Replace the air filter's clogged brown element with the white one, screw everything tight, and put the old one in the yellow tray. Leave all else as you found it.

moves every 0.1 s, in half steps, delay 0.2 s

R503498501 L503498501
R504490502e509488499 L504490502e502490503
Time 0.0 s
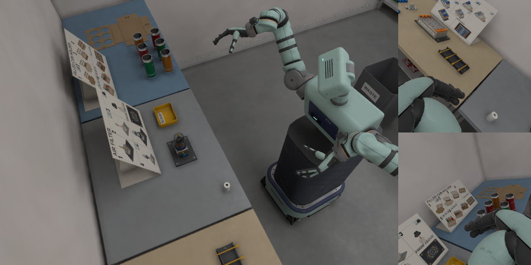C555 R512693492435549443439511579081t513490603i518589604m503590605e583707556 L580735378421539547531459586080t513510603i518411604m503411605e680721334

R508476504e528466498 L507476503e509470511
R511458505499500503500e542442498 L507460503499500503500e518446517
R511446505e544428495 L508446504e520432523
R508444504e539426491 L507442503e518426524
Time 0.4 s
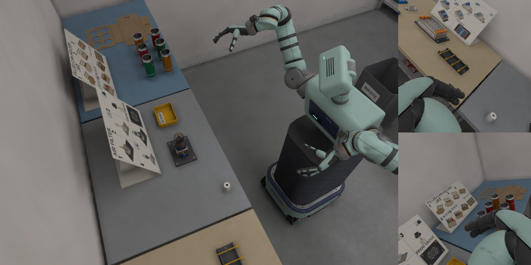C555 R512690493434549443439510579081t513490603i518589604m503590605e586704556 L580732378421539547531459586080t513510603i518411604m503411605e681718335

R504450502e532430491 L503450501e517428525
R500460500e524438493 L499460498e515430523
R497462499e520442494 L499462498e514432524
R497460499e519442492 L500460500e513432523
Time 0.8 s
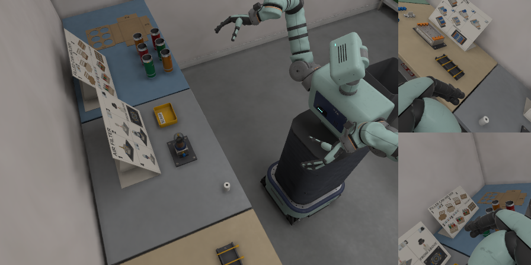C555 R514678493434549443439510579081t513490603i518589604m503590605e596688554 L581721378420538547531460586080t513510603i518411604m503411605e685703340

R500462500e519442492 L502462499e512430526
R500464500e521440491 L502464499e512428528
R499472498499500498500e516442492 L500472500499500498500e507428529
R499486498e512460492 L499486498e501446523
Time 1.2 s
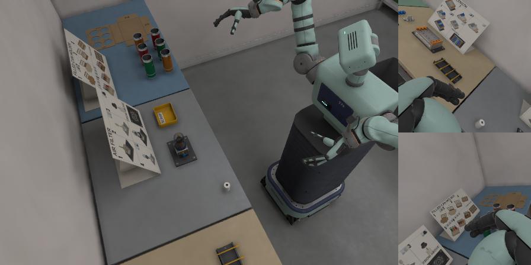C555 R513670493434549443439510579081t513490603i518589604m503590605e600675553 L580713378420538547531460586080t513510603i518411604m503411605e688688345

R497498499e506484494 L499496498e501478512
L499500498
hold
hold
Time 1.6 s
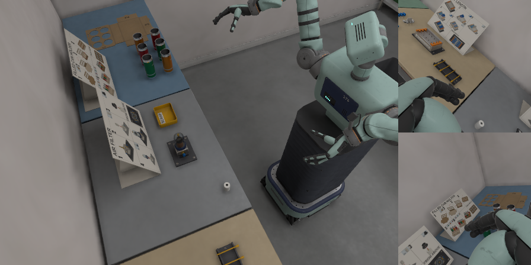C555 R512668493435549443439511579081t513490603i518589604m503590605e603666551 L580711378421539547531460586080t513510603i518411604m503411605e689677350

hold
hold
Ri501500500
Rm501500500
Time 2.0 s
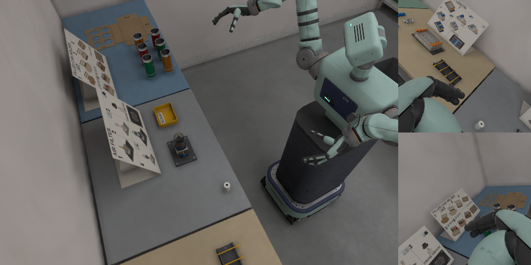C555 R512668492434549443439511579081t513490603i518589604m503590605e603666551 L580711377421539547531460586080t513510603i518411604m503411605e689677350

Ri502500500m502500500
hold
hold
hold
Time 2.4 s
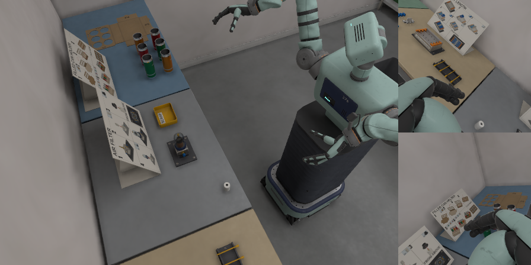C555 R512668492434549443439511579081t513490603i519589604m505590605e603666551 L580711377421539547531460586080t513510603i518411604m503411605e689677350

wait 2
B505500500
B517500500
L496498498502500499500 B531500500
R484504491502500499500 B543500501
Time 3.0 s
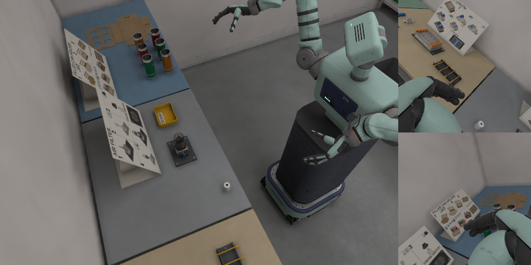C555 R512668492434549443439511579081t513490603i520589604m505590605e602666551 L580710378421539547531460586080t513510603i518411604m503411605e689677349

B552500501
B557500501
R500496500 B557500501
B553499500
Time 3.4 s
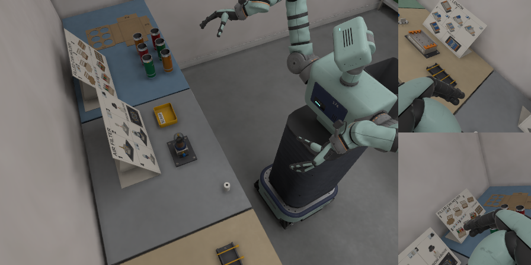C555 R496668484434549443439510579081t513490603i520589604m505590605e586666542 L564710369421539547531459586080t513510603i518411604m503411605e673677341

B545499500
B534500501
B519500500
hold
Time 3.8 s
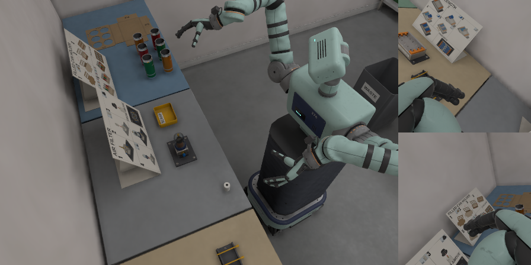C555 R474668473435550443439510579081t513490603i520589604m505590605e567667532 L542711358421539547531459586080t513510603i518411604m503411605e653678331

hold
hold
hold
hold
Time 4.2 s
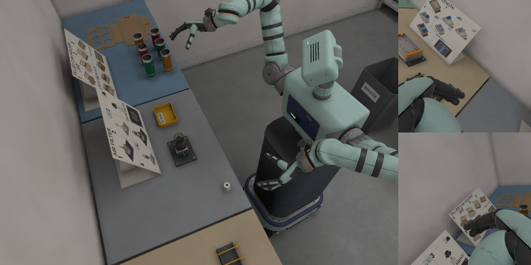C555 R471668471434549443439510579081t513490603i520589604m505590605e563667531 L539710357421539547531459586080t513510603i518411604m503411605e649678328

hold
L500498500
hold
hold
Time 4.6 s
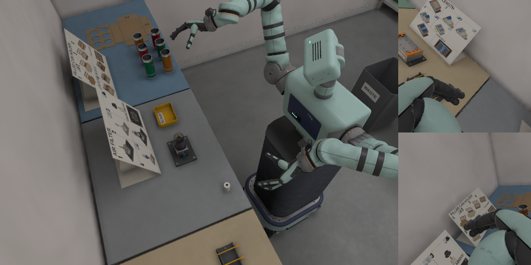C555 R471668471435549443439511579081t513490603i520589604m505590605e562666530 L539711356421539547531459586080t513510603i518411604m503411605e649677329

hold
hold
R499504498493498497500
R501510494484496494500e497506507
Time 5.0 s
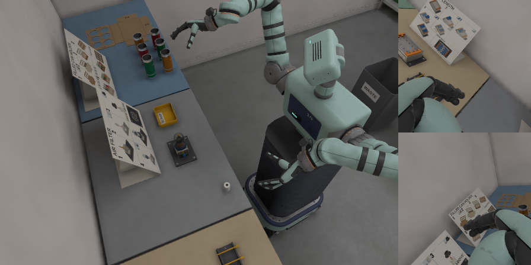C555 R472668471434549443439510579081t513490603i520589604m505590605e562666530 L540710357421539547531459586080t513510603i518411604m503411605e649677329

R503516491473494489500e501506509
R507522486463494484500e497510514
R508528480450492478500e492516520
R511530473437490470500e490522525
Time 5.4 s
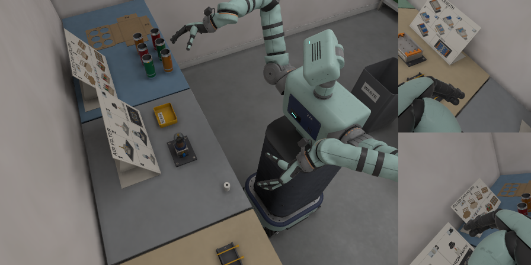C555 R471670469438545436438522575081t513490603i520589604m505590605e562668531 L539710356421539547531459586080t513510603i518411604m503411605e649677329

R512526468424492464500e487526528
R513520465415494458500e484530530
R515514464405496450500e482534531
R511504466395500443500e478540532
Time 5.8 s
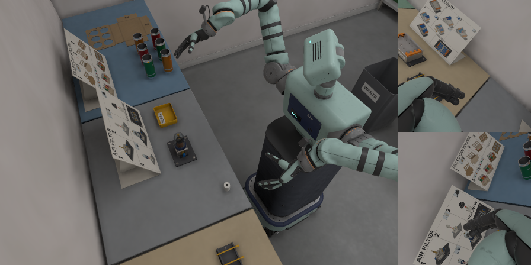C555 R473676463450521416444565550081t513490603i520589604m505590605e560672537 L539710357421539547531459586080t513510603i518411604m503411605e649677329

R506496472389504434500e474542529
R497492481387508424500e470544527
R486494490386512415500e466546525
R474504498388514406500e463546520
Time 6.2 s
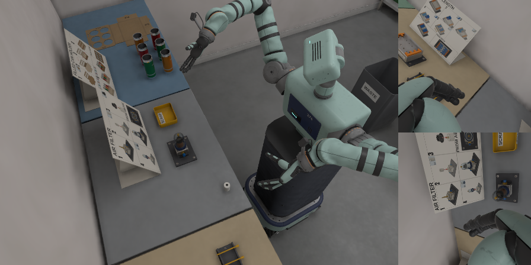C555 R475677455448475418480597483081t513490603i520589604m505590605e556680543 L539710357421539547531459586080t513510603i518411604m503411605e649677329

R464518504393518400500
R458540506400520393500
R458562502408522390500
R465582497419524388500
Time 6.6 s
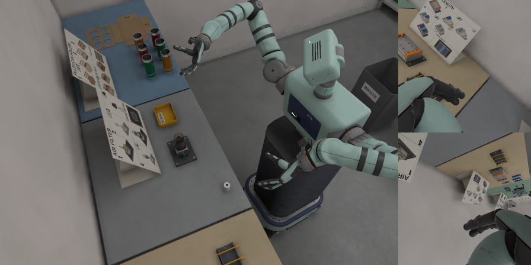C555 R468678456417468455528546415081t513490603i520589604m505590605e548689547 L539710357421539547531459586080t513510603i518411604m503411605e649677329

R477598491430526391500e459532496
R495610484442526394500e460532493
R510612479454524398500
R523610477466522405500
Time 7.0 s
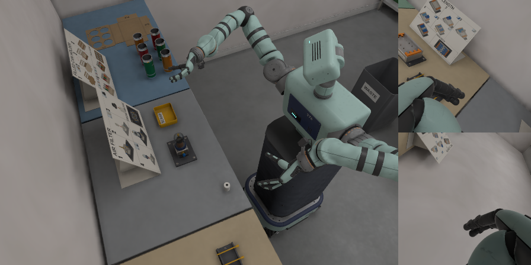C555 R459698456406526477513464408081t513490603i520589604m505590605e539697547 L539710357421539547531459586080t513510603i518411604m503411605e649677329

R536600474474520414500
R542586477484518425500
R544572483490514437500e480506487
R540556488494512451500
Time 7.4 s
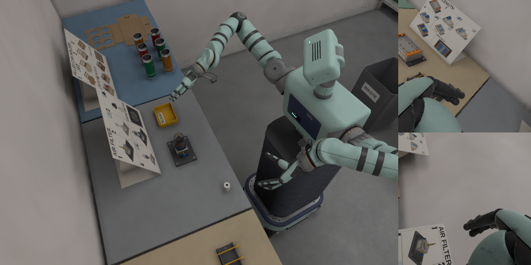C555 R464724451440576476463447424081t513490603i520589604m505590605e532702545 L539710357421539547531459586080t513510603i518411604m503411605e649677329

R534538490496508462500
R524524493500504474500
R512508497
R504500499
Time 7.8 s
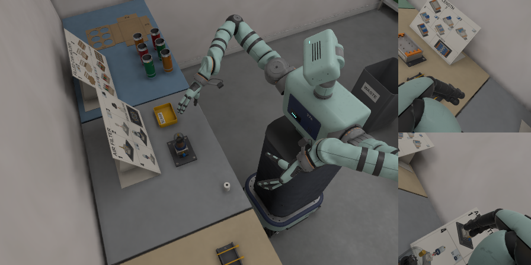C555 R473738448472593474438462431081t513490603i520589604m505590605e529703543 L539710357421539547531459586080t513510603i518411604m503411605e649677329

R503496501500500500500
hold
hold
hold
hold
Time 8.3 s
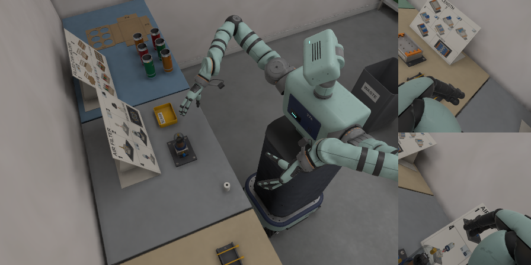C555 R475739447477594475436466431081t513490603i520589604m505590605e528703543 L539710357421539547531459586080t513510603i518411604m503411605e649677329

R503494501
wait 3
R498496497499510496500t500504501i500494501m500495500 L504498495
R493498490499524491500 L508498490
R485498481498546482500t500504501m500495500 L512498482
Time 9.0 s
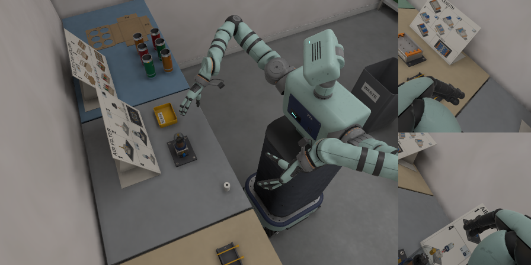C555 R475739447477594475436466431081t513490603i520589604m505590605e528703543 L539710357421539547531459586080t513510603i518411604m503411605e649677329

R477502472498566475500t500505501m500499500 L515498476
R471518467500578474500t500514502i500494501m500495500 L517498472
R468534463502584474500t500504501i500498500m500498500e419514393 L516498470
R467550462505586475500t500509501i500495501m500494500e426506377 L516498473
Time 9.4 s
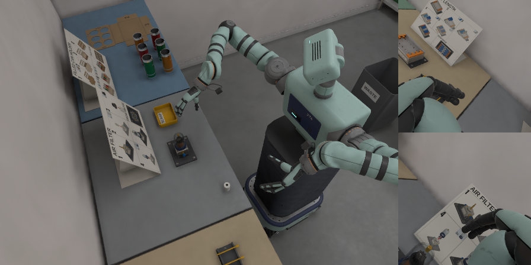C555 R471740444482596480413475457077t513494604i520583605m505585605e518707535 L541710353421539547531459586080t513510603i518411604m503411605e651682326

R467560462507586478500t500494499i500503500m500501500 L517498475
R470564465509586482500m500501500 L518496476
R472566468512584485500t500496499i500500499m500497500 L518496476
R478562474511568491500t500501499m500495500 L514496478
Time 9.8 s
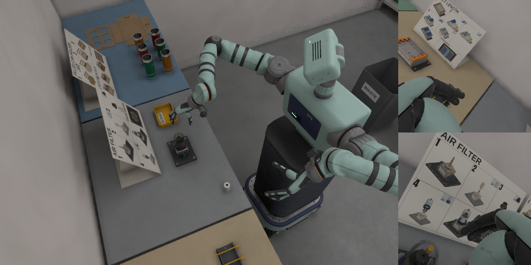C555 R464751436493599491402495518065t513502606i520579606m505580605e503709510 L544711347421539547531459586080t513510603i518411604m503411605e655691320

R486558483508548494500 L511496481
R494550494503526498500t500503500i500496500m500496500 L509498489
R498538501500510500500t500504500i500495500m500495500 L508498497
R501524504500502500500t500504500i500495500m500495500
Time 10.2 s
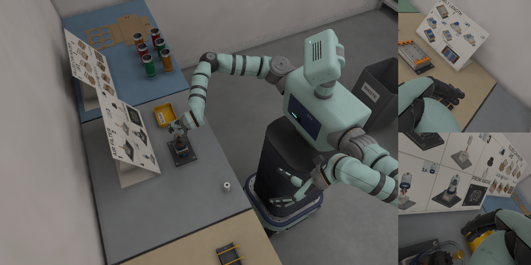C555 R459765430500600500423500563066t513500605i520579605m505578605e498711487 L547710341421539547531459586080t513510603i518411604m503411605e655702315

R502512503t500504500i500495500m500495500 L504496502
R502504503t500504500i500495500m500495500
R501500502500498500500t500504500i500495500m500495500
Rt500504500i500495500m500495500
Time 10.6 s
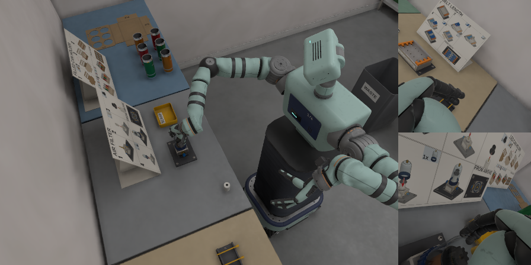C555 R458771430500600500426500567057t513504605i520574605m505572605e497714485 L547710341421539547531459586080t513510603i518411604m503411605e655705314

Rt500504500i500495500m500499500 L502496503
Rt500504500i500495500m500501500
R503496501500498500500t500504500i500495500m500501500
R503496501t500504500i500501500
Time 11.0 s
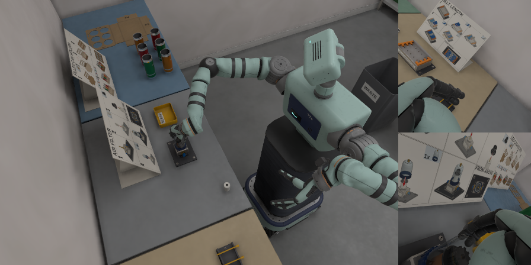C555 R458772430500600500425500566048t513508605i520568605m505569605e497714485 L547710340421539547531459586080t513510603i518411604m503411605e655705314

Rt500507499i500496499m500495499
Rt501522496i499488498m500488497
Rt503535490i498480496m500481495
Rt503538487i498479495m499480494
Rt503539486i498477495m499479494
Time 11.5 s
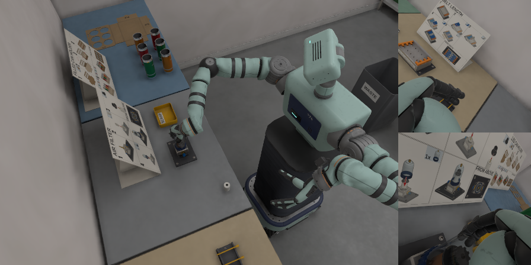C555 R458772430500600501425500566042t513512604i520566605m505568605e497714485 L547710340421539547531459586080t513510603i518411604m503411605e655705314

hold
R502496503m500479494
L505496504
R503496505 L505494504
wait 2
R503498505498454501500
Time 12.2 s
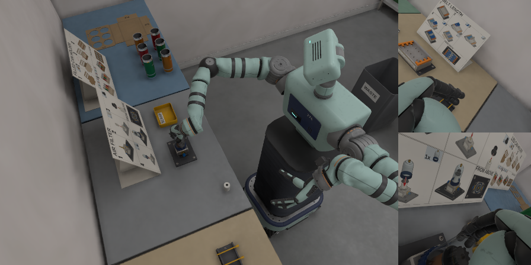C555 R458772430500600501425500566041t514512605i521565605m505567605e497714485 L547710341421539547531459586080t513510603i518411604m503411605e655705314

R504498507497408499500
R504496507500390500500
R503498505500388500500t495539486i498477494
R503498505500390500500
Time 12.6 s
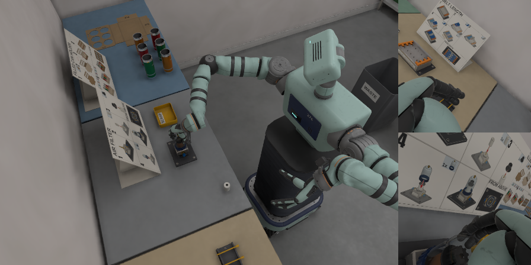C555 R459772431500600500407500538041t519513605i520566606m504566605e498717495 L548710340421539547531459586080t513510603i518411604m503411605e655705314

R504496507498390501500
R504498507497388499500t496539486
R503498508499388498500 L503496505
R498498508498390501500
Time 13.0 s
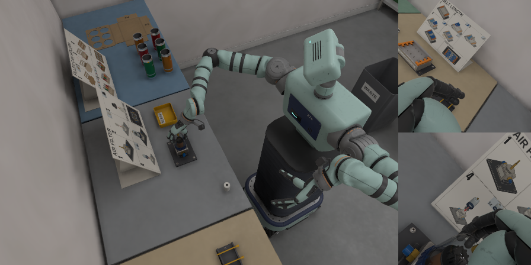C555 R459771430500600501409501458041t516513605i521566606m505567605e502722512 L548710340421539547531459586080t513510603i518411604m503411605e655705314

R497498507498392501500
R497498507500392500500
R496498505499390498500t499530491i498483496m500484495
R495498503499390498500t500511498i499494499m500494499
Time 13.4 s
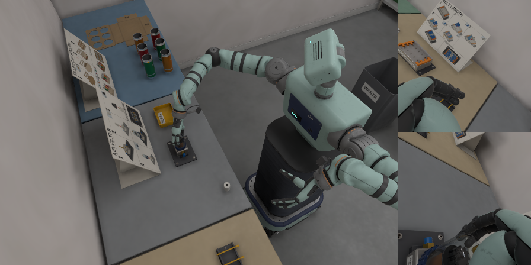C555 R460771431500600501470501404041t513513605i521565606m505568605e503727515 L548710341421539547531459586080t513510603i518411604m503411605e655705314

R497498502500390500500t501500500i500501500m500501500
R498496501500390500500t500499500i500501500
R500496500500398500500t499499500i500501500m500501500e489494371
R502498499501436502500t499499500i500501500m500501500
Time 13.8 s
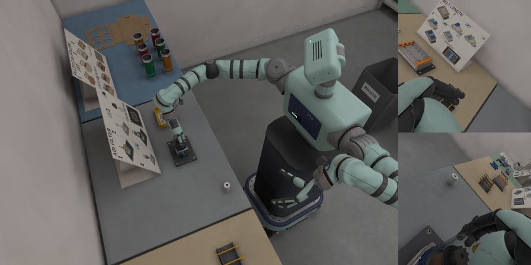C555 R459771431500600500550500413043t514512604i521567605m505569606e498732499 L548710341421539547531459586080t513510603i518411604m503411605e655705314

R503498501501486502500t499496500i500504500m500504500
R504494502503546501500t498490499i499510500m500509500
R503496505503594501500i499508500m500507500
R502496506500614500500t499495500i499503500m500503500
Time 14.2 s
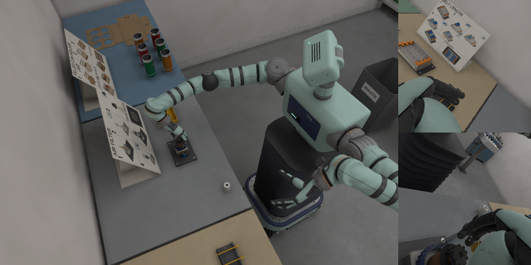C555 R459772431500600499583499445049t514509605i521569606m505571606e497732483 L547710340421539547531459586080t513510603i518411604m503411605e655705314

R501496504498618501500t500501500m500498499
R501496502498618501500m500497500
R502496499497618502500i500499500
R503496498497618502500
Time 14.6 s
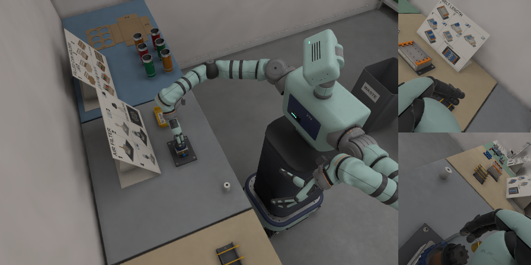C555 R459771431500600502520502402063t513501604i520576606m505577605e500734506 L548710341421539547531459586080t513510603i518411604m503411605e655706314

R504496499497618502500
R503496501498618501500
R502496499498618501500
R502496499498618501500
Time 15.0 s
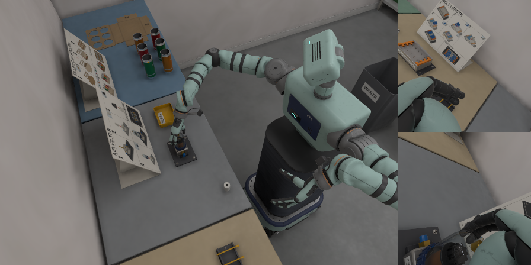C555 R459771431501600501436501423059t513504604i520575606m505574606e503727517 L548710341421539547531459586080t513510603i518411604m503411605e655705314

R500494500499620503500t500504501i500499500m500497500
R500494500502620503500t500506501i500493500m500495500
R502494499504614502500t500506500i500491500e484462396
R502494499504592502500t500503500i500496500m500495500
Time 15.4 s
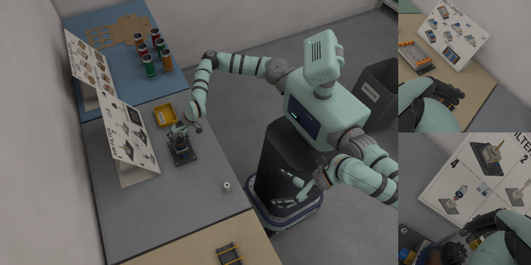C555 R459772431502600499400502501058t513504604i520575606m505574606e499723505 L548710341421539547531459586080t513510603i518411604m503411605e655705314

R501492502504570502500t500503500i500496500m500496500
R504496499502558499500t500500499i499499500m500499500e506446429
R504498499502554499500t501515498i499492499m500493498e522402418
R501494502501536502500t502530493i498484497m500486496e524418434
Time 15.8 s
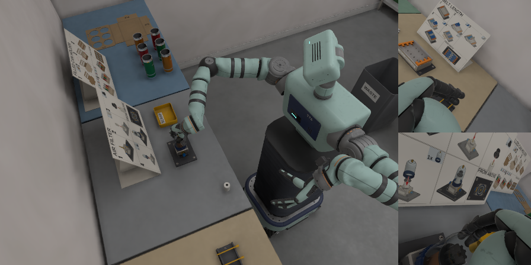C555 R459771431500600500425500566048t513509605i521569606m505568606e497716487 L548710340421539547531459586080t513510603i518411604m503411605e655705314

R499490503499512503500t503538488i498478496m500480494
R499490503500462500500t503534490i498482496m500484495
R501492504500412500500t503530492i498483497m500484496
R501492504498388501500t503523495i498486498m500487497
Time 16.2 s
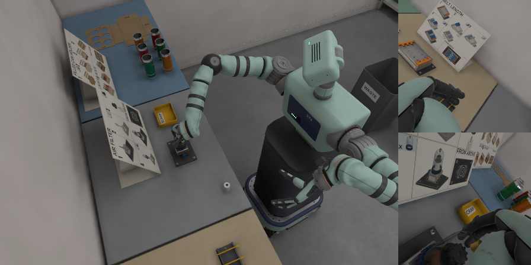C555 R459772431500600500444500583043t512512604i521568605m505567605e500701476 L548710340421539547531459586080t513510603i518411604m503411605e655706314

R502492503498382501500t502517497i499490499m500491498
R501492502500382500500t501512498i499493499m500494499
R503492501500382500500t500508499i499494499m500495499e517526594
R503492501498384501500t500506499i499495499m500496499e520516578
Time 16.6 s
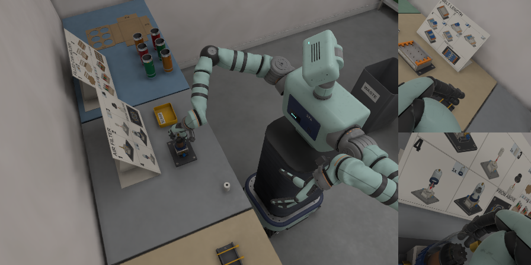C555 R459772431500600500402500522044t513511605i521568605m505567605e500706496 L548710341421539547531459586080t513510603i518411604m503411605e655706314

R504494502497388499500t500505500i499495500
R504492502497392499500t500508499i499494499
R503492501497398499500t500512499i499491500m500492499e502540521
R503494501497396499500t500518497i499486499m500488498e491554497
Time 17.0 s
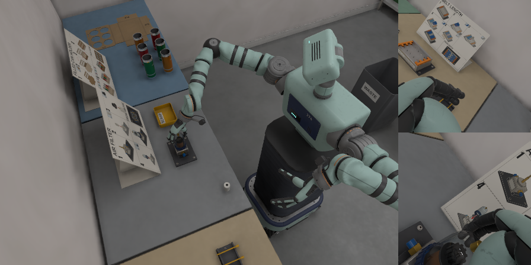C555 R459772431501600502420501440045t513511604i520569605m505569605e503710513 L547710341421539547531459586080t513510603i518411604m503411605e655705314

R503494501497390499500t501521496i499485498m500487497
R503494501497384499500t501519496i499486498
R504494502499380498500t501518497i499488498m500489497
R503492501499380498500t501515498i499490499m501491498e474550385
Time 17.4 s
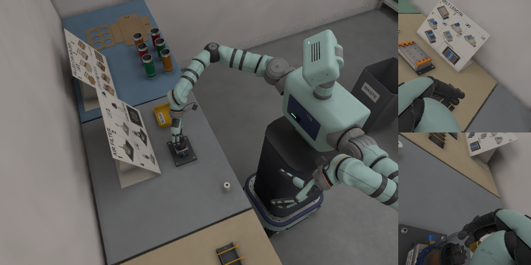C555 R459771431500600501488501401044t513512604i520568606m505568606e502719513 L547710341421539547531459586080t513510603i518411604m503411605e655705314

R504492502500382500500t501513498i499491499e482548361
R507494503500402500500t500508499i499494499m500495499e495526369
R507496503501448502500t500502500i500499500m500499500
R505494504503486501500t500499500i500501500m499501500
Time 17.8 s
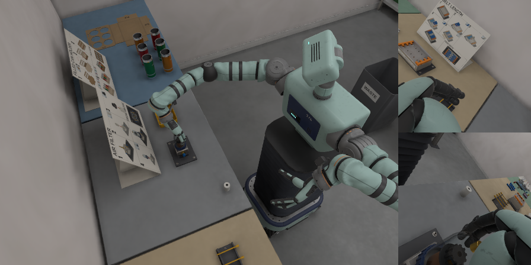C555 R459771431500600500570500429044t512512605i520568606m505568606e497730491 L547710341421539547530459586080t513510603i518411604m503411605e655705314

Ri500502500m500502500
Rt500499500i500503500m500503500
Rt500499500i500504500m500503500
Rt500493500i500506500m500506500
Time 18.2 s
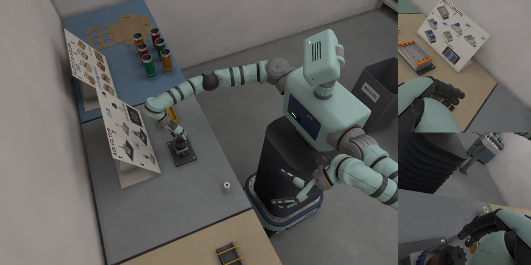C555 R459771431500600500585499447047t512509605i520569606m504569606e497731482 L548710341421539547531459586080t513510603i518411604m503411605e655705314

R503498501t501494500i500504500m500504500
Rt501496500
hold
R502498503500504500500m501500500
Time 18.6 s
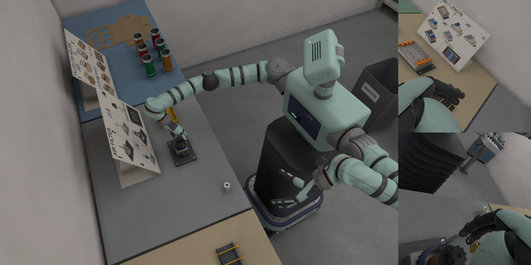C555 R459771431500600500585500447057t512505605i520574606m505574606e497731481 L548710341421539547531459586080t513510603i518411604m503411605e655705314

R502498503500540500500
R503498501501586502500
R502496503499612503500
R503494505497618502500
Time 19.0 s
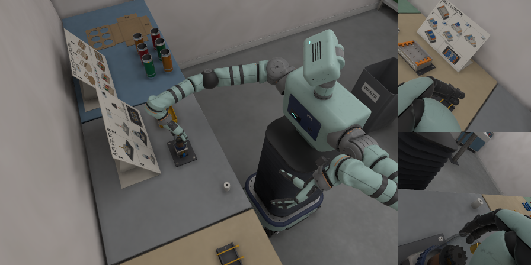C555 R459771431500600501571501430058t513504605i520575606m505575606e497732486 L548710340421539547531459586080t513510603i518411604m503411605e655705314

R502496503496618501500
R502496499497618499500
R503496498498618501500
R503496498498618501500
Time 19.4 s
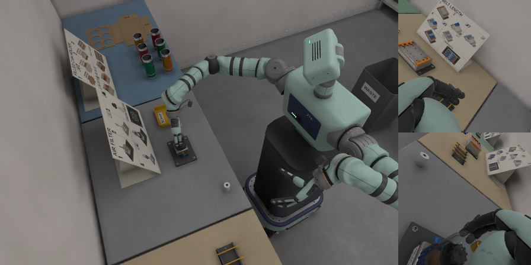C555 R459771431500600502491502400058t513504605i520575606m506575606e501733510 L548710341421539547531459586080t513510603i518411604m503411605e655705314

R504496499497618502500
R503496501498618504500
R502496499499618503500
R500496500501620502500t500501500i500499500m500498500
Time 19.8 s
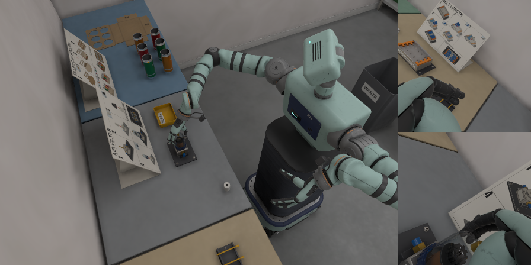C555 R459771431501600501417502444058t513504605i520575606m506575606e503725515 L548710341421539547531459586080t513510603i518411604m503411605e655705314

R500496500501620502500t500505500i500496500m500495500
R502494499502616503500
R502492499502596503500i500496500m500495500
R503492501502574503500t500504500i500496500m500495500
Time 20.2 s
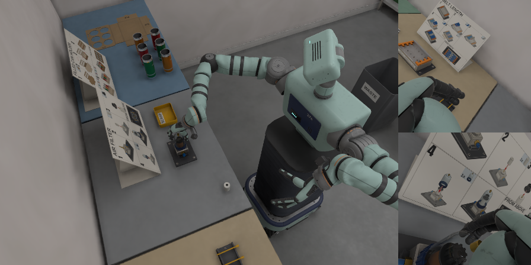C555 R459772431502600499405502530054t513506605i520573606m506572606e498722500 L548710341421539547531459586080t513510603i518411604m503411605e655705314

R506498501503560501500t500504500i500495500m500496499e505444432
R506500501503556498500t500506500i499497500m500496499e519404413
R501492502500542500500t501520497i499490499m499489497e523414430
R498486501499516503500t503533491i498483497m499483495e514458467
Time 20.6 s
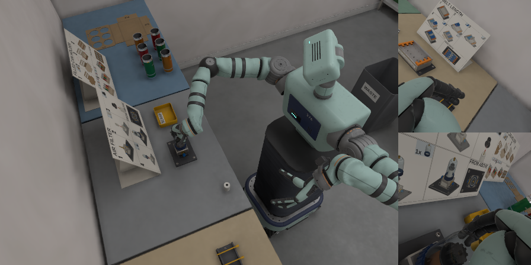C555 R459772431501600500434501575046t513510605i521570606m506569606e497713484 L547710341421539547531459586080t513510603i518411604m503411605e655705314

R499490503501468502500t504535489i498482497m499482495
R499492503500418500500t504532490i498482497m500481495
R501492504500390500500t503526493i499485497m500485496
R499492503498382501500t503519496i500489498m501488497
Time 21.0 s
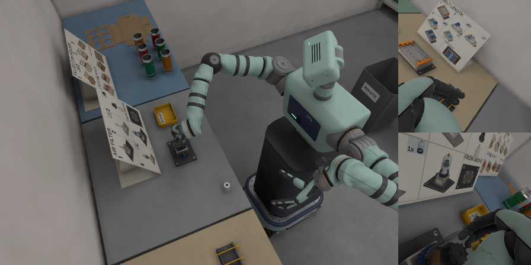C555 R459772431501600501430500571042t512513605i520568605m504567605e500701478 L548710340421539547531459586080t513510603i518411604m503411605e655706314

R500492500497382499500t502514498i500492499m501491498
R503492501497382499500t501510499i499495500m501494499
R504492499498384501500t501508499i499496500m500495499
R504492499498388501500t500506500i499497500m500496500e518514560
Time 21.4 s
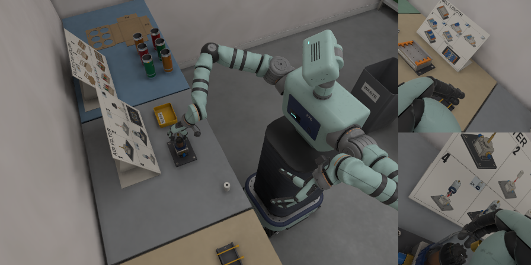C555 R459772431501600501400501492043t513511605i520568605m505567605e500707501 L547710341421539547531459586080t513510603i518411604m503411605e655706314

R504492499497392499500t500504500i500497500
R504492499497394499500t501507499i500495499m501495499
R503494501497396499500t501511498i500492499m501492498e492552498
R503494501497390499500t502516497i499490499m500489497
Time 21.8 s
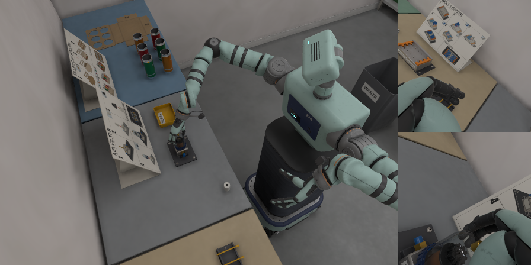C555 R459771431500600502439502420045t512511605i520569606m505568606e504711514 L547710341421539547531459586080t513510603i518411604m503411605e655706314

R504494499497384499500
R504494499497382499500t502514498i499491499m500490498
R504492499499382498500t502513498i500492499m501491498e475542390
R506490501500380500500t501512498m501492498e482542363
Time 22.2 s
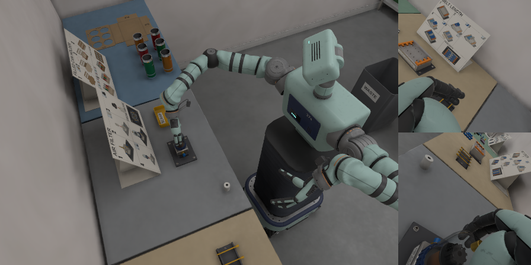C555 R459771431500600501519501402043t512512604i520569605m504568606e501722510 L547710341421539547531459586080t513510603i518411604m503411605e655705314

R506492501501396502500t501508499i500495500m501495499e494530365
R507494503501442502500t500502500i499499500m500499500e501512415
R507494503503498501500t499500500i499501500m499501500
R505494504503558501500t500499500i499502500m499502500
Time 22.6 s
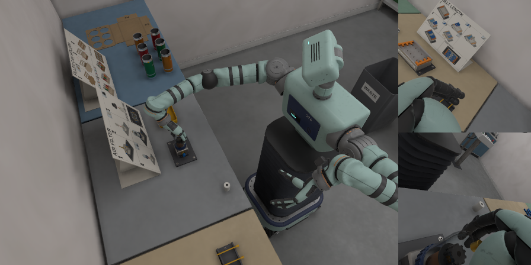C555 R459771430500600499583499445044t513511604i520568605m505567606e497731485 L547710340421539547530459586080t513510603i518411604m503411605e655705314

R503496505503600501500t501500500i500503500m499503500
R502496506501618502500t502500500i500504500m500504500
R502496503501622502500t501495500i500506500m500506500
R503498501498620501500i500504500m501505499
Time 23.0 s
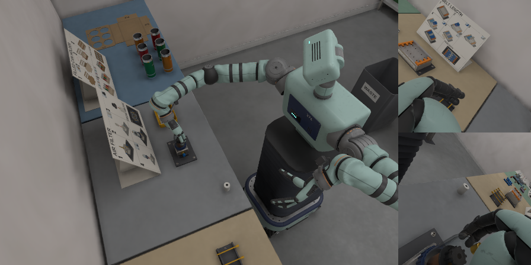C555 R459771431500600501548501412049t512509604i519570605m504570606e498734495 L548710341421539547531459586080t513510603i518411604m503411605e655706314

R502498499497618502500
R502496499497618502500t501498500
R504496499497620502500m501500500
R504496499497618502500
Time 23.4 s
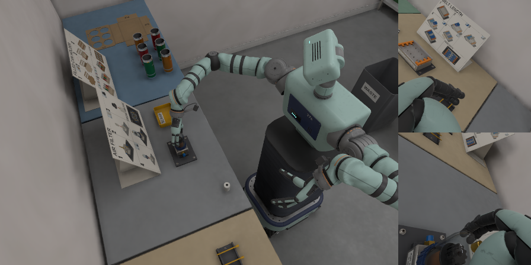C555 R459771431500600502461502408058t512504604i519575605m505575605e503731514 L548710341421539547531459586080t513510603i518411604m503411605e655705314

R503494498498618501500
R502494499499618503500
R502496499501620504500e475474416
R502496499501620504500
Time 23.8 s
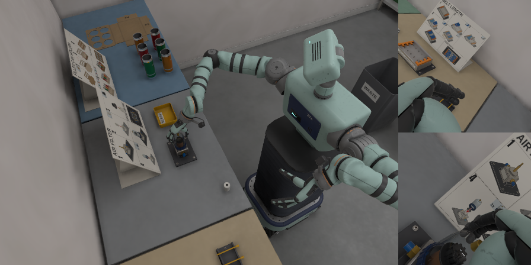C555 R459771431502600501404502472059t513503604i519575605m506575605e501725512 L548710341421539547531459586080t513510603i518411604m503411605e655705314

R502494499502612503500t500505500i501497500m500496500
R502492499502588503500t500506500i501495500m500495500
R503494501502568503500m500495500
R506498501501558502500t500505500i500495500m500495500e511426426
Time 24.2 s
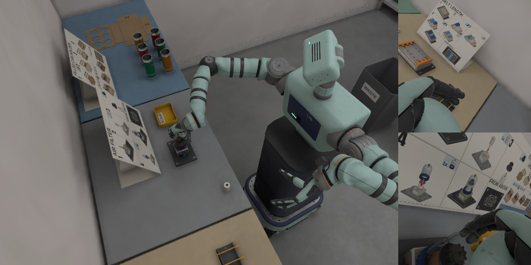C555 R459771431502600500415501553056t513505604i520573605m506573605e497719493 L548710341421539547531459586080t513510603i518411604m503411605e655705314

R504498502501552502500t500501500i499500500m500499500e524396417
R499490503499532503500t500511499i499494500m499494499e521430445
R499490503t501524496i498488499m499488498e509474477
Rt503537489i498480497m499481495e503494493
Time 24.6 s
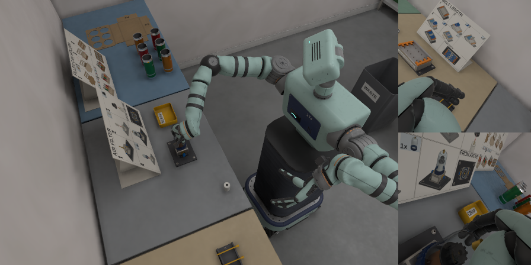C555 R459771431501600500444500583048t513510604i520571605m506570605e499704477 L547710341421539547531459586080t513510603i518411604m503411605e655705314

R501496504500500500500
R501496504500490500500t502532490
R502496503500446500500t502527493i499485497m500485496
R502496503500404500500t501520495i499488498m500489497
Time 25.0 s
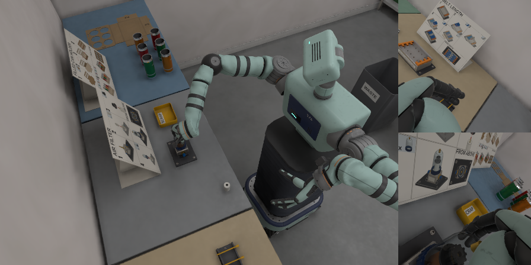C555 R459771431501600500444500583043t513513605i520568606m505568605e501701475 L548710341421539547531459586080t513510603i518411604m503411605e655705314

R501496504498386501500t500515497i500491499m501491498
R501496504497380499500t500511499i499493500m501493499
R502496503499380498500t499508499i500495500m501495499
R504496502498382501500t499506500i499496500m500496500
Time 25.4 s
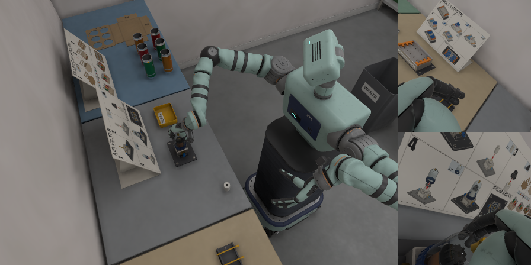C555 R459771431501600500404501527044t513512604i520568605m505568605e500704491 L548710341421539547531459586080t513510603i518411604m503411605e655705314

R504496502498386501500t499505499m500497499
R504496502498390501500t500509499i499495499m500495499
R502498503497392499500t500514498i500492499m500492498
R501496502497396499500t501521496i499488498m500488497
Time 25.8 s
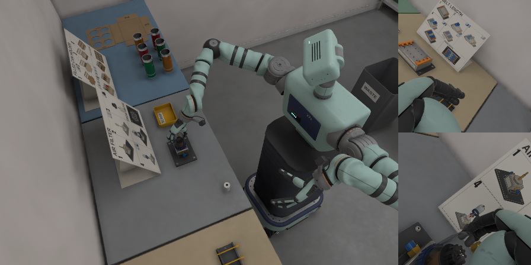C555 R459771431501600502417501444045t513512605i520569606m505569605e503710511 L547710341421539547531459586080t513510603i518411604m503411605e655705314

R501496502497394499500t501523495i499486498m500486497e489556491
R501496502497386499500t501522495i499487498m500487497
R501496502497382499500t501520496i499488499m500488498
R503496501499380498500t501518497i499489499m500489498
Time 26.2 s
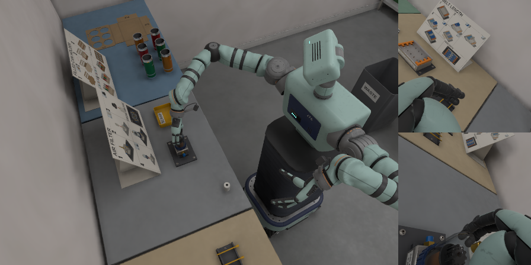C555 R459771431500600502483502401043t513513604i520569605m505569605e503717514 L548710341421539547531459586080t513510603i518411604m503411605e655705314

R503494498499380498500t500515497i499491499m500491498e476542377
R504494499500382500500t500512498i499492499m501492498e483540355
R504496499500414500500t500506500i500496500m500496500
R506498501500462500500t500501500i500501500m500501500e500506438
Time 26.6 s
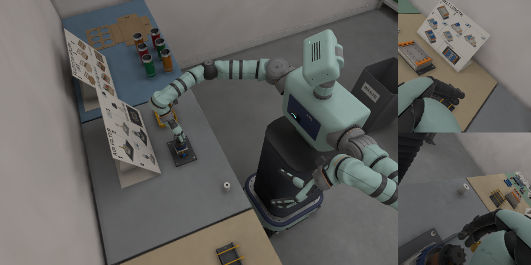C555 R459771431500600499567500426044t513512604i520568605m505568605e498728496 L547710341421539547531459586080t513510603i518411604m503411605e655705314

R505496504503522501500t499500500
R502498503503578501500t499500500i500503500m500503500
R502498503500610500500t501500500i500503500m500503500
R502498503500618500500t501498500i500504500m500504500
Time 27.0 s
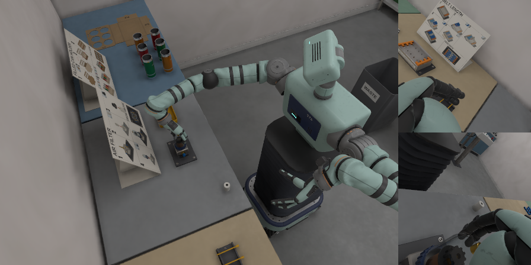C555 R459770431500600500574500433047t511509604i520569605m505569606e497731485 L548710340421539547531459586080t513510603i518411604m503411605e655705314

R502496503498620501500t501493500i500505500m500505500
R503496501498620501500t500494500i500503500
R504496499497618499500t500496500m500501500
R503496498496618501500
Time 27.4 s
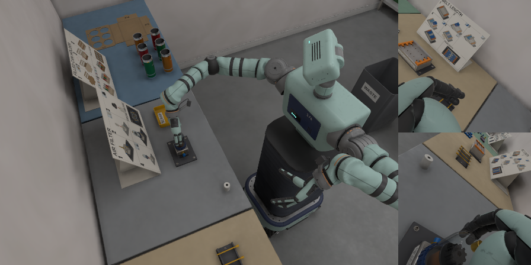C555 R459771431500600502496502400055t512506605i520574605m505574606e501733509 L548710341421539547531459586080t513510603i518411604m503411605e655705314

R502498499497618502500
R502496499498618501500
R502496499498620501500
R502496499499620503500
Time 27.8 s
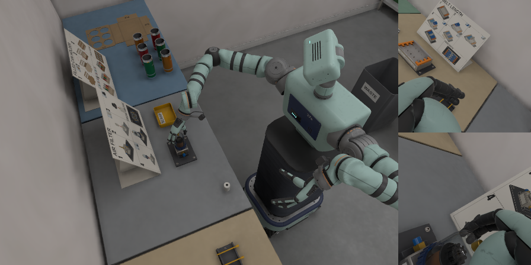C555 R459771431501600501420502440058t512504605i520575605m505574606e503726516 L548710341421539547531459586080t513510603i518411604m503411605e655705314

R502494499502620503500t500505500i500495500m500495500
R502494499502620503500
R500494500502602503500i500495500m500495500
R501494502502578503500t500504500i500495500m500495500
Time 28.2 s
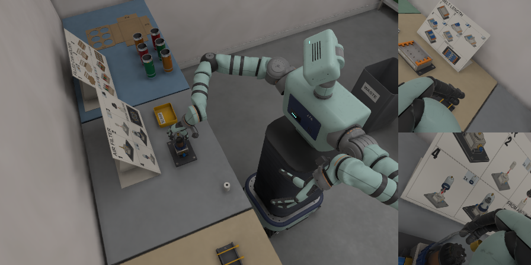C555 R459771431502600500403502525054t512505605i520573605m505572606e498722501 L548710341421539547531459586080t513510603i518411604m503411605e655705314

R503496501503564501500t500504500e504454433
R507500500502558499500t501500500i500499500m500499500e516412415
R504494502501544502500t501513498i499493499m500493498e523408422
R499488503499522503500t502527494i498485498m500486496
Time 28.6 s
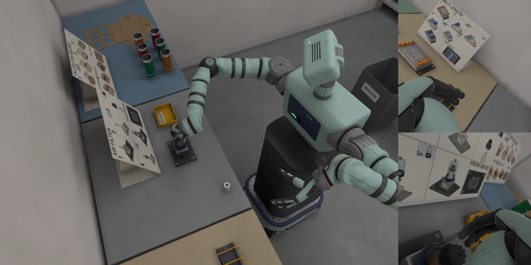C555 R459771431501600500433501574046t512510605i521569605m505569606e497714485 L547710341421539547531459586080t513510603i518411604m503411605e655705314

R499492503498480501500t503537489i498481497m500481494
R499494503500428500500t504531492i498484498m500485496
R499494503500394500500t503527493
R501494502498384501500t503521496i499488498m500488497e500522605
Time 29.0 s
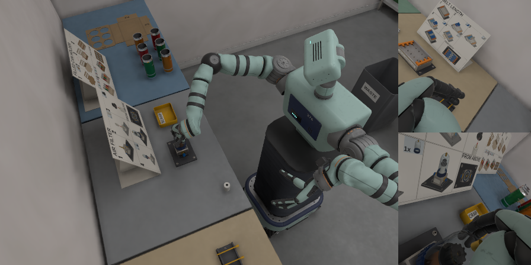C555 R459771431501600500432500574042t511513604i520568605m505567605e500702478 L548710340421539547531459586080t513510603i518411604m503411605e655705314

R501494502498382501500t503515498i499491499m500491499
R501494502499382498500t502511499i499493499m500493499
R503494501499384498500t501508499i499494499m500495499
R504494499497388499500t500506499i500495500m501496499
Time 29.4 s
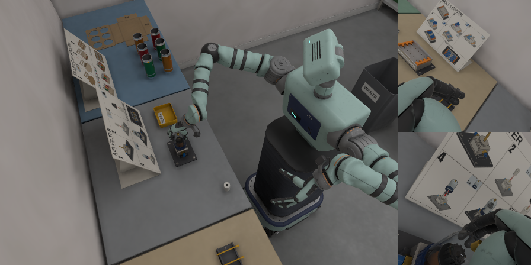C555 R459771431501600501400501496043t513512605i520568605m505567606e500707500 L548710341421539547531459586080t513510603i518411604m503411605e655705314

R504494499497392499500t500504500i500496500m501497500
R504494499497394499500t500506499i500495500m501495499
R503494501497396499500t501511499i499492500m500493499e495544503
R503496501499392498500t502516498i499490499m500490498
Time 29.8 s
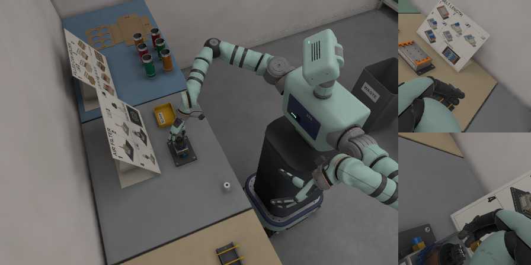C555 R459771431500600502437502423045t512511605i520569606m505568606e504712514 L547710341421539547531459586080t513510603i518411604m503411605e655705314

R504496499498386497500i499489499
R504496499496382498500
R504494499497380499500t502513498i500491499
R506492501500382500500t502512498i500492499m501492498e479542370
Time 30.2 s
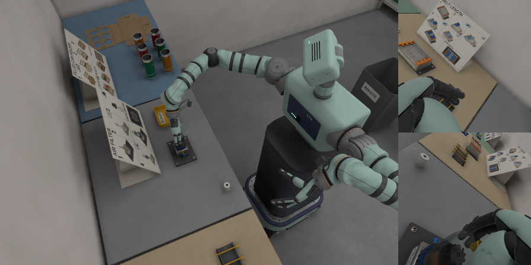C555 R459771431500600501515501401043t512512605i520568606m505568606e501722510 L547710341421539547531459586080t513510603i518411604m503411605e655705314

R506494501501390502500t501509499i500494499m500494499e490538358
R507496503501432502500t500503500i499498500m500498500
R507496503t499500500i499501500m500501500
Rt499500500i500502500m500502500
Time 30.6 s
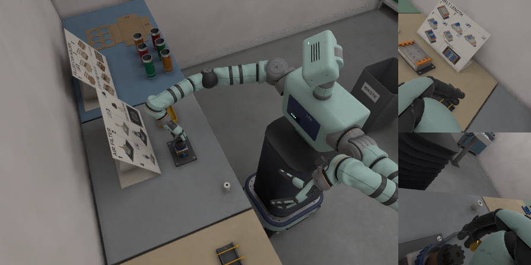C555 R459771430500600498583499444044t512511605i521568605m505567606e497731486 L547710340421539547530459586080t513510603i518411604m503411605e655706314

Rt500499500i500503500m500503500
Ri500504500m500503500
Rt502495500i500506500m500506500
Rt502494500
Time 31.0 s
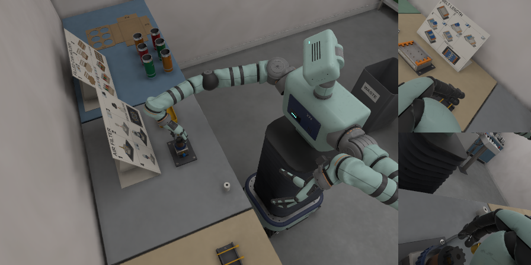C555 R459770431500600499585500447048t511508605i520570606m504569606e497731482 L548710341421539547531459586080t513510603i518411604m503411605e655706314

Rt502495500i500502500m501504499
R502496503500508500500t501498500
R502498503500550500500
R502498503500594500500t500501500
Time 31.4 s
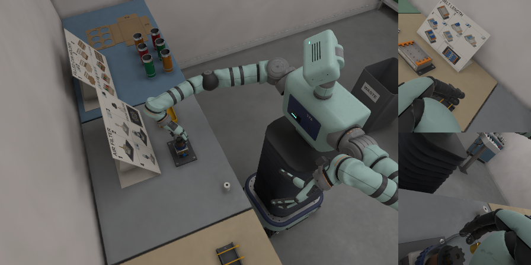C555 R459770431500600500584500446059t513503605i520575606m505575606e497730482 L548710341421539547531459586080t513510603i518411604m503411605e655705314

R502496506500614500500
R501496504498618501500
R501496502497618502500
R503496501498618501500
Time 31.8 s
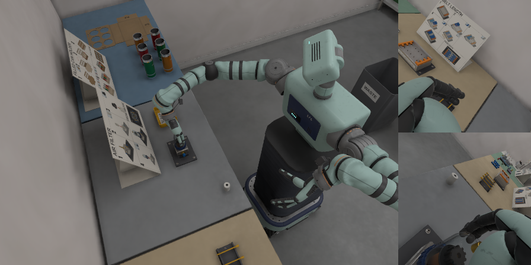C555 R459771431500600502530502405058t513504605i520574606m506575605e499733501 L548710341421539547531459586080t513510603i518411604m503411605e655706314

R504496499497618499500e515470541
R503498498496618501500
R503496498497616502500
R502496499499618503500
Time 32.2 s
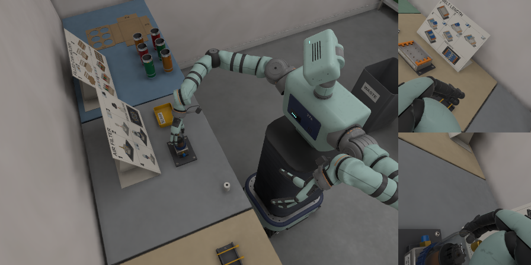C555 R459771431501600502445502417058t513504605i520574606m506575605e503728516 L548710341421539547531459586080t513510603i518411604m503411605e655705314

R502496499499620503500
R502496499499620503500t500502500i500499500m500497500
R502494499501618502500t500504500i500497500m500495500
R500494500503614501500t500504500m500495500
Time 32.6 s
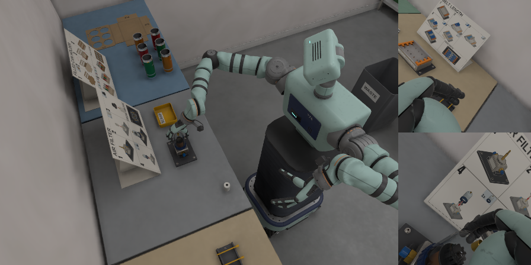C555 R459771431501600499400501490058t513504605i520574606m506575605e500724509 L548710341421539547531459586080t513510603i518411604m503411605e655705314

R501494502504592502500t500504500i500496500m500495500
R503494501504570502500t500504500i500496500m500495500
R504498499503560501500t500504500i500496500e508432425
R506498501502554499500t499500500i500501500m500499500e523392415
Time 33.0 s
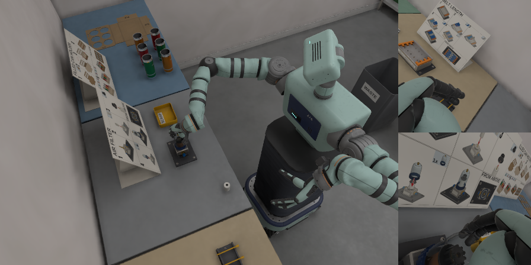C555 R459771431501600499421501561049t513508605i520571606m506569605e497718490 L548710340421539547531459586080t513510603i518411604m503411605e655705314

R502490503501536502500t500508499i499496499m500495499e523420437
R499488503499508503500t501523496i499488499m499488498e510470479
R501494502500458500500t503537489i498481497m499481495e498500533
R501498504500410500500m499481494
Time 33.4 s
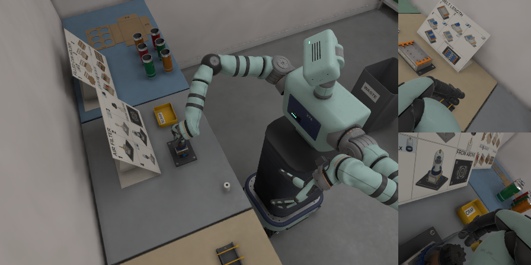C555 R459770431500600500444500583046t513511605i520569605m506569605e500702476 L548710340421539547531459586080t513510603i518411604m503411605e655705314

R501496504500388500500t502531491i498481497m500480495
R501496504500382500500t501526494i499485498m500484496
R502496503497380499500t500520496i499489499m501487498
R501498502497382499500t499514497i500492499m500491498
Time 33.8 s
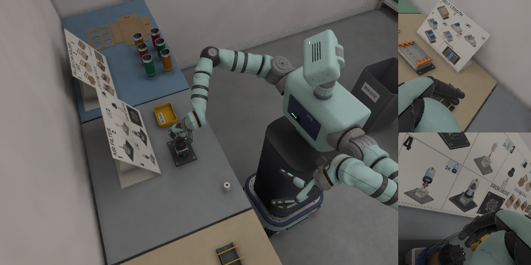C555 R459770431501600501405500531043t514513605i520568605m505568605e499704490 L548710341421539547531459586080t513510603i518411604m503411605e655705314

R501498502498386501500t499510498i500494499m501493498e519520576
R504496502498388501500t499507499i500496500m500494499
R504496502499392498500t500502500i499500500m500499500
R501496502497396499500t501508499i499496500m500495499e499538513
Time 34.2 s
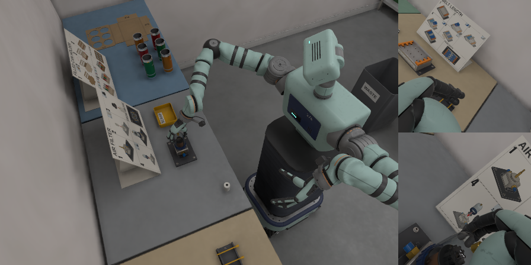C555 R459770431500600501415501447044t513512604i520568605m505568605e502710510 L548710341421539547531459586080t513510603i518411604m503411605e655705314

R501496502497394499500t502518497i499491499m500491498
R501496502497388499500t502529493i499485498m500486496
R501496502497382499500t502535489i499481497m500482495
R502498499499382498500t502533490i499483497m500483495
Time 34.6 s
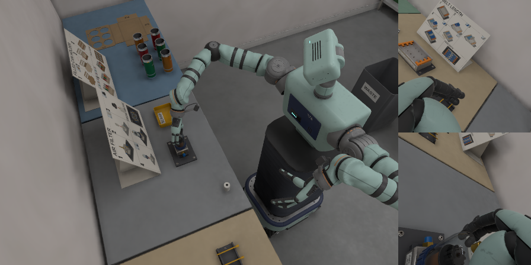C555 R459770431500600502479502402044t513512604i520569605m505569605e503716514 L548710341421539547531459586080t513510603i518411604m503411605e655705314

R503496498500382500500t502530492i498484498m500484496e474546385
R503494498500382500500t502527493i498487498m500486497e484546360
R503496501502404499500t501522496i498489499m500489498e495530369
R504496499502450499500t500516497i499492499m500492498
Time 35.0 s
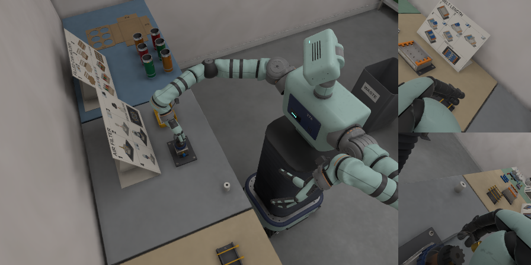C555 R459770431499600499563500423042t513513604i521568605m505568605e498727498 L547710341421539547531459586080t513510603i518411604m503411605e655705314

R506492501t500512498i499494499m500494499
R505488504t500511499i499496500m500495499
R503490505i499495500m500494499
Rt501517497i499492499m500492498
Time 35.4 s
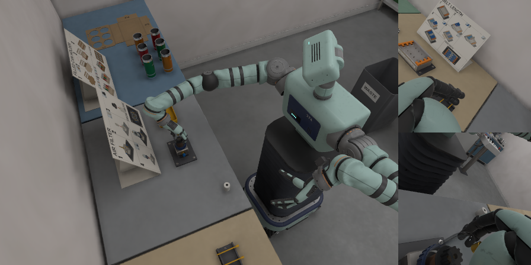C555 R459769431500600499585499447044t513512604i520568605m505568605e497730482 L548710341421539547531459586080t513510603i518411604m503411605e655705314

Rt501524494i499488498m500488497
R503496501t502528493i499486498m500486497
Ri499487498
Rt502526494m500487497
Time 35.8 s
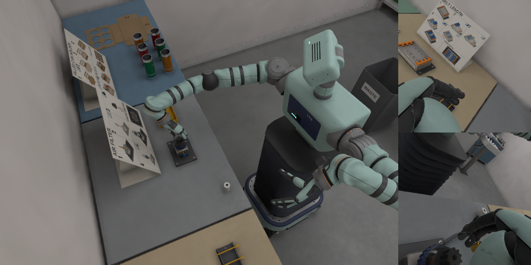C555 R459769431500600500585500447043t513512604i520568605m505568605e497730481 L548710341421539547531459586080t513510603i518411604m503411605e655705314

R502492503500504500500t501523495i499489498m500488497
R501484502500516500500t501520496i499491499m500490498
R503466501501534502500t501518497i499492499m500491498
R504446502500558500500t501516497i499493499m500492498
R503434505498576501500t501518497i499492499m500491498
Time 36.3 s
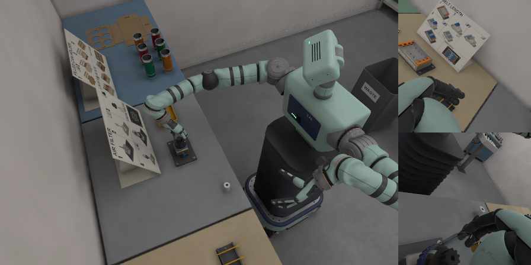C555 R459767431500600500582500443043t513512605i521568605m505568605e497730483 L548710341421539547531459586080t513510603i518411604m503411605e655705314

R503436505498586501500i499491499
R512450507497590499500m500490498
R529470512497590499500
R549490520499590498500
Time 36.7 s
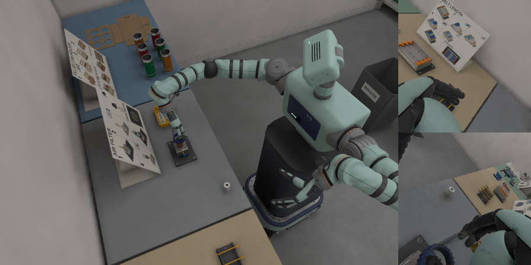C555 R459755431499600501542501409043t513512605i521568605m505569605e498726500 L548710341421539547531459586080t513510603i518411604m503411605e655706314

R572506529499590498500
R584526533498588501500
R584550533498584501500
R571566527497570499500
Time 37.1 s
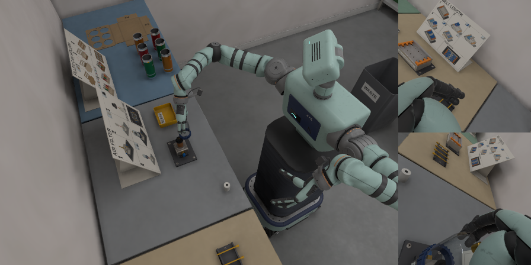C555 R469753435500600501475501403043t513512605i521568605m505568605e506720521 L547710341421539547531459586080t513510603i518411604m503411605e655705314

R547576517498550497500
R524578508499528498500
R509574503500512500500
R504566502
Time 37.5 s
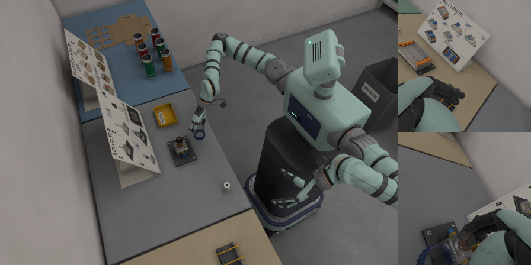C555 R484767441500600500430500429043t513512605i521568605m505568605e512718530 L548710341421539547531459586080t513510603i518411604m503411605e655705314

R504554502
R504538502
R503520501
R500508500t501511499i499495500m500495499
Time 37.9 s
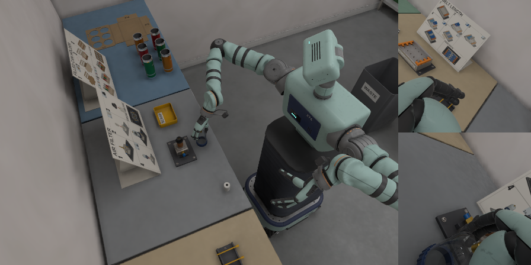C555 R485782441500600500426500433043t513512605i521568605m505568605e511725530 L547710341421539547531459586080t513510603i518411604m503411605e655705314

Rt500501500i500499500m500499500
R501502502500498500500t500499500i500501500m500501500
Rt500498500i500502500m500502500
Rt500498500i500502500m500502500
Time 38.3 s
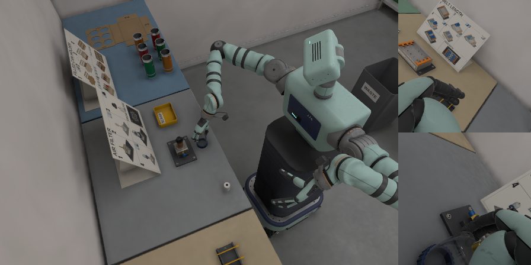C555 R485785441500600500426500433044t513512605i521568605m505569605e511727529 L548710341421539547531459586080t513510603i518411604m503411605e655705314

Rt500498500i500503500m500503500
Rt500492500i500507500m500507500
Rt500488500i500511500m500511500
Rt500490500i499508500m500508500
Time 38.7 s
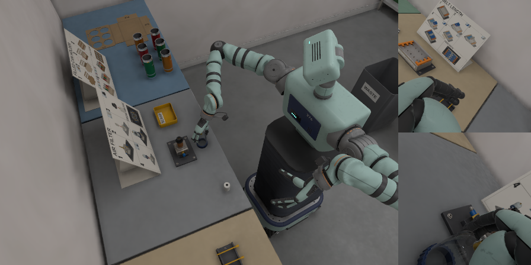C555 R485786441500600500427500432049t513509605i521571605m505571605e511728529 L548710341421539547531459586080t513510603i518411604m503411605e655705314

hold
hold
R502498499
hold
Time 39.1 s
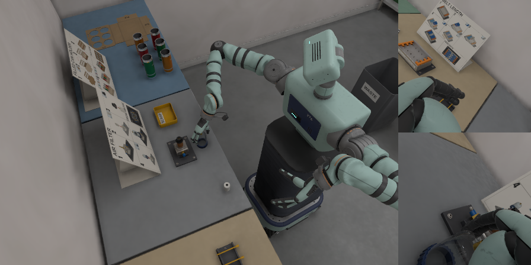C555 R485786441500600500427500432070t513498605i520580605m505581605e511728530 L548710341421539547531459586080t513510603i518411604m503411605e655705314

Rm501500500
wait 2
R501488502500510500500
R501476502500524500500
R502454499500546500500
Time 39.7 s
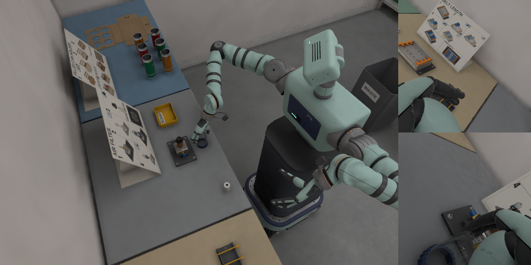C555 R485786441500600500427500432070t513498605i520580605m506581605e511728529 L548710341421539547531459586080t513510603i518411604m503411605e655705314

R502436499500566500500t500502500i500497500m500497500
R500426500500578500500t500507500i500492500m500492500e470464443
R495424496500584500500t500511500i500488500m500488500e466452427
R476432489501586502500t500511500i500489500m500489500
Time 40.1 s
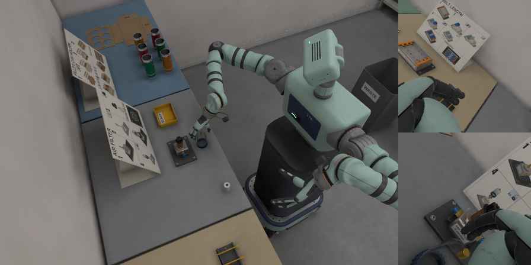C555 R484777441500600500409500459069t513498605i520580605m506580605e508725525 L548710341421539547531459586080t513510603i518411604m503411605e655705314

R457446483503586501500t500509500i500495500m500495500
R436466475503586501500t500503500i500497500m500497500
R422484470503586501500t500503500
R425496470502582499500i500497500m499497500e494444382
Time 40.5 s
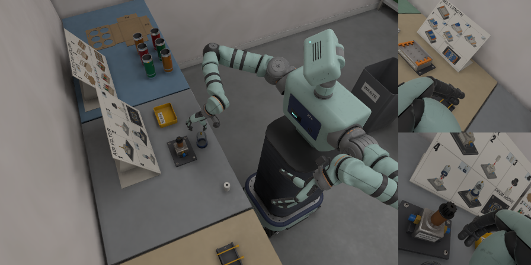C555 R479764438501600499402501522046t513509605i520568605m506568605e501715508 L548710341421539547531459586080t513510603i518411604m503411605e655705314

R433498475501574502500t500501500i500499500m500499500e513420381 Le502502499
R450490483501554504500t500503500i500498500m500498500e519436406
R470486491499534506500t500500499i500501500m500501500e515466440
R489494498498516504500e507488471
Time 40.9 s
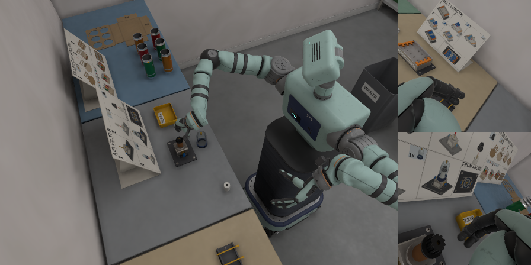C555 R463763432502600501433501574042t513512605i520566605m505566605e500702484 L547710341421539547531459586080t513510603i518411604m503411605e655705314

R497496502498504501500t500499500m500501500
hold
hold
R501510502t500503500i500497500m500497500
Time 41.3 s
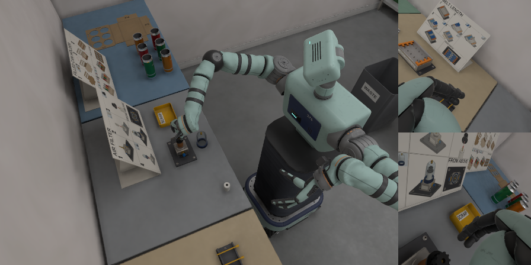C555 R459762430500600500445500584042t513512604i520566605m505567605e502697476 L548710341421539547531459586080t513510603i518411604m503411605e655705314

R502522503t500504500i500498500m500498500
R502532503t501517497i500492499m500492498
R501538502t500504500i500496500m500496500
R501530502t500504500i500495500m500495500
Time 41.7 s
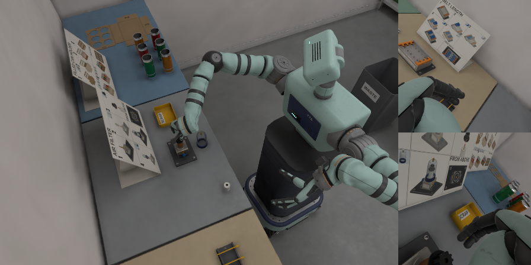C555 R459764431500600500445500584039t513514605i520565605m506565605e501699476 L548710341421539547531459586080t513510603i518411604m503411605e655705314

R502516503t499500501i500496500m500497501
R502506503i500495500m500495500
Rt500503500i500495500m500495500
R501496502500498500500t500504500i500496500m500495500
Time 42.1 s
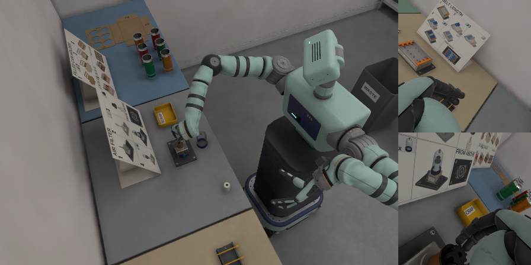C555 R459771430500600500445500584026t513520604i520559605m506560605e500702475 L548710341421539547531459586080t513510603i518411604m503411605e655705314

Rt500504500i500499500m500495500
Rt500502500i500501500m500500499
Rt501514496i499492498m499493497
Rt503527488i498485495m499487493
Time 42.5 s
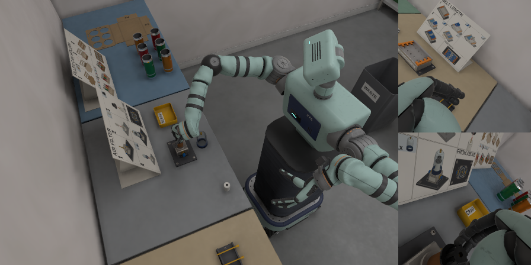C555 R459771431500600500444500583020t513523605i520556605m506555606e500702475 L548710341421539547531459586080t513510603i518411604m503411605e655705314

Rt503526489m499486494
Rt503526489i498486495m500486494
Rt503526489i498486495m500485494
Rt503527488i498485495
hold
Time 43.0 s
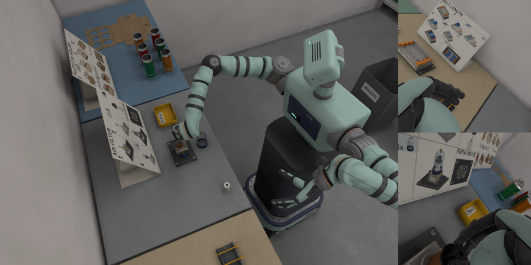C555 R459772430500600500444500583016t513526604i520554605m505554605e500702475 L548710341421539547531459586080t513510603i518411604m503411605e655705314

R501498502500472500500t504529487m499484493
R501498502500426500500t504530486i497485494
R502498503497394499500t505533483i496483493m499482491
R501498504497384499500t505535481i496482492m499481490
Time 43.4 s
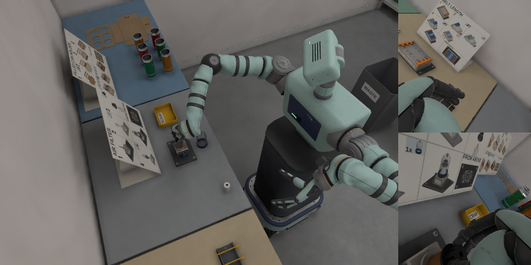C555 R459772430500600501432500573015t512526604i521553605m505554605e500703477 L548710340421539547531459586080t513510603i518411604m503411605e655705314

R499498503498382501500e509526607
R501498502500382500500t506535481
R501498502499384498500m500482491
R499498503499388498500
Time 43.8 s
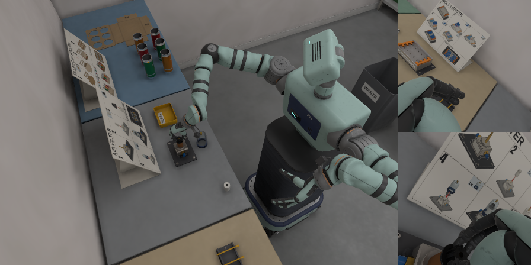C555 R459771430500600501400500495015t512526604i520553605m504554605e500708500 L548710341421539547531459586080t513510603i518411604m503411605e655705314

R499496503497392499500
R499496503497396499500
R498496501497398499500t500533482i497481492e495548503
R497496499497392499500
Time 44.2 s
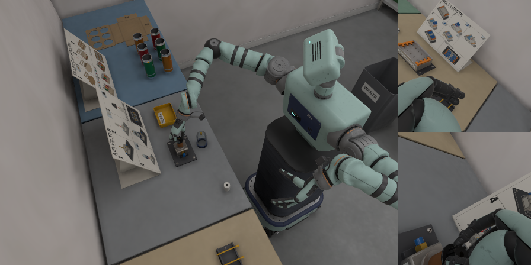C555 R459772431500600502437501422012t518528603i520553605m499550604e503712514 L548710341421539547531459586080t513510603i518411604m503411605e655705314

R499496498499386498500t498525489i498485495m504487493
R499496498499384498500t498509497i500494498m502496498
R501494497499382498500t499500500i501499500m500501500
R502494496499382498500t499500500e479540367
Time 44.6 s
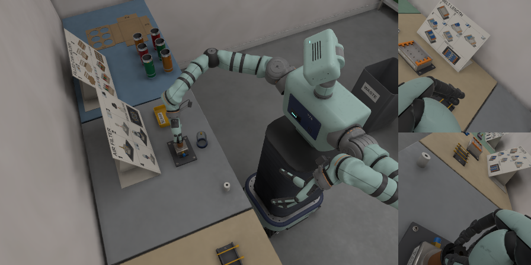C555 R459772431499600501515501401011t520528603i520554605m500550604e501723510 L548710341421539547531459586080t513510603i518411604m503411605e655705314

R503494498499388498500i500499500e491538352
R504500499500430500500t499501499i499499499m499501500
R504500499503484501500t497495500i499503499m500505500
R506498501503546501500t494490500i499508499m502510501
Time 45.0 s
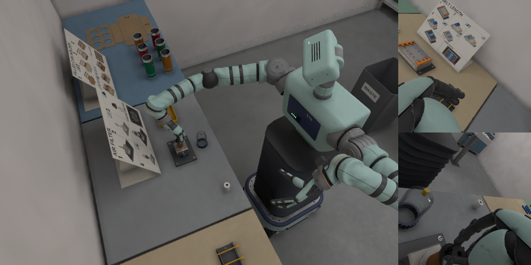C555 R458771431500600499582499443015t520525604i520556606m499551604e497731485 L547710341421539547531459586080t513510603i518411604m503411605e655705314

R504498502502594499500t491490500i500509500m504509501
R502498503500614500500i500505500m503506501
R502498503497618499500t497498500i500500501m503502500
R502498503497620499500i500498500m503501500
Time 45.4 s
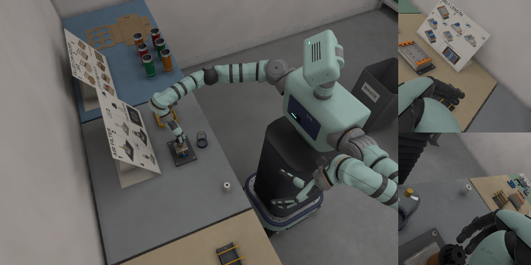C555 R459771431500600502551502414032t514517604i520563605m502560605e498733494 L548710341421539547531459586080t513510603i518411604m503411605e655706314

R503498501497620499500t501502501
R503496498497618499500
R504496499497616499500
R504498499498618501500e495482489
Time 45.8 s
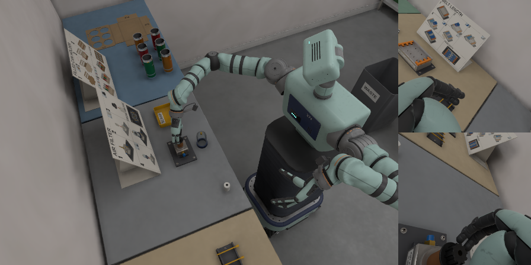C555 R459771431500600502465502406033t513516604i520562605m505561605e502731514 L548710341421539547531459586080t513510603i518411604m503411605e655705314

R502498499498620501500
R502498499498620501500
R502498499501620502500t500503500i500498500m500498500
R500496500501620502500t500505500i500496500m500496500
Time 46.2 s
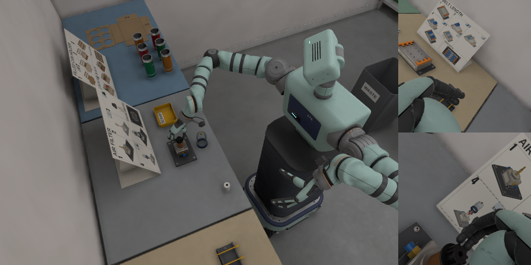C555 R459772431502600500405501468032t513517605i520562605m505561605e502725513 L548710341421539547531459586080t513510603i518411604m503411605e655705314

R500496500504614502500m500496500
R503494501504592502500t499505500i500496500m500496500
R503494501504570502500t499505500i500496500m500496500
R504498499502558499500i500496500m500496500e507436431
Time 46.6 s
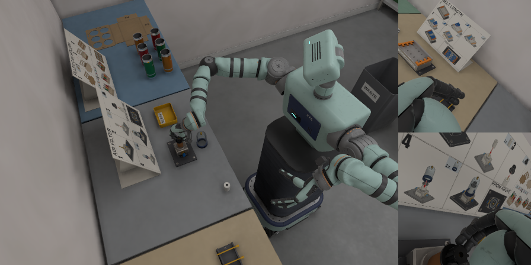C555 R459772431501600499413501550024t513521605i520558605m505558605e497721494 L548710341421539547531459586080t513510603i518411604m503411605e655705314

R504498499502554499500t500500499i500498500m500499500e521396412
R499492503501538502500t502511497i499495499m500494498e522418432
R499492503499512503500t503523490i498489496m499488495e511466473
R502494503500462500500t504532486i498485495m499485493
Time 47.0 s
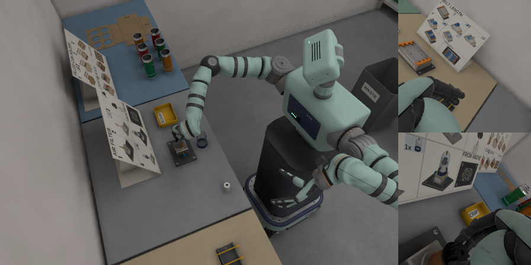C555 R459772430500600500442500581020t512524605i520556605m505556605e499706478 L548710341421539547531459586080t513510603i518411604m503411605e655705314

R501496504500414500500t504528487i498486495
R499494506500390500500i498485495
R501494504500382500500t503526489i498487496
R499494503497382499500t502524490i499488496m501488495
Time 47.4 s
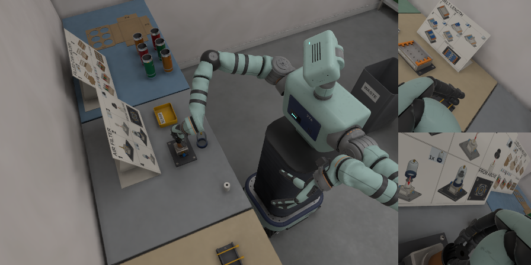C555 R459772430500600500415500553016t513527604i520555605m504555605e500703484 L548710340421539547531459586080t513510603i518411604m503411605e655705314

R498494501497382499500t500522492i499489497m501489496
R498494501498386501500t500519492i499491497m501491496
R500494500498390501500t500517494i498493498m500492497e516512554
R500496500498392501500t500514495i499495498m500494497
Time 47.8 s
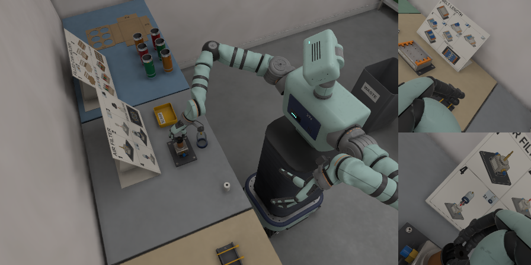C555 R459772431501600501405501467016t513526604i521554605m505555605e501709506 L548710341421539547531459586080t513510603i518411604m503411605e655705314

R500494500497396499500t500513496i499496499m500494498e501534516
R500494500497396499500t500514496i499495499
R499496498497388499500t500517494i499493498m500492497
R499494498499384498500t501518494
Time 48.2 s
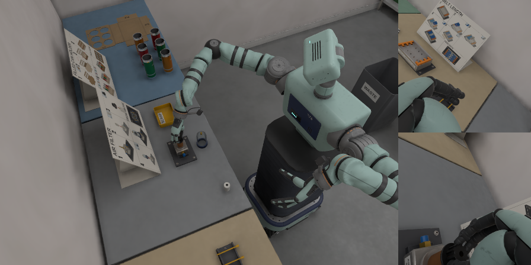C555 R459771431500600502458502409017t513525604i520555605m505555605e503714515 L548710341421539547531459586080t513510603i518411604m503411605e655705314

R502494499499382498500i499491498m500491497
R502494496497382499500i498492498e473548386
R502492496499380498500t500517495e485548359
R504494499499400498500t499510497i499495498m500495498e493530363
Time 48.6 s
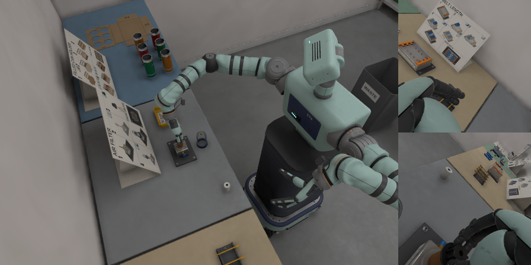C555 R459771431499600501543501410017t513526604i521555605m505555605e499724504 L547710341421539547531459586080t513510603i518411604m503411605e655705314

R506496498500446500500t499502499i500499499m500499499
Rt500499500i501500500m500501500
R506496501t500499500i500501500m500502500
Rt500499500i500502500m500503500
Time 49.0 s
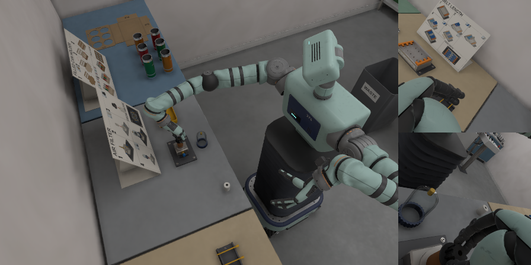C555 R458771431500600499585500447018t514524604i521556605m506555605e497731482 L547710340421539547531459586080t513510603i518411604m503411605e655705314

Rt500499500i500503500m500503500
Rt499494500i500506500m500505500
Rt499493500i500504500
Ri499503500
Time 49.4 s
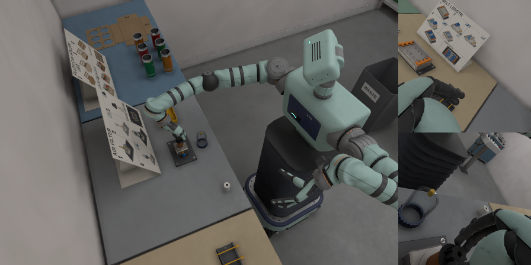C555 R459771431500600500585500447023t514522605i521558605m506558606e497731481 L548710341421539547531459586080t513510603i518411604m503411605e655705314

Rt500498500
hold
R503498505t500501500
hold
hold
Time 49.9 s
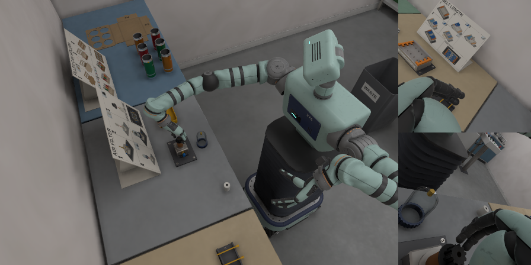C555 R459771430500600500585500447033t513516605i520562605m506561606e497731481 L548710341421539547531459586080t513510603i518411604m503411605e655705314

R504496502500550500500
R504496502502600499500
R502496506500616500500
R501496504497618502500
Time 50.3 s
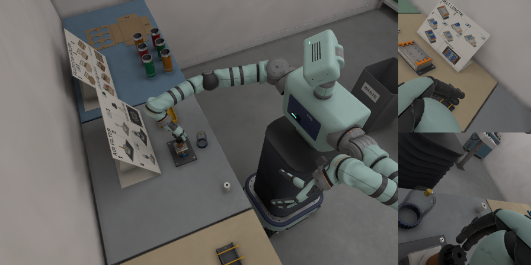C555 R459771431500600501576501435032t513517605i520562605m506561606e497732487 L548710340421539547531459586080t513510603i518411604m503411605e655705314

R501496502497620502500
R503496501496620501500
R503496501496618501500
R503494498498616501500
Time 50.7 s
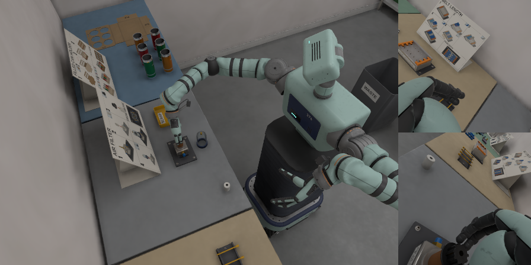C555 R459771431500600502497502400032t513517605i520562605m506561606e501733511 L548710341421539547531459586080t513510603i518411604m503411605e655705314

R503496498498616501500
R502496499497618502500
R500494500499620503500
R500494500501620502500t500503500i500497500m500496500
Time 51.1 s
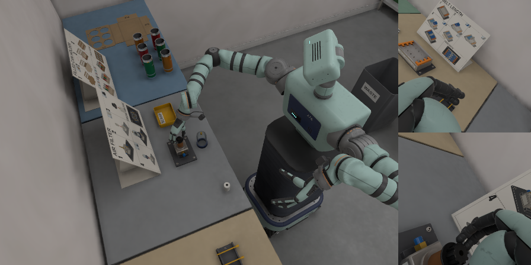C555 R459771431501600501421502439032t513517605i520562605m506561606e503726515 L548710341421539547531459586080t513510603i518411604m503411605e655705314

R502494499501620502500t500506500i500495500m500494500
R502494499502614503500
R502492499504592502500t500505500i500495500m500494500
R501492502504570502500t500504500i500495500
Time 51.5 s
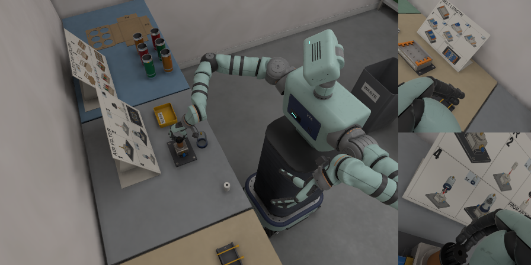C555 R459771431502600499403502524027t513519605i520560605m506559606e498722499 L548710341421539547531459586080t513510603i518411604m503411605e655705314

R504498499503558501500t501510497i499495499m499494498e508438432
R506500501502554499500t503524490i498490496m499488494e522396414
R501492502501536502500t504529487i498486495m499485492e524416434
R498488501499512503500t503523490i498487495m500488494e511468473
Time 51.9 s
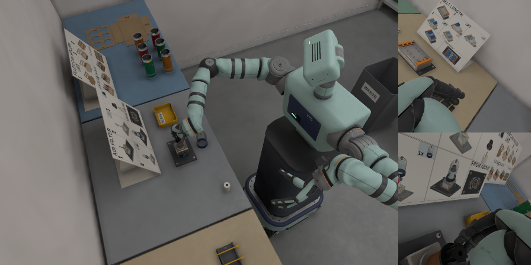C555 R459772431501600500432500573019t512524605i520556606m506555606e498712483 L548710341421539547531459586080t513510603i518411604m503411605e655705314

R498490504498464501500t503525489i498486495m500487494e498496530
R498492504500414500500t503523491i498486496
R499492503500386500500t504521492i498488497m500489495
R498492501497380499500t504520493i499490497m499490496
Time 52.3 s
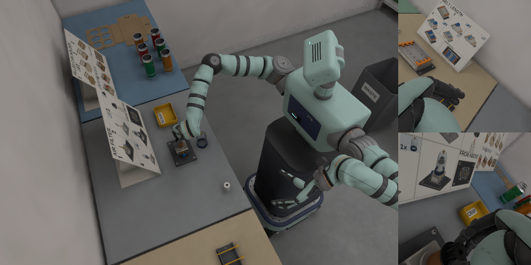C555 R459772431500600500436500577016t512526604i520555605m505553605e500701479 L548710340421539547531459586080t513510603i518411604m503411605e655705314

R500492500497380499500t504517494i499492497m499491496
R502492499498380501500t503514496i499493498m500493497
R502492499498384501500t503512497i499494499m500495498e520520580
R502490499498390501500i498493498e518510556
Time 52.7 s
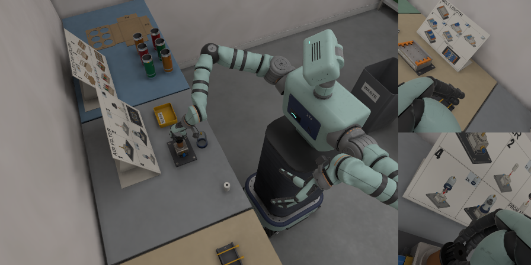C555 R459772431501600501400501500016t512525604i520555605m505553605e500707501 L548710341421539547531459586080t513510603i518411604m503411605e655705314

R504492499498394501500m500494498e510514534
R503492498498396501500t502511497e502534518
R503492498497394499500t502509497i499493498m501494498e491556497
R504492499497388499500t502510497m501495498e481564472
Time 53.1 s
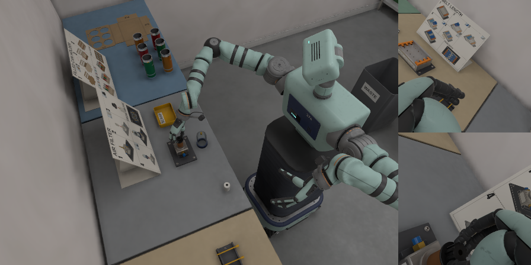C555 R459772431501600502433502426017t513525604i520556605m504554605e504711514 L547710341421539547531459586080t513510603i518411604m503411605e655705314

R504492499498382501500e474556443
R506492498498380501500t502511496m500494497
R507490500499382498500t502513496i499492498m500493497e475546387
R507490500500382500500t502514496e484546360
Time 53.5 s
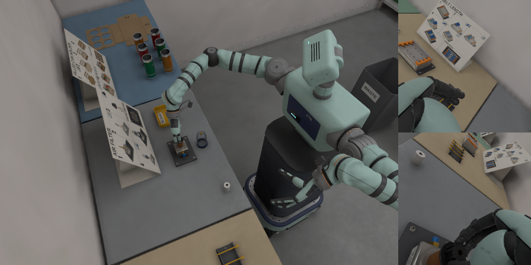C555 R458771431500600501510501401017t513525604i520556605m505554606e500723509 L547710341421539547531459586080t513510603i518411604m503411605e655706314

R507496503501400502500t501508498i499495499m500496499e495524366
R507496503503446501500t501501500i500499500m500499500
R507496503503504501500t500499500i500501500m500501500
R506496506504564502500t501499500i500503500m500502500
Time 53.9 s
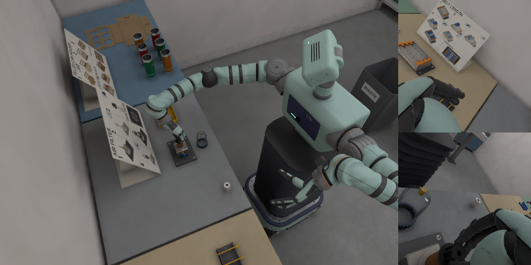C555 R458771431500600498581499441017t512525604i520555605m505553605e497731484 L547710341421539547531459586080t513510603i518411604m503411605e655705314

R503496508503604501500t501500500i500504500m500503500
R502496506501616502500t502500500i500504500m500504500
R501498502501620502500t501496500i500505500m500507500
R500498500500620500500i500503500m500507499
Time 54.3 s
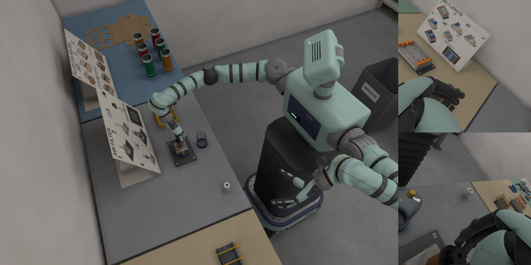C555 R459771431500600500555500416022t512521605i520557605m505555606e498734496 L548710341421539547531459586080t513510603i518411604m503411605e655705314

R503496501498618501500
R504496499497618502500m500501500
R504496499497618502500t500499500
R504496499498618501500
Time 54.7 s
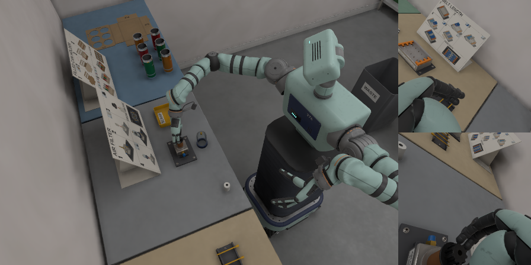C555 R459771431501600502469502405031t513518605i520561605m505563605e503730515 L548710341421539547531459586080t513510603i518411604m503411605e655705314

R503496498499620503500m500499500
R502496499499620503500
R502496499501618504500
R502494499502620503500
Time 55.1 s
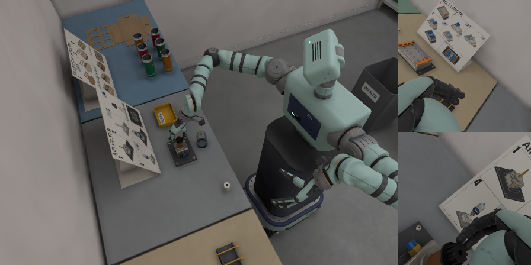C555 R459771431502600501407502464032t513517605i520561605m505562605e501724511 L548710341421539547531459586080t513510603i518411604m503411605e655705314

R502494499502610503500t500505500i500496500m500495500
R503494501503584505500i500495500
R503494501502564503500t500505500m500495500e500464435
R504498499501556502500t500505500i500495500m500495500e511426426
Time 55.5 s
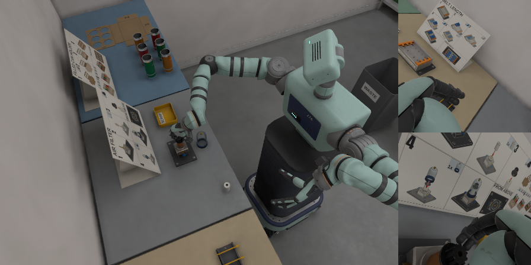C555 R459771431502600499412502548031t513518605i520561605m505561605e497719493 L548710341421539547531459586080t513510603i518411604m503411605e655705314

R502496503501550502500t500504499i500498499m500498499e524400420
R499490506501532502500t501516495i499492498m500492497e521430445
Rt503527488i498486495m499487494
Rt504531486i498485495m499486494
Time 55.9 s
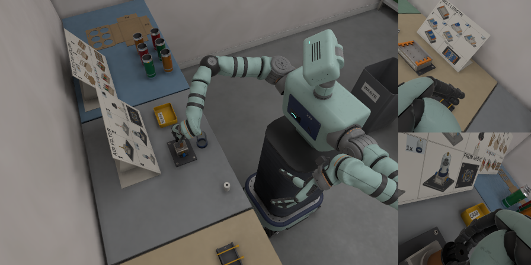C555 R459772431501600500441501581020t513524605i520557606m505556606e500704478 L547710341421539547531459586080t513510603i518411604m503411605e655705314

Rt504530485i498484494m499486493
R501494504498490501500t504531485i498483494m500484493
R501496504498446501500t503530486i498484495m500486494
R501496504500402500500t503527488i498486496m500487495
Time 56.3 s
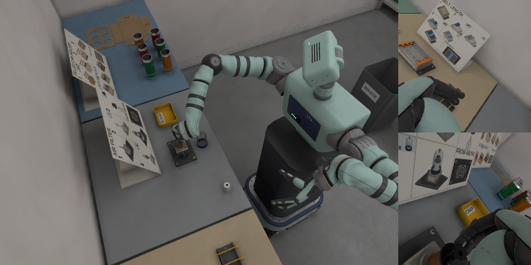C555 R459771431501600500445500584016t513526604i520555605m505554604e501701475 L548710340421539547531459586080t513510603i518411604m503411605e655706314

R501496504500384500500t502524490i498488496m499489495
R499496503498382501500t502519493i498490497m500491496
R499496503497382499500t502515495i498492498m500493497
R501496502497382499500t502512496i498494498m500495498
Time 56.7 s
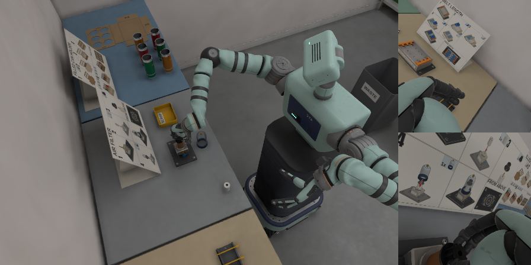C555 R459771431501600501407500537016t513526604i521555605m505554605e499704491 L548710341421539547531459586080t513510603i518411604m503411605e655706314

R501496502498384501500t501510497i499495499e519520572
R501496502498388501500m500496498
R503496501498392501500t501513496i499493498m500494498
R503496501498396501500t501517494i498491497m500492497e498542511
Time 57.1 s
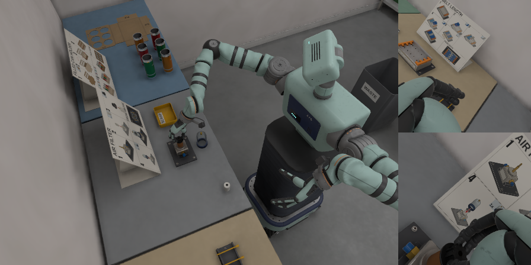C555 R459771431501600501412501453017t513525604i520555605m505554605e503710511 L548710341421539547531459586080t513510603i518411604m503411605e655705314

R500496500497394499500t502518494i498490497m500491497
R501496502497388499500t502520493
R503494501497382499500i499489496m500491496
R503494498499380498500
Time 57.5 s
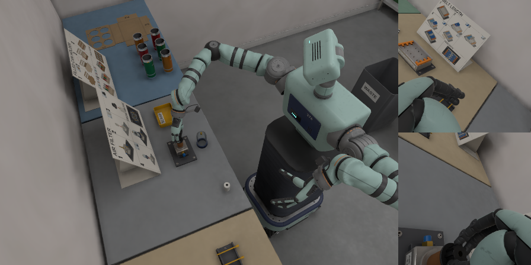C555 R459771431500600502473502404016t513526604i520555605m505554605e503717514 L548710341421539547531459586080t513510603i518411604m503411605e655705314

R503494498500380500500t501518493i499490496m500491496e476550377
R504492499500382500500t501517494i498492497m500492497e488544355
R506496501500414500500t500508498i499496499m500496499e495520381
R507496500501462502500t501500500i500500501m500499500
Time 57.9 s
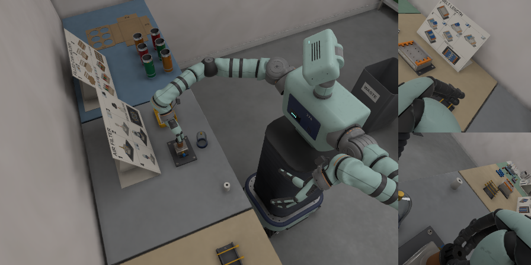C555 R459771431500600500558500419016t513526604i521555605m505554605e498728496 L547710341421539547531459586080t513510603i518411604m503411605e655705314

R506494501504522502500t500499500i500501500m500501500
R504496502506578501500t500499500i500502500m500503500
R503498505503610501500i500503500m500504500
R502498506500620500500t501499499i500504500m500504500
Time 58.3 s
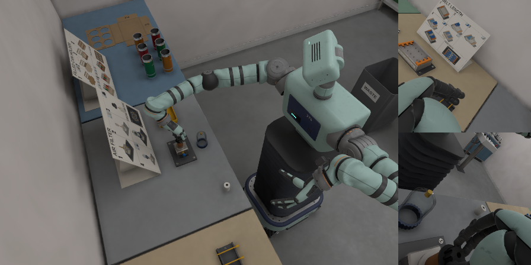C555 R459770431500600499580499440020t513522605i520555605m504554605e497731485 L548710341421539547531459586080t513510603i518411604m503411605e655705314

R501496502498620501500t501495499i500505500m500505500
R502496499499620503500t500495500m501504500
R503498501498618501500
R504496499498618501500
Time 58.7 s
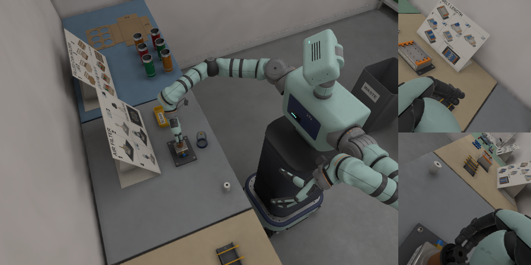C555 R459771431500600501507501400025t513521604i520559605m504559605e501733509 L548710341421539547531459586080t513510603i518411604m503411605e655705314

R504496499498618501500
R502496499498618504500
R502496499498620504500
R500494500499620503500t500501500
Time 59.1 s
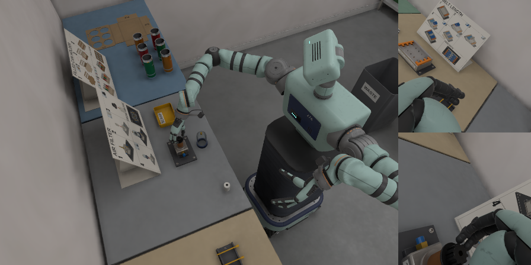C555 R459771431502600501427502432032t513517604i520561605m505561605e503725516 L548710341421539547531459586080t513510603i518411604m503411605e655705314

R500494500501620502500t500506500i500496500m500495500
R502494499502620503500
R502494499503602505500i500496500
R500492500503578505500t500504500i500496500m500495500
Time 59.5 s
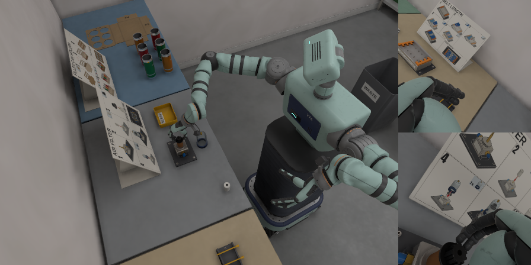C555 R459771431503600499401503515030t513518604i520561605m505561605e498721502 L548710341421539547531459586080t513510603i518411604m503411605e655705314

R503494501502562503500t500503500i500496500e503458436
R504498499503556501500t500506498i499497499m500497499e517416424
R501496502501544502500t502520493i498490497m499491496e524408424
R499490503499524503500t504531485i497483494m499484492
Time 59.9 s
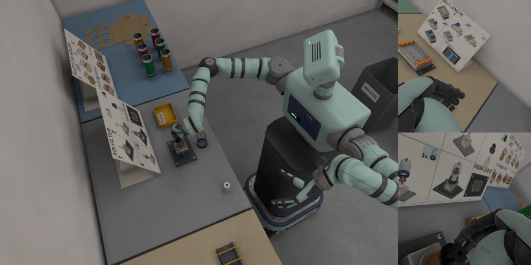C555 R459771431501600500429501570020t513523605i520556605m506556605e497714485 L548710341421539547531459586080t513510603i518411604m503411605e655705314

R499490503499484503500t505531485
R498492504500432500500t505531485i498483494m500485493
R498492504500396500500t505529486e494514593
R499492503498382501500t505527488i498485495m500486494e500522608
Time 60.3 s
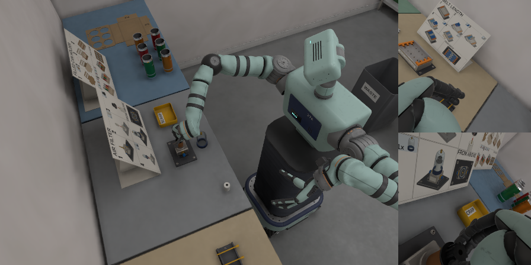C555 R459771431500600500440500580016t512526604i520556605m505554605e500702477 L548710340421539547531459586080t513510603i518411604m503411605e655705314

R501492502497380499500t506523490i498489496m499489495e507528613
R500492500497380499500t506519493i498491497m498491496e515526603
R502492499498382501500t506515495i498493498m499492497
R503492501498386501500t505513496m499494498
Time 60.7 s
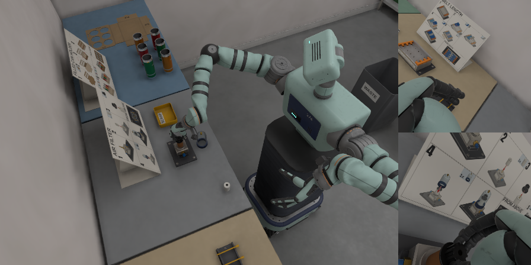C555 R459771431501600501400501509016t511526604i521555605m506554605e500706499 L548710341421539547531459586080t513510603i518411604m503411605e655705314

R503492501498390501500t504512496i499493498m500495498
R503492498497394499500t503513496m500494498
R503492498497396499500t503516495i499490497m500492497e496552508
R503492498498392501500t503520493i498488496m500491496
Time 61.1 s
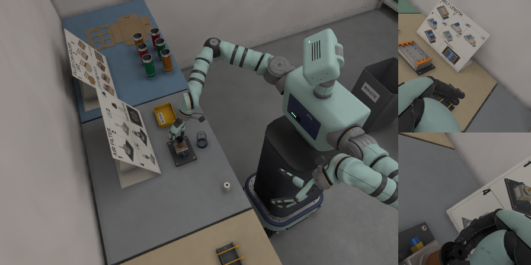C555 R459771431501600502428502431017t513526604i520556605m505554605e504711514 L547710341421539547531459586080t513510603i518411604m503411605e655705314

R504492499498386501500
R506492498497382499500i498487496m500490496
R506492498497380499500i498488496m500491496
R507490500500380500500e480546369
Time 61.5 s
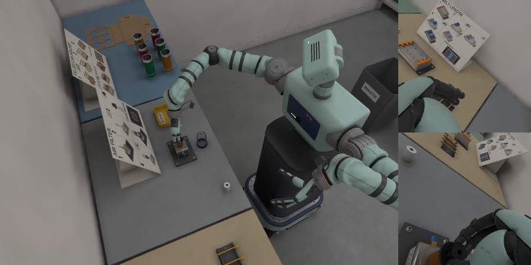C555 R458771431500600501501501400016t513526604i520556605m504553605e501722511 L547710341421539547531459586080t513510603i518411604m503411605e655705314

R507492500501388502500t502515495i499491497m500493497e489536354
R508496502501428502500t501506498i500496499m500497499e496512397
R508494502503472501500t500499500i501500500m500501500
Ri500502500m500502500
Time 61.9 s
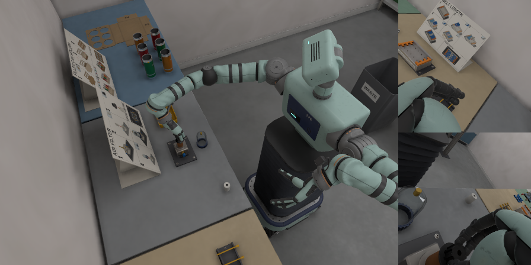C555 R458771431501600499578499437016t513526604i520556605m504553605e497731486 L547710341421539547530459586080t513510603i518411604m503411605e655705314

R504496507504502502500t501500499i500503500m500503500
Rt501500499i500504500m500503500
Rt501496499i500506500m500506500
Rt501494500i500504500m501507500
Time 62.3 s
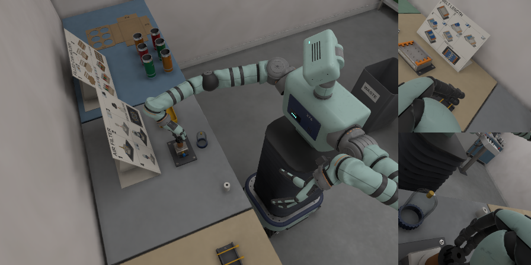C555 R459770431500600499585499447021t512522604i520557605m504555605e497731482 L548710341421539547531459586080t513510603i518411604m503411605e655705314

Rm501505500
R503496501500506500500t500497501
R504496502500544500500
R502498503500590500500
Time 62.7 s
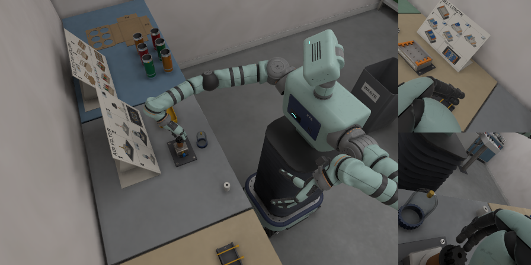C555 R459770431500600500584500446032t513517604i520562605m505561605e497731482 L548710341421539547531459586080t513510603i518411604m503411605e655705314

R501498504500614500500t500501500
R501496504498618501500
R502496503497618502500
R503496501497618502500
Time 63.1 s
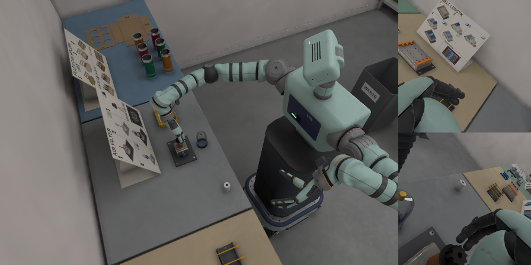C555 R459771431500600502543502410033t513516605i520562605m505562605e499734500 L548710341421539547531459586080t513510603i518411604m503411605e655705314

R503496498498618501500
R503496498498618501500
R503496498497618502500
R503496501497618502500
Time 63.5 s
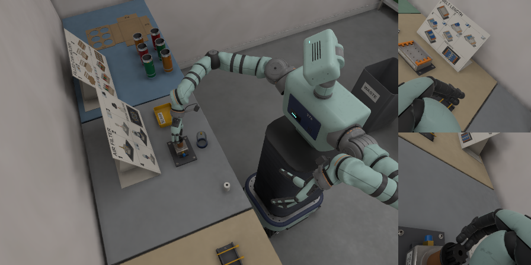C555 R459771431501600502457502410032t513517604i520562605m505562605e503728516 L548710341421539547531459586080t513510603i518411604m503411605e655705314

R500496500498618501500
R500494500501620502500t499502500i500499500m500499500
R502494499502620503500t499505500i500496500m500496500
R502494499502616503500
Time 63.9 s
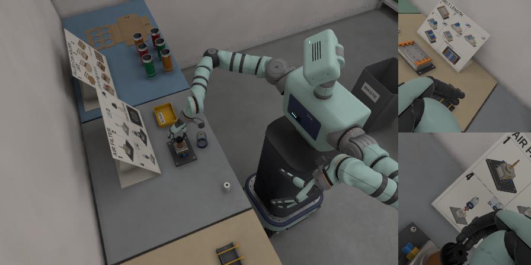C555 R459771431502600500403502477032t513517604i520562605m505562605e501724510 L548710341421539547531459586080t513510603i518411604m503411605e655705314

R502494499502594503500t500505500i500496500m500496500
R501494502504570502500t500504500i500496500m500496500
R504496502503558501500t500504500m500496500e505444432
R506498501502556499500t500501500i500496500m500496500e521398416
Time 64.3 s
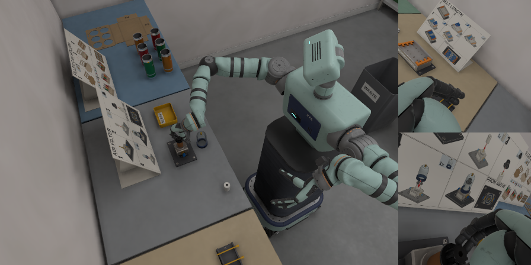C555 R459771431500600499417501555024t512522604i520558605m505558605e497718491 L548710341421539547531459586080t513510603i518411604m503411605e655705314

R499492503500540500500t501509498i499496499m500497499e523416430
Rt503522492i498489497m500491496e513462470
R501494502501466502500t504533484i498485495m500486493
R501498504500416500500t504529486i498487495
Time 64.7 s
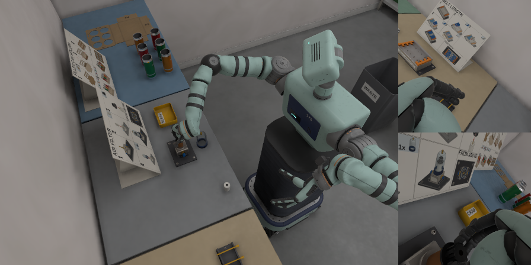C555 R459771431501600500444501583019t512524605i520556605m505555605e500702476 L548710341421539547531459586080t513510603i518411604m503411605e655705314

R499496506499390498500t503527488i498485495m499485494
R501496504498382501500t503526489i497487496m499485494
R499498503498382501500t503524490i498488497m499487495
R499498503500382500500t502521492i498490497m500490496
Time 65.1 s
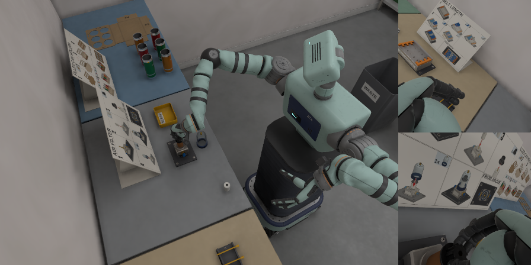C555 R459771431501600500411501545016t512526604i521554605m506555605e500703489 L548710341421539547531459586080t513510603i518411604m503411605e655705314

R501496502500384500500t502518494i499492498m500492497
R501498502497388499500t501514495i499494498m500494497
R501498502497392499500t502516495i498493498m500492497
R500496500497396499500t502517494
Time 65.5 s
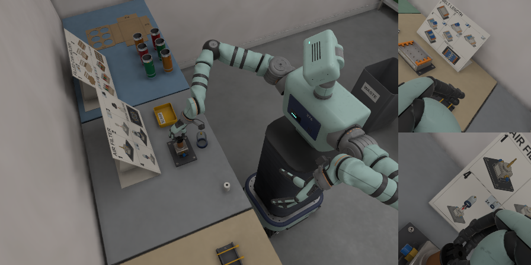C555 R459771431501600501408501460016t512526604i520554605m505555605e502710510 L548710341421539547531459586080t513510603i518411604m503411605e655705314

R500496500497396499500t503522491i498489496m500488495
R500498500497390499500t503526489i498487496m500487495
R502498499499384498500m500487494
R502496499499382498500t502527488i498486495m500487494
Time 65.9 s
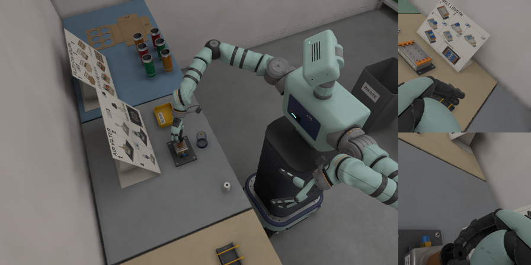C555 R459771431500600501465501406016t513526604i520555605m505554605e503716515 L548710341421539547531459586080t513510603i518411604m503411605e655705314

R503496498497380499500e475554390
R504496499497380499500t502525490i498487496e482554363
R504498499500396500500i498488496m500488495e495530362
R504500499503440501500t502523490i498489496
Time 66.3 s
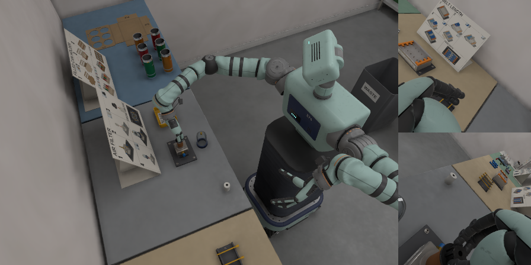C555 R459770431500600500550500413015t513526604i520554605m505554605e498727499 L547710341421539547531459586080t513510603i518411604m503411605e655705314

R506494501503480501500t502522492i498489497m500489496
R505490504t502521492i498490497m500490496
R504490502t502520493i498491497
Rt502519493m500491496
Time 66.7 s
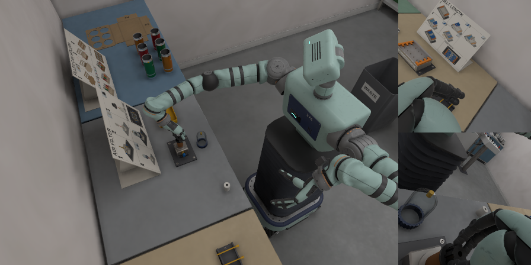C555 R459770431500600500585500447016t512526604i520554605m505554605e497730481 L547710341421539547531459586080t513510603i518411604m503411605e655705314

Rt502518494i498492497
hold
Rt502520493i499491497
Rt502522492i499490497m499490496
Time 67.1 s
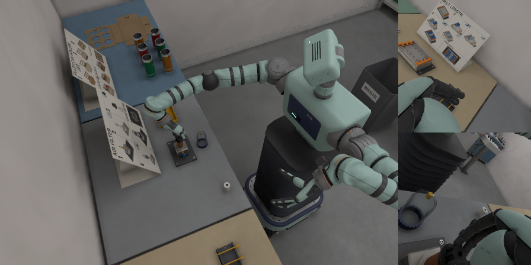C555 R459769431500600500585500447016t512525604i520554605m506554605e497730481 L548710341421539547531459586080t513510603i518411604m503411605e655705314

Rt502523491m499489495
Ri498490497
R504496499
hold
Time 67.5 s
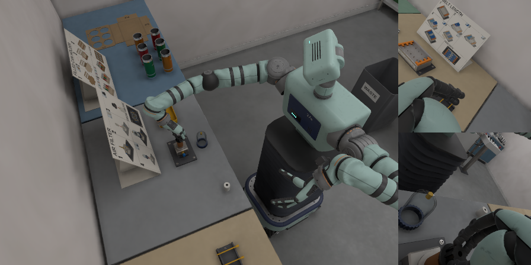C555 R459769431500600500585500447016t512526604i521554605m505554605e497730481 L548710341421539547531459586080t513510603i518411604m503411605e655705314

hold
R506484501500512500500
R504474499500528500500t502520493i498491497m500491496
R508470497500552500500t502519494i498492498
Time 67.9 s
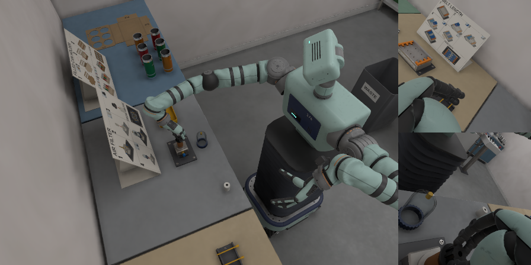C555 R459769431500600500585500447016t512526604i521554605m505554605e497730481 L547710341421539547531459586080t513510603i518411604m503411605e655705314

R512474492500574500500t502518494m500491497
R523484473498586501500t502517494i498492498m500492497
R536502450498592501500
R547528433497594499500t501516495
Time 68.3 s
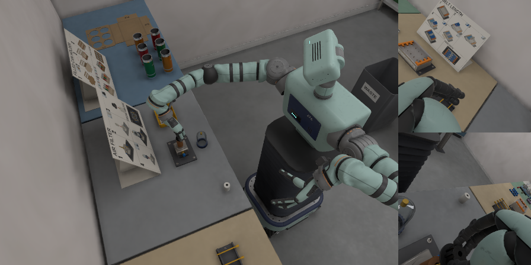C555 R460764429500600501560501420016t513526604i520555605m505554605e497730493 L548710341421539547531459586080t513510603i518411604m503411605e655705314

R553552424497594499500
R555570423498592501500
R553578429497586502500
R541578446494564502500
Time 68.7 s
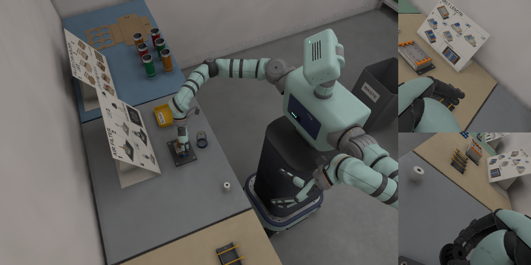C555 R469770416500600502494502400016t513526604i520555605m505554605e499731503 L548710341421539547531459586080t513510603i518411604m503411605e655705314

R527574465496542501500
R514566486498522501500
R504554499
R502534503
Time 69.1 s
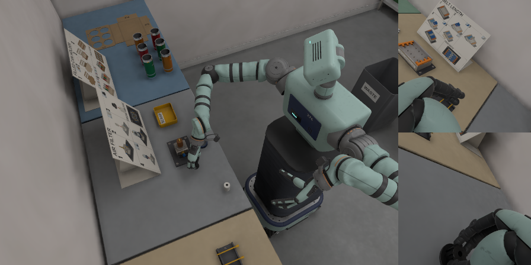C555 R477787403501600500447501415016t512526604i520555605m505554605e499737497 L548710341421539547531459586080t513510603i518411604m503411605e655705314

R501516502t501512497i499494499m500494498
Rt500504499i500498499m500498499
Rt500499500i500501500m500501500
R501496502t500499500
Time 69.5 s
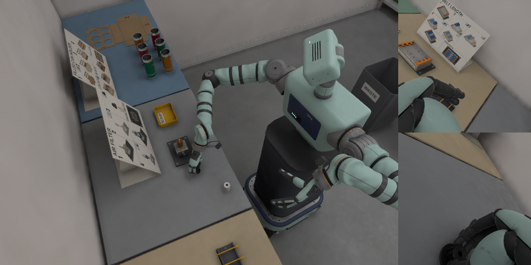C555 R478796403500600500445500417017t512525604i520555606m505554605e500743496 L548710341421539547531459586080t513510603i518411604m503411605e655705314

R501492502t500498500i500502500m500502500
Rt500498500i500503500m500502500
Rt500494500i500506500m500506500
Rt500489500i500510500m500511500
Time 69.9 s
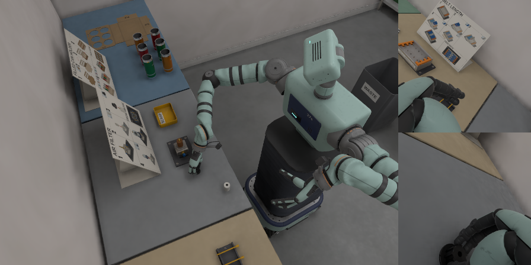C555 R478796403500600500445500417020t512523605i520556606m505556605e500743496 L548710341421539547531459586080t513510603i518411604m503411605e655705314

Rm500509500
hold
hold
hold
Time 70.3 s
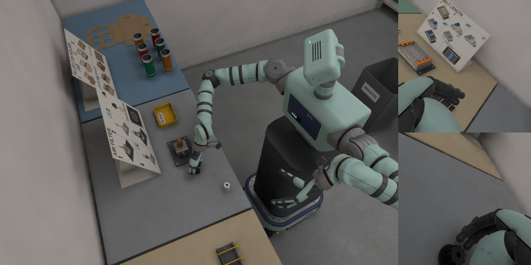C555 R478795403500600500445500417038t512515605i520565606m505565605e500742496 L548710341421539547531459586080t513510603i518411604m503411605e655705314

R499498503
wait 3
R501488502500504500500t501498500i500502500m501502500
R501474502500510500500
R500454507499518503500
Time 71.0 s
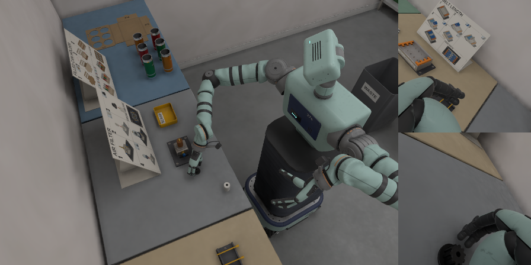C555 R478796403500600500445500417043t512512605i520567606m505567605e500743496 L548710341421539547531459586080t513510603i518411604m503411605e655705314

R494436516496526505500t500499500
R478428539492532510500
R464426562489532517500
R453426581485532524500
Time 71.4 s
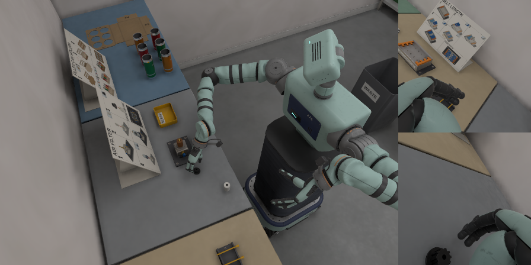C555 R477787404498600499434498425046t513510605i521569606m506569605e499738497 L548710341421539547531459586080t513510603i518411604m503411605e655705314

R447426590482532527500
R451434585482530524500
R459446573483526518500
R473476547489518512500
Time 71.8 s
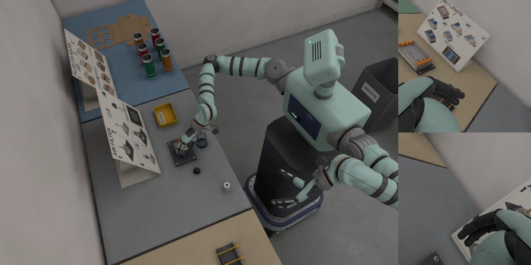C555 R466771420481598490420479444046t513510605i521569606m506569605e502731512 L548710341421539547531459586080t513510603i518411604m503411605e655705314

R487508523494510506500t500503500i499497500m500497500
R496534508i499499500m500499500
R501550502t500507499i499496499m499496499
R503550501t500501500i500499500m500499500
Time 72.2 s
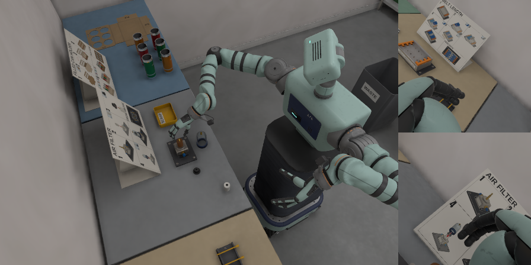C555 R459765431470594485415466459046t513510605i520569606m506568605e506729521 L548710341421539547531459586080t513510603i518411604m503411605e655705314

R501540502t500504500i500497500m500497500
R501524502t500501500e498510494
R501512502t500504500i500495500m500495500
Rt500504500i500495500m500495500
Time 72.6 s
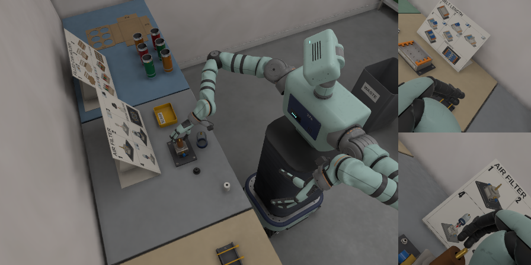C555 R459776431470594485415466459039t513514604i520566605m506566605e506736521 L548710341421539547531459586080t513510603i518411604m503411605e655705314

R503498501t500504500i500495500m500495500
R503498501500498500500t500504500i500495500m500495500
Rt500504500i500495500m500495500
Rt500504500i500495500m500495500
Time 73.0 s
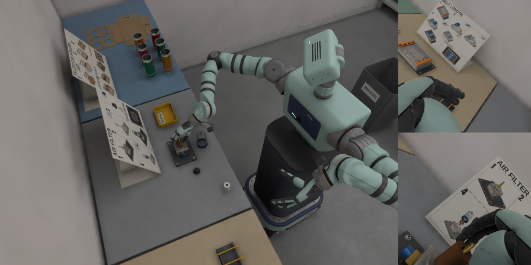C555 R459778431470594485415466459030t513518604i520560605m506560605e506736521 L548710341421539547531459586080t513510603i518411604m503411605e655705314

Rt500499500i500495500m499500500
Rt500505499i500498499m500498499
Rt500510497i500496498m500496498
R501496502t501511497
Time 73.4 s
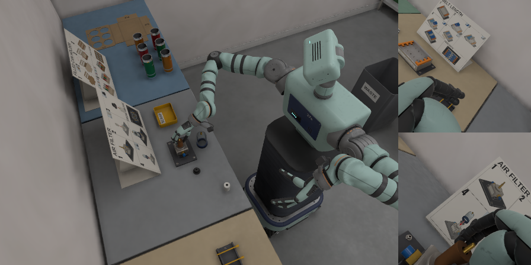C555 R459778431470594485416466458025t513519605i520556606m505557606e506736521 L548710341421539547531459586080t513510603i518411604m503411605e655705314

R501486502
R501472502t501510498i499496499m500496499
R503450501
R503432501i499495499
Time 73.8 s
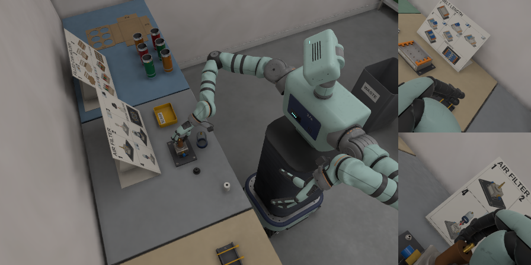C555 R459777431470594485416466458023t513521604i520556605m506556605e506735521 L548710341421539547531459586080t513510603i518411604m503411605e655705314

R499432503t501511497m500495498
R498440508500502500500t501511497i499494499
R488462529500508500500t501512497
R476486554500514500500
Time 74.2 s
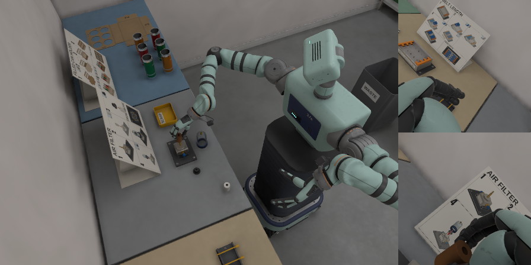C555 R459765431470594485416466458022t513522604i520556605m506556605e506729521 L548710341421539547531459586080t513510603i518411604m503411605e655705314

R465508581500518500500
R459528597500522500500t501512497e530486545
R456550604500524500500t501513497i499493498m499495498
R454566605500526500500
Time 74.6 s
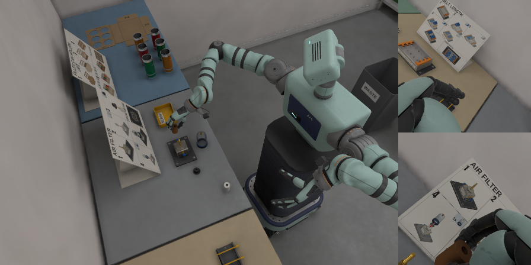C555 R454762442469594488412466466021t513522604i520556605m506556605e510725528 L548710341421539547531459586080t513510603i518411604m503411605e655705314

R453564606501524502500
R454554605501524502500
R458538600501524502500
R462522588501522502500
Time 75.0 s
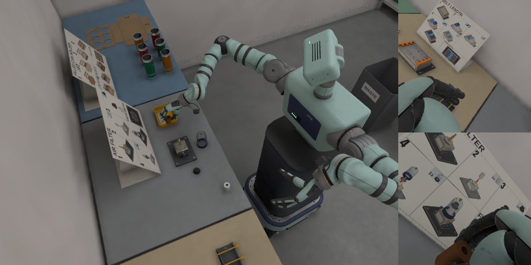C555 R443775465467594493407466483021t513522604i520556605m505555604e516725536 L548710341421539547531459586080t513510603i518411604m503411605e655705314

R474508563501516502500
R485500536501510502500
R494496516
R501496504
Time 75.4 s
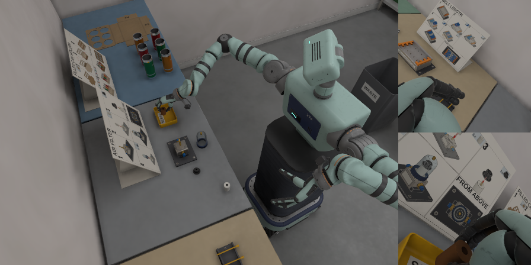C555 R435781484466594499406466497021t513522604i520556605m505555604e519725539 L548710341421539547531459586080t513510603i518411604m503411605e655705314

hold
hold
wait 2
R503496498
hold
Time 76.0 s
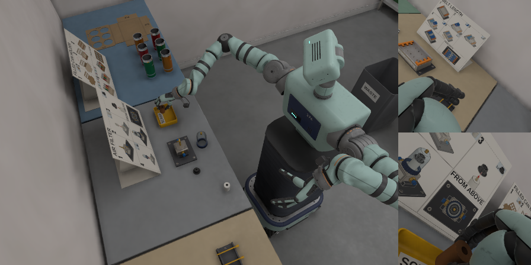C555 R434781486466594500406466499021t513522604i520556605m505555604e519725539 L548710341421539547531459586080t513510603i518411604m503411605e655705314

hold
hold
R502506499
R502514499
R503524501e493510493
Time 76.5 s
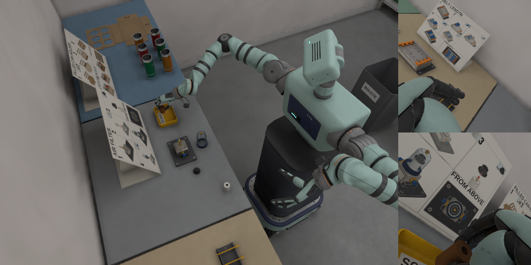C555 R434781486465594500406465499021t513522604i520556605m505555604e519725539 L548710341421539547531459586080t513510603i518411604m503411605e655705314

R503532501
R504534499
R504530499
R503518501
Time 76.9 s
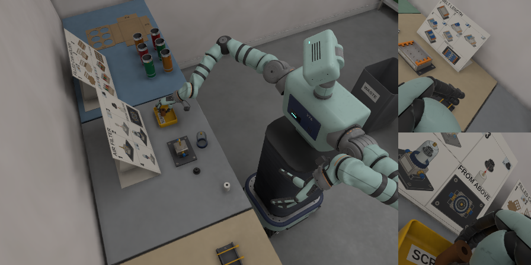C555 R434788485466594500406466499021t513522604i520556605m505555604e518728538 L548710341421539547531459586080t513510603i518411604m503411605e655705314

R502508499t501510498i499495499m500497500
R502502499t500503500i500498500m500499500
Rt500499500i500501500m500501500
R501500502500498500500t500498500
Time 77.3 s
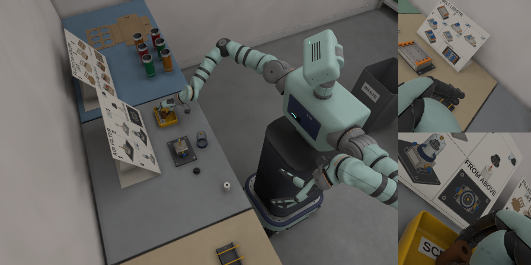C555 R434792485465594500406465499021t513522604i520556605m505556605e518731538 L548710341421539547531459586080t513510603i518411604m503411605e655705314

Rt500498500i500502500m500502500
Rt500497500i500502500m500502500
R503496501t500494500i500506500m500506500
Rt500490500i500510500m500510500
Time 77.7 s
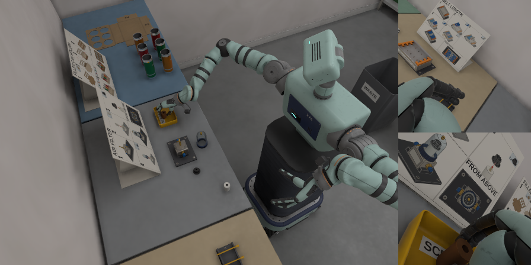C555 R434792485466594499406466498025t513520604i520558605m505557605e518731538 L548710341421539547531459586080t513510603i518411604m503411605e655705314

hold
Rm500506501
hold
R503494501m501502500
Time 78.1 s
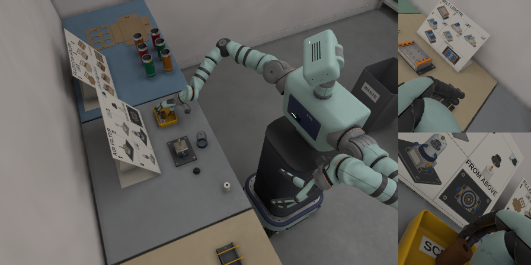C555 R435792485465594499406465498043t513511604i520567605m505566605e518731538 L548710341421539547531459586080t513510603i518411604m503411605e655705314

R503484501501496502500
R502468499503490501500
R506444494506482498500
R515424483507476500500
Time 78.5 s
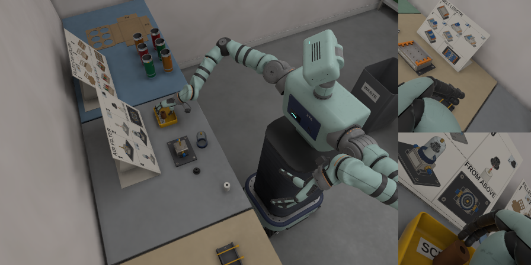C555 R435790485465594499406465495046t513510604i520568605m506569605e518730538 L548710341421539547531459586080t513510603i518411604m503411605e655705314

R533416459506474498500
R551418435504472495500
R563430418501470494500
R568446407501470494500
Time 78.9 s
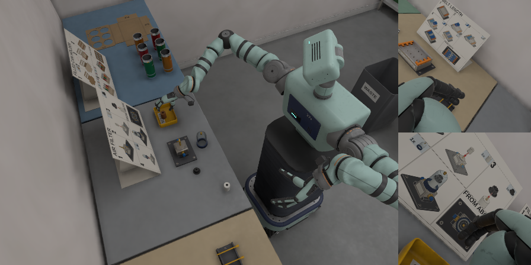C555 R439775479466594498408467477046t513510604i520568605m506569605e520721540 L548710341421539547531459586080t513510603i518411604m503411605e655705314

R571470405501470494500
R571488405500470493500e476508478
R573494404498470494500e472512473
R573496404498470497500e469518468
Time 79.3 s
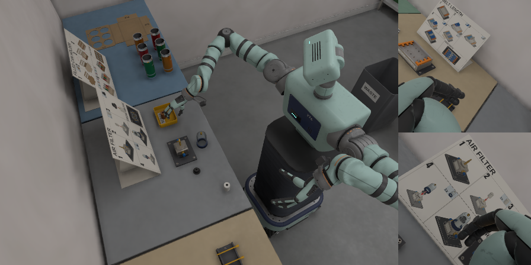C555 R454766459471595492415471457046t513510604i520568605m506569605e519717539 L548710341421539547531459586080t513510603i518411604m503411605e655705314

R571498405498470497500
R571498405498470497500
R573498404498468497500
R571498405496468498500
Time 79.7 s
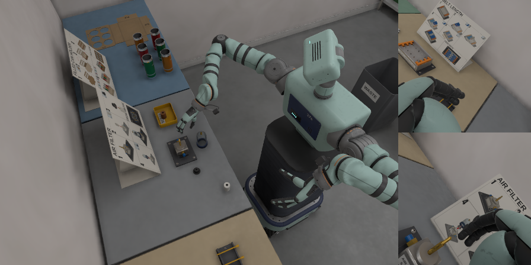C555 R469766437477596485425472439046t513510604i520568605m506569605e513721532 L548710341421539547531459586080t513510603i518411604m503411605e655705314

R572500406496470498500
R572508406496470498500
R571530408496470501500e472544425
R570548406496470501500
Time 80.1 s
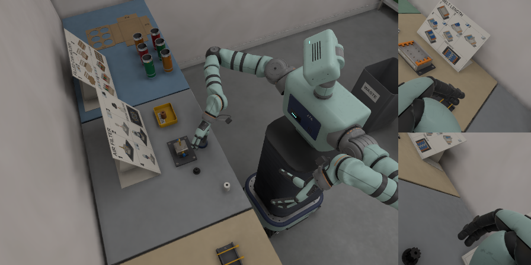C555 R485766416482596479441473424046t513510604i520568605m506569605e505728519 L548710341421539547531459586080t513510603i518411604m503411605e655705314

R570554406494470499500
R569550409493472500500
R566536415494472502500
R560520427495474503500
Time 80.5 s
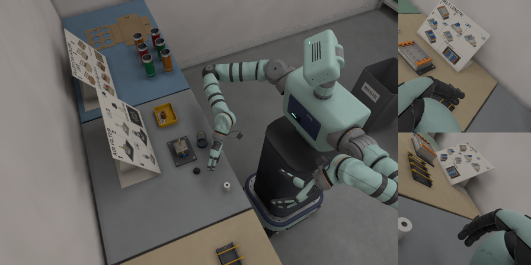C555 R500777394488595473459470414046t513510604i520568605m506569605e500739502 L548710341421539547531459586080t513510603i518411604m503411605e655705314

R540510452497482502500
R521502474496490501500
R508498490
hold
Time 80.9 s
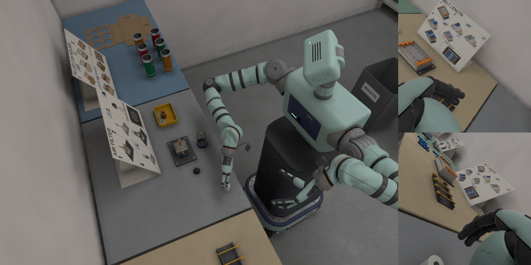C555 R511782380491595469474468409046t513510604i520568605m506569605e500747487 L548710340421539547531459586080t513510603i518411604m503411605e655705314

R501496504500500500500
hold
R501498502
R501500502
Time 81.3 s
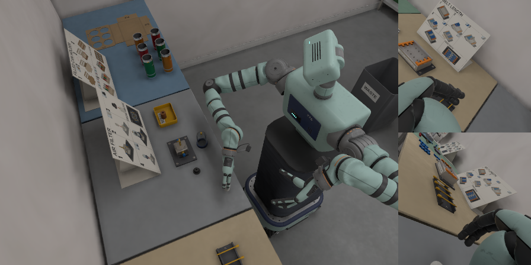C555 R512781379492594468475467409046t513510604i520568605m506569605e500748486 L548710341421539547531459586080t513510603i518411604m503411605e655705314

R502508503
R503516505t500505500i500496500m500496500
R503528505t500504500i500499500m500499500e506514501
R502534503t500501500
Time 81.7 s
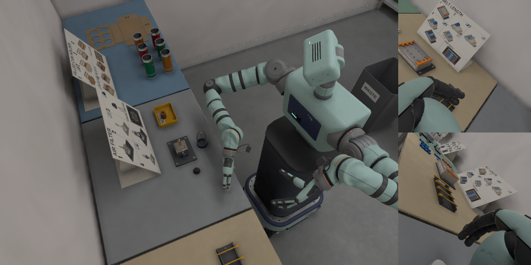C555 R512783379492594468475467409046t513510604i520568605m506569605e500748486 L548710341421539547531459586080t513510603i518411604m503411605e655705314

R502534503t500501500i500499500m499500500
R502530503t500506500i500496500m500497500
R501518502t500503500i500497500
R501508502t500504500i500495500m500495500
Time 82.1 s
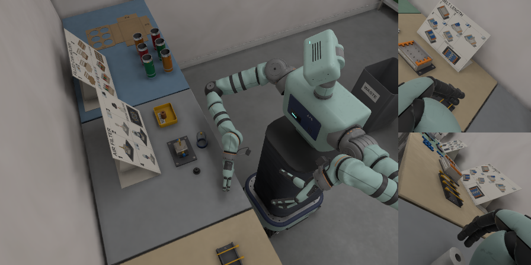C555 R512791380492594468475467409042t513513604i520566605m505567605e502753487 L548710341421539547531459586080t513510603i518411604m503411605e655705314

Rt500504500i500495500m500495500
Ri500495500m500495500
R499498503500498500500t500504500i500494500m500495500
Rt500504500i500494500m500495500
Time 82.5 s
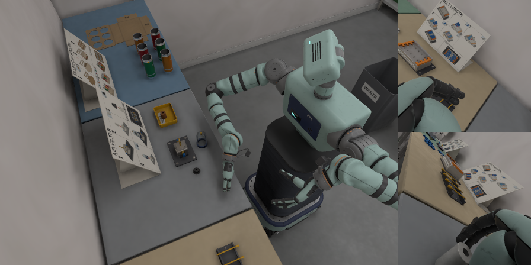C555 R512793379492594468475467409031t513518605i520561605m505562605e503755487 L548710341421539547531459586080t513510603i518411604m503411605e655705314

Rt500504500i500494500m500495500
Rt500501500i500498500m499500500
Rt500507498i499497499m500498499
Rt501513496i499495498m500495498
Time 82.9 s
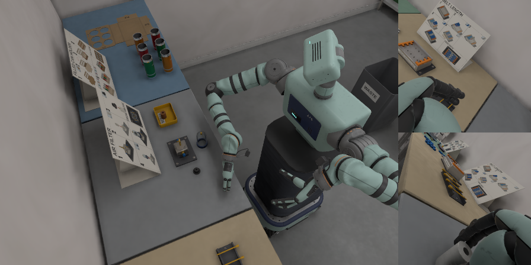C555 R512793380492594468476467409024t513520605i520556606m506558605e503754487 L548710341421539547531459586080t513510603i518411604m503411605e655705314

Rt501516495i499493497m500493497
Rt501509498i499495499m500495499
R501498504t500509498m500494498
hold
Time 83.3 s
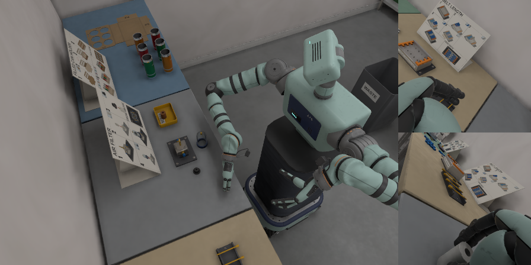C555 R512793380492594468476467409020t513523604i520554605m505558605e503754487 L548710341421539547531459586080t513510603i518411604m503411605e655705314

Ri500495499
hold
hold
R501488504500502500500
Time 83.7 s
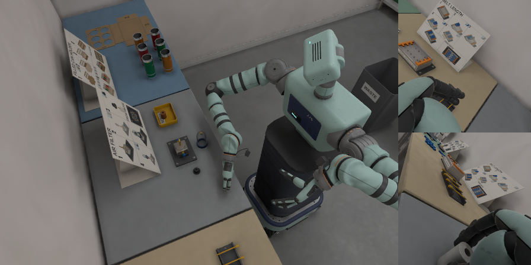C555 R512793380492594468476467409020t513523604i520554605m506557605e503754487 L548710341421539547531459586080t513510603i518411604m503411605e655705314

R499476506499506498500
R491456511501512497500
R479436523501518494500t501510498m499493498
R458424542501522494500
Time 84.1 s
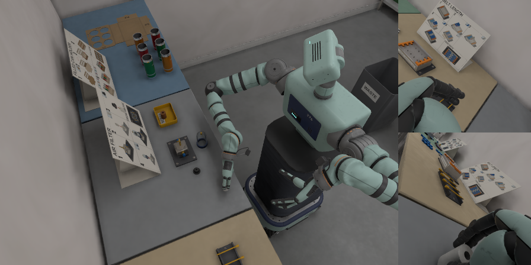C555 R511790380492594468473467410019t513524604i520552605m506557605e502754487 L548710341421539547531459586080t513510603i518411604m503411605e655705314

R440420559505524497500i499497499
R431420570507524496500t500511497i499496499m500493498
R424422574507524496500t500512496i499495498m500492497e495418561
R423432575505524497500t500514495i499494498
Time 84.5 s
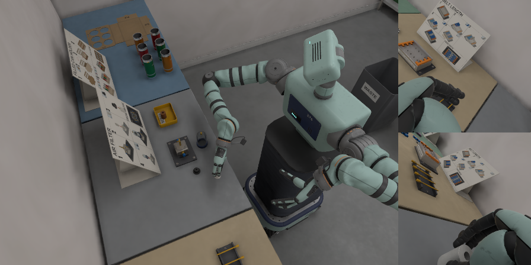C555 R501774390490595472457470415018t514524604i520552605m505556605e499744494 L548710341421539547531459586080t513510603i518411604m503411605e655705314

R423444575506526498500t500514496
R424464574506526498500
R424484574508524497500
R423494575506524498500
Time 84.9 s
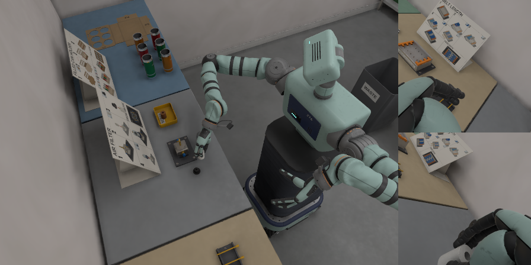C555 R484761407488597478441475423018t513524604i520552605m505556605e500728508 L548710341421539547531459586080t513510603i518411604m503411605e655705314

R424498574506526501500
R433500569506524501500
R440502559504522499500
R458500542504516499500
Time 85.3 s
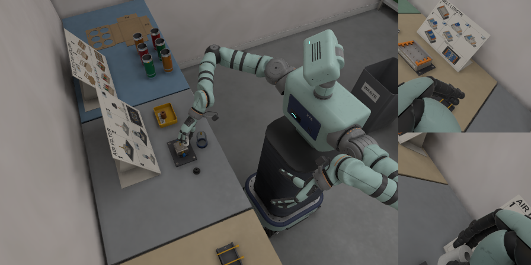C555 R467760423485598485427479435018t513524604i520552605m505556605e504724518 L548710341421539547531459586080t513510603i518411604m503411605e655705314

R478498524503510501500
R492498510t499512497i499496499m500493498
R499498503t499509497i500498499m500494498
hold
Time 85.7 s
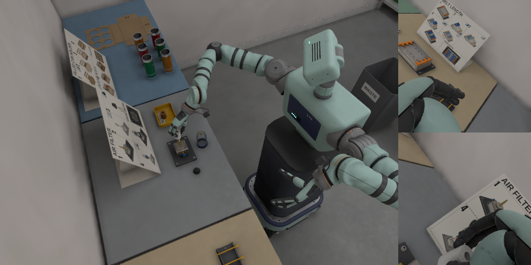C555 R459761431484598488421481442018t513524604i520552605m505556605e506723521 L548710341421539547531459586080t513510603i518411604m503411605e655705314

Rt500510497
hold
hold
R503496501
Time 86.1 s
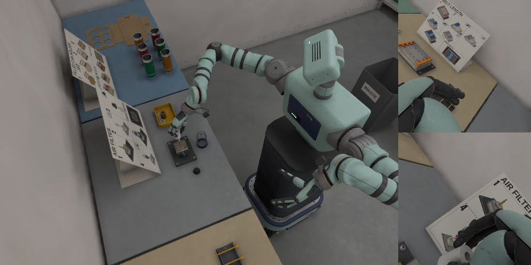C555 R459761431484598488421480442018t513523604i520552604m505557605e506723521 L548710341421539547531459586080t513510603i518411604m503411605e655705314

hold
R503496501
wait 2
R502498499503500498500
R502500496508500494500
R504500495511500495500
R506498494513500494500
R505500497510500493500
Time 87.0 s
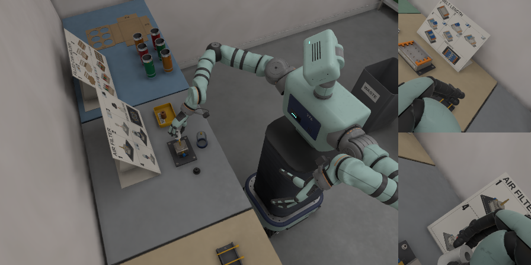C555 R459761430486599491420484442018t513523604i520552604m505557605e505722520 L548710341421539547531459586080t513510603i518411604m503411605e655705314

R503504501
R503508501
R503508501
R501506502
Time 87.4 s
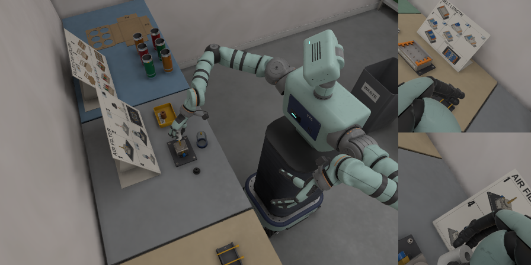C555 R460762430490599498420491441018t513523604i520552604m505557605e503722516 L548710341421539547531459586080t513510603i518411604m503411605e655705314

R501506502
R503508501
R503508501
R501508502
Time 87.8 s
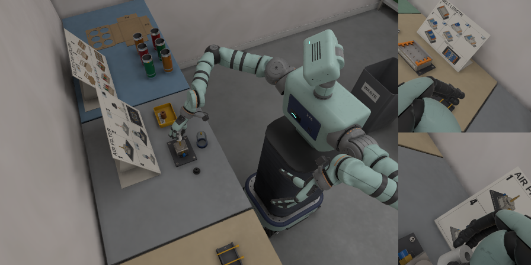C555 R460765430490599498420491441018t513523604i520552604m505557605e503723516 L548710341421539547531459586080t513510603i518411604m503411605e655705314

R501508502
R501508502
R501506502
R503506501
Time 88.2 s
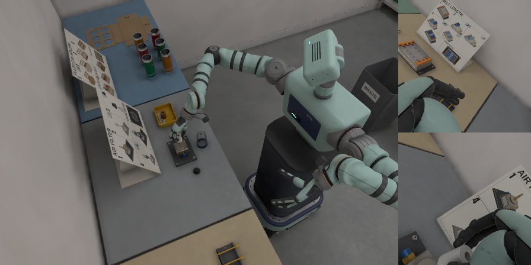C555 R460767429490599498420491441018t513523604i520552604m505557605e503724516 L548710341421539547531459586080t513510603i518411604m503411605e655705314

R503508501
hold
R501500502
hold
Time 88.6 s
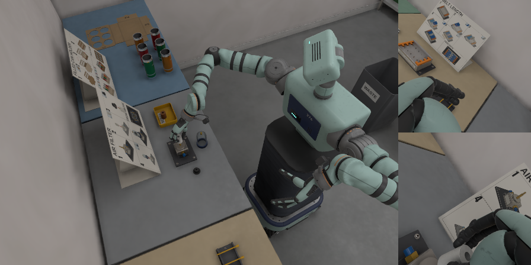C555 R460769429490599498420491441018t513523604i520552604m505557605e503725516 L548710341421539547531459586080t513510603i518411604m503411605e655705314

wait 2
R504508502
R504518502
R501528502
R500532500
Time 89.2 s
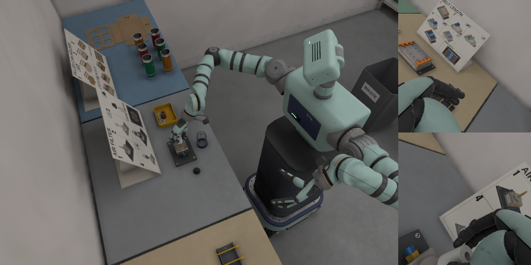C555 R460771430490599498420491441018t513523604i520552604m505557605e503726516 L548710341421539547531459586080t513510603i518411604m503411605e655705314

R501524502
R501512502t500508498i499498500m500495498
R501504502t500503499i500499500m500498499
Rt500499500i500501500m500501500
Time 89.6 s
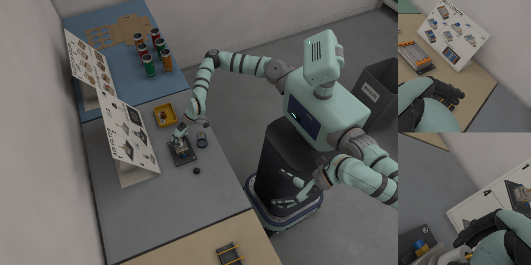C555 R460777429490599498420491441018t513523604i520552604m505557605e503729516 L548710341421539547531459586080t513510603i518411604m503411605e655705314

Rt500499500m500501500
R501498502500498500500t500498500i500502500m500502500
Rt500498500i500503500m500503500
Rt500494500i500508500m500506500
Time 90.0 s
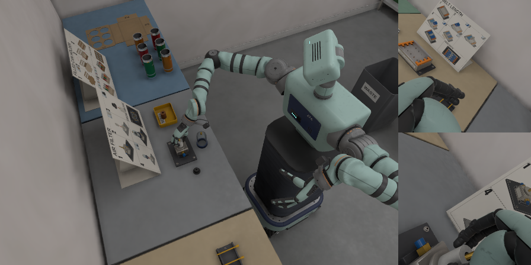C555 R460778429490599498420491441021t513522604i520553605m505558605e503730516 L548710341421539547531459586080t513510603i518411604m503411605e655705314

Rt500489500i500513500m500511500
Ri500512500m500508500
hold
hold
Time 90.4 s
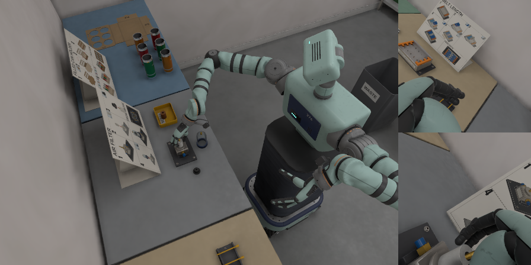C555 R460778430490599498421491440032t513517604i520560605m505564605e503730516 L548710341421539547531459586080t513510603i518411604m503411605e655705314

hold
R503490501i500501501
R503478501501496502500e499484498
R501460502501492502500
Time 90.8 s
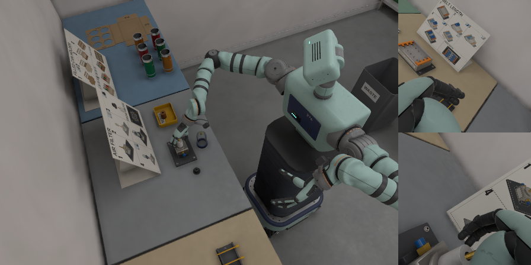C555 R460778430490599498421491440045t513510604i520568605m505568605e503730516 L548710341421539547531459586080t513510603i518411604m503411605e655705314

R501446502500488500500t500502500i500498500m500498500
R504446499502486499500t500506500
R505456497502486499500t500502501
R514482481502484499500t500506500i500498500m500498500
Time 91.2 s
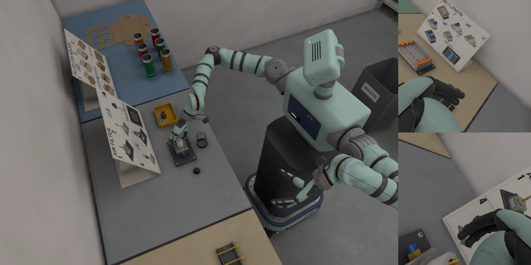C555 R460769430490599498425491435045t513510604i520568605m505568605e504725517 L548710341421539547531459586080t513510603i518411604m503411605e655705314

R525510465502484496500t500499500i499500500m500500501
R537538444503484493500i499500500
R549556429502484492500i500501500m500501500
R553560424502486492500
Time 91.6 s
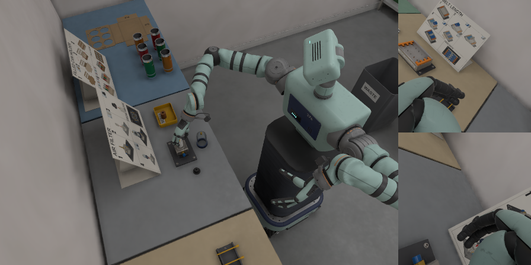C555 R464768424492600499433494426039t513514604i520566605m505566605e503724515 L548710341421539547531459586080t513510603i518411604m503411605e655705314

R552558427502486492500
R544550440501488494500
R532538457499490496500
R519522478
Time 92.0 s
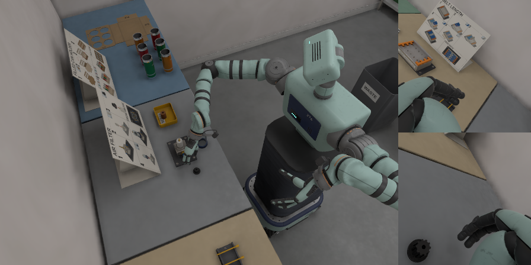C555 R474782407499600500441499419042t513512604i520567605m505567605e499732502 L548710341421539547531459586080t513510603i518411604m503411605e655705314

R508510494
hold
hold
hold
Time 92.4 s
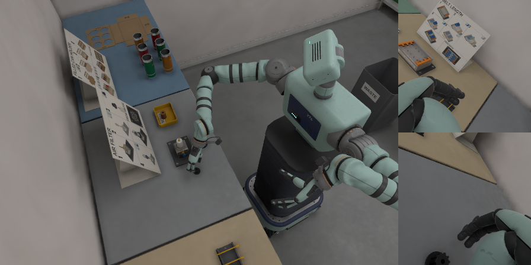C555 R478787403500600500444500417042t513512604i520567605m505567605e498737496 L548710341421539547531459586080t513510603i518411604m503411605e655705314

hold
hold
hold
R499498503
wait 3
R503508501t500505500i500495500m500495500
R503520501
R503532501t500504500
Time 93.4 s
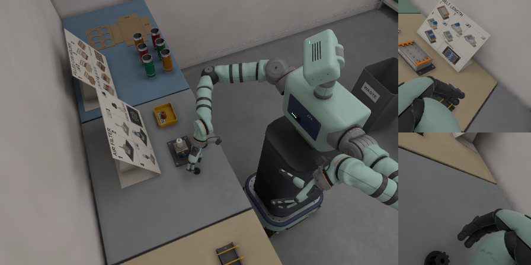C555 R477787403500600500444500417042t513512604i520567605m505567605e498737496 L548710341421539547531459586080t513510603i518411604m503411605e655705314

R503536501t500503500m500499500
R501528502t500501500i500498500m500498500
R501516502t500503500i500495500m500496500
R501506502500498500500t500504500i500495500
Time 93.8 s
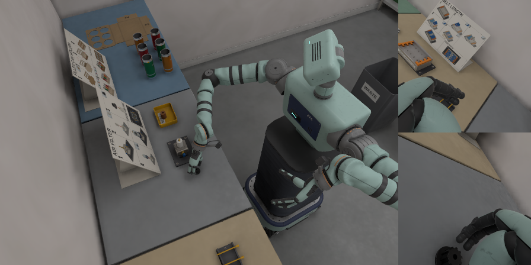C555 R478795403500600500444500417033t513517604i520562605m505562605e499741496 L548710341421539547531459586080t513510603i518411604m503411605e655705314

Ri500495500m500496500
Rt500504500i500495500m500496500
Rt500504500i500495500m500496500
Rt500504500i500494500m500496500
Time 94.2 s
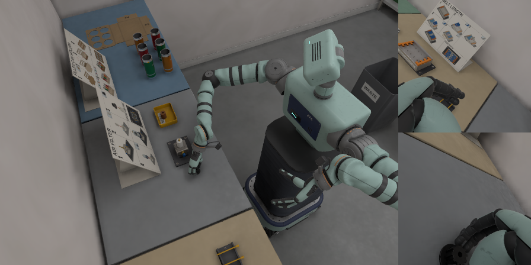C555 R478796403500600500445500417024t513520604i520557605m505558605e499743496 L548710341421539547531459586080t513510603i518411604m503411605e655705314

Rt500499500i500498500m500496500
Ri500500499m500495500
Rt500503499i499497499m500499500
R501496502500498500500t501511498i499494499m500499499
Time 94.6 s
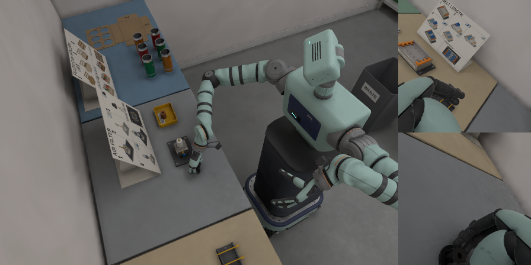C555 R478796403500600500445500417020t513521605i520553606m505554605e499743496 L548710341421539547531459586080t513510603i518411604m503411605e655705314

R501490502500490500500t501513498i499493499m500499499
R501478502500480500500t501512497m500497498
R502458503500460500500t501511497i499492498m500495498
R498440508500440500500t501511497i499492497
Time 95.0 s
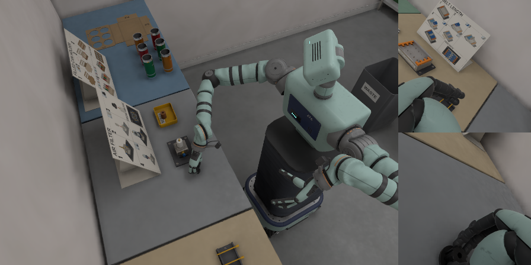C555 R478795403500600500449500414018t513523605i520553606m505554605e499742496 L548710341421539547531459586080t513510603i518411604m503411605e655705314

R487430520500428500500t501513497i498491497m500494498
R475422535500422500500t502515496i498491497
R468420553499420498500t502516495i498491497m500494497
R459420565499418498500
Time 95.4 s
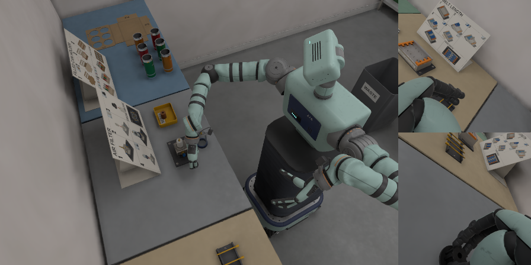C555 R476783406499600501493501400017t512523604i520552606m505553605e498736498 L548710341421539547531459586080t513510603i518411604m503411605e655705314

R454428571499418498500
R454440571501418497500m500494498
R459464565502422499500
R464484558501432502500e495488427
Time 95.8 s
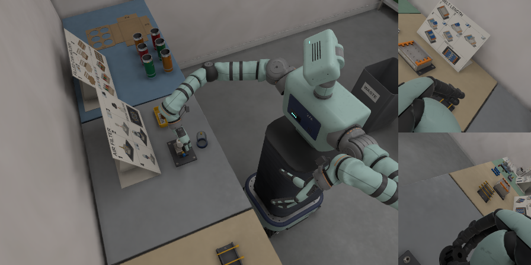C555 R466767420500600499551500414016t512524604i520552606m505553604e498731496 L548710341421539547531459586080t513510603i518411604m503411605e655705314

R476494540501450502500e499494436
R488498525503470501500e501498451
R496498512503486501500e502500470
Re502502484
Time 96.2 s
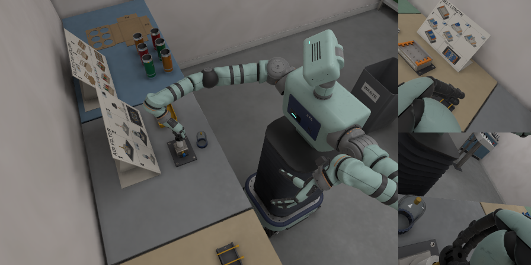C555 R459764430500600498583499445016t512524604i520552606m505553605e497728483 L547710341421539547531459586080t513510603i518411604m503411605e655705314

hold
hold
hold
hold
R504498502
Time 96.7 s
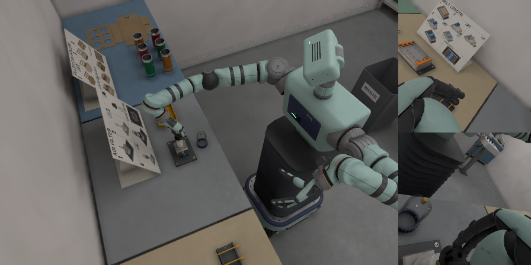C555 R459764431500600500585500448016t512524604i520552606m505553605e497728480 L548710341421539547531459586080t513510603i518411604m503411605e655705314

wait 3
R505500504
R508502504
R505504504t503515495i498490496
R502506503
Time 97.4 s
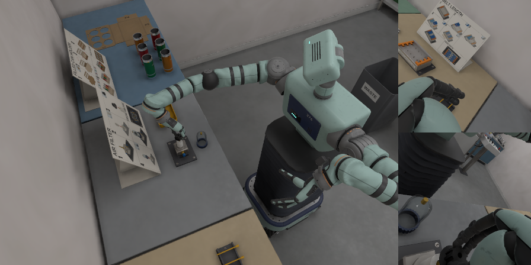C555 R459765431500600500585500448016t512524604i520552606m505553605e497728481 L548710341421539547531459586080t513510603i518411604m503411605e655705314

R503508501
R503508501
R504508502
R502508503
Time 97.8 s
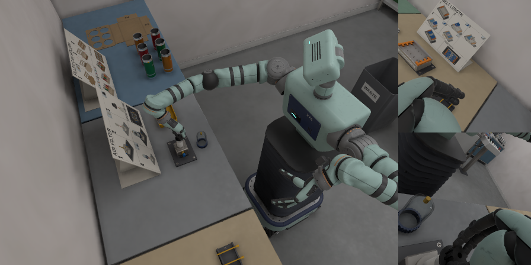C555 R459767431500600500585500448017t513523604i520552605m505553605e497730482 L548710341421539547531459586080t513510603i518411604m503411605e655705314

R502508503
R504508502
R503508501
R503506501
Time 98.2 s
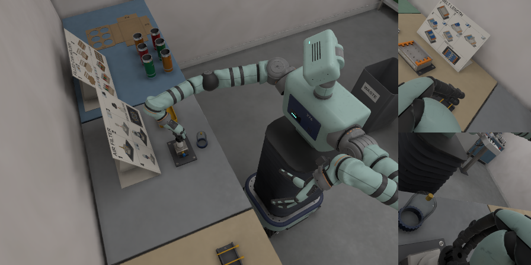C555 R459769431500600500585500448017t513523604i520552605m505553605e497731482 L548710341421539547531459586080t513510603i518411604m503411605e655705314

R504502502
hold
hold
Rt503520494i498490497m500494498
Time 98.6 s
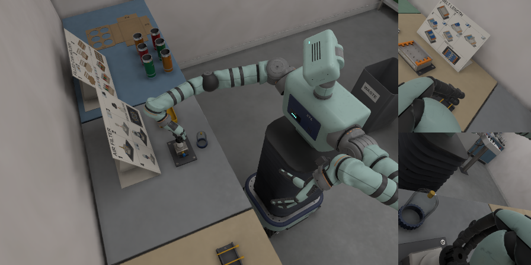C555 R459771431500600500585500447017t513523604i520551605m505553605e497732482 L548710341421539547531459586080t513510603i518411604m503411605e655705314

R504500502500508500500t503522493i498488496m500493497
R504500502502550499500t503521493i498489496
R504500502502594499500t503519494i498490497m500495498
R502500503498614501500t503517495i499492497m500496498
R502500503498620501500t504515496i499493498m500497499
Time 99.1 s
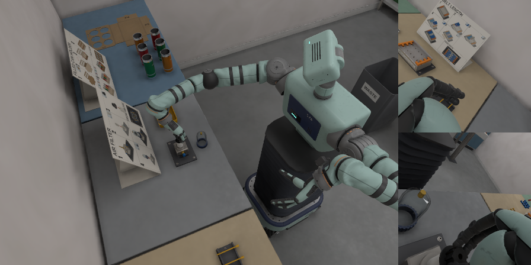C555 R459771431500600501569501427016t512522604i520551605m505552604e497733487 L548710341421539547531459586080t513510603i518411604m503411605e655705314

R503500501498620501500t504514497
R503500501498618501500t504513497
R503500501498618501500t504512497
R503500501498618501500t504511497i498493498
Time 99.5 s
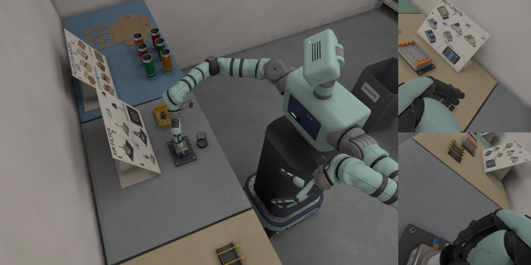C555 R459771431500600502487502401017t512523604i521551605m506554605e502735510 L548710341421539547531459586080t513510603i518411604m503411605e655705314

R503500501498618501500t504509498m499497499
R503500501498618501500
R503500501498618501500
R501500502499620503500
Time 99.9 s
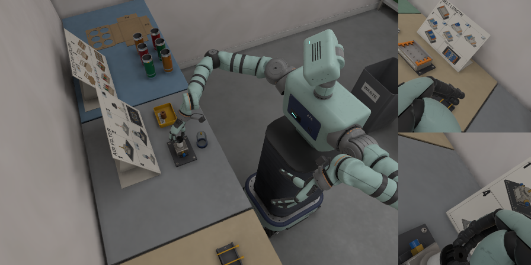C555 R459771431501600501415502448017t513524604i520552606m505554605e503728514 L548710341421539547531459586080t513510603i518411604m503411605e655705314

R501500502501620502500m500496499
R501500502503614501500t502510497
R501500502503590501500i499491497
R501498502501564502500t501510497
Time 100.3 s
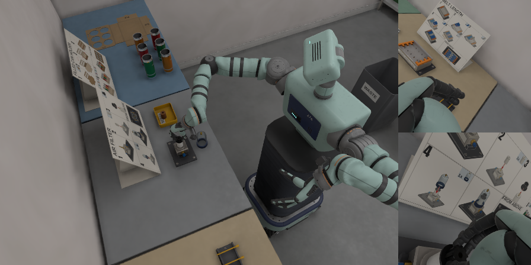C555 R459771431501600499406501534017t514523604i520553606m505554605e498724499 L548710341421539547531459586080t513510603i518411604m503411605e655705314

R503500501503552501500t501511497e503454443
R504502499502550499500t502512497e515404425
R503500501500544500500t501507498i499495498m500497499e524400427
R501494504501524502500t501500500i499498500m500499500
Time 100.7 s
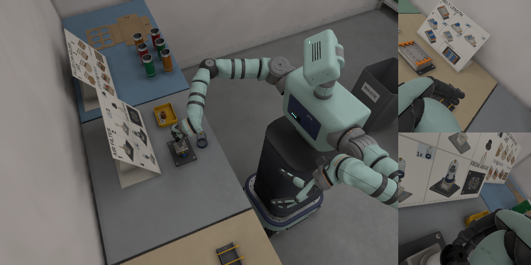C555 R459771431501600500433501574017t513524604i521552605m505554605e497716485 L548710341421539547531459586080t513510603i518411604m503411605e655705314

R499496503501488502500t500498500i499500500m500501500e504484499
R502498503500438500500t500498500i500501500
R502496503499398498500t500497500i500502499m500502499
R503496505497384499500t500497500i500502499m500502499
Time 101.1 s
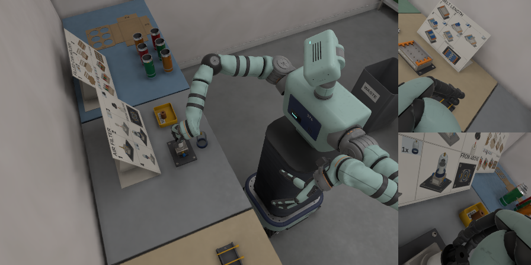C555 R459771430500600501435500576019t513522604i521554606m504555605e500702477 L548710340421539547531459586080t513510603i518411604m503411605e655705314

R505496504498382501500t500494501i500508500m500506500
R504496502498382501500t500496500
R501498502499384498500t500498500i499506500
R499498503499388498500i499502500m501502500
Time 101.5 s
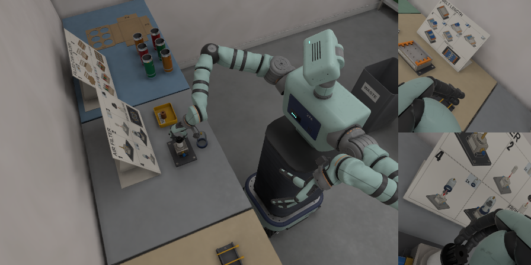C555 R459771431500600501400500500028t513518604i521559605m504559605e500707499 L548710341421539547531459586080t513510603i518411604m503411605e655705314

R499496503497392499500i499500500
R499496503497394499500
R499496503497398499500e498540508
R498496501496394498500
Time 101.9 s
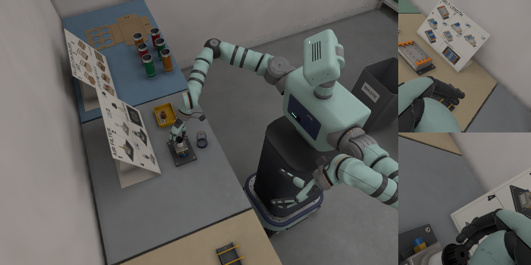C555 R459771431500600502434502425032t513517604i520562605m505562605e503712514 L548710341421539547531459586080t513510603i518411604m503411605e655705314

R500498500498386497500t500501500i500498500m500499500
R502498499498382497500t500504500i500494500m500495500
R502496499498382497500
R503494498499380498500t500504500i500494500m500495500e477542374
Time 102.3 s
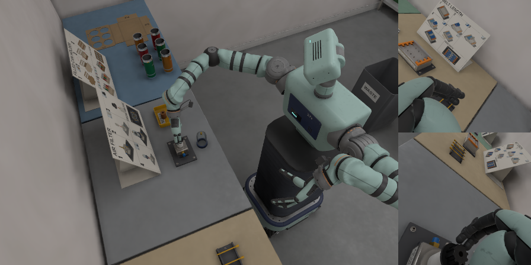C555 R459771431499600502510502401031t513518604i520561606m505562605e501721511 L548710341421539547531459586080t513510603i518411604m503411605e655705314

R504494499499384498500t500503500i500495500m500495500e488542355
R506500501502422499500t500503500i500499499m500496500
R504502499503472501500t500503500m500500501
R504498502503534501500i500496499m500499499
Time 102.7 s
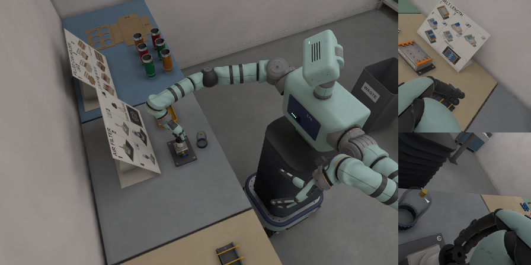C555 R459770431500600499581499442021t513522604i520555606m505556605e497731487 L547710341421539547531459586080t513510603i518411604m503411605e655705314

R503498505502588499500t501512497i499491499m500495498
R503498505500614500500t502521493i498487497m499490496
R502498503498618501500t503524491i498487496m499489496
R502498503497618499500i498486495m499488495e525496596
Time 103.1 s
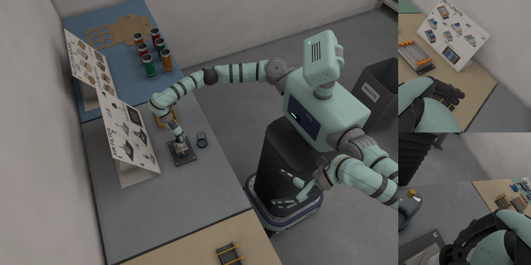C555 R459771431500600502555501416018t512523604i520553605m506554605e497733493 L548710341421539547531459586080t513510603i518411604m503411605e655705314

R501498502497620499500t504521493m500489496
R503498501497620499500t503519494i498488496m500490496
R504498502497618499500t503517495i498489497m500492497
R504498502498618501500t503514496i498491497m500494498
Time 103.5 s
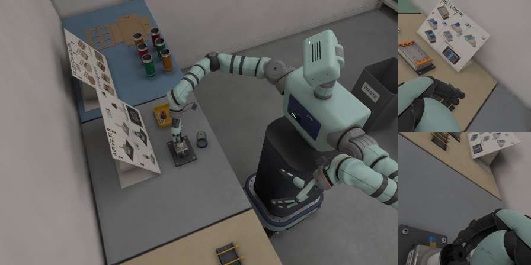C555 R459771431500600502469502405016t512524604i521552605m505553605e502731513 L548710341421539547531459586080t513510603i518411604m503411605e655705314

R504498502498618501500t503510498i498493498m500495499
R503498501498620501500t502506499i498494498m500496499
R503498501500620500500t502504499m500497499
R503498501501620502500t502503499i499495499
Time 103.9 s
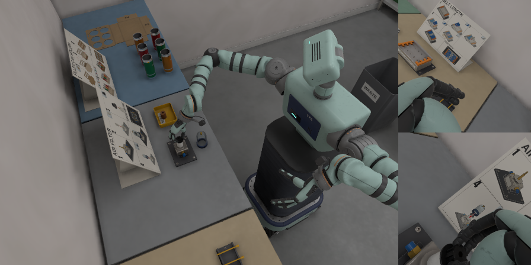C555 R459771431501600500407501463017t512524604i521553606m505554605e502724513 L548710341421539547531459586080t513510603i518411604m503411605e655705314

R503498501501618502500t501503499m500498499
R503498501503598501500t501505499i499494499m500497499
R503496501503574501500t501510497i498492497m500495498
R506498501503560501500t502511497i498492497e505448432
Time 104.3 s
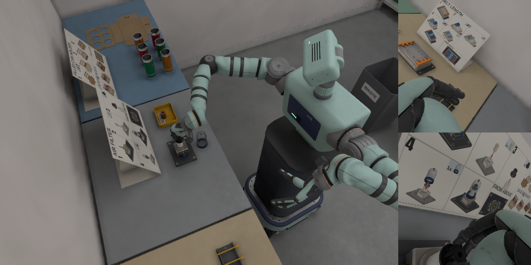C555 R459771431501600499412501547018t513523604i521553606m505554605e497720495 L548710341421539547531459586080t513510603i518411604m503411605e655705314

R507502500502556499500e520404417
R504496502500542500500t501504499i499496499m500498499e524412427
R501492502501520502500t499498500i500499500m500500501
Rt499498500i500500501m500501500
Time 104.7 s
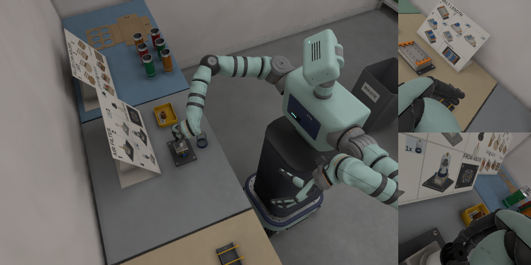C555 R459771431501600500441500580017t514524604i521554606m505554605e499706480 L547710341421539547531459586080t513510603i518411604m503411605e655705314

Rt499497500i500501500m500502500
Rt500497500i500501499m500502499
Rt500496500i500503499m500504499
Rt500495500i499509499m500506500
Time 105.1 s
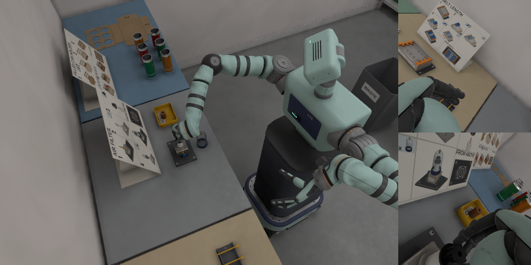C555 R459771431500600501444500583021t513522604i521556606m505556605e501701475 L548710341421539547531459586080t513510603i518411604m503411605e656705314

Rt500497501i499507500
Ri499504500
R502498503498470501500
R502500503497422499500i500499500
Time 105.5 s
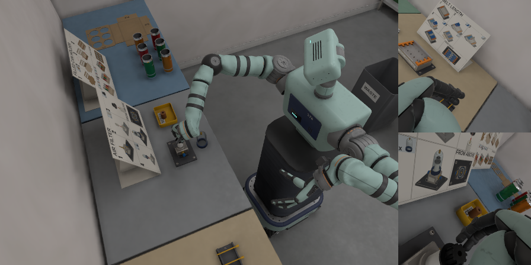C555 R459771431500600501444500583032t513517604i520563605m505561605e501701475 L548710341421539547531459586080t513510603i518411604m503411605e656704314

R501498504499390498500
R501496504500382500500
R501496504498382501500
R501498502497382499500e515528598
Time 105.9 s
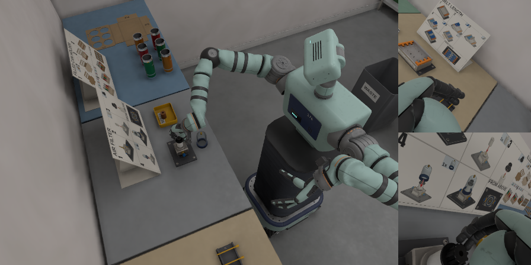C555 R459771431501600501407501536032t513517605i520562605m505562605e499704489 L548710341421539547531459586080t513510603i518411604m503411605e656705314

R501498502497384499500
R501498502497388499500
R499496503497392499500
R499496503497396499500
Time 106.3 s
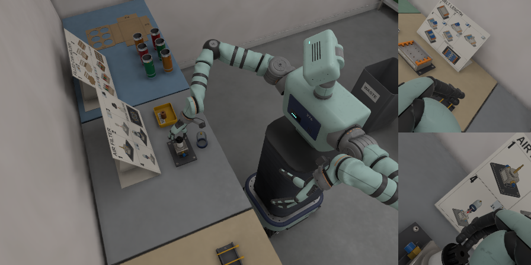C555 R459771431501600501412501452032t513517605i520562605m505562605e502710509 L548710341421539547531459586080t513510603i518411604m503411605e655705314

R499496503497396499500e494550502
R498496501497392499500
R500498500497384499500t500505500i500496500m500497500
R502498499498382497500t500506500i500495500m500495500
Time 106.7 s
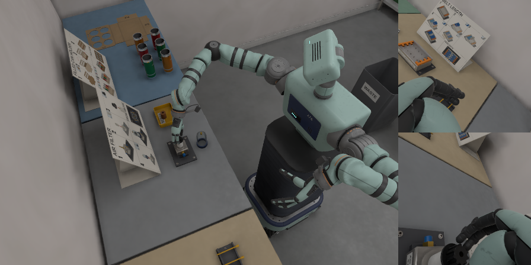C555 R459771431500600502474502404032t513517605i520562605m505562605e503716515 L548710341421539547531459586080t513510603i518411604m503411605e655705314

R503496498499382498500t500507500i500495500e474546392
R503494498499382498500t500505500i500495500m500495500e481548366
R504498499500392500500t500501499i500497500m500497500e491534360
R504502499502436499500t501508498i499496499m500496499
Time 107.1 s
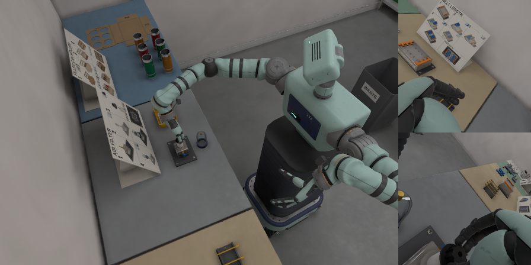C555 R459770431499600500558500418022t513523605i520557605m505557605e498727500 L547710341421539547531459586080t513510603i518411604m503411605e655705314

R504500499502490499500t501518494i499492498m500493497
R506498501503552501500t502526490i498489496m500490495
R505498504503596501500
R505498504500614500500t503526490i499489497m499491497
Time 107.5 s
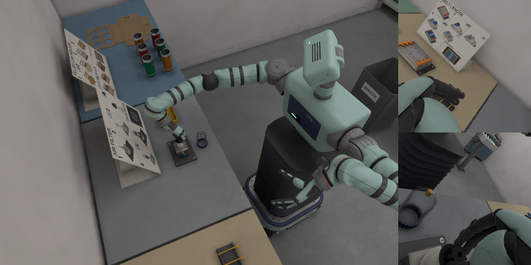C555 R459771431500600500580500440018t513524605i520554605m505554604e497731483 L548710340421539547531459586080t513510603i518411604m503411605e655705314

R504496502498620501500
R503496501498620501500m499490496
R503498501497618499500t504522491i498490496m500490496
R504498499497618499500t504519493i498491497m500492497
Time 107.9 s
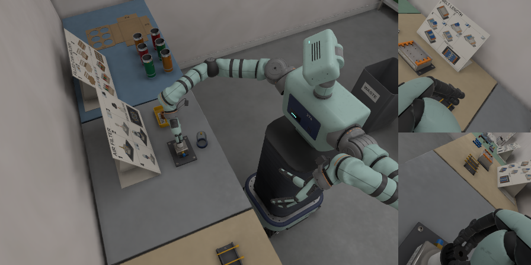C555 R459771431500600502506502400016t512526604i521554605m505555605e500734507 L548710341421539547531459586080t513510603i518411604m503411605e655705314

R503498498498618501500t503515495i498493498m500494498
R502498499498616501500t503514496i498493498
R502498499498618501500
R502498499498620501500t502514496
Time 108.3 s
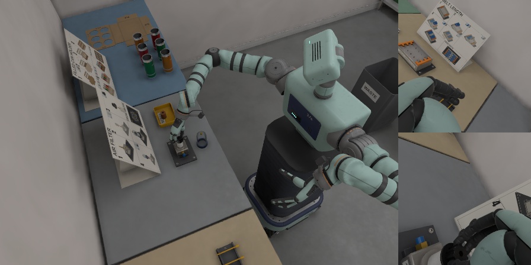C555 R459771431501600501427502432017t513526604i521555605m505555605e503727516 L548710341421539547531459586080t513510603i518411604m503411605e655705314

R502498499499620503500
R503498501501620502500e478468402
R501498502503612501500
R501496502503590501500
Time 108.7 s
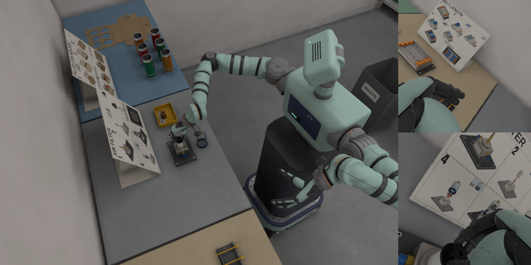C555 R459771431501600499401501514017t513526604i520555605m505555605e499723504 L548710341421539547531459586080t513510603i518411604m503411605e655705314

R501496502503568501500
R503500501503558501500e509440430
R504500502503554501500t501512496i499493498m500495498e522404414
R502496503501536502500t500504499i500497499m500498499e522426435
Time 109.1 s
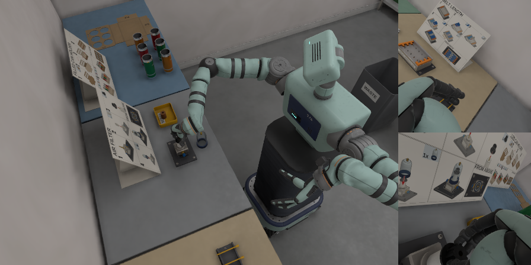C555 R459771431501600500429501570017t514526604i520555605m505555605e497716487 L548710341421539547531459586080t513510603i518411604m503411605e655705314

R499494503498508501500t499499500i499500500m500501500
R501496504500456500500t499499500i500501500m500501500
R501498504500408500500t500498500i500502500m500502500
R501498504497388499500t500497500i500502500m500502500
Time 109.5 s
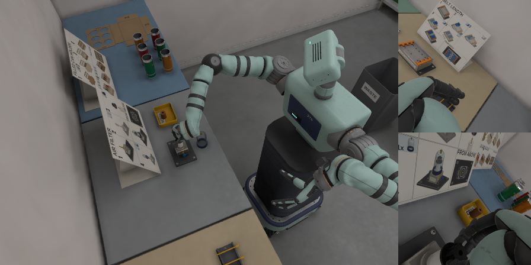C555 R459771430500600500440500580019t514525605i520557605m504556605e501701476 L548710340421539547531459586080t513510603i518411604m503411605e655705314

R502496503497384499500t500494500i500505500m500505500
R501496502498380501500t499493500m500505500
R501496502498380501500t499495500i500503500m501503500e517524594
R499496503498386501500
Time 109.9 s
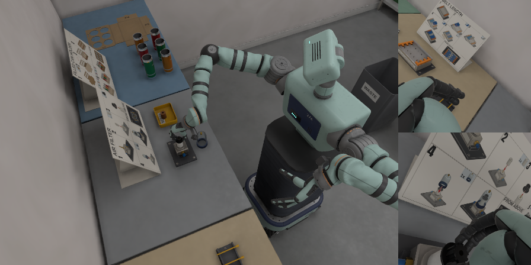C555 R459771431501600500400501509027t514520605i520560605m504559605e500706496 L548710341421539547531459586080t513510603i518411604m503411605e655705314

R499496503497390499500
R499496503497392499500
R499496503497396499500e500536514
R498496501497396499500
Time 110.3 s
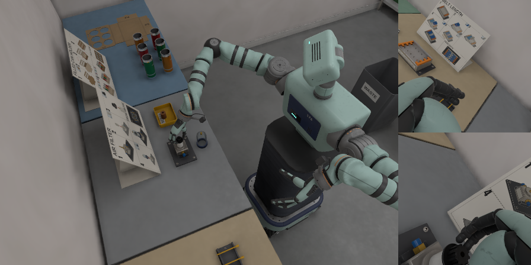C555 R460771431501600502428502431032t513517605i520562605m505561605e503710513 L548710341421539547531459586080t513510603i518411604m503411605e655705314

R498498501497388499500
R500498500497384499500
R502496499497382499500
R503494498499380498500t500506500i500495500m500496501e476554384
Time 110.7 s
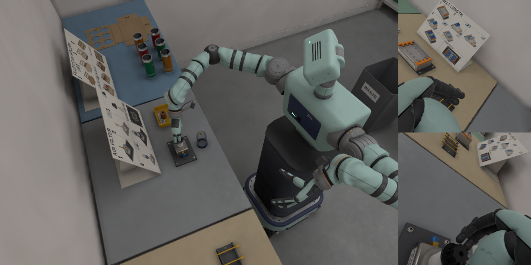C555 R459771431500600502501502400032t513517605i520562605m505561605e502719512 L548710341421539547531459586080t513510603i518411604m503411605e655705314

R503494498501380497500e485552354
R503502501502404499500t500506500i500495500m500496500
R506502501500450500500t500505500i500494500m500494500
Rt500505499i499497499m500497499
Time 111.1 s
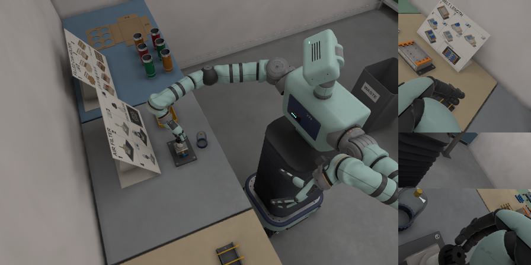C555 R459771431500600499578499437024t513521605i520558605m505558606e497730490 L547710341421539547531459586080t513510603i518411604m503411605e655705314

R505496504503498501500t501514496i499494498m500494498
Rt502522492i498492497m499492496
Rt503524491i499490497m499491496
R503496501500524500500m499490496
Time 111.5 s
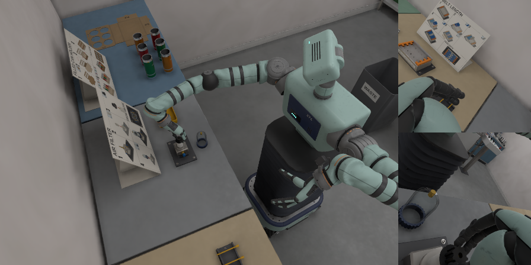C555 R459771431500600500585500448018t512523604i520554605m505554605e497730482 L548710341421539547531459586080t513510603i518411604m503411605e655705314

R504496499500570500500i499490497e504526579
R506496501500604500500
R504496502498618501500i498491497m500492496
R502498503498620501500t503521492i498492497
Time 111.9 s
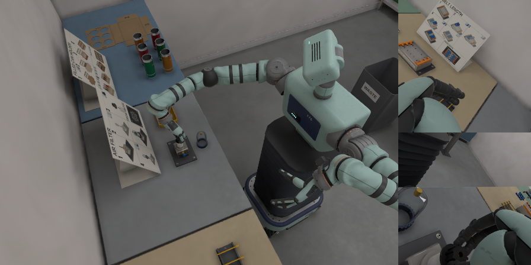C555 R459771431500600501562501422016t513524604i520553605m504553604e497732490 L547710341421539547531459586080t513510603i518411604m503411605e655705314

R503496501498618501500t502519493i498493498m501493497
R503496501498618501500t502517494
R503498501497618499500t502518493i499491497m500492497
R503498501497618499500t502519493m500491496
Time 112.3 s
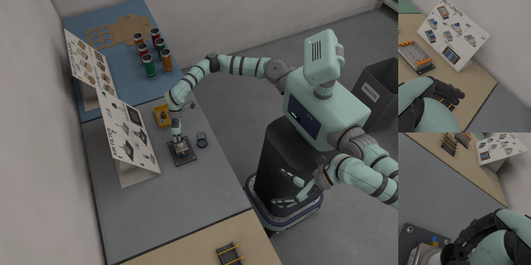C555 R459771431500600502478502402017t513525604i520554605m505554604e502732512 L548710341421539547531459586080t513510603i518411604m503411605e655705314

R503498501498618501500
R503498501499620503500t503520493i498490497m500490496
R503496501499620503500t503520492i498489497m499489496
R501496502501620502500
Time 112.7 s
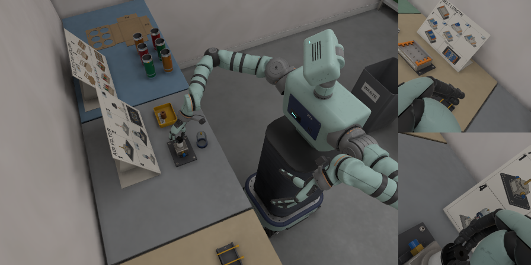C555 R459771431501600500411501455016t512526604i520555605m505555604e502725514 L548710341421539547531459586080t513510603i518411604m503411605e655705314

R501498502503618501500t502520492i498488496
R501496502501606502500
R501496502501582502500
R501496502503564501500e501460432
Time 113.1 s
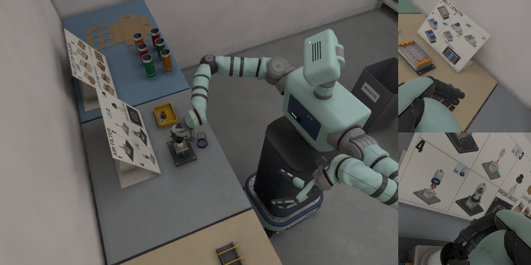C555 R459772431501600499409501541016t514526604i520555605m504554604e498721497 L548710341421539547531459586080t513510603i518411604m503411605e655705314

R506500501503556498500e513416422
R504498502502550499500t500513496i499493498m501494498e524400417
R501494504501530502500t500503500i500498500m500498500
R501494504499494503500t499499500i499500500m500501500e504482492
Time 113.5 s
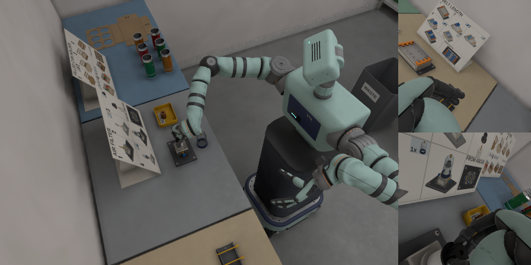C555 R459772431501600500438501579016t514526604i520555605m504554604e498709481 L547710341421539547531459586080t513510603i518411604m503411605e655705314

R501496504500440500500t500499500i500501500m499501500e496502548
R501498504499400498500t500498500i500501500m500502500
R501498504499386498500t500498500i500502500m500503500
R502496503498382501500t499494500i500505500m500506500
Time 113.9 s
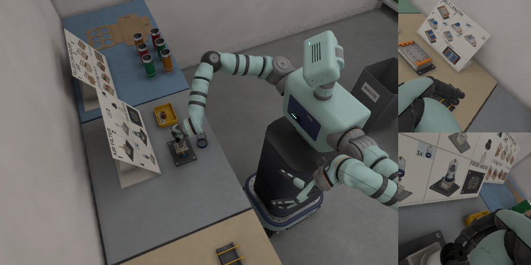C555 R459772431500600500423500563020t514524604i520557605m504556605e500702480 L548710340421539547531459586080t513510603i518411604m503411605e655706314

R501496502498380501500t499494500i500505500m501505500
R501496502498382501500i500503500m501503500e518524589
R499496503497386499500
R499496503497390499500
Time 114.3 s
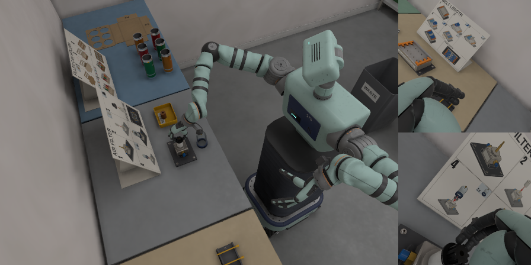C555 R459772431501600501402501480030t513519604i520561605m504561605e501708503 L548710341421539547531459586080t513510603i518411604m503411605e655706314

R499498503497394499500
R497496502497396499500e498544511
R498496501497394499500
R500498500497388499500t500501500i500499500
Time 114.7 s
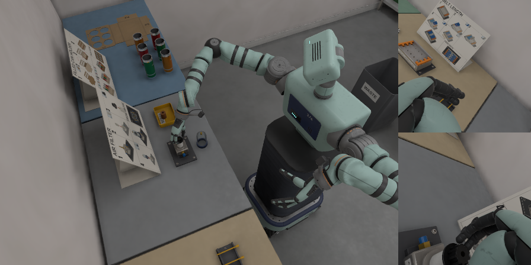C555 R459771431500600502448502415032t513517604i520562605m505561605e504712514 L548710341421539547531459586080t513510603i518411604m503411605e655705314

R500496500497382499500t500505500i500495500m500496500
R502496499499380498500
R503494498499382498500i500495500m500496500e478552376
R504496499499382498500t499503500i500495500m500496500e487546353
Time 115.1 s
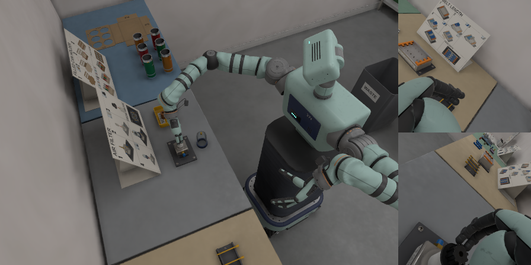C555 R459771431499600501530501405028t513519604i520559605m505560605e500723508 L548710341421539547531459586080t513510603i518411604m503411605e655705314

R504504502502416499500t499503500m500496500
Rt500503500m500496500
R504498502503528501500t500505499i499497499m500498499
R503498505502582499500t501514496i499493498m500495498
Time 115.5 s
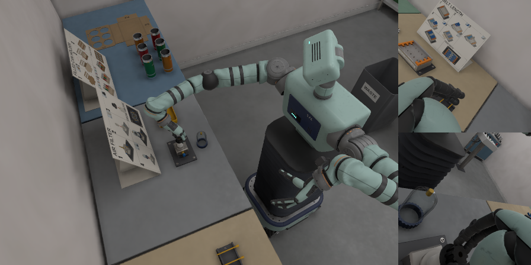C555 R459771431500600499584500446020t513522604i520555606m505555605e497731483 L547710340421539547531459586080t513510603i518411604m503411605e655705314

R503498505500610500500t502520494i499491497m500494497
R502496503498618501500t504521493i499491497m500492497
R502496503498620501500t505522492i498490496m500491496
R503496501498618501500i498489496
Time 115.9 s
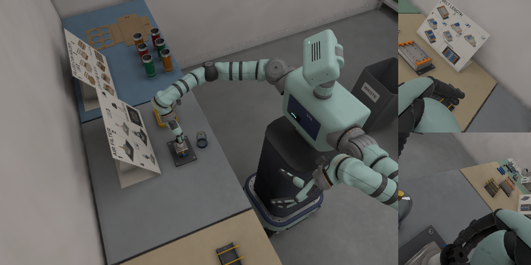C555 R459772431500600502537502407017t511524604i520553605m505554604e498733499 L548710341421539547531459586080t513510603i518411604m503411605e655705314

R503496501498618501500e518472553
R504496502496618501500t504520492
R504496499496618501500t504519493i498490497
R504498499498618501500t504518494m499491496
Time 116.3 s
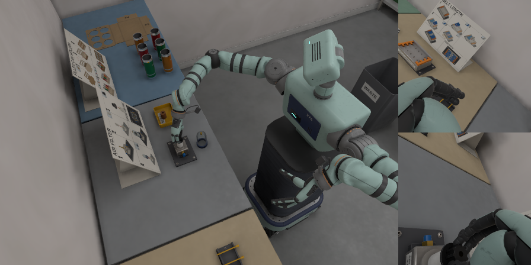C555 R459772431500600502451502413016t512525604i521553605m506554604e503728515 L548710341421539547531459586080t513510603i518411604m503411605e655705314

R503496501500618500500t504517494
R503496501500620500500t504516495
R502496499501620502500m500492497
R502496499501618502500e483462394
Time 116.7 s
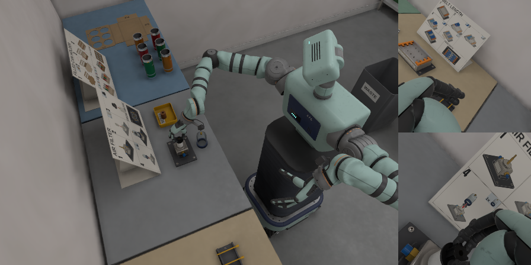C555 R459772431502600500401502483016t513525604i521554605m505554604e501724510 L548710341421539547531459586080t513510603i518411604m503411605e655705314

R503496501501600502500t503516495
R501496502504576502500
R503498501503560501500e502460431
R504500499502556499500t503515495i497491497m500494498e516418420
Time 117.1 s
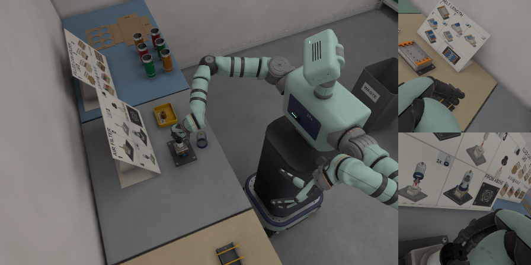C555 R459772431500600499419501558016t513525604i521554605m505554604e497717491 L548710341421539547531459586080t513510603i518411604m503411605e655705314

R503496501500544500500t501508498i499495499m500497499e521418424
R499492503t499499500i500499500m500499500
Rt499498500i501500500m500501500
R499496503t500498500i500501500m500501500
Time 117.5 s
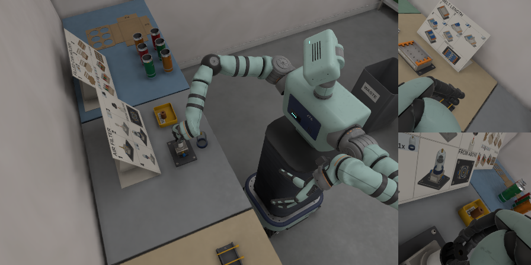C555 R459772431500600500444500583017t514525604i521555606m505554605e500703477 L548710341421539547531459586080t513510603i518411604m503411605e655705314

Rt500498500i500502500m500502500
Rt500498500i500503500m500503500
Rt500494500i500505500m500506500
Rt500495500i499505499
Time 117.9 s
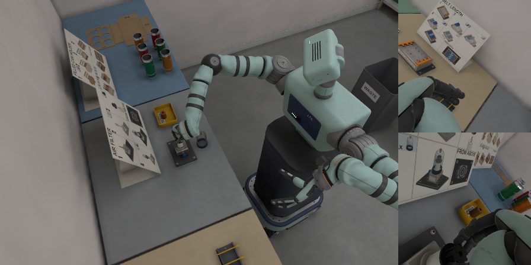C555 R459772431500600500444500583022t513522604i521557606m505556605e500702476 L548710341421539547531459586080t513510603i518411604m503411605e655705314

hold
R502498503500496500500i499502500
R502498503500456500500
R501498502500410500500
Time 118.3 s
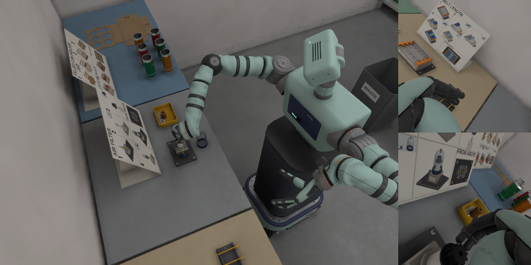C555 R459772431500600500444500583032t513517604i520561605m505561605e500702476 L548710341421539547531459586080t513510603i518411604m503411605e655705314

R501496504500388500500e495522601
R501496504497382499500
R502498503497380499500e510530606
R502496503498380501500t499502501i500497500m500499501
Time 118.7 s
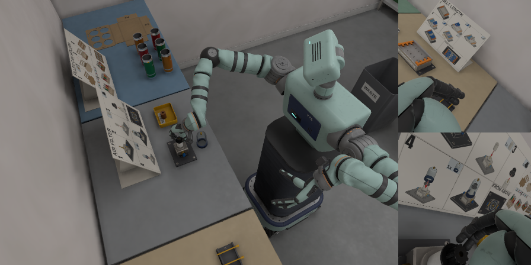C555 R459772431501600501405500530032t513517604i520562605m505562605e499704490 L548710341421539547531459586080t513510603i518411604m503411605e655705314

R501496502498384501500t499505501i500495500m500496501
R499496503497390499500t500505500i500495500
R499496503497394499500t500506500i500494500m500494500
R499496503497398499500i500497500
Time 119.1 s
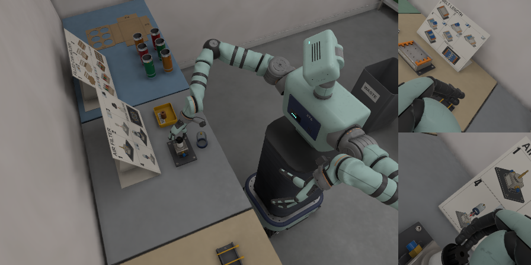C555 R459772431500600502416501446027t512519605i520559605m505560606e502710510 L548710341421539547531459586080t513510603i518411604m503411605e655705314

R500496500497418499500t501508498i499497499m500496498e496540501
R500496500497456499500t501516495i499493498m500493497 Le500498500
R501498502497502499500t502523491i498490496m499490495
R503498501499552498500t501521492i499491497m499491496
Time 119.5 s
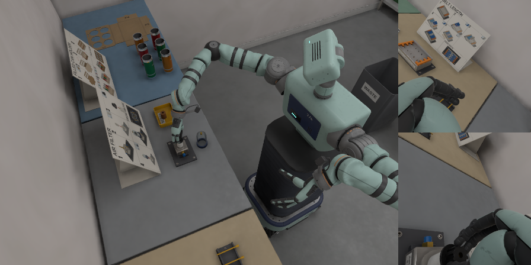C555 R459771431500600501467501406019t513523605i520555605m505556605e503716515 L547710341421539547531459586080t513510603i518411604m503411605e655705314

R503496501500586500500t501522491i499490497m500490496
R503498501500598500500
R503496501498600501500
R500496500498600501500
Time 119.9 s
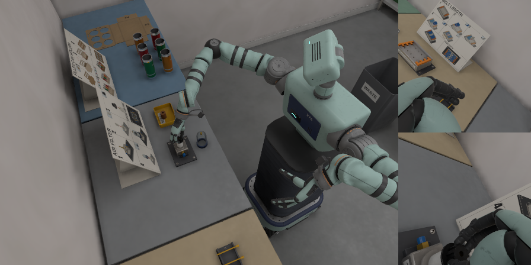C555 R459772431501600501431501428016t513526604i520555605m505555605e504713515 L548710341421539547531459586080t513510603i518411604m503411605e655705314

R500498500500600500500
R500498500503598501500t503519493m499490496e482480418
R501496502503598501500
R501498502503600501500t503518493i498492497m499491496e494466401
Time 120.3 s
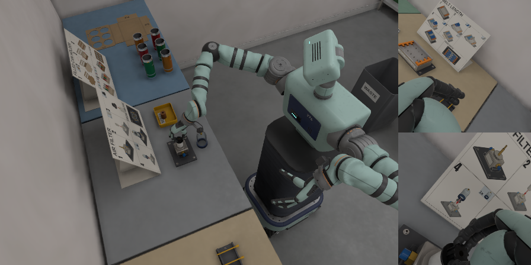C555 R459772431501600499400501495016t512526604i521554605m506556605e501710506 L548710341421539547531459586080t513510603i518411604m503411605e655705314

R501498502503600501500m499491497
R502496503503600501500m500492497
R502496503502584499500t502511497i499495499m500495499
R502496503502544499500t500502500i500499500m500499500
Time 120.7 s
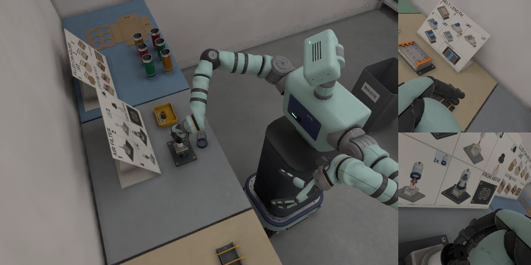C555 R459772430500600499423500564016t512526604i521554605m505555604e499703486 L548710340421539547531459586080t513510603i518411604m503411605e655705314

R502496506500494500500t500499500i500501500m500501500
R502498506500438500500t501498500i500501500m500501500
R502498503500398500500t501499500i500502500m500502500
R502498503500384500500t500498500i500503500m500503500
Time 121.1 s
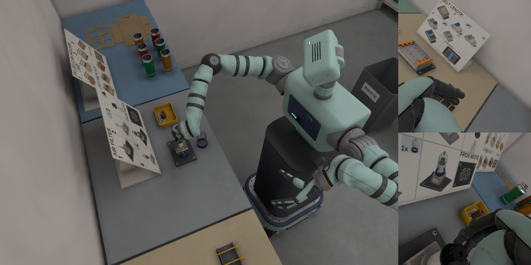C555 R459772431500600500435500576019t512524604i521555605m505556605e500702477 L548710340421539547531459586080t513510603i518411604m503411605e655705314

R502498503498382501500t500494500i500506500m500506500e506526607
R501498502497380499500i499505500m500504500
R501496502499382498500i499503500
R501494502498384501500
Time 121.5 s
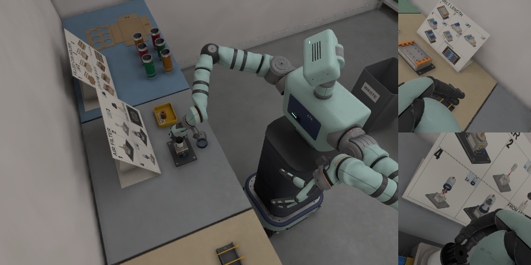C555 R459772431501600500400501501027t513520604i521560605m505560605e500706498 L548710341421539547531459586080t513510603i518411604m503411605e655705314

R501496502497388499500t500505500i500497500m500497500
R499496503497392499500t500507500i500491500m500491500
R498494501496400501500t500502500i500498500m500499500e500544514
R500494500494436502500t501509499i499497500m500496499
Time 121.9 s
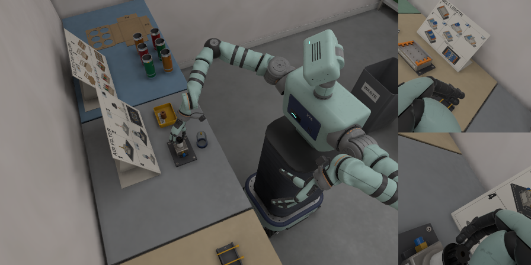C555 R460772431501600502433502426029t513519604i520560605m505560605e503711513 L548710341421539547531459586080t513510603i518411604m503411605e655705314

R501496502496476501500t501517495i499494498m500493497
Rt502525491i498488497m500488496
Rt502523491
R502496499m499489496
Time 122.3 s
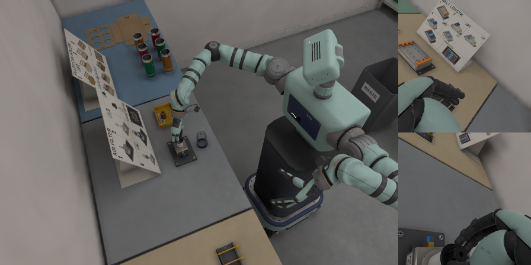C555 R459772431500600500466500406018t513525604i520555605m505556604e503717515 L547710341421539547531459586080t513510603i518411604m503411605e655705314

Ri499490497m499488496
R502496499500510500500
R502498499500534500500t502522491m500489496
R502498499500552500500
R502496499500558500500
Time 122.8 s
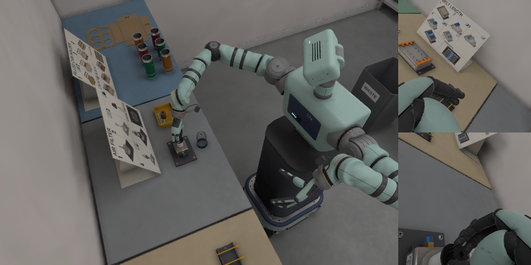C555 R459772431500600500463500407016t513526604i520554605m505555605e503717515 L548710341421539547531459586080t513510603i518411604m503411605e655705314

R500496500501560502500
R500498500501560502500
R501498502500560500500t506523491m500489495
R499496503500560500500
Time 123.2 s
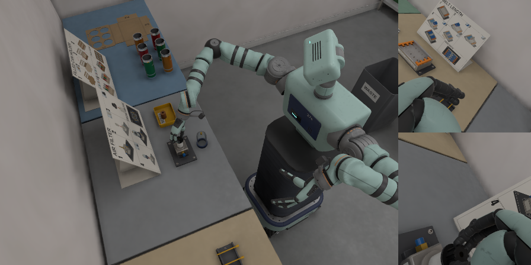C555 R459772431500600500429500430016t510526604i520553605m505555605e504713515 L548710341421539547531459586080t513510603i518411604m503411605e655705314

R499496503500560500500t509523491
R499498503500560500500
R499496503500552500500
R501496504500538500500t512523491m498487494
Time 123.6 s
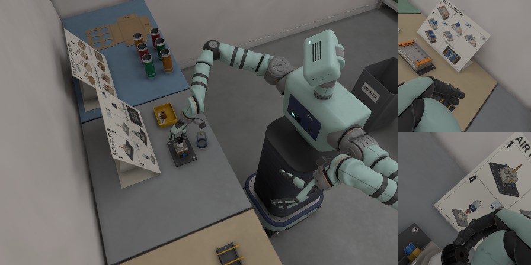C555 R459772430500600500405500467016t508526603i521553604m506556605e502711509 L548710340421539547531459586080t513510603i518411604m503411605e655705314

R501496502500526500500
R502496499500520500500e496490476
R502496499500520500500t513523491i497490497m500491497
R503496498500520500500
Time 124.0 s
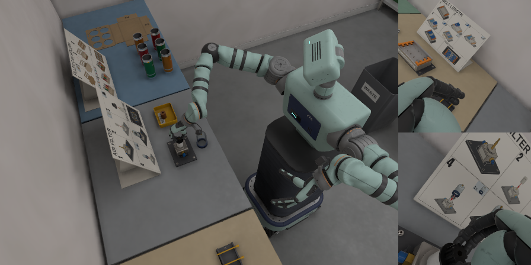C555 R459772431500600500400500497015t508526603i521554605m505553604e500710503 L548710341421539547531459586080t513510603i518411604m503411605e655705314

R503498498500516500500
R502498496500508500500t513523490i498488495m500494497
hold
hold
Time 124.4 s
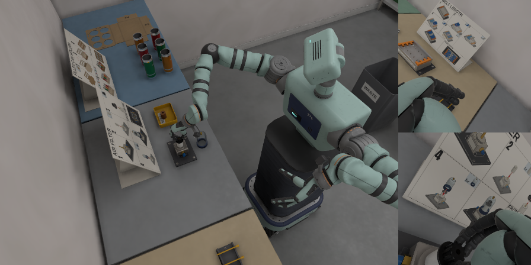C555 R459772432499600500401499511013t509527603i520555605m505551604e500708500 L548710341421539547531459586080t513510603i518411604m503411605e655705314

R502498499500500500500
Rt514522490i498487496
hold
hold
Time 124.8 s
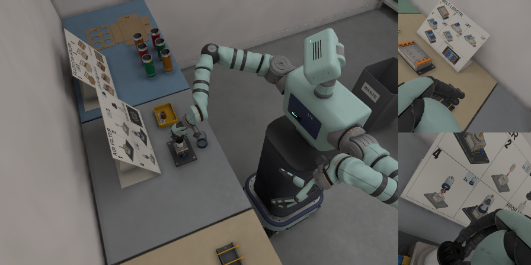C555 R459772432499600500401499512013t510527603i520555605m505550603e500708500 L548710341421539547531459586080t513510603i518411604m503411605e655705314

R500496493t509515495i498491497m500498499
R499496488499500498500t502503499i499498499m500499500
R499494488499498498500t500499500i500501500m500501500
R501490490t500499500i500502500m500502500
R503488493t501500500i500503500m500502500
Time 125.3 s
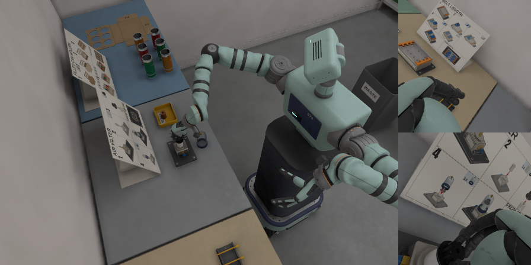C555 R459772432499600501401499512014t510526604i520555605m505550603e500708499 L548710341421539547531459586080t513510603i518411604m503411605e655704314

R505488497499498498500t502502499i500501500m500500499
R509484499499490498500t502498499i500504500m500503499
R514476503500482500500t503490500i500510501m500511501
R529470512500466500500t503482501i500516501m501520501
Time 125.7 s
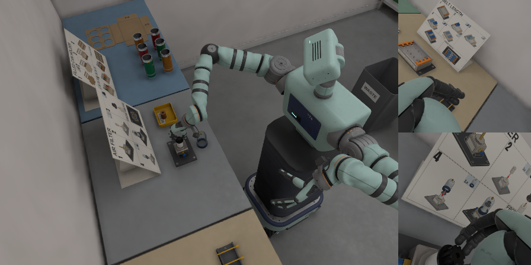C555 R459770431500600500401500511020t509523604i520558605m505554604e500707499 L547710341421539547531459586080t513510603i518411604m503411605e655705314

R549468520500448500500t502480501i500519500m501523501
R569482529499436498500t501482501i500517500m500518501
R580500534499432498500t500489500i500509499
R579512532499434498500i499503500
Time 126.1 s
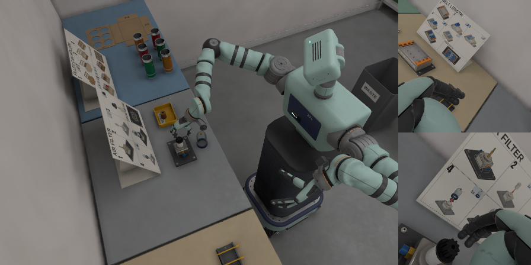C555 R465765433499600501401500485050t512509604i521572606m505571605e503706509 L548710341421539547531459586080t513510603i518411604m503411605e655705314

R569516529499440498500m500501500
R549512520499458498500
R528504510501476497500
R513500506501488497500
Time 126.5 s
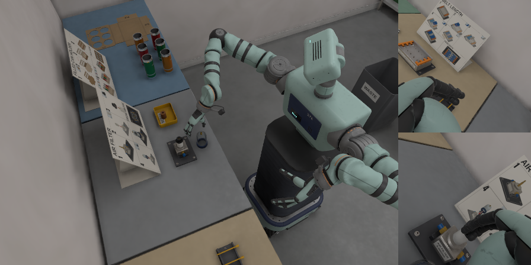C555 R481767439499600500419499441070t512498604i520581605m505581605e511707525 L548710341421539547531459586080t513510603i518411604m503411605e655705314

hold
hold
hold
R503510501
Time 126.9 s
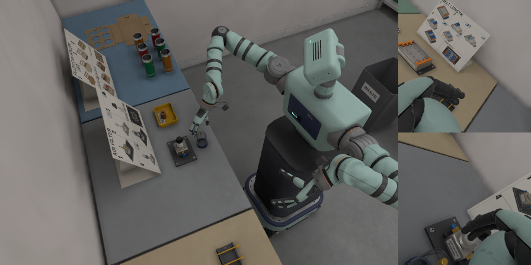C555 R485768441500600500427500432070t512498604i520581605m505581605e513707529 L548710341421539547531459586080t513510603i518411604m503411605e655705314

R503524501t500503500i500498500m500497500
R501540502t500505500i500496500m500495500
R501554502t500505500i500496500m500495500
R503556501i500496500m500496500
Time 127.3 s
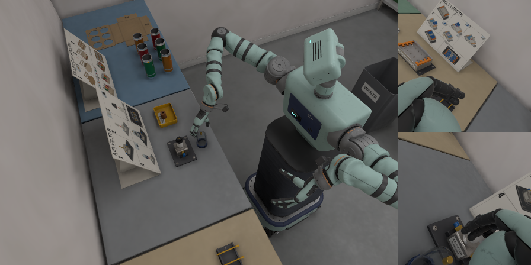C555 R485772441500600500427500432068t513499604i520580605m505580605e512708528 L548710341421539547531459586080t513510603i518411604m503411605e655705314

R504548502t500504500i500499500m500498500e490518492
R502532503t500509500i500496500m500496500
R503516501t500505500i500496500m500495500
Rt500505500i500496500m500495500
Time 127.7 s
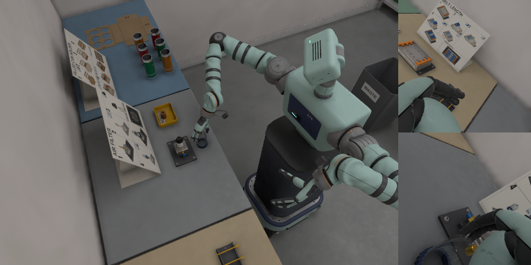C555 R485783441500600500427500432059t513504604i520576605m505575605e510713527 L548710341421539547531459586080t513510603i518411604m503411605e655705314

Rt500504500i500496500m500495500
R501498502500498500500t500504500i500495500m500495500
Rt500504500m500498500
Rt500499500i500495500m500501500
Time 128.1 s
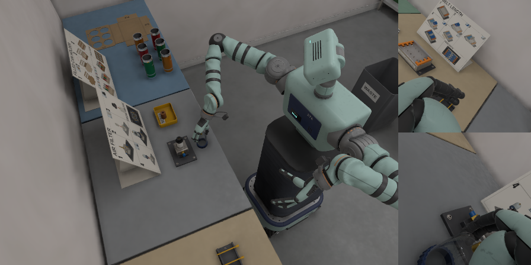C555 R485785441500600500427500432048t513510604i520571605m505570605e509714526 L548710341421539547531459586080t513510603i518411604m503411605e655705314

Rt500501500i501500500m500499500
Rt500508499i500497500m500495499
Rt501515498i500495499m500492498
Rt501518497i499492499m500492498
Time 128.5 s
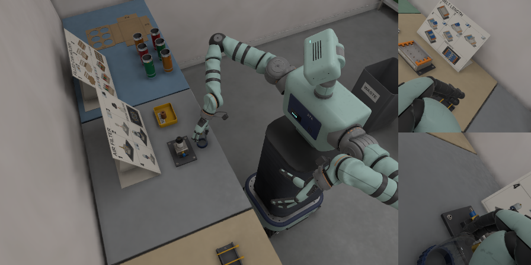C555 R485785441500600500427500431046t513510605i520569605m505569605e510714526 L548710341421539547531459586080t513510603i518411604m503411605e655705314

hold
R501494502500498500500t501517497i499492499m500491498
R501486502500488500500
R503476501500476500500
R503456501500456500500
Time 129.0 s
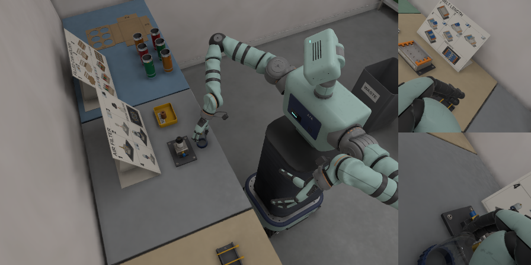C555 R485785441500600500428500431043t513512604i520568605m505569605e510714526 L548710341421539547531459586080t513510603i518411604m503411605e655705314

R501436502500436500500
R498424501500422500500
R492418498500416500500
R475416490499414498500
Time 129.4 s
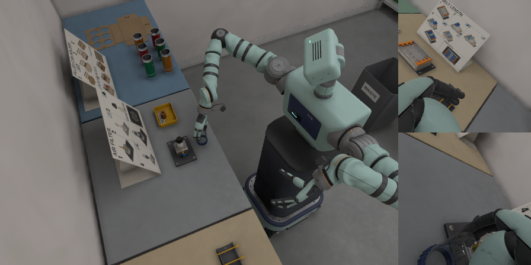C555 R485776441500600501453501412043t513512604i520568605m505568605e513709529 L548710341421539547531459586080t513510603i518411604m503411605e655705314

R456418481499414498500
R438428472499414498500
R425442466499414498500
R427464466500420500500e444546362
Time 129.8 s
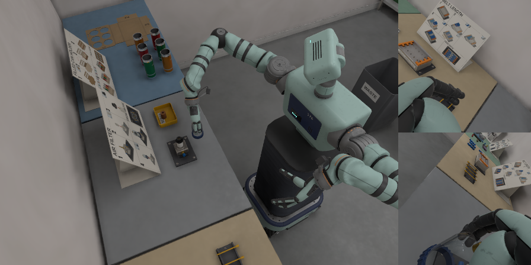C555 R479759439500600501515501401043t513512604i520568605m505568605e509708524 L548710341421539547531459586080t513510603i518411604m503411605e655704314

R435484471499430503500e458580353
R453502483501448502500e475578365
R473508492503466501500e491548393
R488504496503482501500e501522432
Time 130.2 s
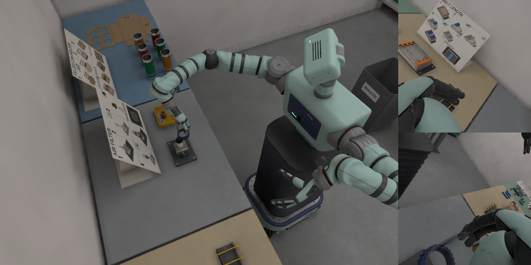C555 R463751432500600499568499427043t513512604i520568605m505568605e498718496 L547710341421539547530459586080t513510603i518411604m503411605e656704314

hold
R502498503501498502500
hold
R502498503501500502500t500518497i499491499m500490498
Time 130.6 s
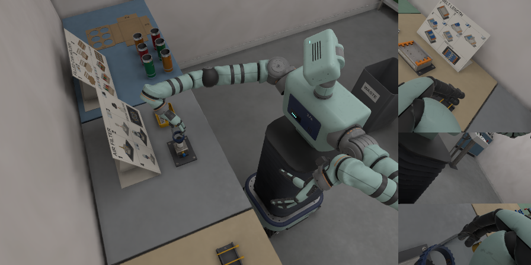C555 R459752430501600499579499439043t513512604i520568605m505568605e497725482 L548710341421539547531459586080t513510603i518411604m503411605e655705314

R502504503t501527493i499487498m500486497
R502512503t502531491i499484497m500484496
R504522502t502532491m500483496
R504534502
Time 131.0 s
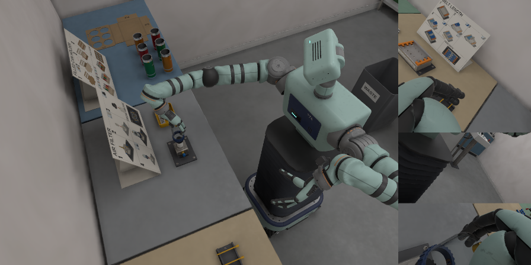C555 R459753431500600500579500439043t513512604i520567605m505568605e497725482 L548710341421539547531459586080t513510603i518411604m503411605e655705314

R502540503
R501540502
R503536501
R504532502
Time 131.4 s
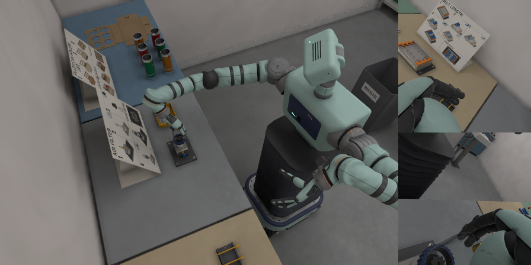C555 R459760431500600500579500439042t513513604i521567605m505568605e497730483 L548710341421539547531459586080t513510603i518411604m503411605e655705314

R502522503
R503514501
R503508501
R502506503
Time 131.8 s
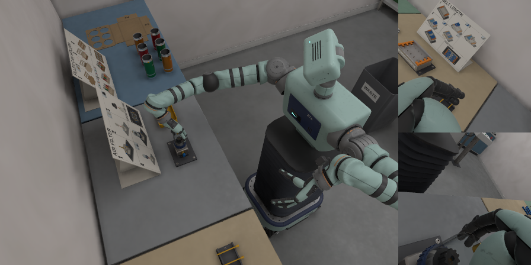C555 R459768431500600500579500439042t512513604i521567605m505568605e498734483 L548710341421539547531459586080t513510603i518411604m503411605e655705314

R502506503
R504508502500502500500t503529492i498486498m500485496
R503506501500534500500t501514498i499494500m500493499
R503502501502580499500t499500500i500501500m500501500
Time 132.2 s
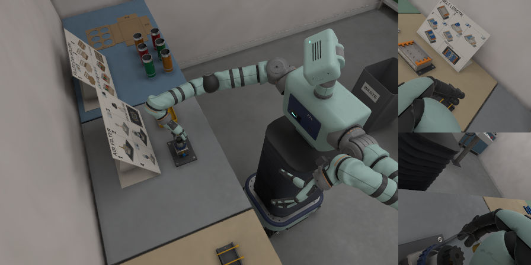C555 R459770431500600500579500439042t512513604i521567605m505568605e498736483 L548710341421539547531459586080t513510603i518411604m503411605e655705314

R501502502500608500500t499500500
R501502502498616501500
R501500502497616499500i499500500
R501498502497614499500t501510499i498495500m499496499e522504569
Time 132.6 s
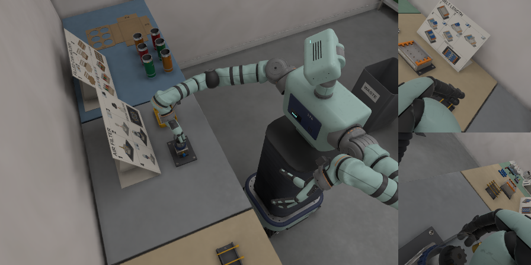C555 R459771431500600502540502408046t512510604i521568605m506569605e500742498 L548710341421539547531459586080t513510603i518411604m503411605e655705314

R503498501498614501500t502519497i498490499m499491498
R503498501498616501500t503528494i498485498m499486497
R503498501497616502500t503528493i498485498m500486497
R503498501498614501500t502526494m500487497e486490468
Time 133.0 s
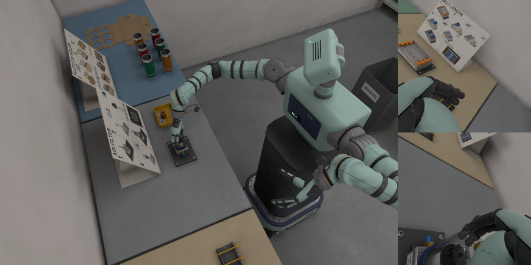C555 R459771431501600502456502410045t512512604i520568605m505569605e504742513 L548710341421539547531459586080t513510603i518411604m503411605e655705314

R502498499500614500500t502522495i499487498m500489498
R502498499501616502500t501519497i499490499m500491499
R501498502501616502500t502515498i499492499m500492499
R501498502501612502500t501511498i499494499m500494499
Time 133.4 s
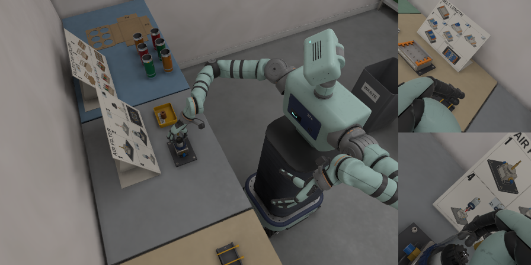C555 R459771430502600500403502476043t512513604i520568605m505569605e501738508 L548710341421539547531459586080t513510603i518411604m503411605e655705314

R503496501503594501500t501508499i499495500m500495499e485442419
R503496501503568501500t501507499e491432436
R504498499502552499500t501510499i499493500m500493499e499406443
R504500499502546499500t502515498i498490499m500491499e511372433
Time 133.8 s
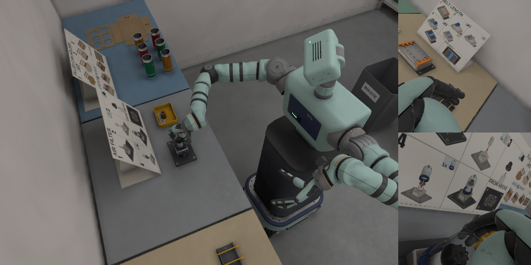C555 R459772430500600499415501553044t512512604i521569605m505570605e497730491 L548710341421539547531459586080t513510603i518411604m503411605e655705314

R504498502502546499500t501514498i499491499m500491499e525370421
R499494503500530500500t500505500i499496500m500497500e521424445
R501494502500506500500t499499500i500501500m500501500
R502496503499456498500t500498500i500502500m500502500
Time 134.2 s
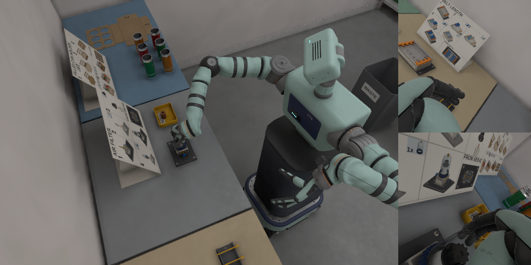C555 R459772430500600500441500580044t513513604i521569605m506570605e499705477 L548710341421539547531459586080t513510603i518411604m503411605e655705314

R501496504499410498500t500498500i500502500m500502500
R502496506500388500500t500497500i500502500m500502500
R503496505500382500500t499494500i500505500m500505500
R502496503497380499500t500493500i500503500m500503500
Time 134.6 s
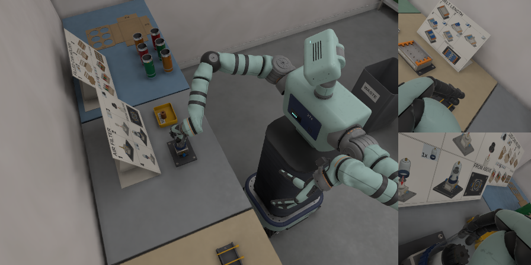C555 R459771430500600500420500560048t513510604i521571605m506572605e499703484 L548710340421539547531459586080t513510603i518411604m503411605e655705314

R501496502497380499500t500495500i499502500m500501500e517522594
R499494503498384501500
R501494502498390501500
R501494502497392499500
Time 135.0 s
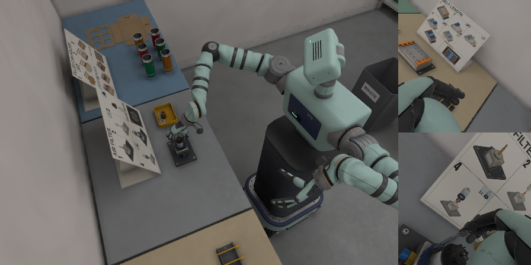C555 R459771430501600501403501476058t512504604i521574605m506575605e501709506 L548710341421539547531459586080t513510603i518411604m503411605e655705314

R499494503497394499500e500536514
R497494502497394499500e492556496
R498496501497388499500t501500500
R503498501497384499500
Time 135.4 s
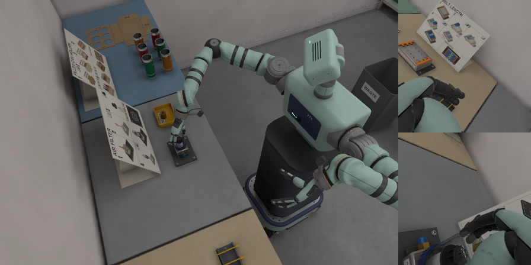C555 R459771431500600502451502413058t512504604i520574605m506575605e503714515 L548710341421539547531459586080t513510603i518411604m503411605e655705314

R502498499499382498500
R501494497499380498500t500505500i500495500m500495500e478542383
R503492498499380498500e484540357
R504498499500404500500t500505500m500495500e494522372
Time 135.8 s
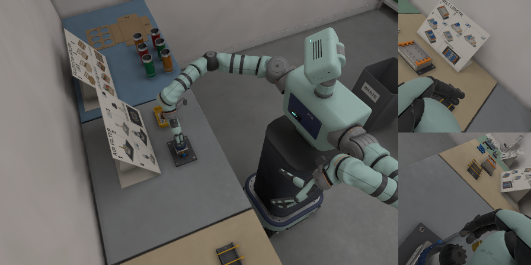C555 R459771431500600501534501406058t513504604i520574605m506575605e499725503 L548710341421539547531459586080t513510603i518411604m503411605e656704314

R504500499503450501500t500505500i500495500m500495500
Rt500502500i500499500m500499500
R505496504t500512499i500494500m500494499
R505496504500500500500t501523496i499489499m500490498
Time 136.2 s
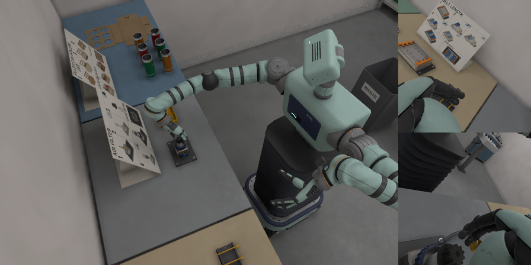C555 R459771430500600499585500447048t513509604i520569605m506569605e497730481 L547710340421539547531459586080t513510603i518411604m503411605e655705314

Rt503532492i499484497m499485496
Rt503529493i499487498m499487496
R504498502500522500500t503525495m500488497e502516521
R504498502500568500500t503520497i499490499m500491498
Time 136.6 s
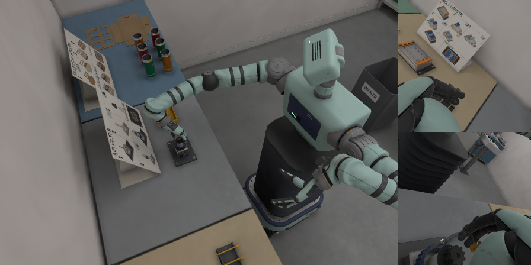C555 R459771431500600500585500447043t512511604i520567605m505567605e497730481 L547710341421539547531459586080t513510603i518411604m503411605e655705314

R502498503500604500500t502515498i499493499m500493499
R502498503498618501500t502512498i499495499m500495499
R502498503498620501500t503509499i499496499m500497499
R502498503498618501500t503507500i499497500m500497500e523492585
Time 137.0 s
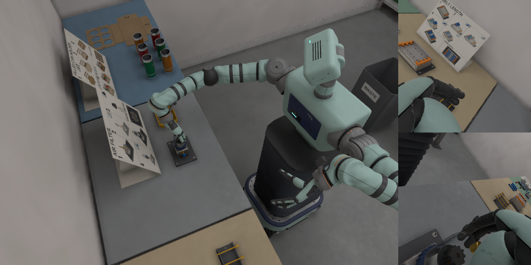C555 R459771431500600501554501416043t512511605i520567605m505566605e498734495 L548710341421539547531459586080t513510603i518411604m503411605e655705314

R503498501498618501500t503508500i499496500
R504498499498618501500t503512499i499493500m500493499
R506498501497618499500t503518497i499491499m500491498
R504498499498618501500i500490499
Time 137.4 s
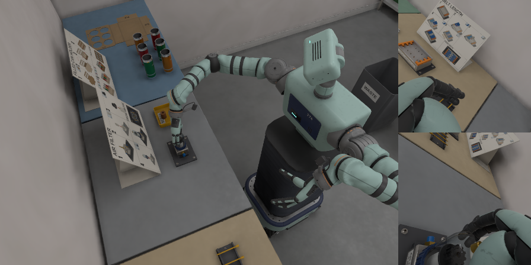C555 R459771431500600502468502405045t512510605i520568605m505568605e503732514 L548710341421539547531459586080t513510603i518411604m503411605e655705314

R504498499498618501500
R503498498499620503500t503515498i499491499
R503496498501620502500t503513498i499492499m500492498
R503498498501620502500t503512499m500493499
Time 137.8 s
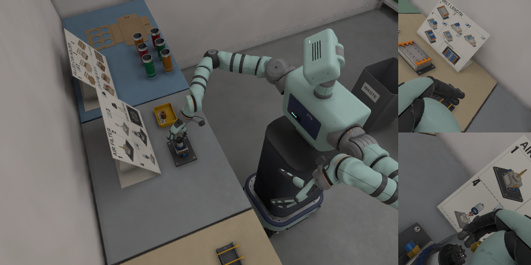C555 R459771431502600500406501465043t512512604i520568605m505568605e501726511 L548710341421539547531459586080t513510603i518411604m503411605e655705314

R502496499501606502500e488458405
R502496499503582501500
R503496498503564501500e500462431
R505500497502556499500e511422423
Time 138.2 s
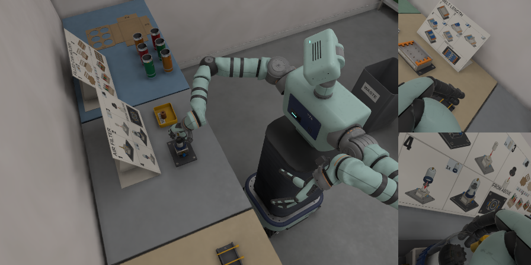C555 R459771431501600499413501549044t512511604i520568605m505567605e497720493 L548710341421539547531459586080t513510603i518411604m503411605e655705314

R502498499502550499500t502508499i499495500m500495499e525394419
R501494502501530502500t500501500i500498500m500498500
R500494500499496503500t499499500i499500500m500501500
R500496500500442500500t500498500i500501500
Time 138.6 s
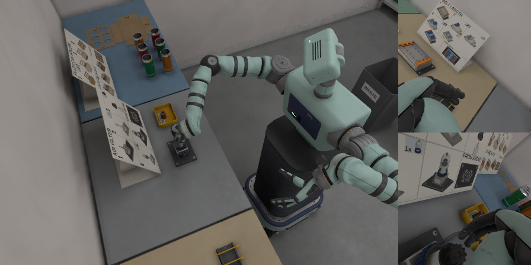C555 R459771431501600500441501581044t512512605i520569605m505568605e500704477 L548710341421539547531459586080t513510603i518411604m503411605e655705314

R499496503500400500500t500497500i500501500m500501500e494512585
R501496504497384499500t500497500i500502500m500501500
R502496503497382499500t500493500i500505500m500505500
R502498503498382501500t500495500i500504500
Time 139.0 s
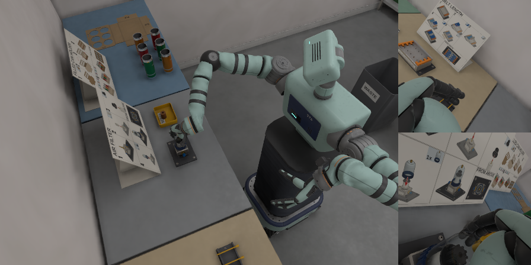C555 R459771430500600501416500555048t512510605i520570605m505570606e499703486 L547710341421539547531459586080t513510603i518411604m503411605e655705314

R501498502498384501500t501496500
R499498503499386498500t501499500
R501498504497390499500
R499496503497394499500
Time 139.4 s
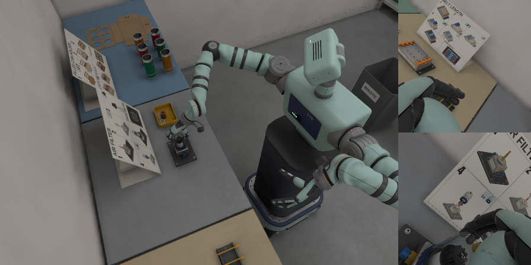C555 R459771430500600501405501470058t512504605i520574605m505575606e502709508 L548710341421539547531459586080t513510603i518411604m503411605e656705314

R498496501497396499500
R498496501497394499500e488554486
R500498500497388499500t500501500i500499500m500499500
R503498501498384497500t500505500i500495500m500495500
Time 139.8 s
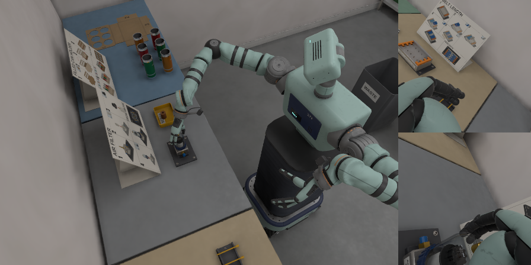C555 R459771431500600502457502410058t513504605i520574605m505575606e503715515 L548710341421539547531459586080t513510603i518411604m503411605e655705314

R502498499498382497500
R502496499499380498500i500495500m500495500e477542374
R503494498500382500500t500504500i500495500m500495500e487540350
R504500499502418499500t500504500i500501500
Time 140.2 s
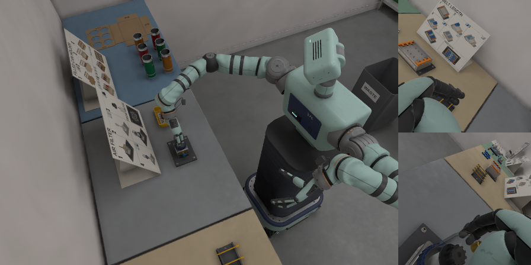C555 R459771431500600500541500409052t513507605i520571605m505572606e499725502 L548710341421539547531459586080t513510603i518411604m503411605e656704314

Rt500501500i500499500m500499500
R505498504503528501500t500510499i500494500m500495499
R503498505502582499500t501523496i499488499m500490497
R503498505500610500500t503532492i499485497m500486495
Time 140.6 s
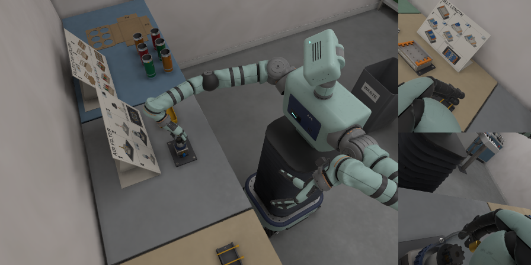C555 R459771430500600499584500446047t513509605i520570605m505568606e497730481 L547710340421539547531459586080t513510603i518411604m503411605e655705314

R503498505500618500500t505528494i499487498m500488497e521516615
R504496502498620501500t505525495
R503496501498620501500t506520497i498489499m500490498
R506498501497618499500t505515498i498491499m500492499
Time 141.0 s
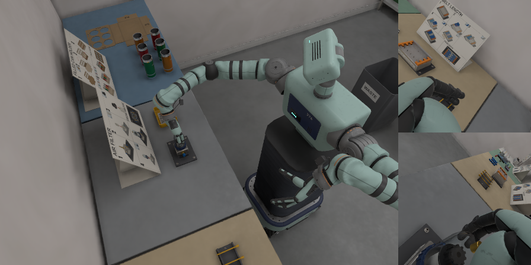C555 R459771431500600502527502404042t510512604i521567605m505567605e500734504 L547710341421539547531459586080t513510603i518411604m503411605e655705314

R506498501497618499500t504511499i499494499m500494499
R504498499497618499500t504507499i499495499m500496499
R506498498498618501500t504505500i500496500m500496500
R506496498498620501500i499495500
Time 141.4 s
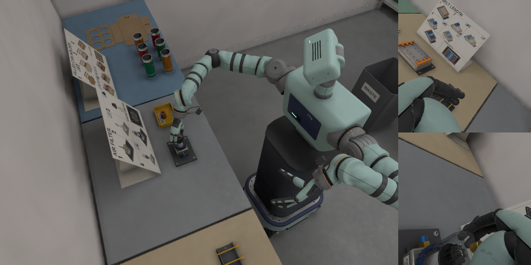C555 R459771431501600502442502419043t511511604i520568605m505567605e503727516 L548710341421539547531459586080t513510603i518411604m503411605e655705314

R503496498499620503500t504508499i499493500m501494499
R503498498501620502500t503513498i499491499m500492498
R503498498503618501500t503516498i499490499m500491498e481464392
R502496496503600501500m500492498
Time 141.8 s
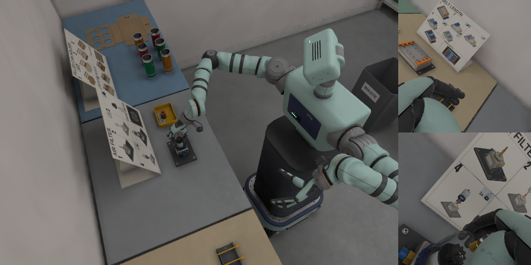C555 R459771431501600499400501494044t512511605i520568605m505567606e500723506 L547710341421539547531459586080t513510603i518411604m503411605e655705314

R502494496501574502500t503514498i499491499
R503496498501560502500i499492499m501493499e502464434
R505500497502554499500t504512499i499493499m500494499e515420421
R502496499500544500500t502507500i500496500m500497500e521412424
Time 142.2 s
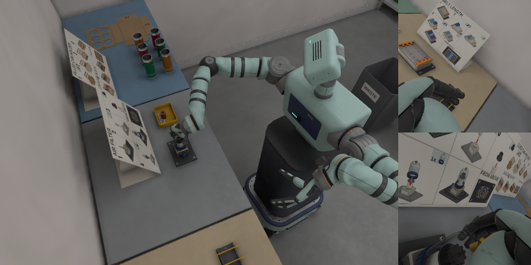C555 R459771431501600499422501563043t512511604i520567605m505567605e497716488 L548710341421539547531459586080t513510603i518411604m503411605e655704314

R499494498501524502500t499500500i500499500m500499500
Rt499499500i500500501m500501500
Rt500498500i500501500
R499496503498500501500t501497500i500501500m500501500
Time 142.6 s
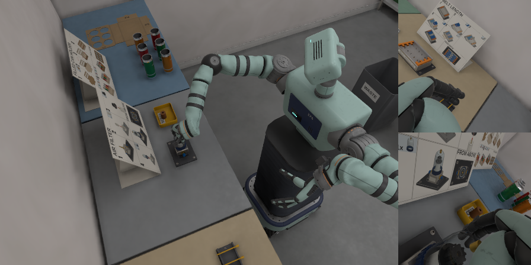C555 R459771431500600500444500583045t512511604i520569605m505568606e500702476 L548710341421539547531459586080t513510603i518411604m503411605e656704314

R501496502t501497500i500502500m500502500
Rt501494500i500505500m500506500
Ri500504500m501506500
Rm501504500
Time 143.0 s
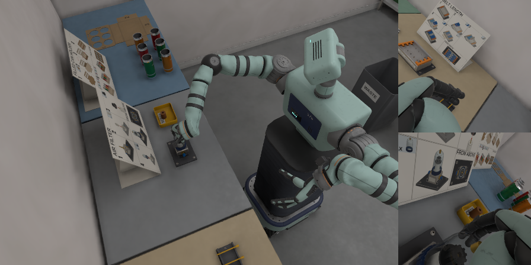C555 R459771431500600500444500583049t512509604i520571606m504570606e500702476 L548710341421539547531459586080t513510603i518411604m503411605e656704314

hold
hold
R501496504
hold
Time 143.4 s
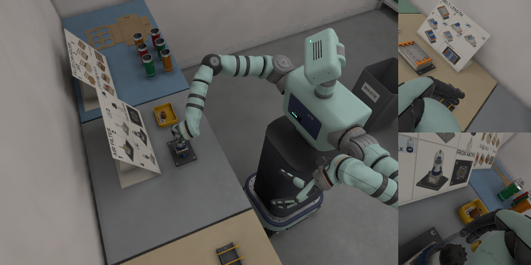C555 R459771430500600500444500583058t512504604i520574606m505575606e500702476 L548710341421539547531459586080t513510603i518411604m503411605e656704314

R501498504t501500500
hold
hold
R501498502500450500500
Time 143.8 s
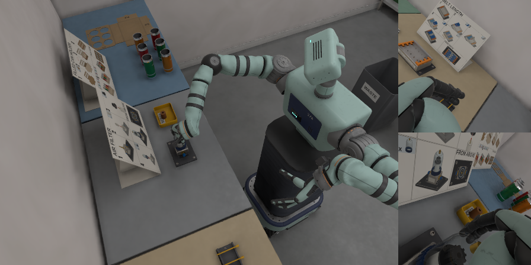C555 R459771431500600500444500583058t512504604i520574606m505575606e500702476 L548710341421539547531459586080t513510603i518411604m503411605e656704314

R501498502500402500500e493510584
R502496503500384500500
R503496505499382498500
R501496504497382499500
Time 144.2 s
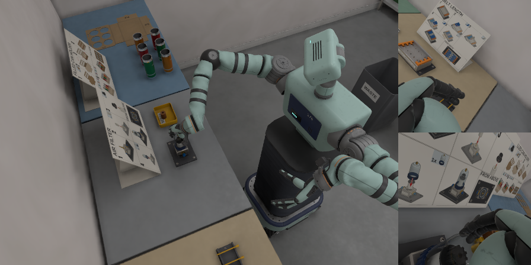C555 R459771431500600501413500549058t513504604i520574606m505575606e500703485 L548710340421539547531459586080t513510603i518411604m503411605e656705314

R499496503497382499500
R501496502497384499500
R501496502497390499500
R501496502496394501500
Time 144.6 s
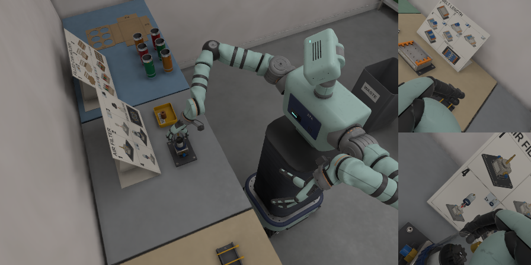C555 R459771431501600501407502463058t513504604i520574606m505575606e501709507 L548710341421539547531459586080t513510603i518411604m503411605e655705314

R499496503496396501500
R498496501498394501500
R500496500497388499500
R500496500496382498500t500505500i500496500m500495500
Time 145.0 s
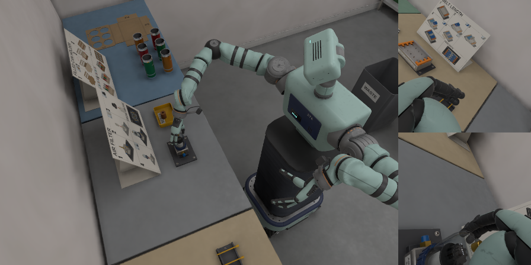C555 R459771431500600502461502408058t513504604i520574606m505575606e504714515 L548710341421539547531459586080t513510603i518411604m503411605e655705314

R502496499499380498500
R503496498499380498500t500505500m500495500e477554378
R503494498499382498500t500505500i500496500m500495500e487550353
R506502501500408500500t500505500i500496500m500495500
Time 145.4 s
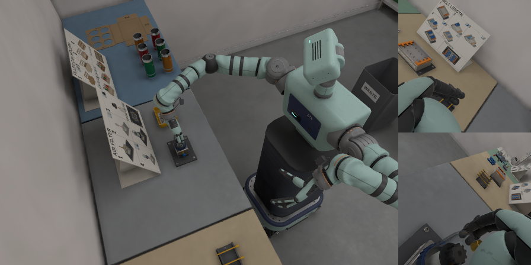C555 R458771431499600501547501412051t513507604i520571606m505571606e499724503 L547710341421539547531459586080t513510603i518411604m503411605e655705314

R506502501503456501500t500502500i500499500m500498499
R504498502503516501500t500512499i499496500m500495499
R503498505503574501500t501524495i499491499m500490497
R502496506500606500500t502532492i499486498m500487497
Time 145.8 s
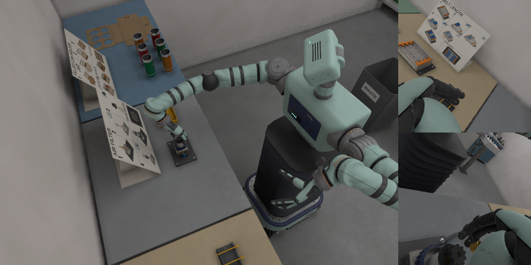C555 R459771430500600500583500445047t513509605i520569606m505568605e497730481 L548710340421539547531459586080t513510603i518411604m503411605e655705314

R502496503498618501500i499487498
R501496502498620501500t504528493i499485497m499485496
R503496501498618501500t503523495i499488498m499487497
R503496501498618501500t503517497i499491499m499490498e520472559
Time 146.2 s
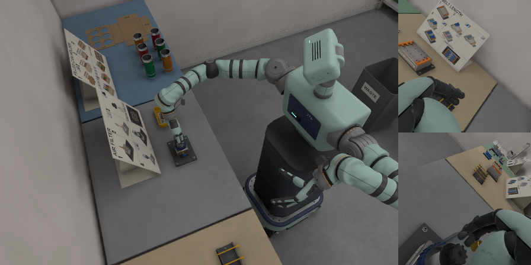C555 R459771431500600502520502402043t512513604i520568606m506568605e499733503 L548710341421539547531459586080t513510603i518411604m503411605e655705314

R503496501497618499500t502513498i499494499m500492499
R503496501497618499500t502510499i499495500m500494500
R503496501498618501500t501507500i499496500m500495500
R502496499499618503500t501506500i499497500m500495500
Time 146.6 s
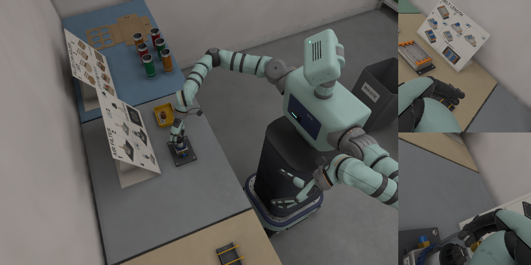C555 R459771431501600501437502423044t513512604i520569605m505568605e503727516 L548710341421539547531459586080t513510603i518411604m503411605e655705314

R502496499499620503500t501509499i499495500m500494499
R501496502501620502500t501515498i499492499m500492498
R501498502501618502500t502520497i499490499m500490498e480466398
R500496500501604502500t501521496
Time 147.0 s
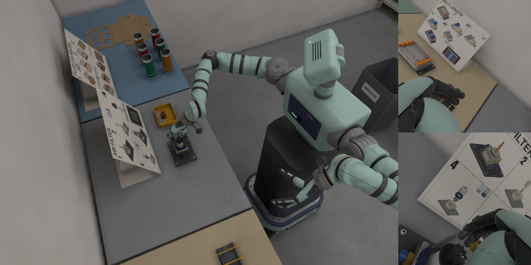C555 R459771431501600499400501501045t513511605i520569605m505568606e500723507 L548710341421539547531459586080t513510603i518411604m503411605e655705314

R501494502503580501500t501520496
R501496502503562501500t502519497i499492499e501468432
R503498501503556501500t502518497m499491498e511434426
R502496503501548502500t502511499i499495500m500494499e521410424
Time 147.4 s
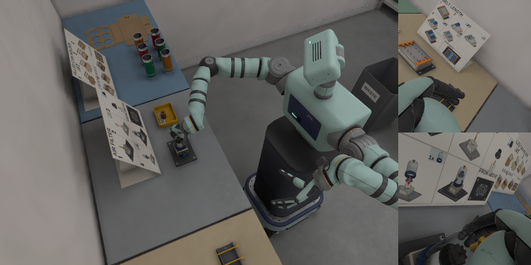C555 R459771431501600499424501565044t513511605i520568605m506568605e497716489 L548710340421539547531459586080t513510603i518411604m503411605e655705314

R499494503501528502500t500502500i500499500m500499500e519440449
R499494503500494500500t499499500i500501500m500501500
R501496504500442500500t500499500i500501500m500502500
R501498504500400500500t500498500i500502500m500502500
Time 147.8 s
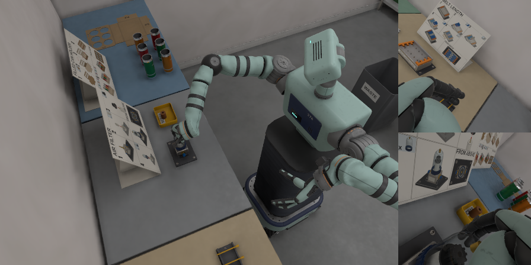C555 R459771431500600500444500583046t513511605i520569605m505569606e500702476 L548710340421539547531459586080t513510603i518411604m503411605e656704314

R501496504497384499500t499498500i500503500m500502500
R502496503497380499500t499494500i500506500m500505500
R501496502498380501500i500504500
R501496502498382501500t500496500e518522589
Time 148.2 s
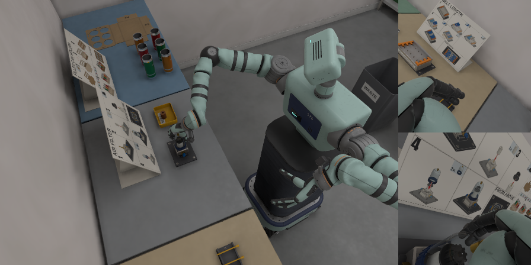C555 R459771431501600500403501525050t513508605i520571605m505571606e499705492 L548710341421539547531459586080t513510603i518411604m503411605e656704314

R501496502498386501500t500499500
R501496502497390499500
R499496503497394499500
R497494502496396501500e499546513
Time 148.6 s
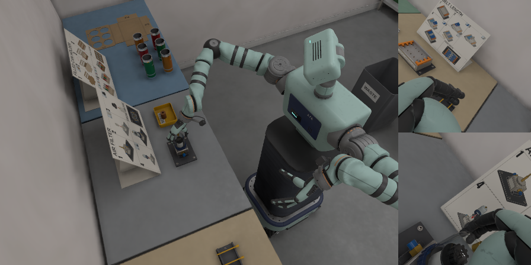C555 R459772431501600502419502441058t512504605i520575605m505575606e503710511 L548710341421539547531459586080t513510603i518411604m503411605e655705314

R498494501497394499500
R501498502499386498500
R502498499497382499500
R502496499496382498500i500499500m500499500
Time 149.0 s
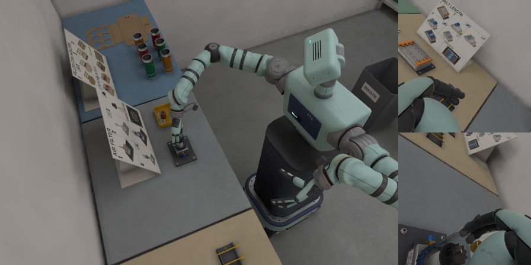C555 R459771431500600502486502401058t512504605i520575605m505575606e503718514 L548710341421539547531459586080t513510603i518411604m503411605e655705314

R502494499499380498500t500504500i500496500m500495500e478548373
R504494499500382500500e487544350
R506500501500416500500i500496500m500495500
R504500499502462499500t500503500i500495500m500495500
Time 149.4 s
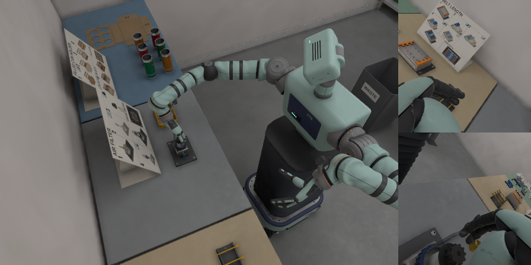C555 R458771431500600500568500427055t512505605i520573605m505572606e498728495 L547710341421539547531459586080t513510603i518411604m503411605e655705314

R504498502t500504500i500495500m500499500
Ri500499500
Rt500499500i500501500
Rt501507500i499496500m500494499
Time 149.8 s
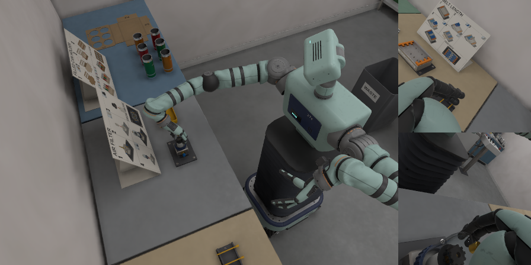C555 R459771431501600500585499448047t512509605i520569606m505569606e497730480 L548710341421539547531459586080t513510603i518411604m503411605e655705314

R502498503501516502500t502520497i499489499m500488498
R502498503501560502500t503531492i499483497m500483495
R502498503500600500500
R502498506498616501500t503529493i498484497m499484496
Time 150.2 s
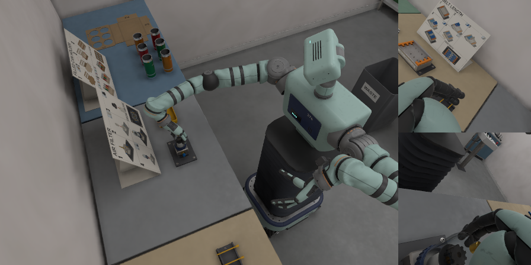C555 R459771431500600501579501439044t512511605i520568606m505567605e497731482 L548710340421539547531459586080t513510603i518411604m503411605e655705314

R502496506498618501500t503524495i498487498m499487497
R502496503498620501500t503518497i498490499m500490498
R502498503497620502500t503512498i499492499m500492498
R502498503497618502500t502509499i499494500m500494499
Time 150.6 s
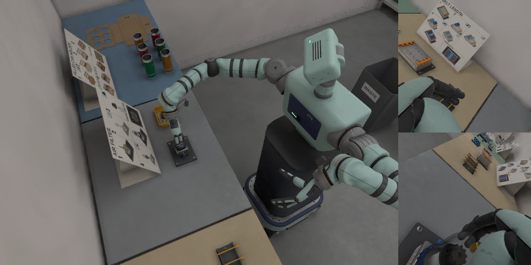C555 R459771431500600502505502400043t512512605i520567605m505567605e500733506 L548710341421539547531459586080t513510603i518411604m503411605e656705314

R504498502497616499500t501506500i499495500m500495500
R504498502497618499500
R504498502498618501500t501508499i499493499m500493499
R503498501501620502500t502513498i499491499m500491498
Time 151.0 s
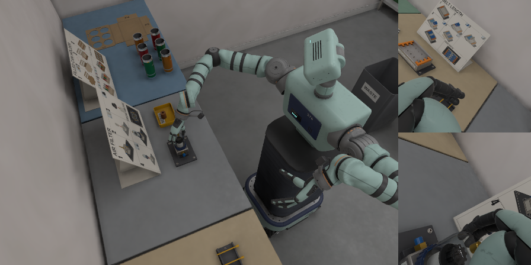C555 R459771431501600501426501433045t512511605i520568606m505568605e503726516 L548710341421539547531459586080t513510603i518411604m503411605e656704314

R503498501501620502500t502516498i499490499m500490498
R503496501501618502500t502516498
R503496501501610502500
R503496501503588501500t501514498i499492499m500492498
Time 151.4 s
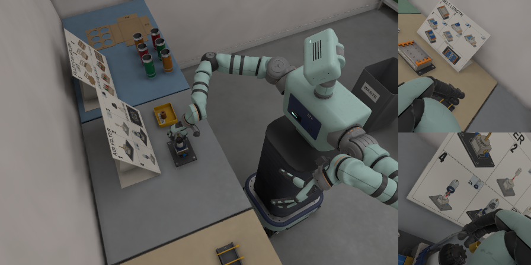C555 R459772431501600499401501517044t513511605i520567605m505567605e499723504 L548710341421539547531459586080t513510603i518411604m503411605e655704314

R503496501503566501500t502513498i499493499m500493498
R503498498503556501500t502512499m500494499e507436428
R504498499502552499500t502509499i499495499m500495499e522394418
R501494502500534500500t501503500i500498500m500498500e521422438
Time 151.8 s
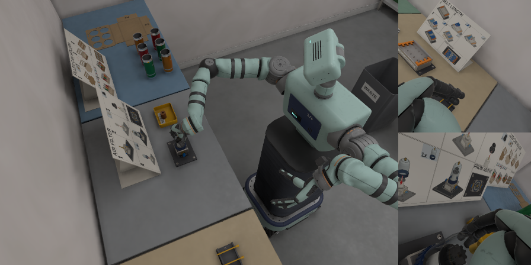C555 R459772431501600500429500570044t512511604i520567605m506567605e497717487 L548710341421539547531459586080t513510603i518411604m503411605e655704314

R500494500499508503500t499499500i500499500m500499500
R501496502498458501500t500499500i500501500m500501500
R499496503500410500500t500498500i500501500m500501500
R502496503500388500500t500497500i500502500m500502500
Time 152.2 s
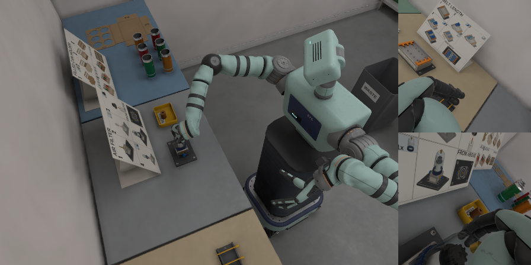C555 R459772431500600500440500580046t512510604i521569605m505569606e500702476 L548710340421539547531459586080t513510603i518411604m503411605e655705314

R502498503499382498500t500495500i500505500m500505500
R501498502497382499500t500494500i500505500m500506500
R501496502498382501500t501497500m500504500e517526594
R502496503498386501500
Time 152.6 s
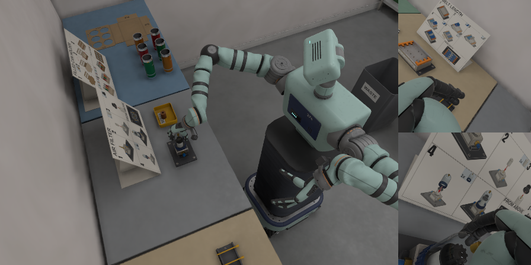C555 R459772431501600501400501509053t512506604i521572605m505572606e500706496 L548710341421539547531459586080t513510603i518411604m503411605e655705314

R502498503497390499500
R499498503497392499500
R498496501497396499500
R498496501497396499500e491552494
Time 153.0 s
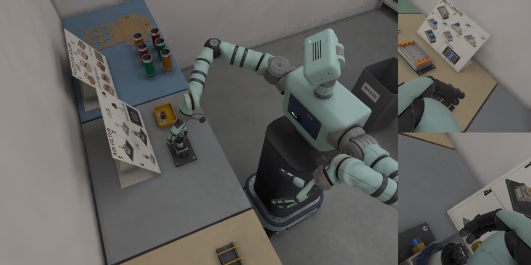C555 R459772431500600502428501430058t513504604i521574605m505574606e503711513 L548710341421539547531459586080t513510603i518411604m503411605e655705314

R500496500498390497500
R501498502498384497500t500506500i499494500m500495500
R503498498498380497500
R502496496499382498500m500495500e475550382
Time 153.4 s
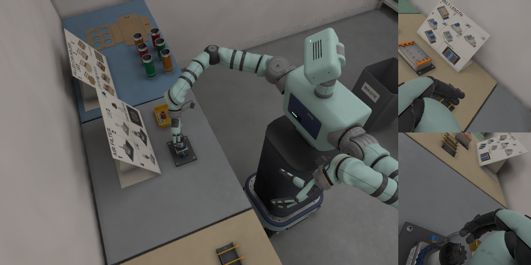C555 R459771431499600502501502400058t513504604i521574605m505574606e502720512 L548710341421539547531459586080t513510603i518411604m503411605e656704314

R503494498499382498500t500505500i500501500m500500499e484548357
R506500501502404499500t500505500i500497500m500497499
R506500501503452501500t501515498i500492499m500492498
R505498504503508501500t502526494i499486498m500487497
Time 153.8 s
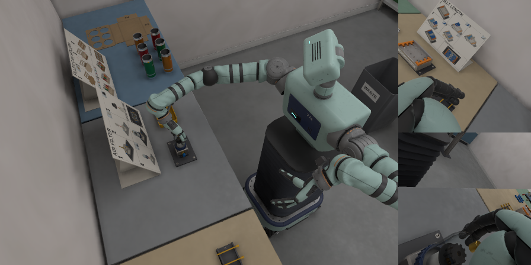C555 R458771431500600499577499437048t513510604i520571605m505571605e497731489 L547710341421539547531459586080t513510603i518411604m503411605e655705314

R505498504502566499500t502530492i499485498m500486497
R502496503502604499500t503531492i499484498m500485497e512526612
R502496503500616500500t503528493i499486498m500486497
R504496502498618501500t503530492i498484498m500484497
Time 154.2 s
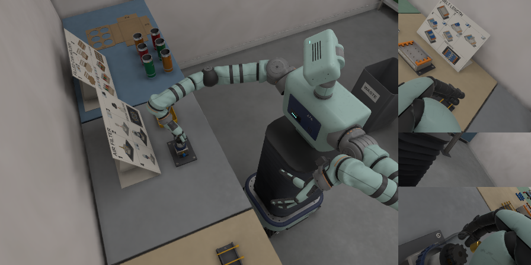C555 R459772431500600501563501422043t512512604i520568605m505568605e497732490 L548710341421539547531459586080t513510603i518411604m503411605e655705314

R503498501498618501500t503529492
R503498501497618499500t503527493i498485498m499486497
R503498501497618499500t503525494i498487498m499487497
R503496501496594501500t503523495i498488499m499488498
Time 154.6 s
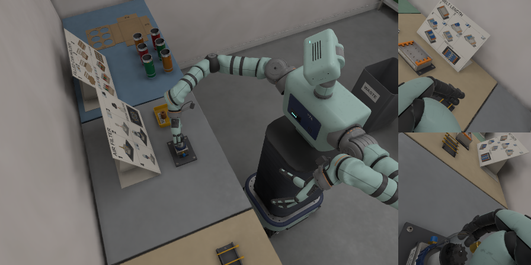C555 R459772431500600502480502402043t512512605i520568605m506568605e502732512 L548710341421539547531459586080t513510603i518411604m503411605e655705314

R501496502497548502500t503522496i499489499m500489498
R501496502500516500500t502521496m500490498
Rt502520496i499489499
hold
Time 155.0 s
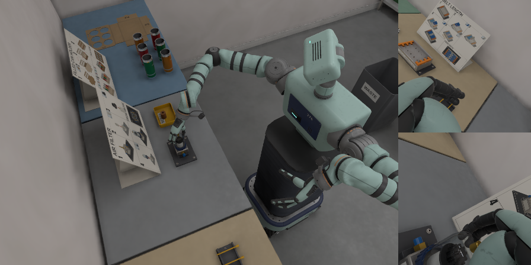C555 R459771431500600500432500427043t513512605i520568605m505568605e504726517 L548710341421539547531459586080t513510603i518411604m503411605e655705314

R503496501500510500500t502523495m500489497
R503498501500534500500t502525494i498487498m500488497
R503498501500550500500t502527494i498486498m500487497
R501496502500556500500
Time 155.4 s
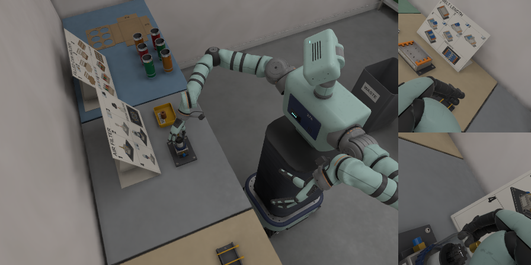C555 R459771431500600500427500432043t513512605i520568605m505568605e503726516 L548710341421539547531459586080t513510603i518411604m503411605e655705314

R501496502500558500500t505526494
R499498503500558500500t506525494i498487498
R501496502500548500500t508523495i498489498m499488497
R503496501500526500500t510521496i498490499m499491498
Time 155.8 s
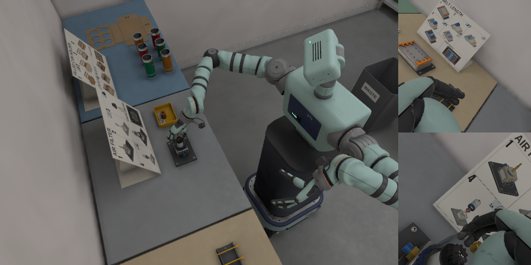C555 R459772431500600500405500468043t508512604i521567605m506568605e502725512 L548710341421539547531459586080t513510603i518411604m503411605e655705314

Rt511518497i498492499m499492498
Rt512516497m499493498
Rt513515498i498493499
R500496500500512500500m500494499
R502496499500532500500t512519497i497491499m500492499
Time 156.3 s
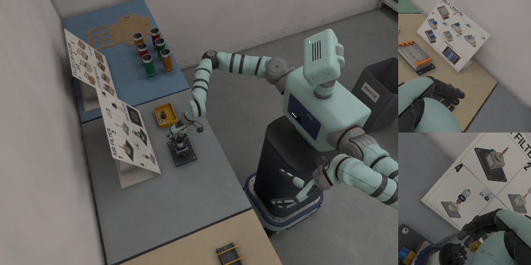C555 R459772431500600500401500483042t508512604i521567605m505567605e500724508 L548710341421539547531459586080t513510603i518411604m503411605e655705314

R503496498500548500500t512523495i497489498m500491498
R502496496500554500500t513524495
R502496496501544502500
R501496497501524502500t517523495m499491498
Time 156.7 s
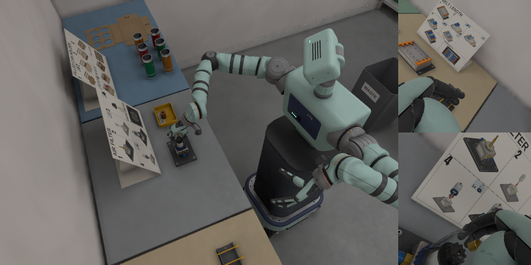C555 R459772432500600500400500502042t509512604i520568605m505566605e499723504 L548710341421539547531459586080t513510603i518411604m503411605e655705314

R503496501500500500500t518521496
hold
hold
Ri498489499m500495499
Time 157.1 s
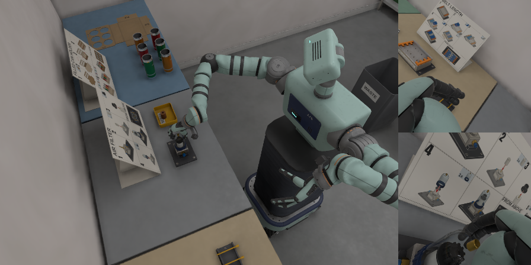C555 R459772432500600500402500519040t507513604i519567605m505565605e498722501 L548710341421539547531459586080t513510603i518411604m503411605e655705314

hold
R502498499500500500500
Rt514519496i499490499
hold
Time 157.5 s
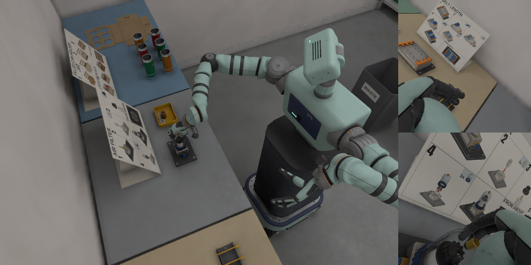C555 R459772432500600500402500517040t508513604i519568605m505564605e498722501 L548710341421539547531459586080t513510603i518411604m503411605e655705314

hold
R501496494
Rt507510499i499494500m500498500
R499498491t501501500i500499500m500499500
Rt500499500i500501500m500501500
R502496492t501499500i500502500m500502500
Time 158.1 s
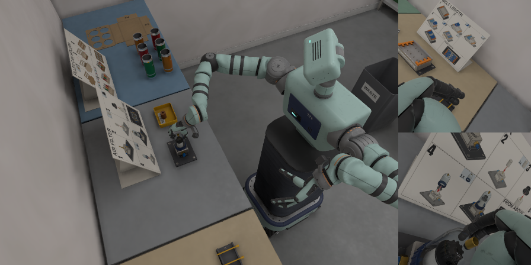C555 R459772433500600501401500517041t509513604i519568605m505564605e499722502 L548710341421539547531459586080t513510603i518411604m503411605e655705314

Rt502499500i500503500m500503500
Rt503499500i500503500m500502500
R503492501498498501500t504492500i500508500m501508500
R503484501498494501500t506486500i501512500m501515500
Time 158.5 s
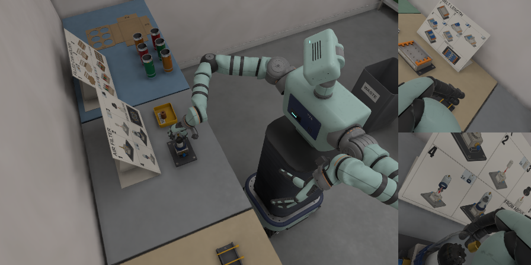C555 R459772431500600501402500517047t507509604i519570605m504567605e498722501 L548710341421539547531459586080t513510603i518411604m503411605e655705314

R501468502500490500500t505486500m501515499
R501446502500482500500t502493500i501504500m500508500
R502428503500476500500t500499500m500501500
R503420508500474500500
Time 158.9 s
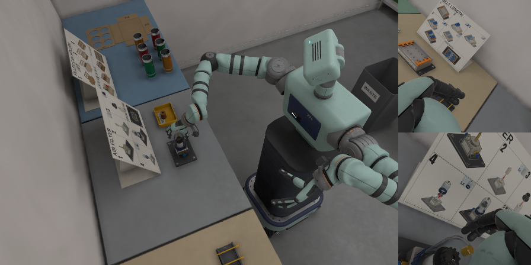C555 R459767431499600500401499511072t513497604i520582605m505581605e499721502 L548710341421539547531459586080t513510603i518411604m503411605e655705314

R505426523498474504500t500502500
R508440548496474512500
R510460573493474519500
R512480595491474523500
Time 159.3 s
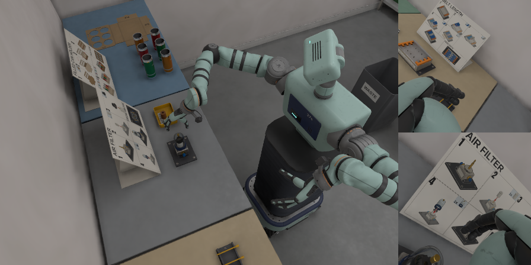C555 R459751434497600499400497492071t513498604i520581605m505581605e501715508 L548710341421539547531459586080t513510603i518411604m503411605e655705314

R515494605493474526500
R514498601495476525500
R513498580497480521500
R510498551499486513500
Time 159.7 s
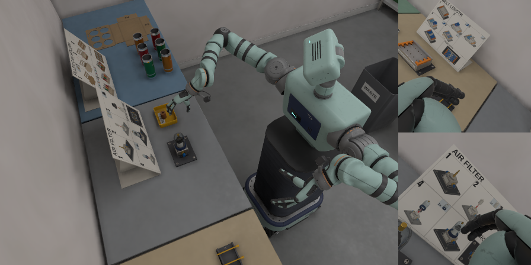C555 R461748454479597491406477473070t513498604i520581606m505581605e515712533 L548710341421539547531459586080t513510603i518411604m503411605e655705314

R505498526500492507500
R501500509
hold
R501498502499500498500
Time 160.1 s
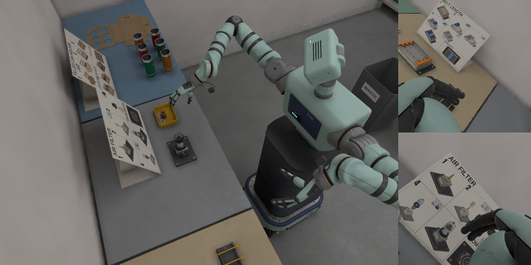C555 R462747464471595488412468464070t513498604i520581606m505581605e529705544 L548710341421539547531459586080t513510603i518411604m503411605e655705314

hold
hold
hold
hold
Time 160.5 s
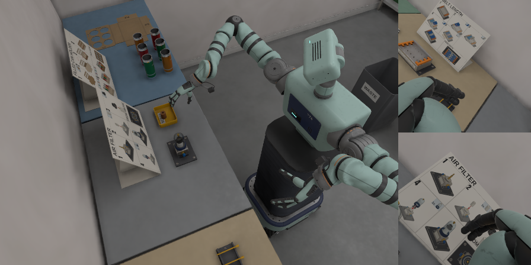C555 R462748464471595488412469464070t513498604i520581606m505581605e529705544 L548710341421539547531459586080t513510603i518411604m503411605e655705314

R503496498
hold
R502496499
hold
hold
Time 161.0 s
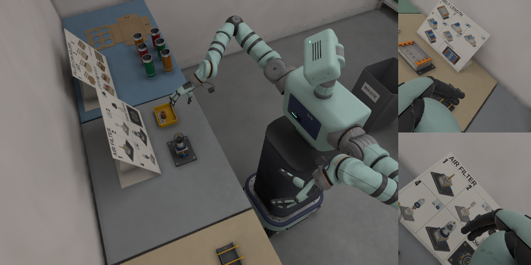C555 R463748464472595488412469465070t513498604i520581606m505581605e529705544 L548710341421539547531459586080t513510603i518411604m503411605e655705314

hold
hold
hold
hold
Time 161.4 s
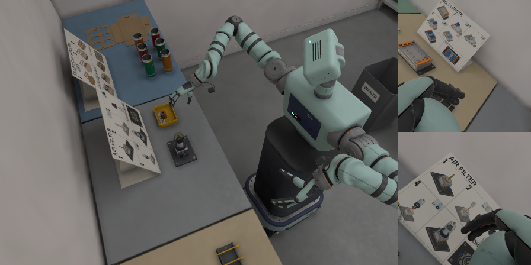C555 R462748464471595488412469465070t513498604i520581606m505581605e529705544 L548710341421539547531459586080t513510603i518411604m503411605e655705314

hold
hold
hold
hold
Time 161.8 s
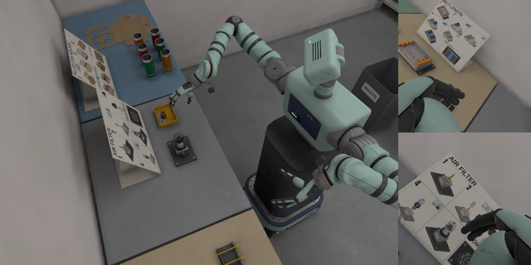C555 R462748464471595488412469465070t513498604i520581606m505581605e529705544 L548710341421539547531459586080t513510603i518411604m503411605e655705314

done
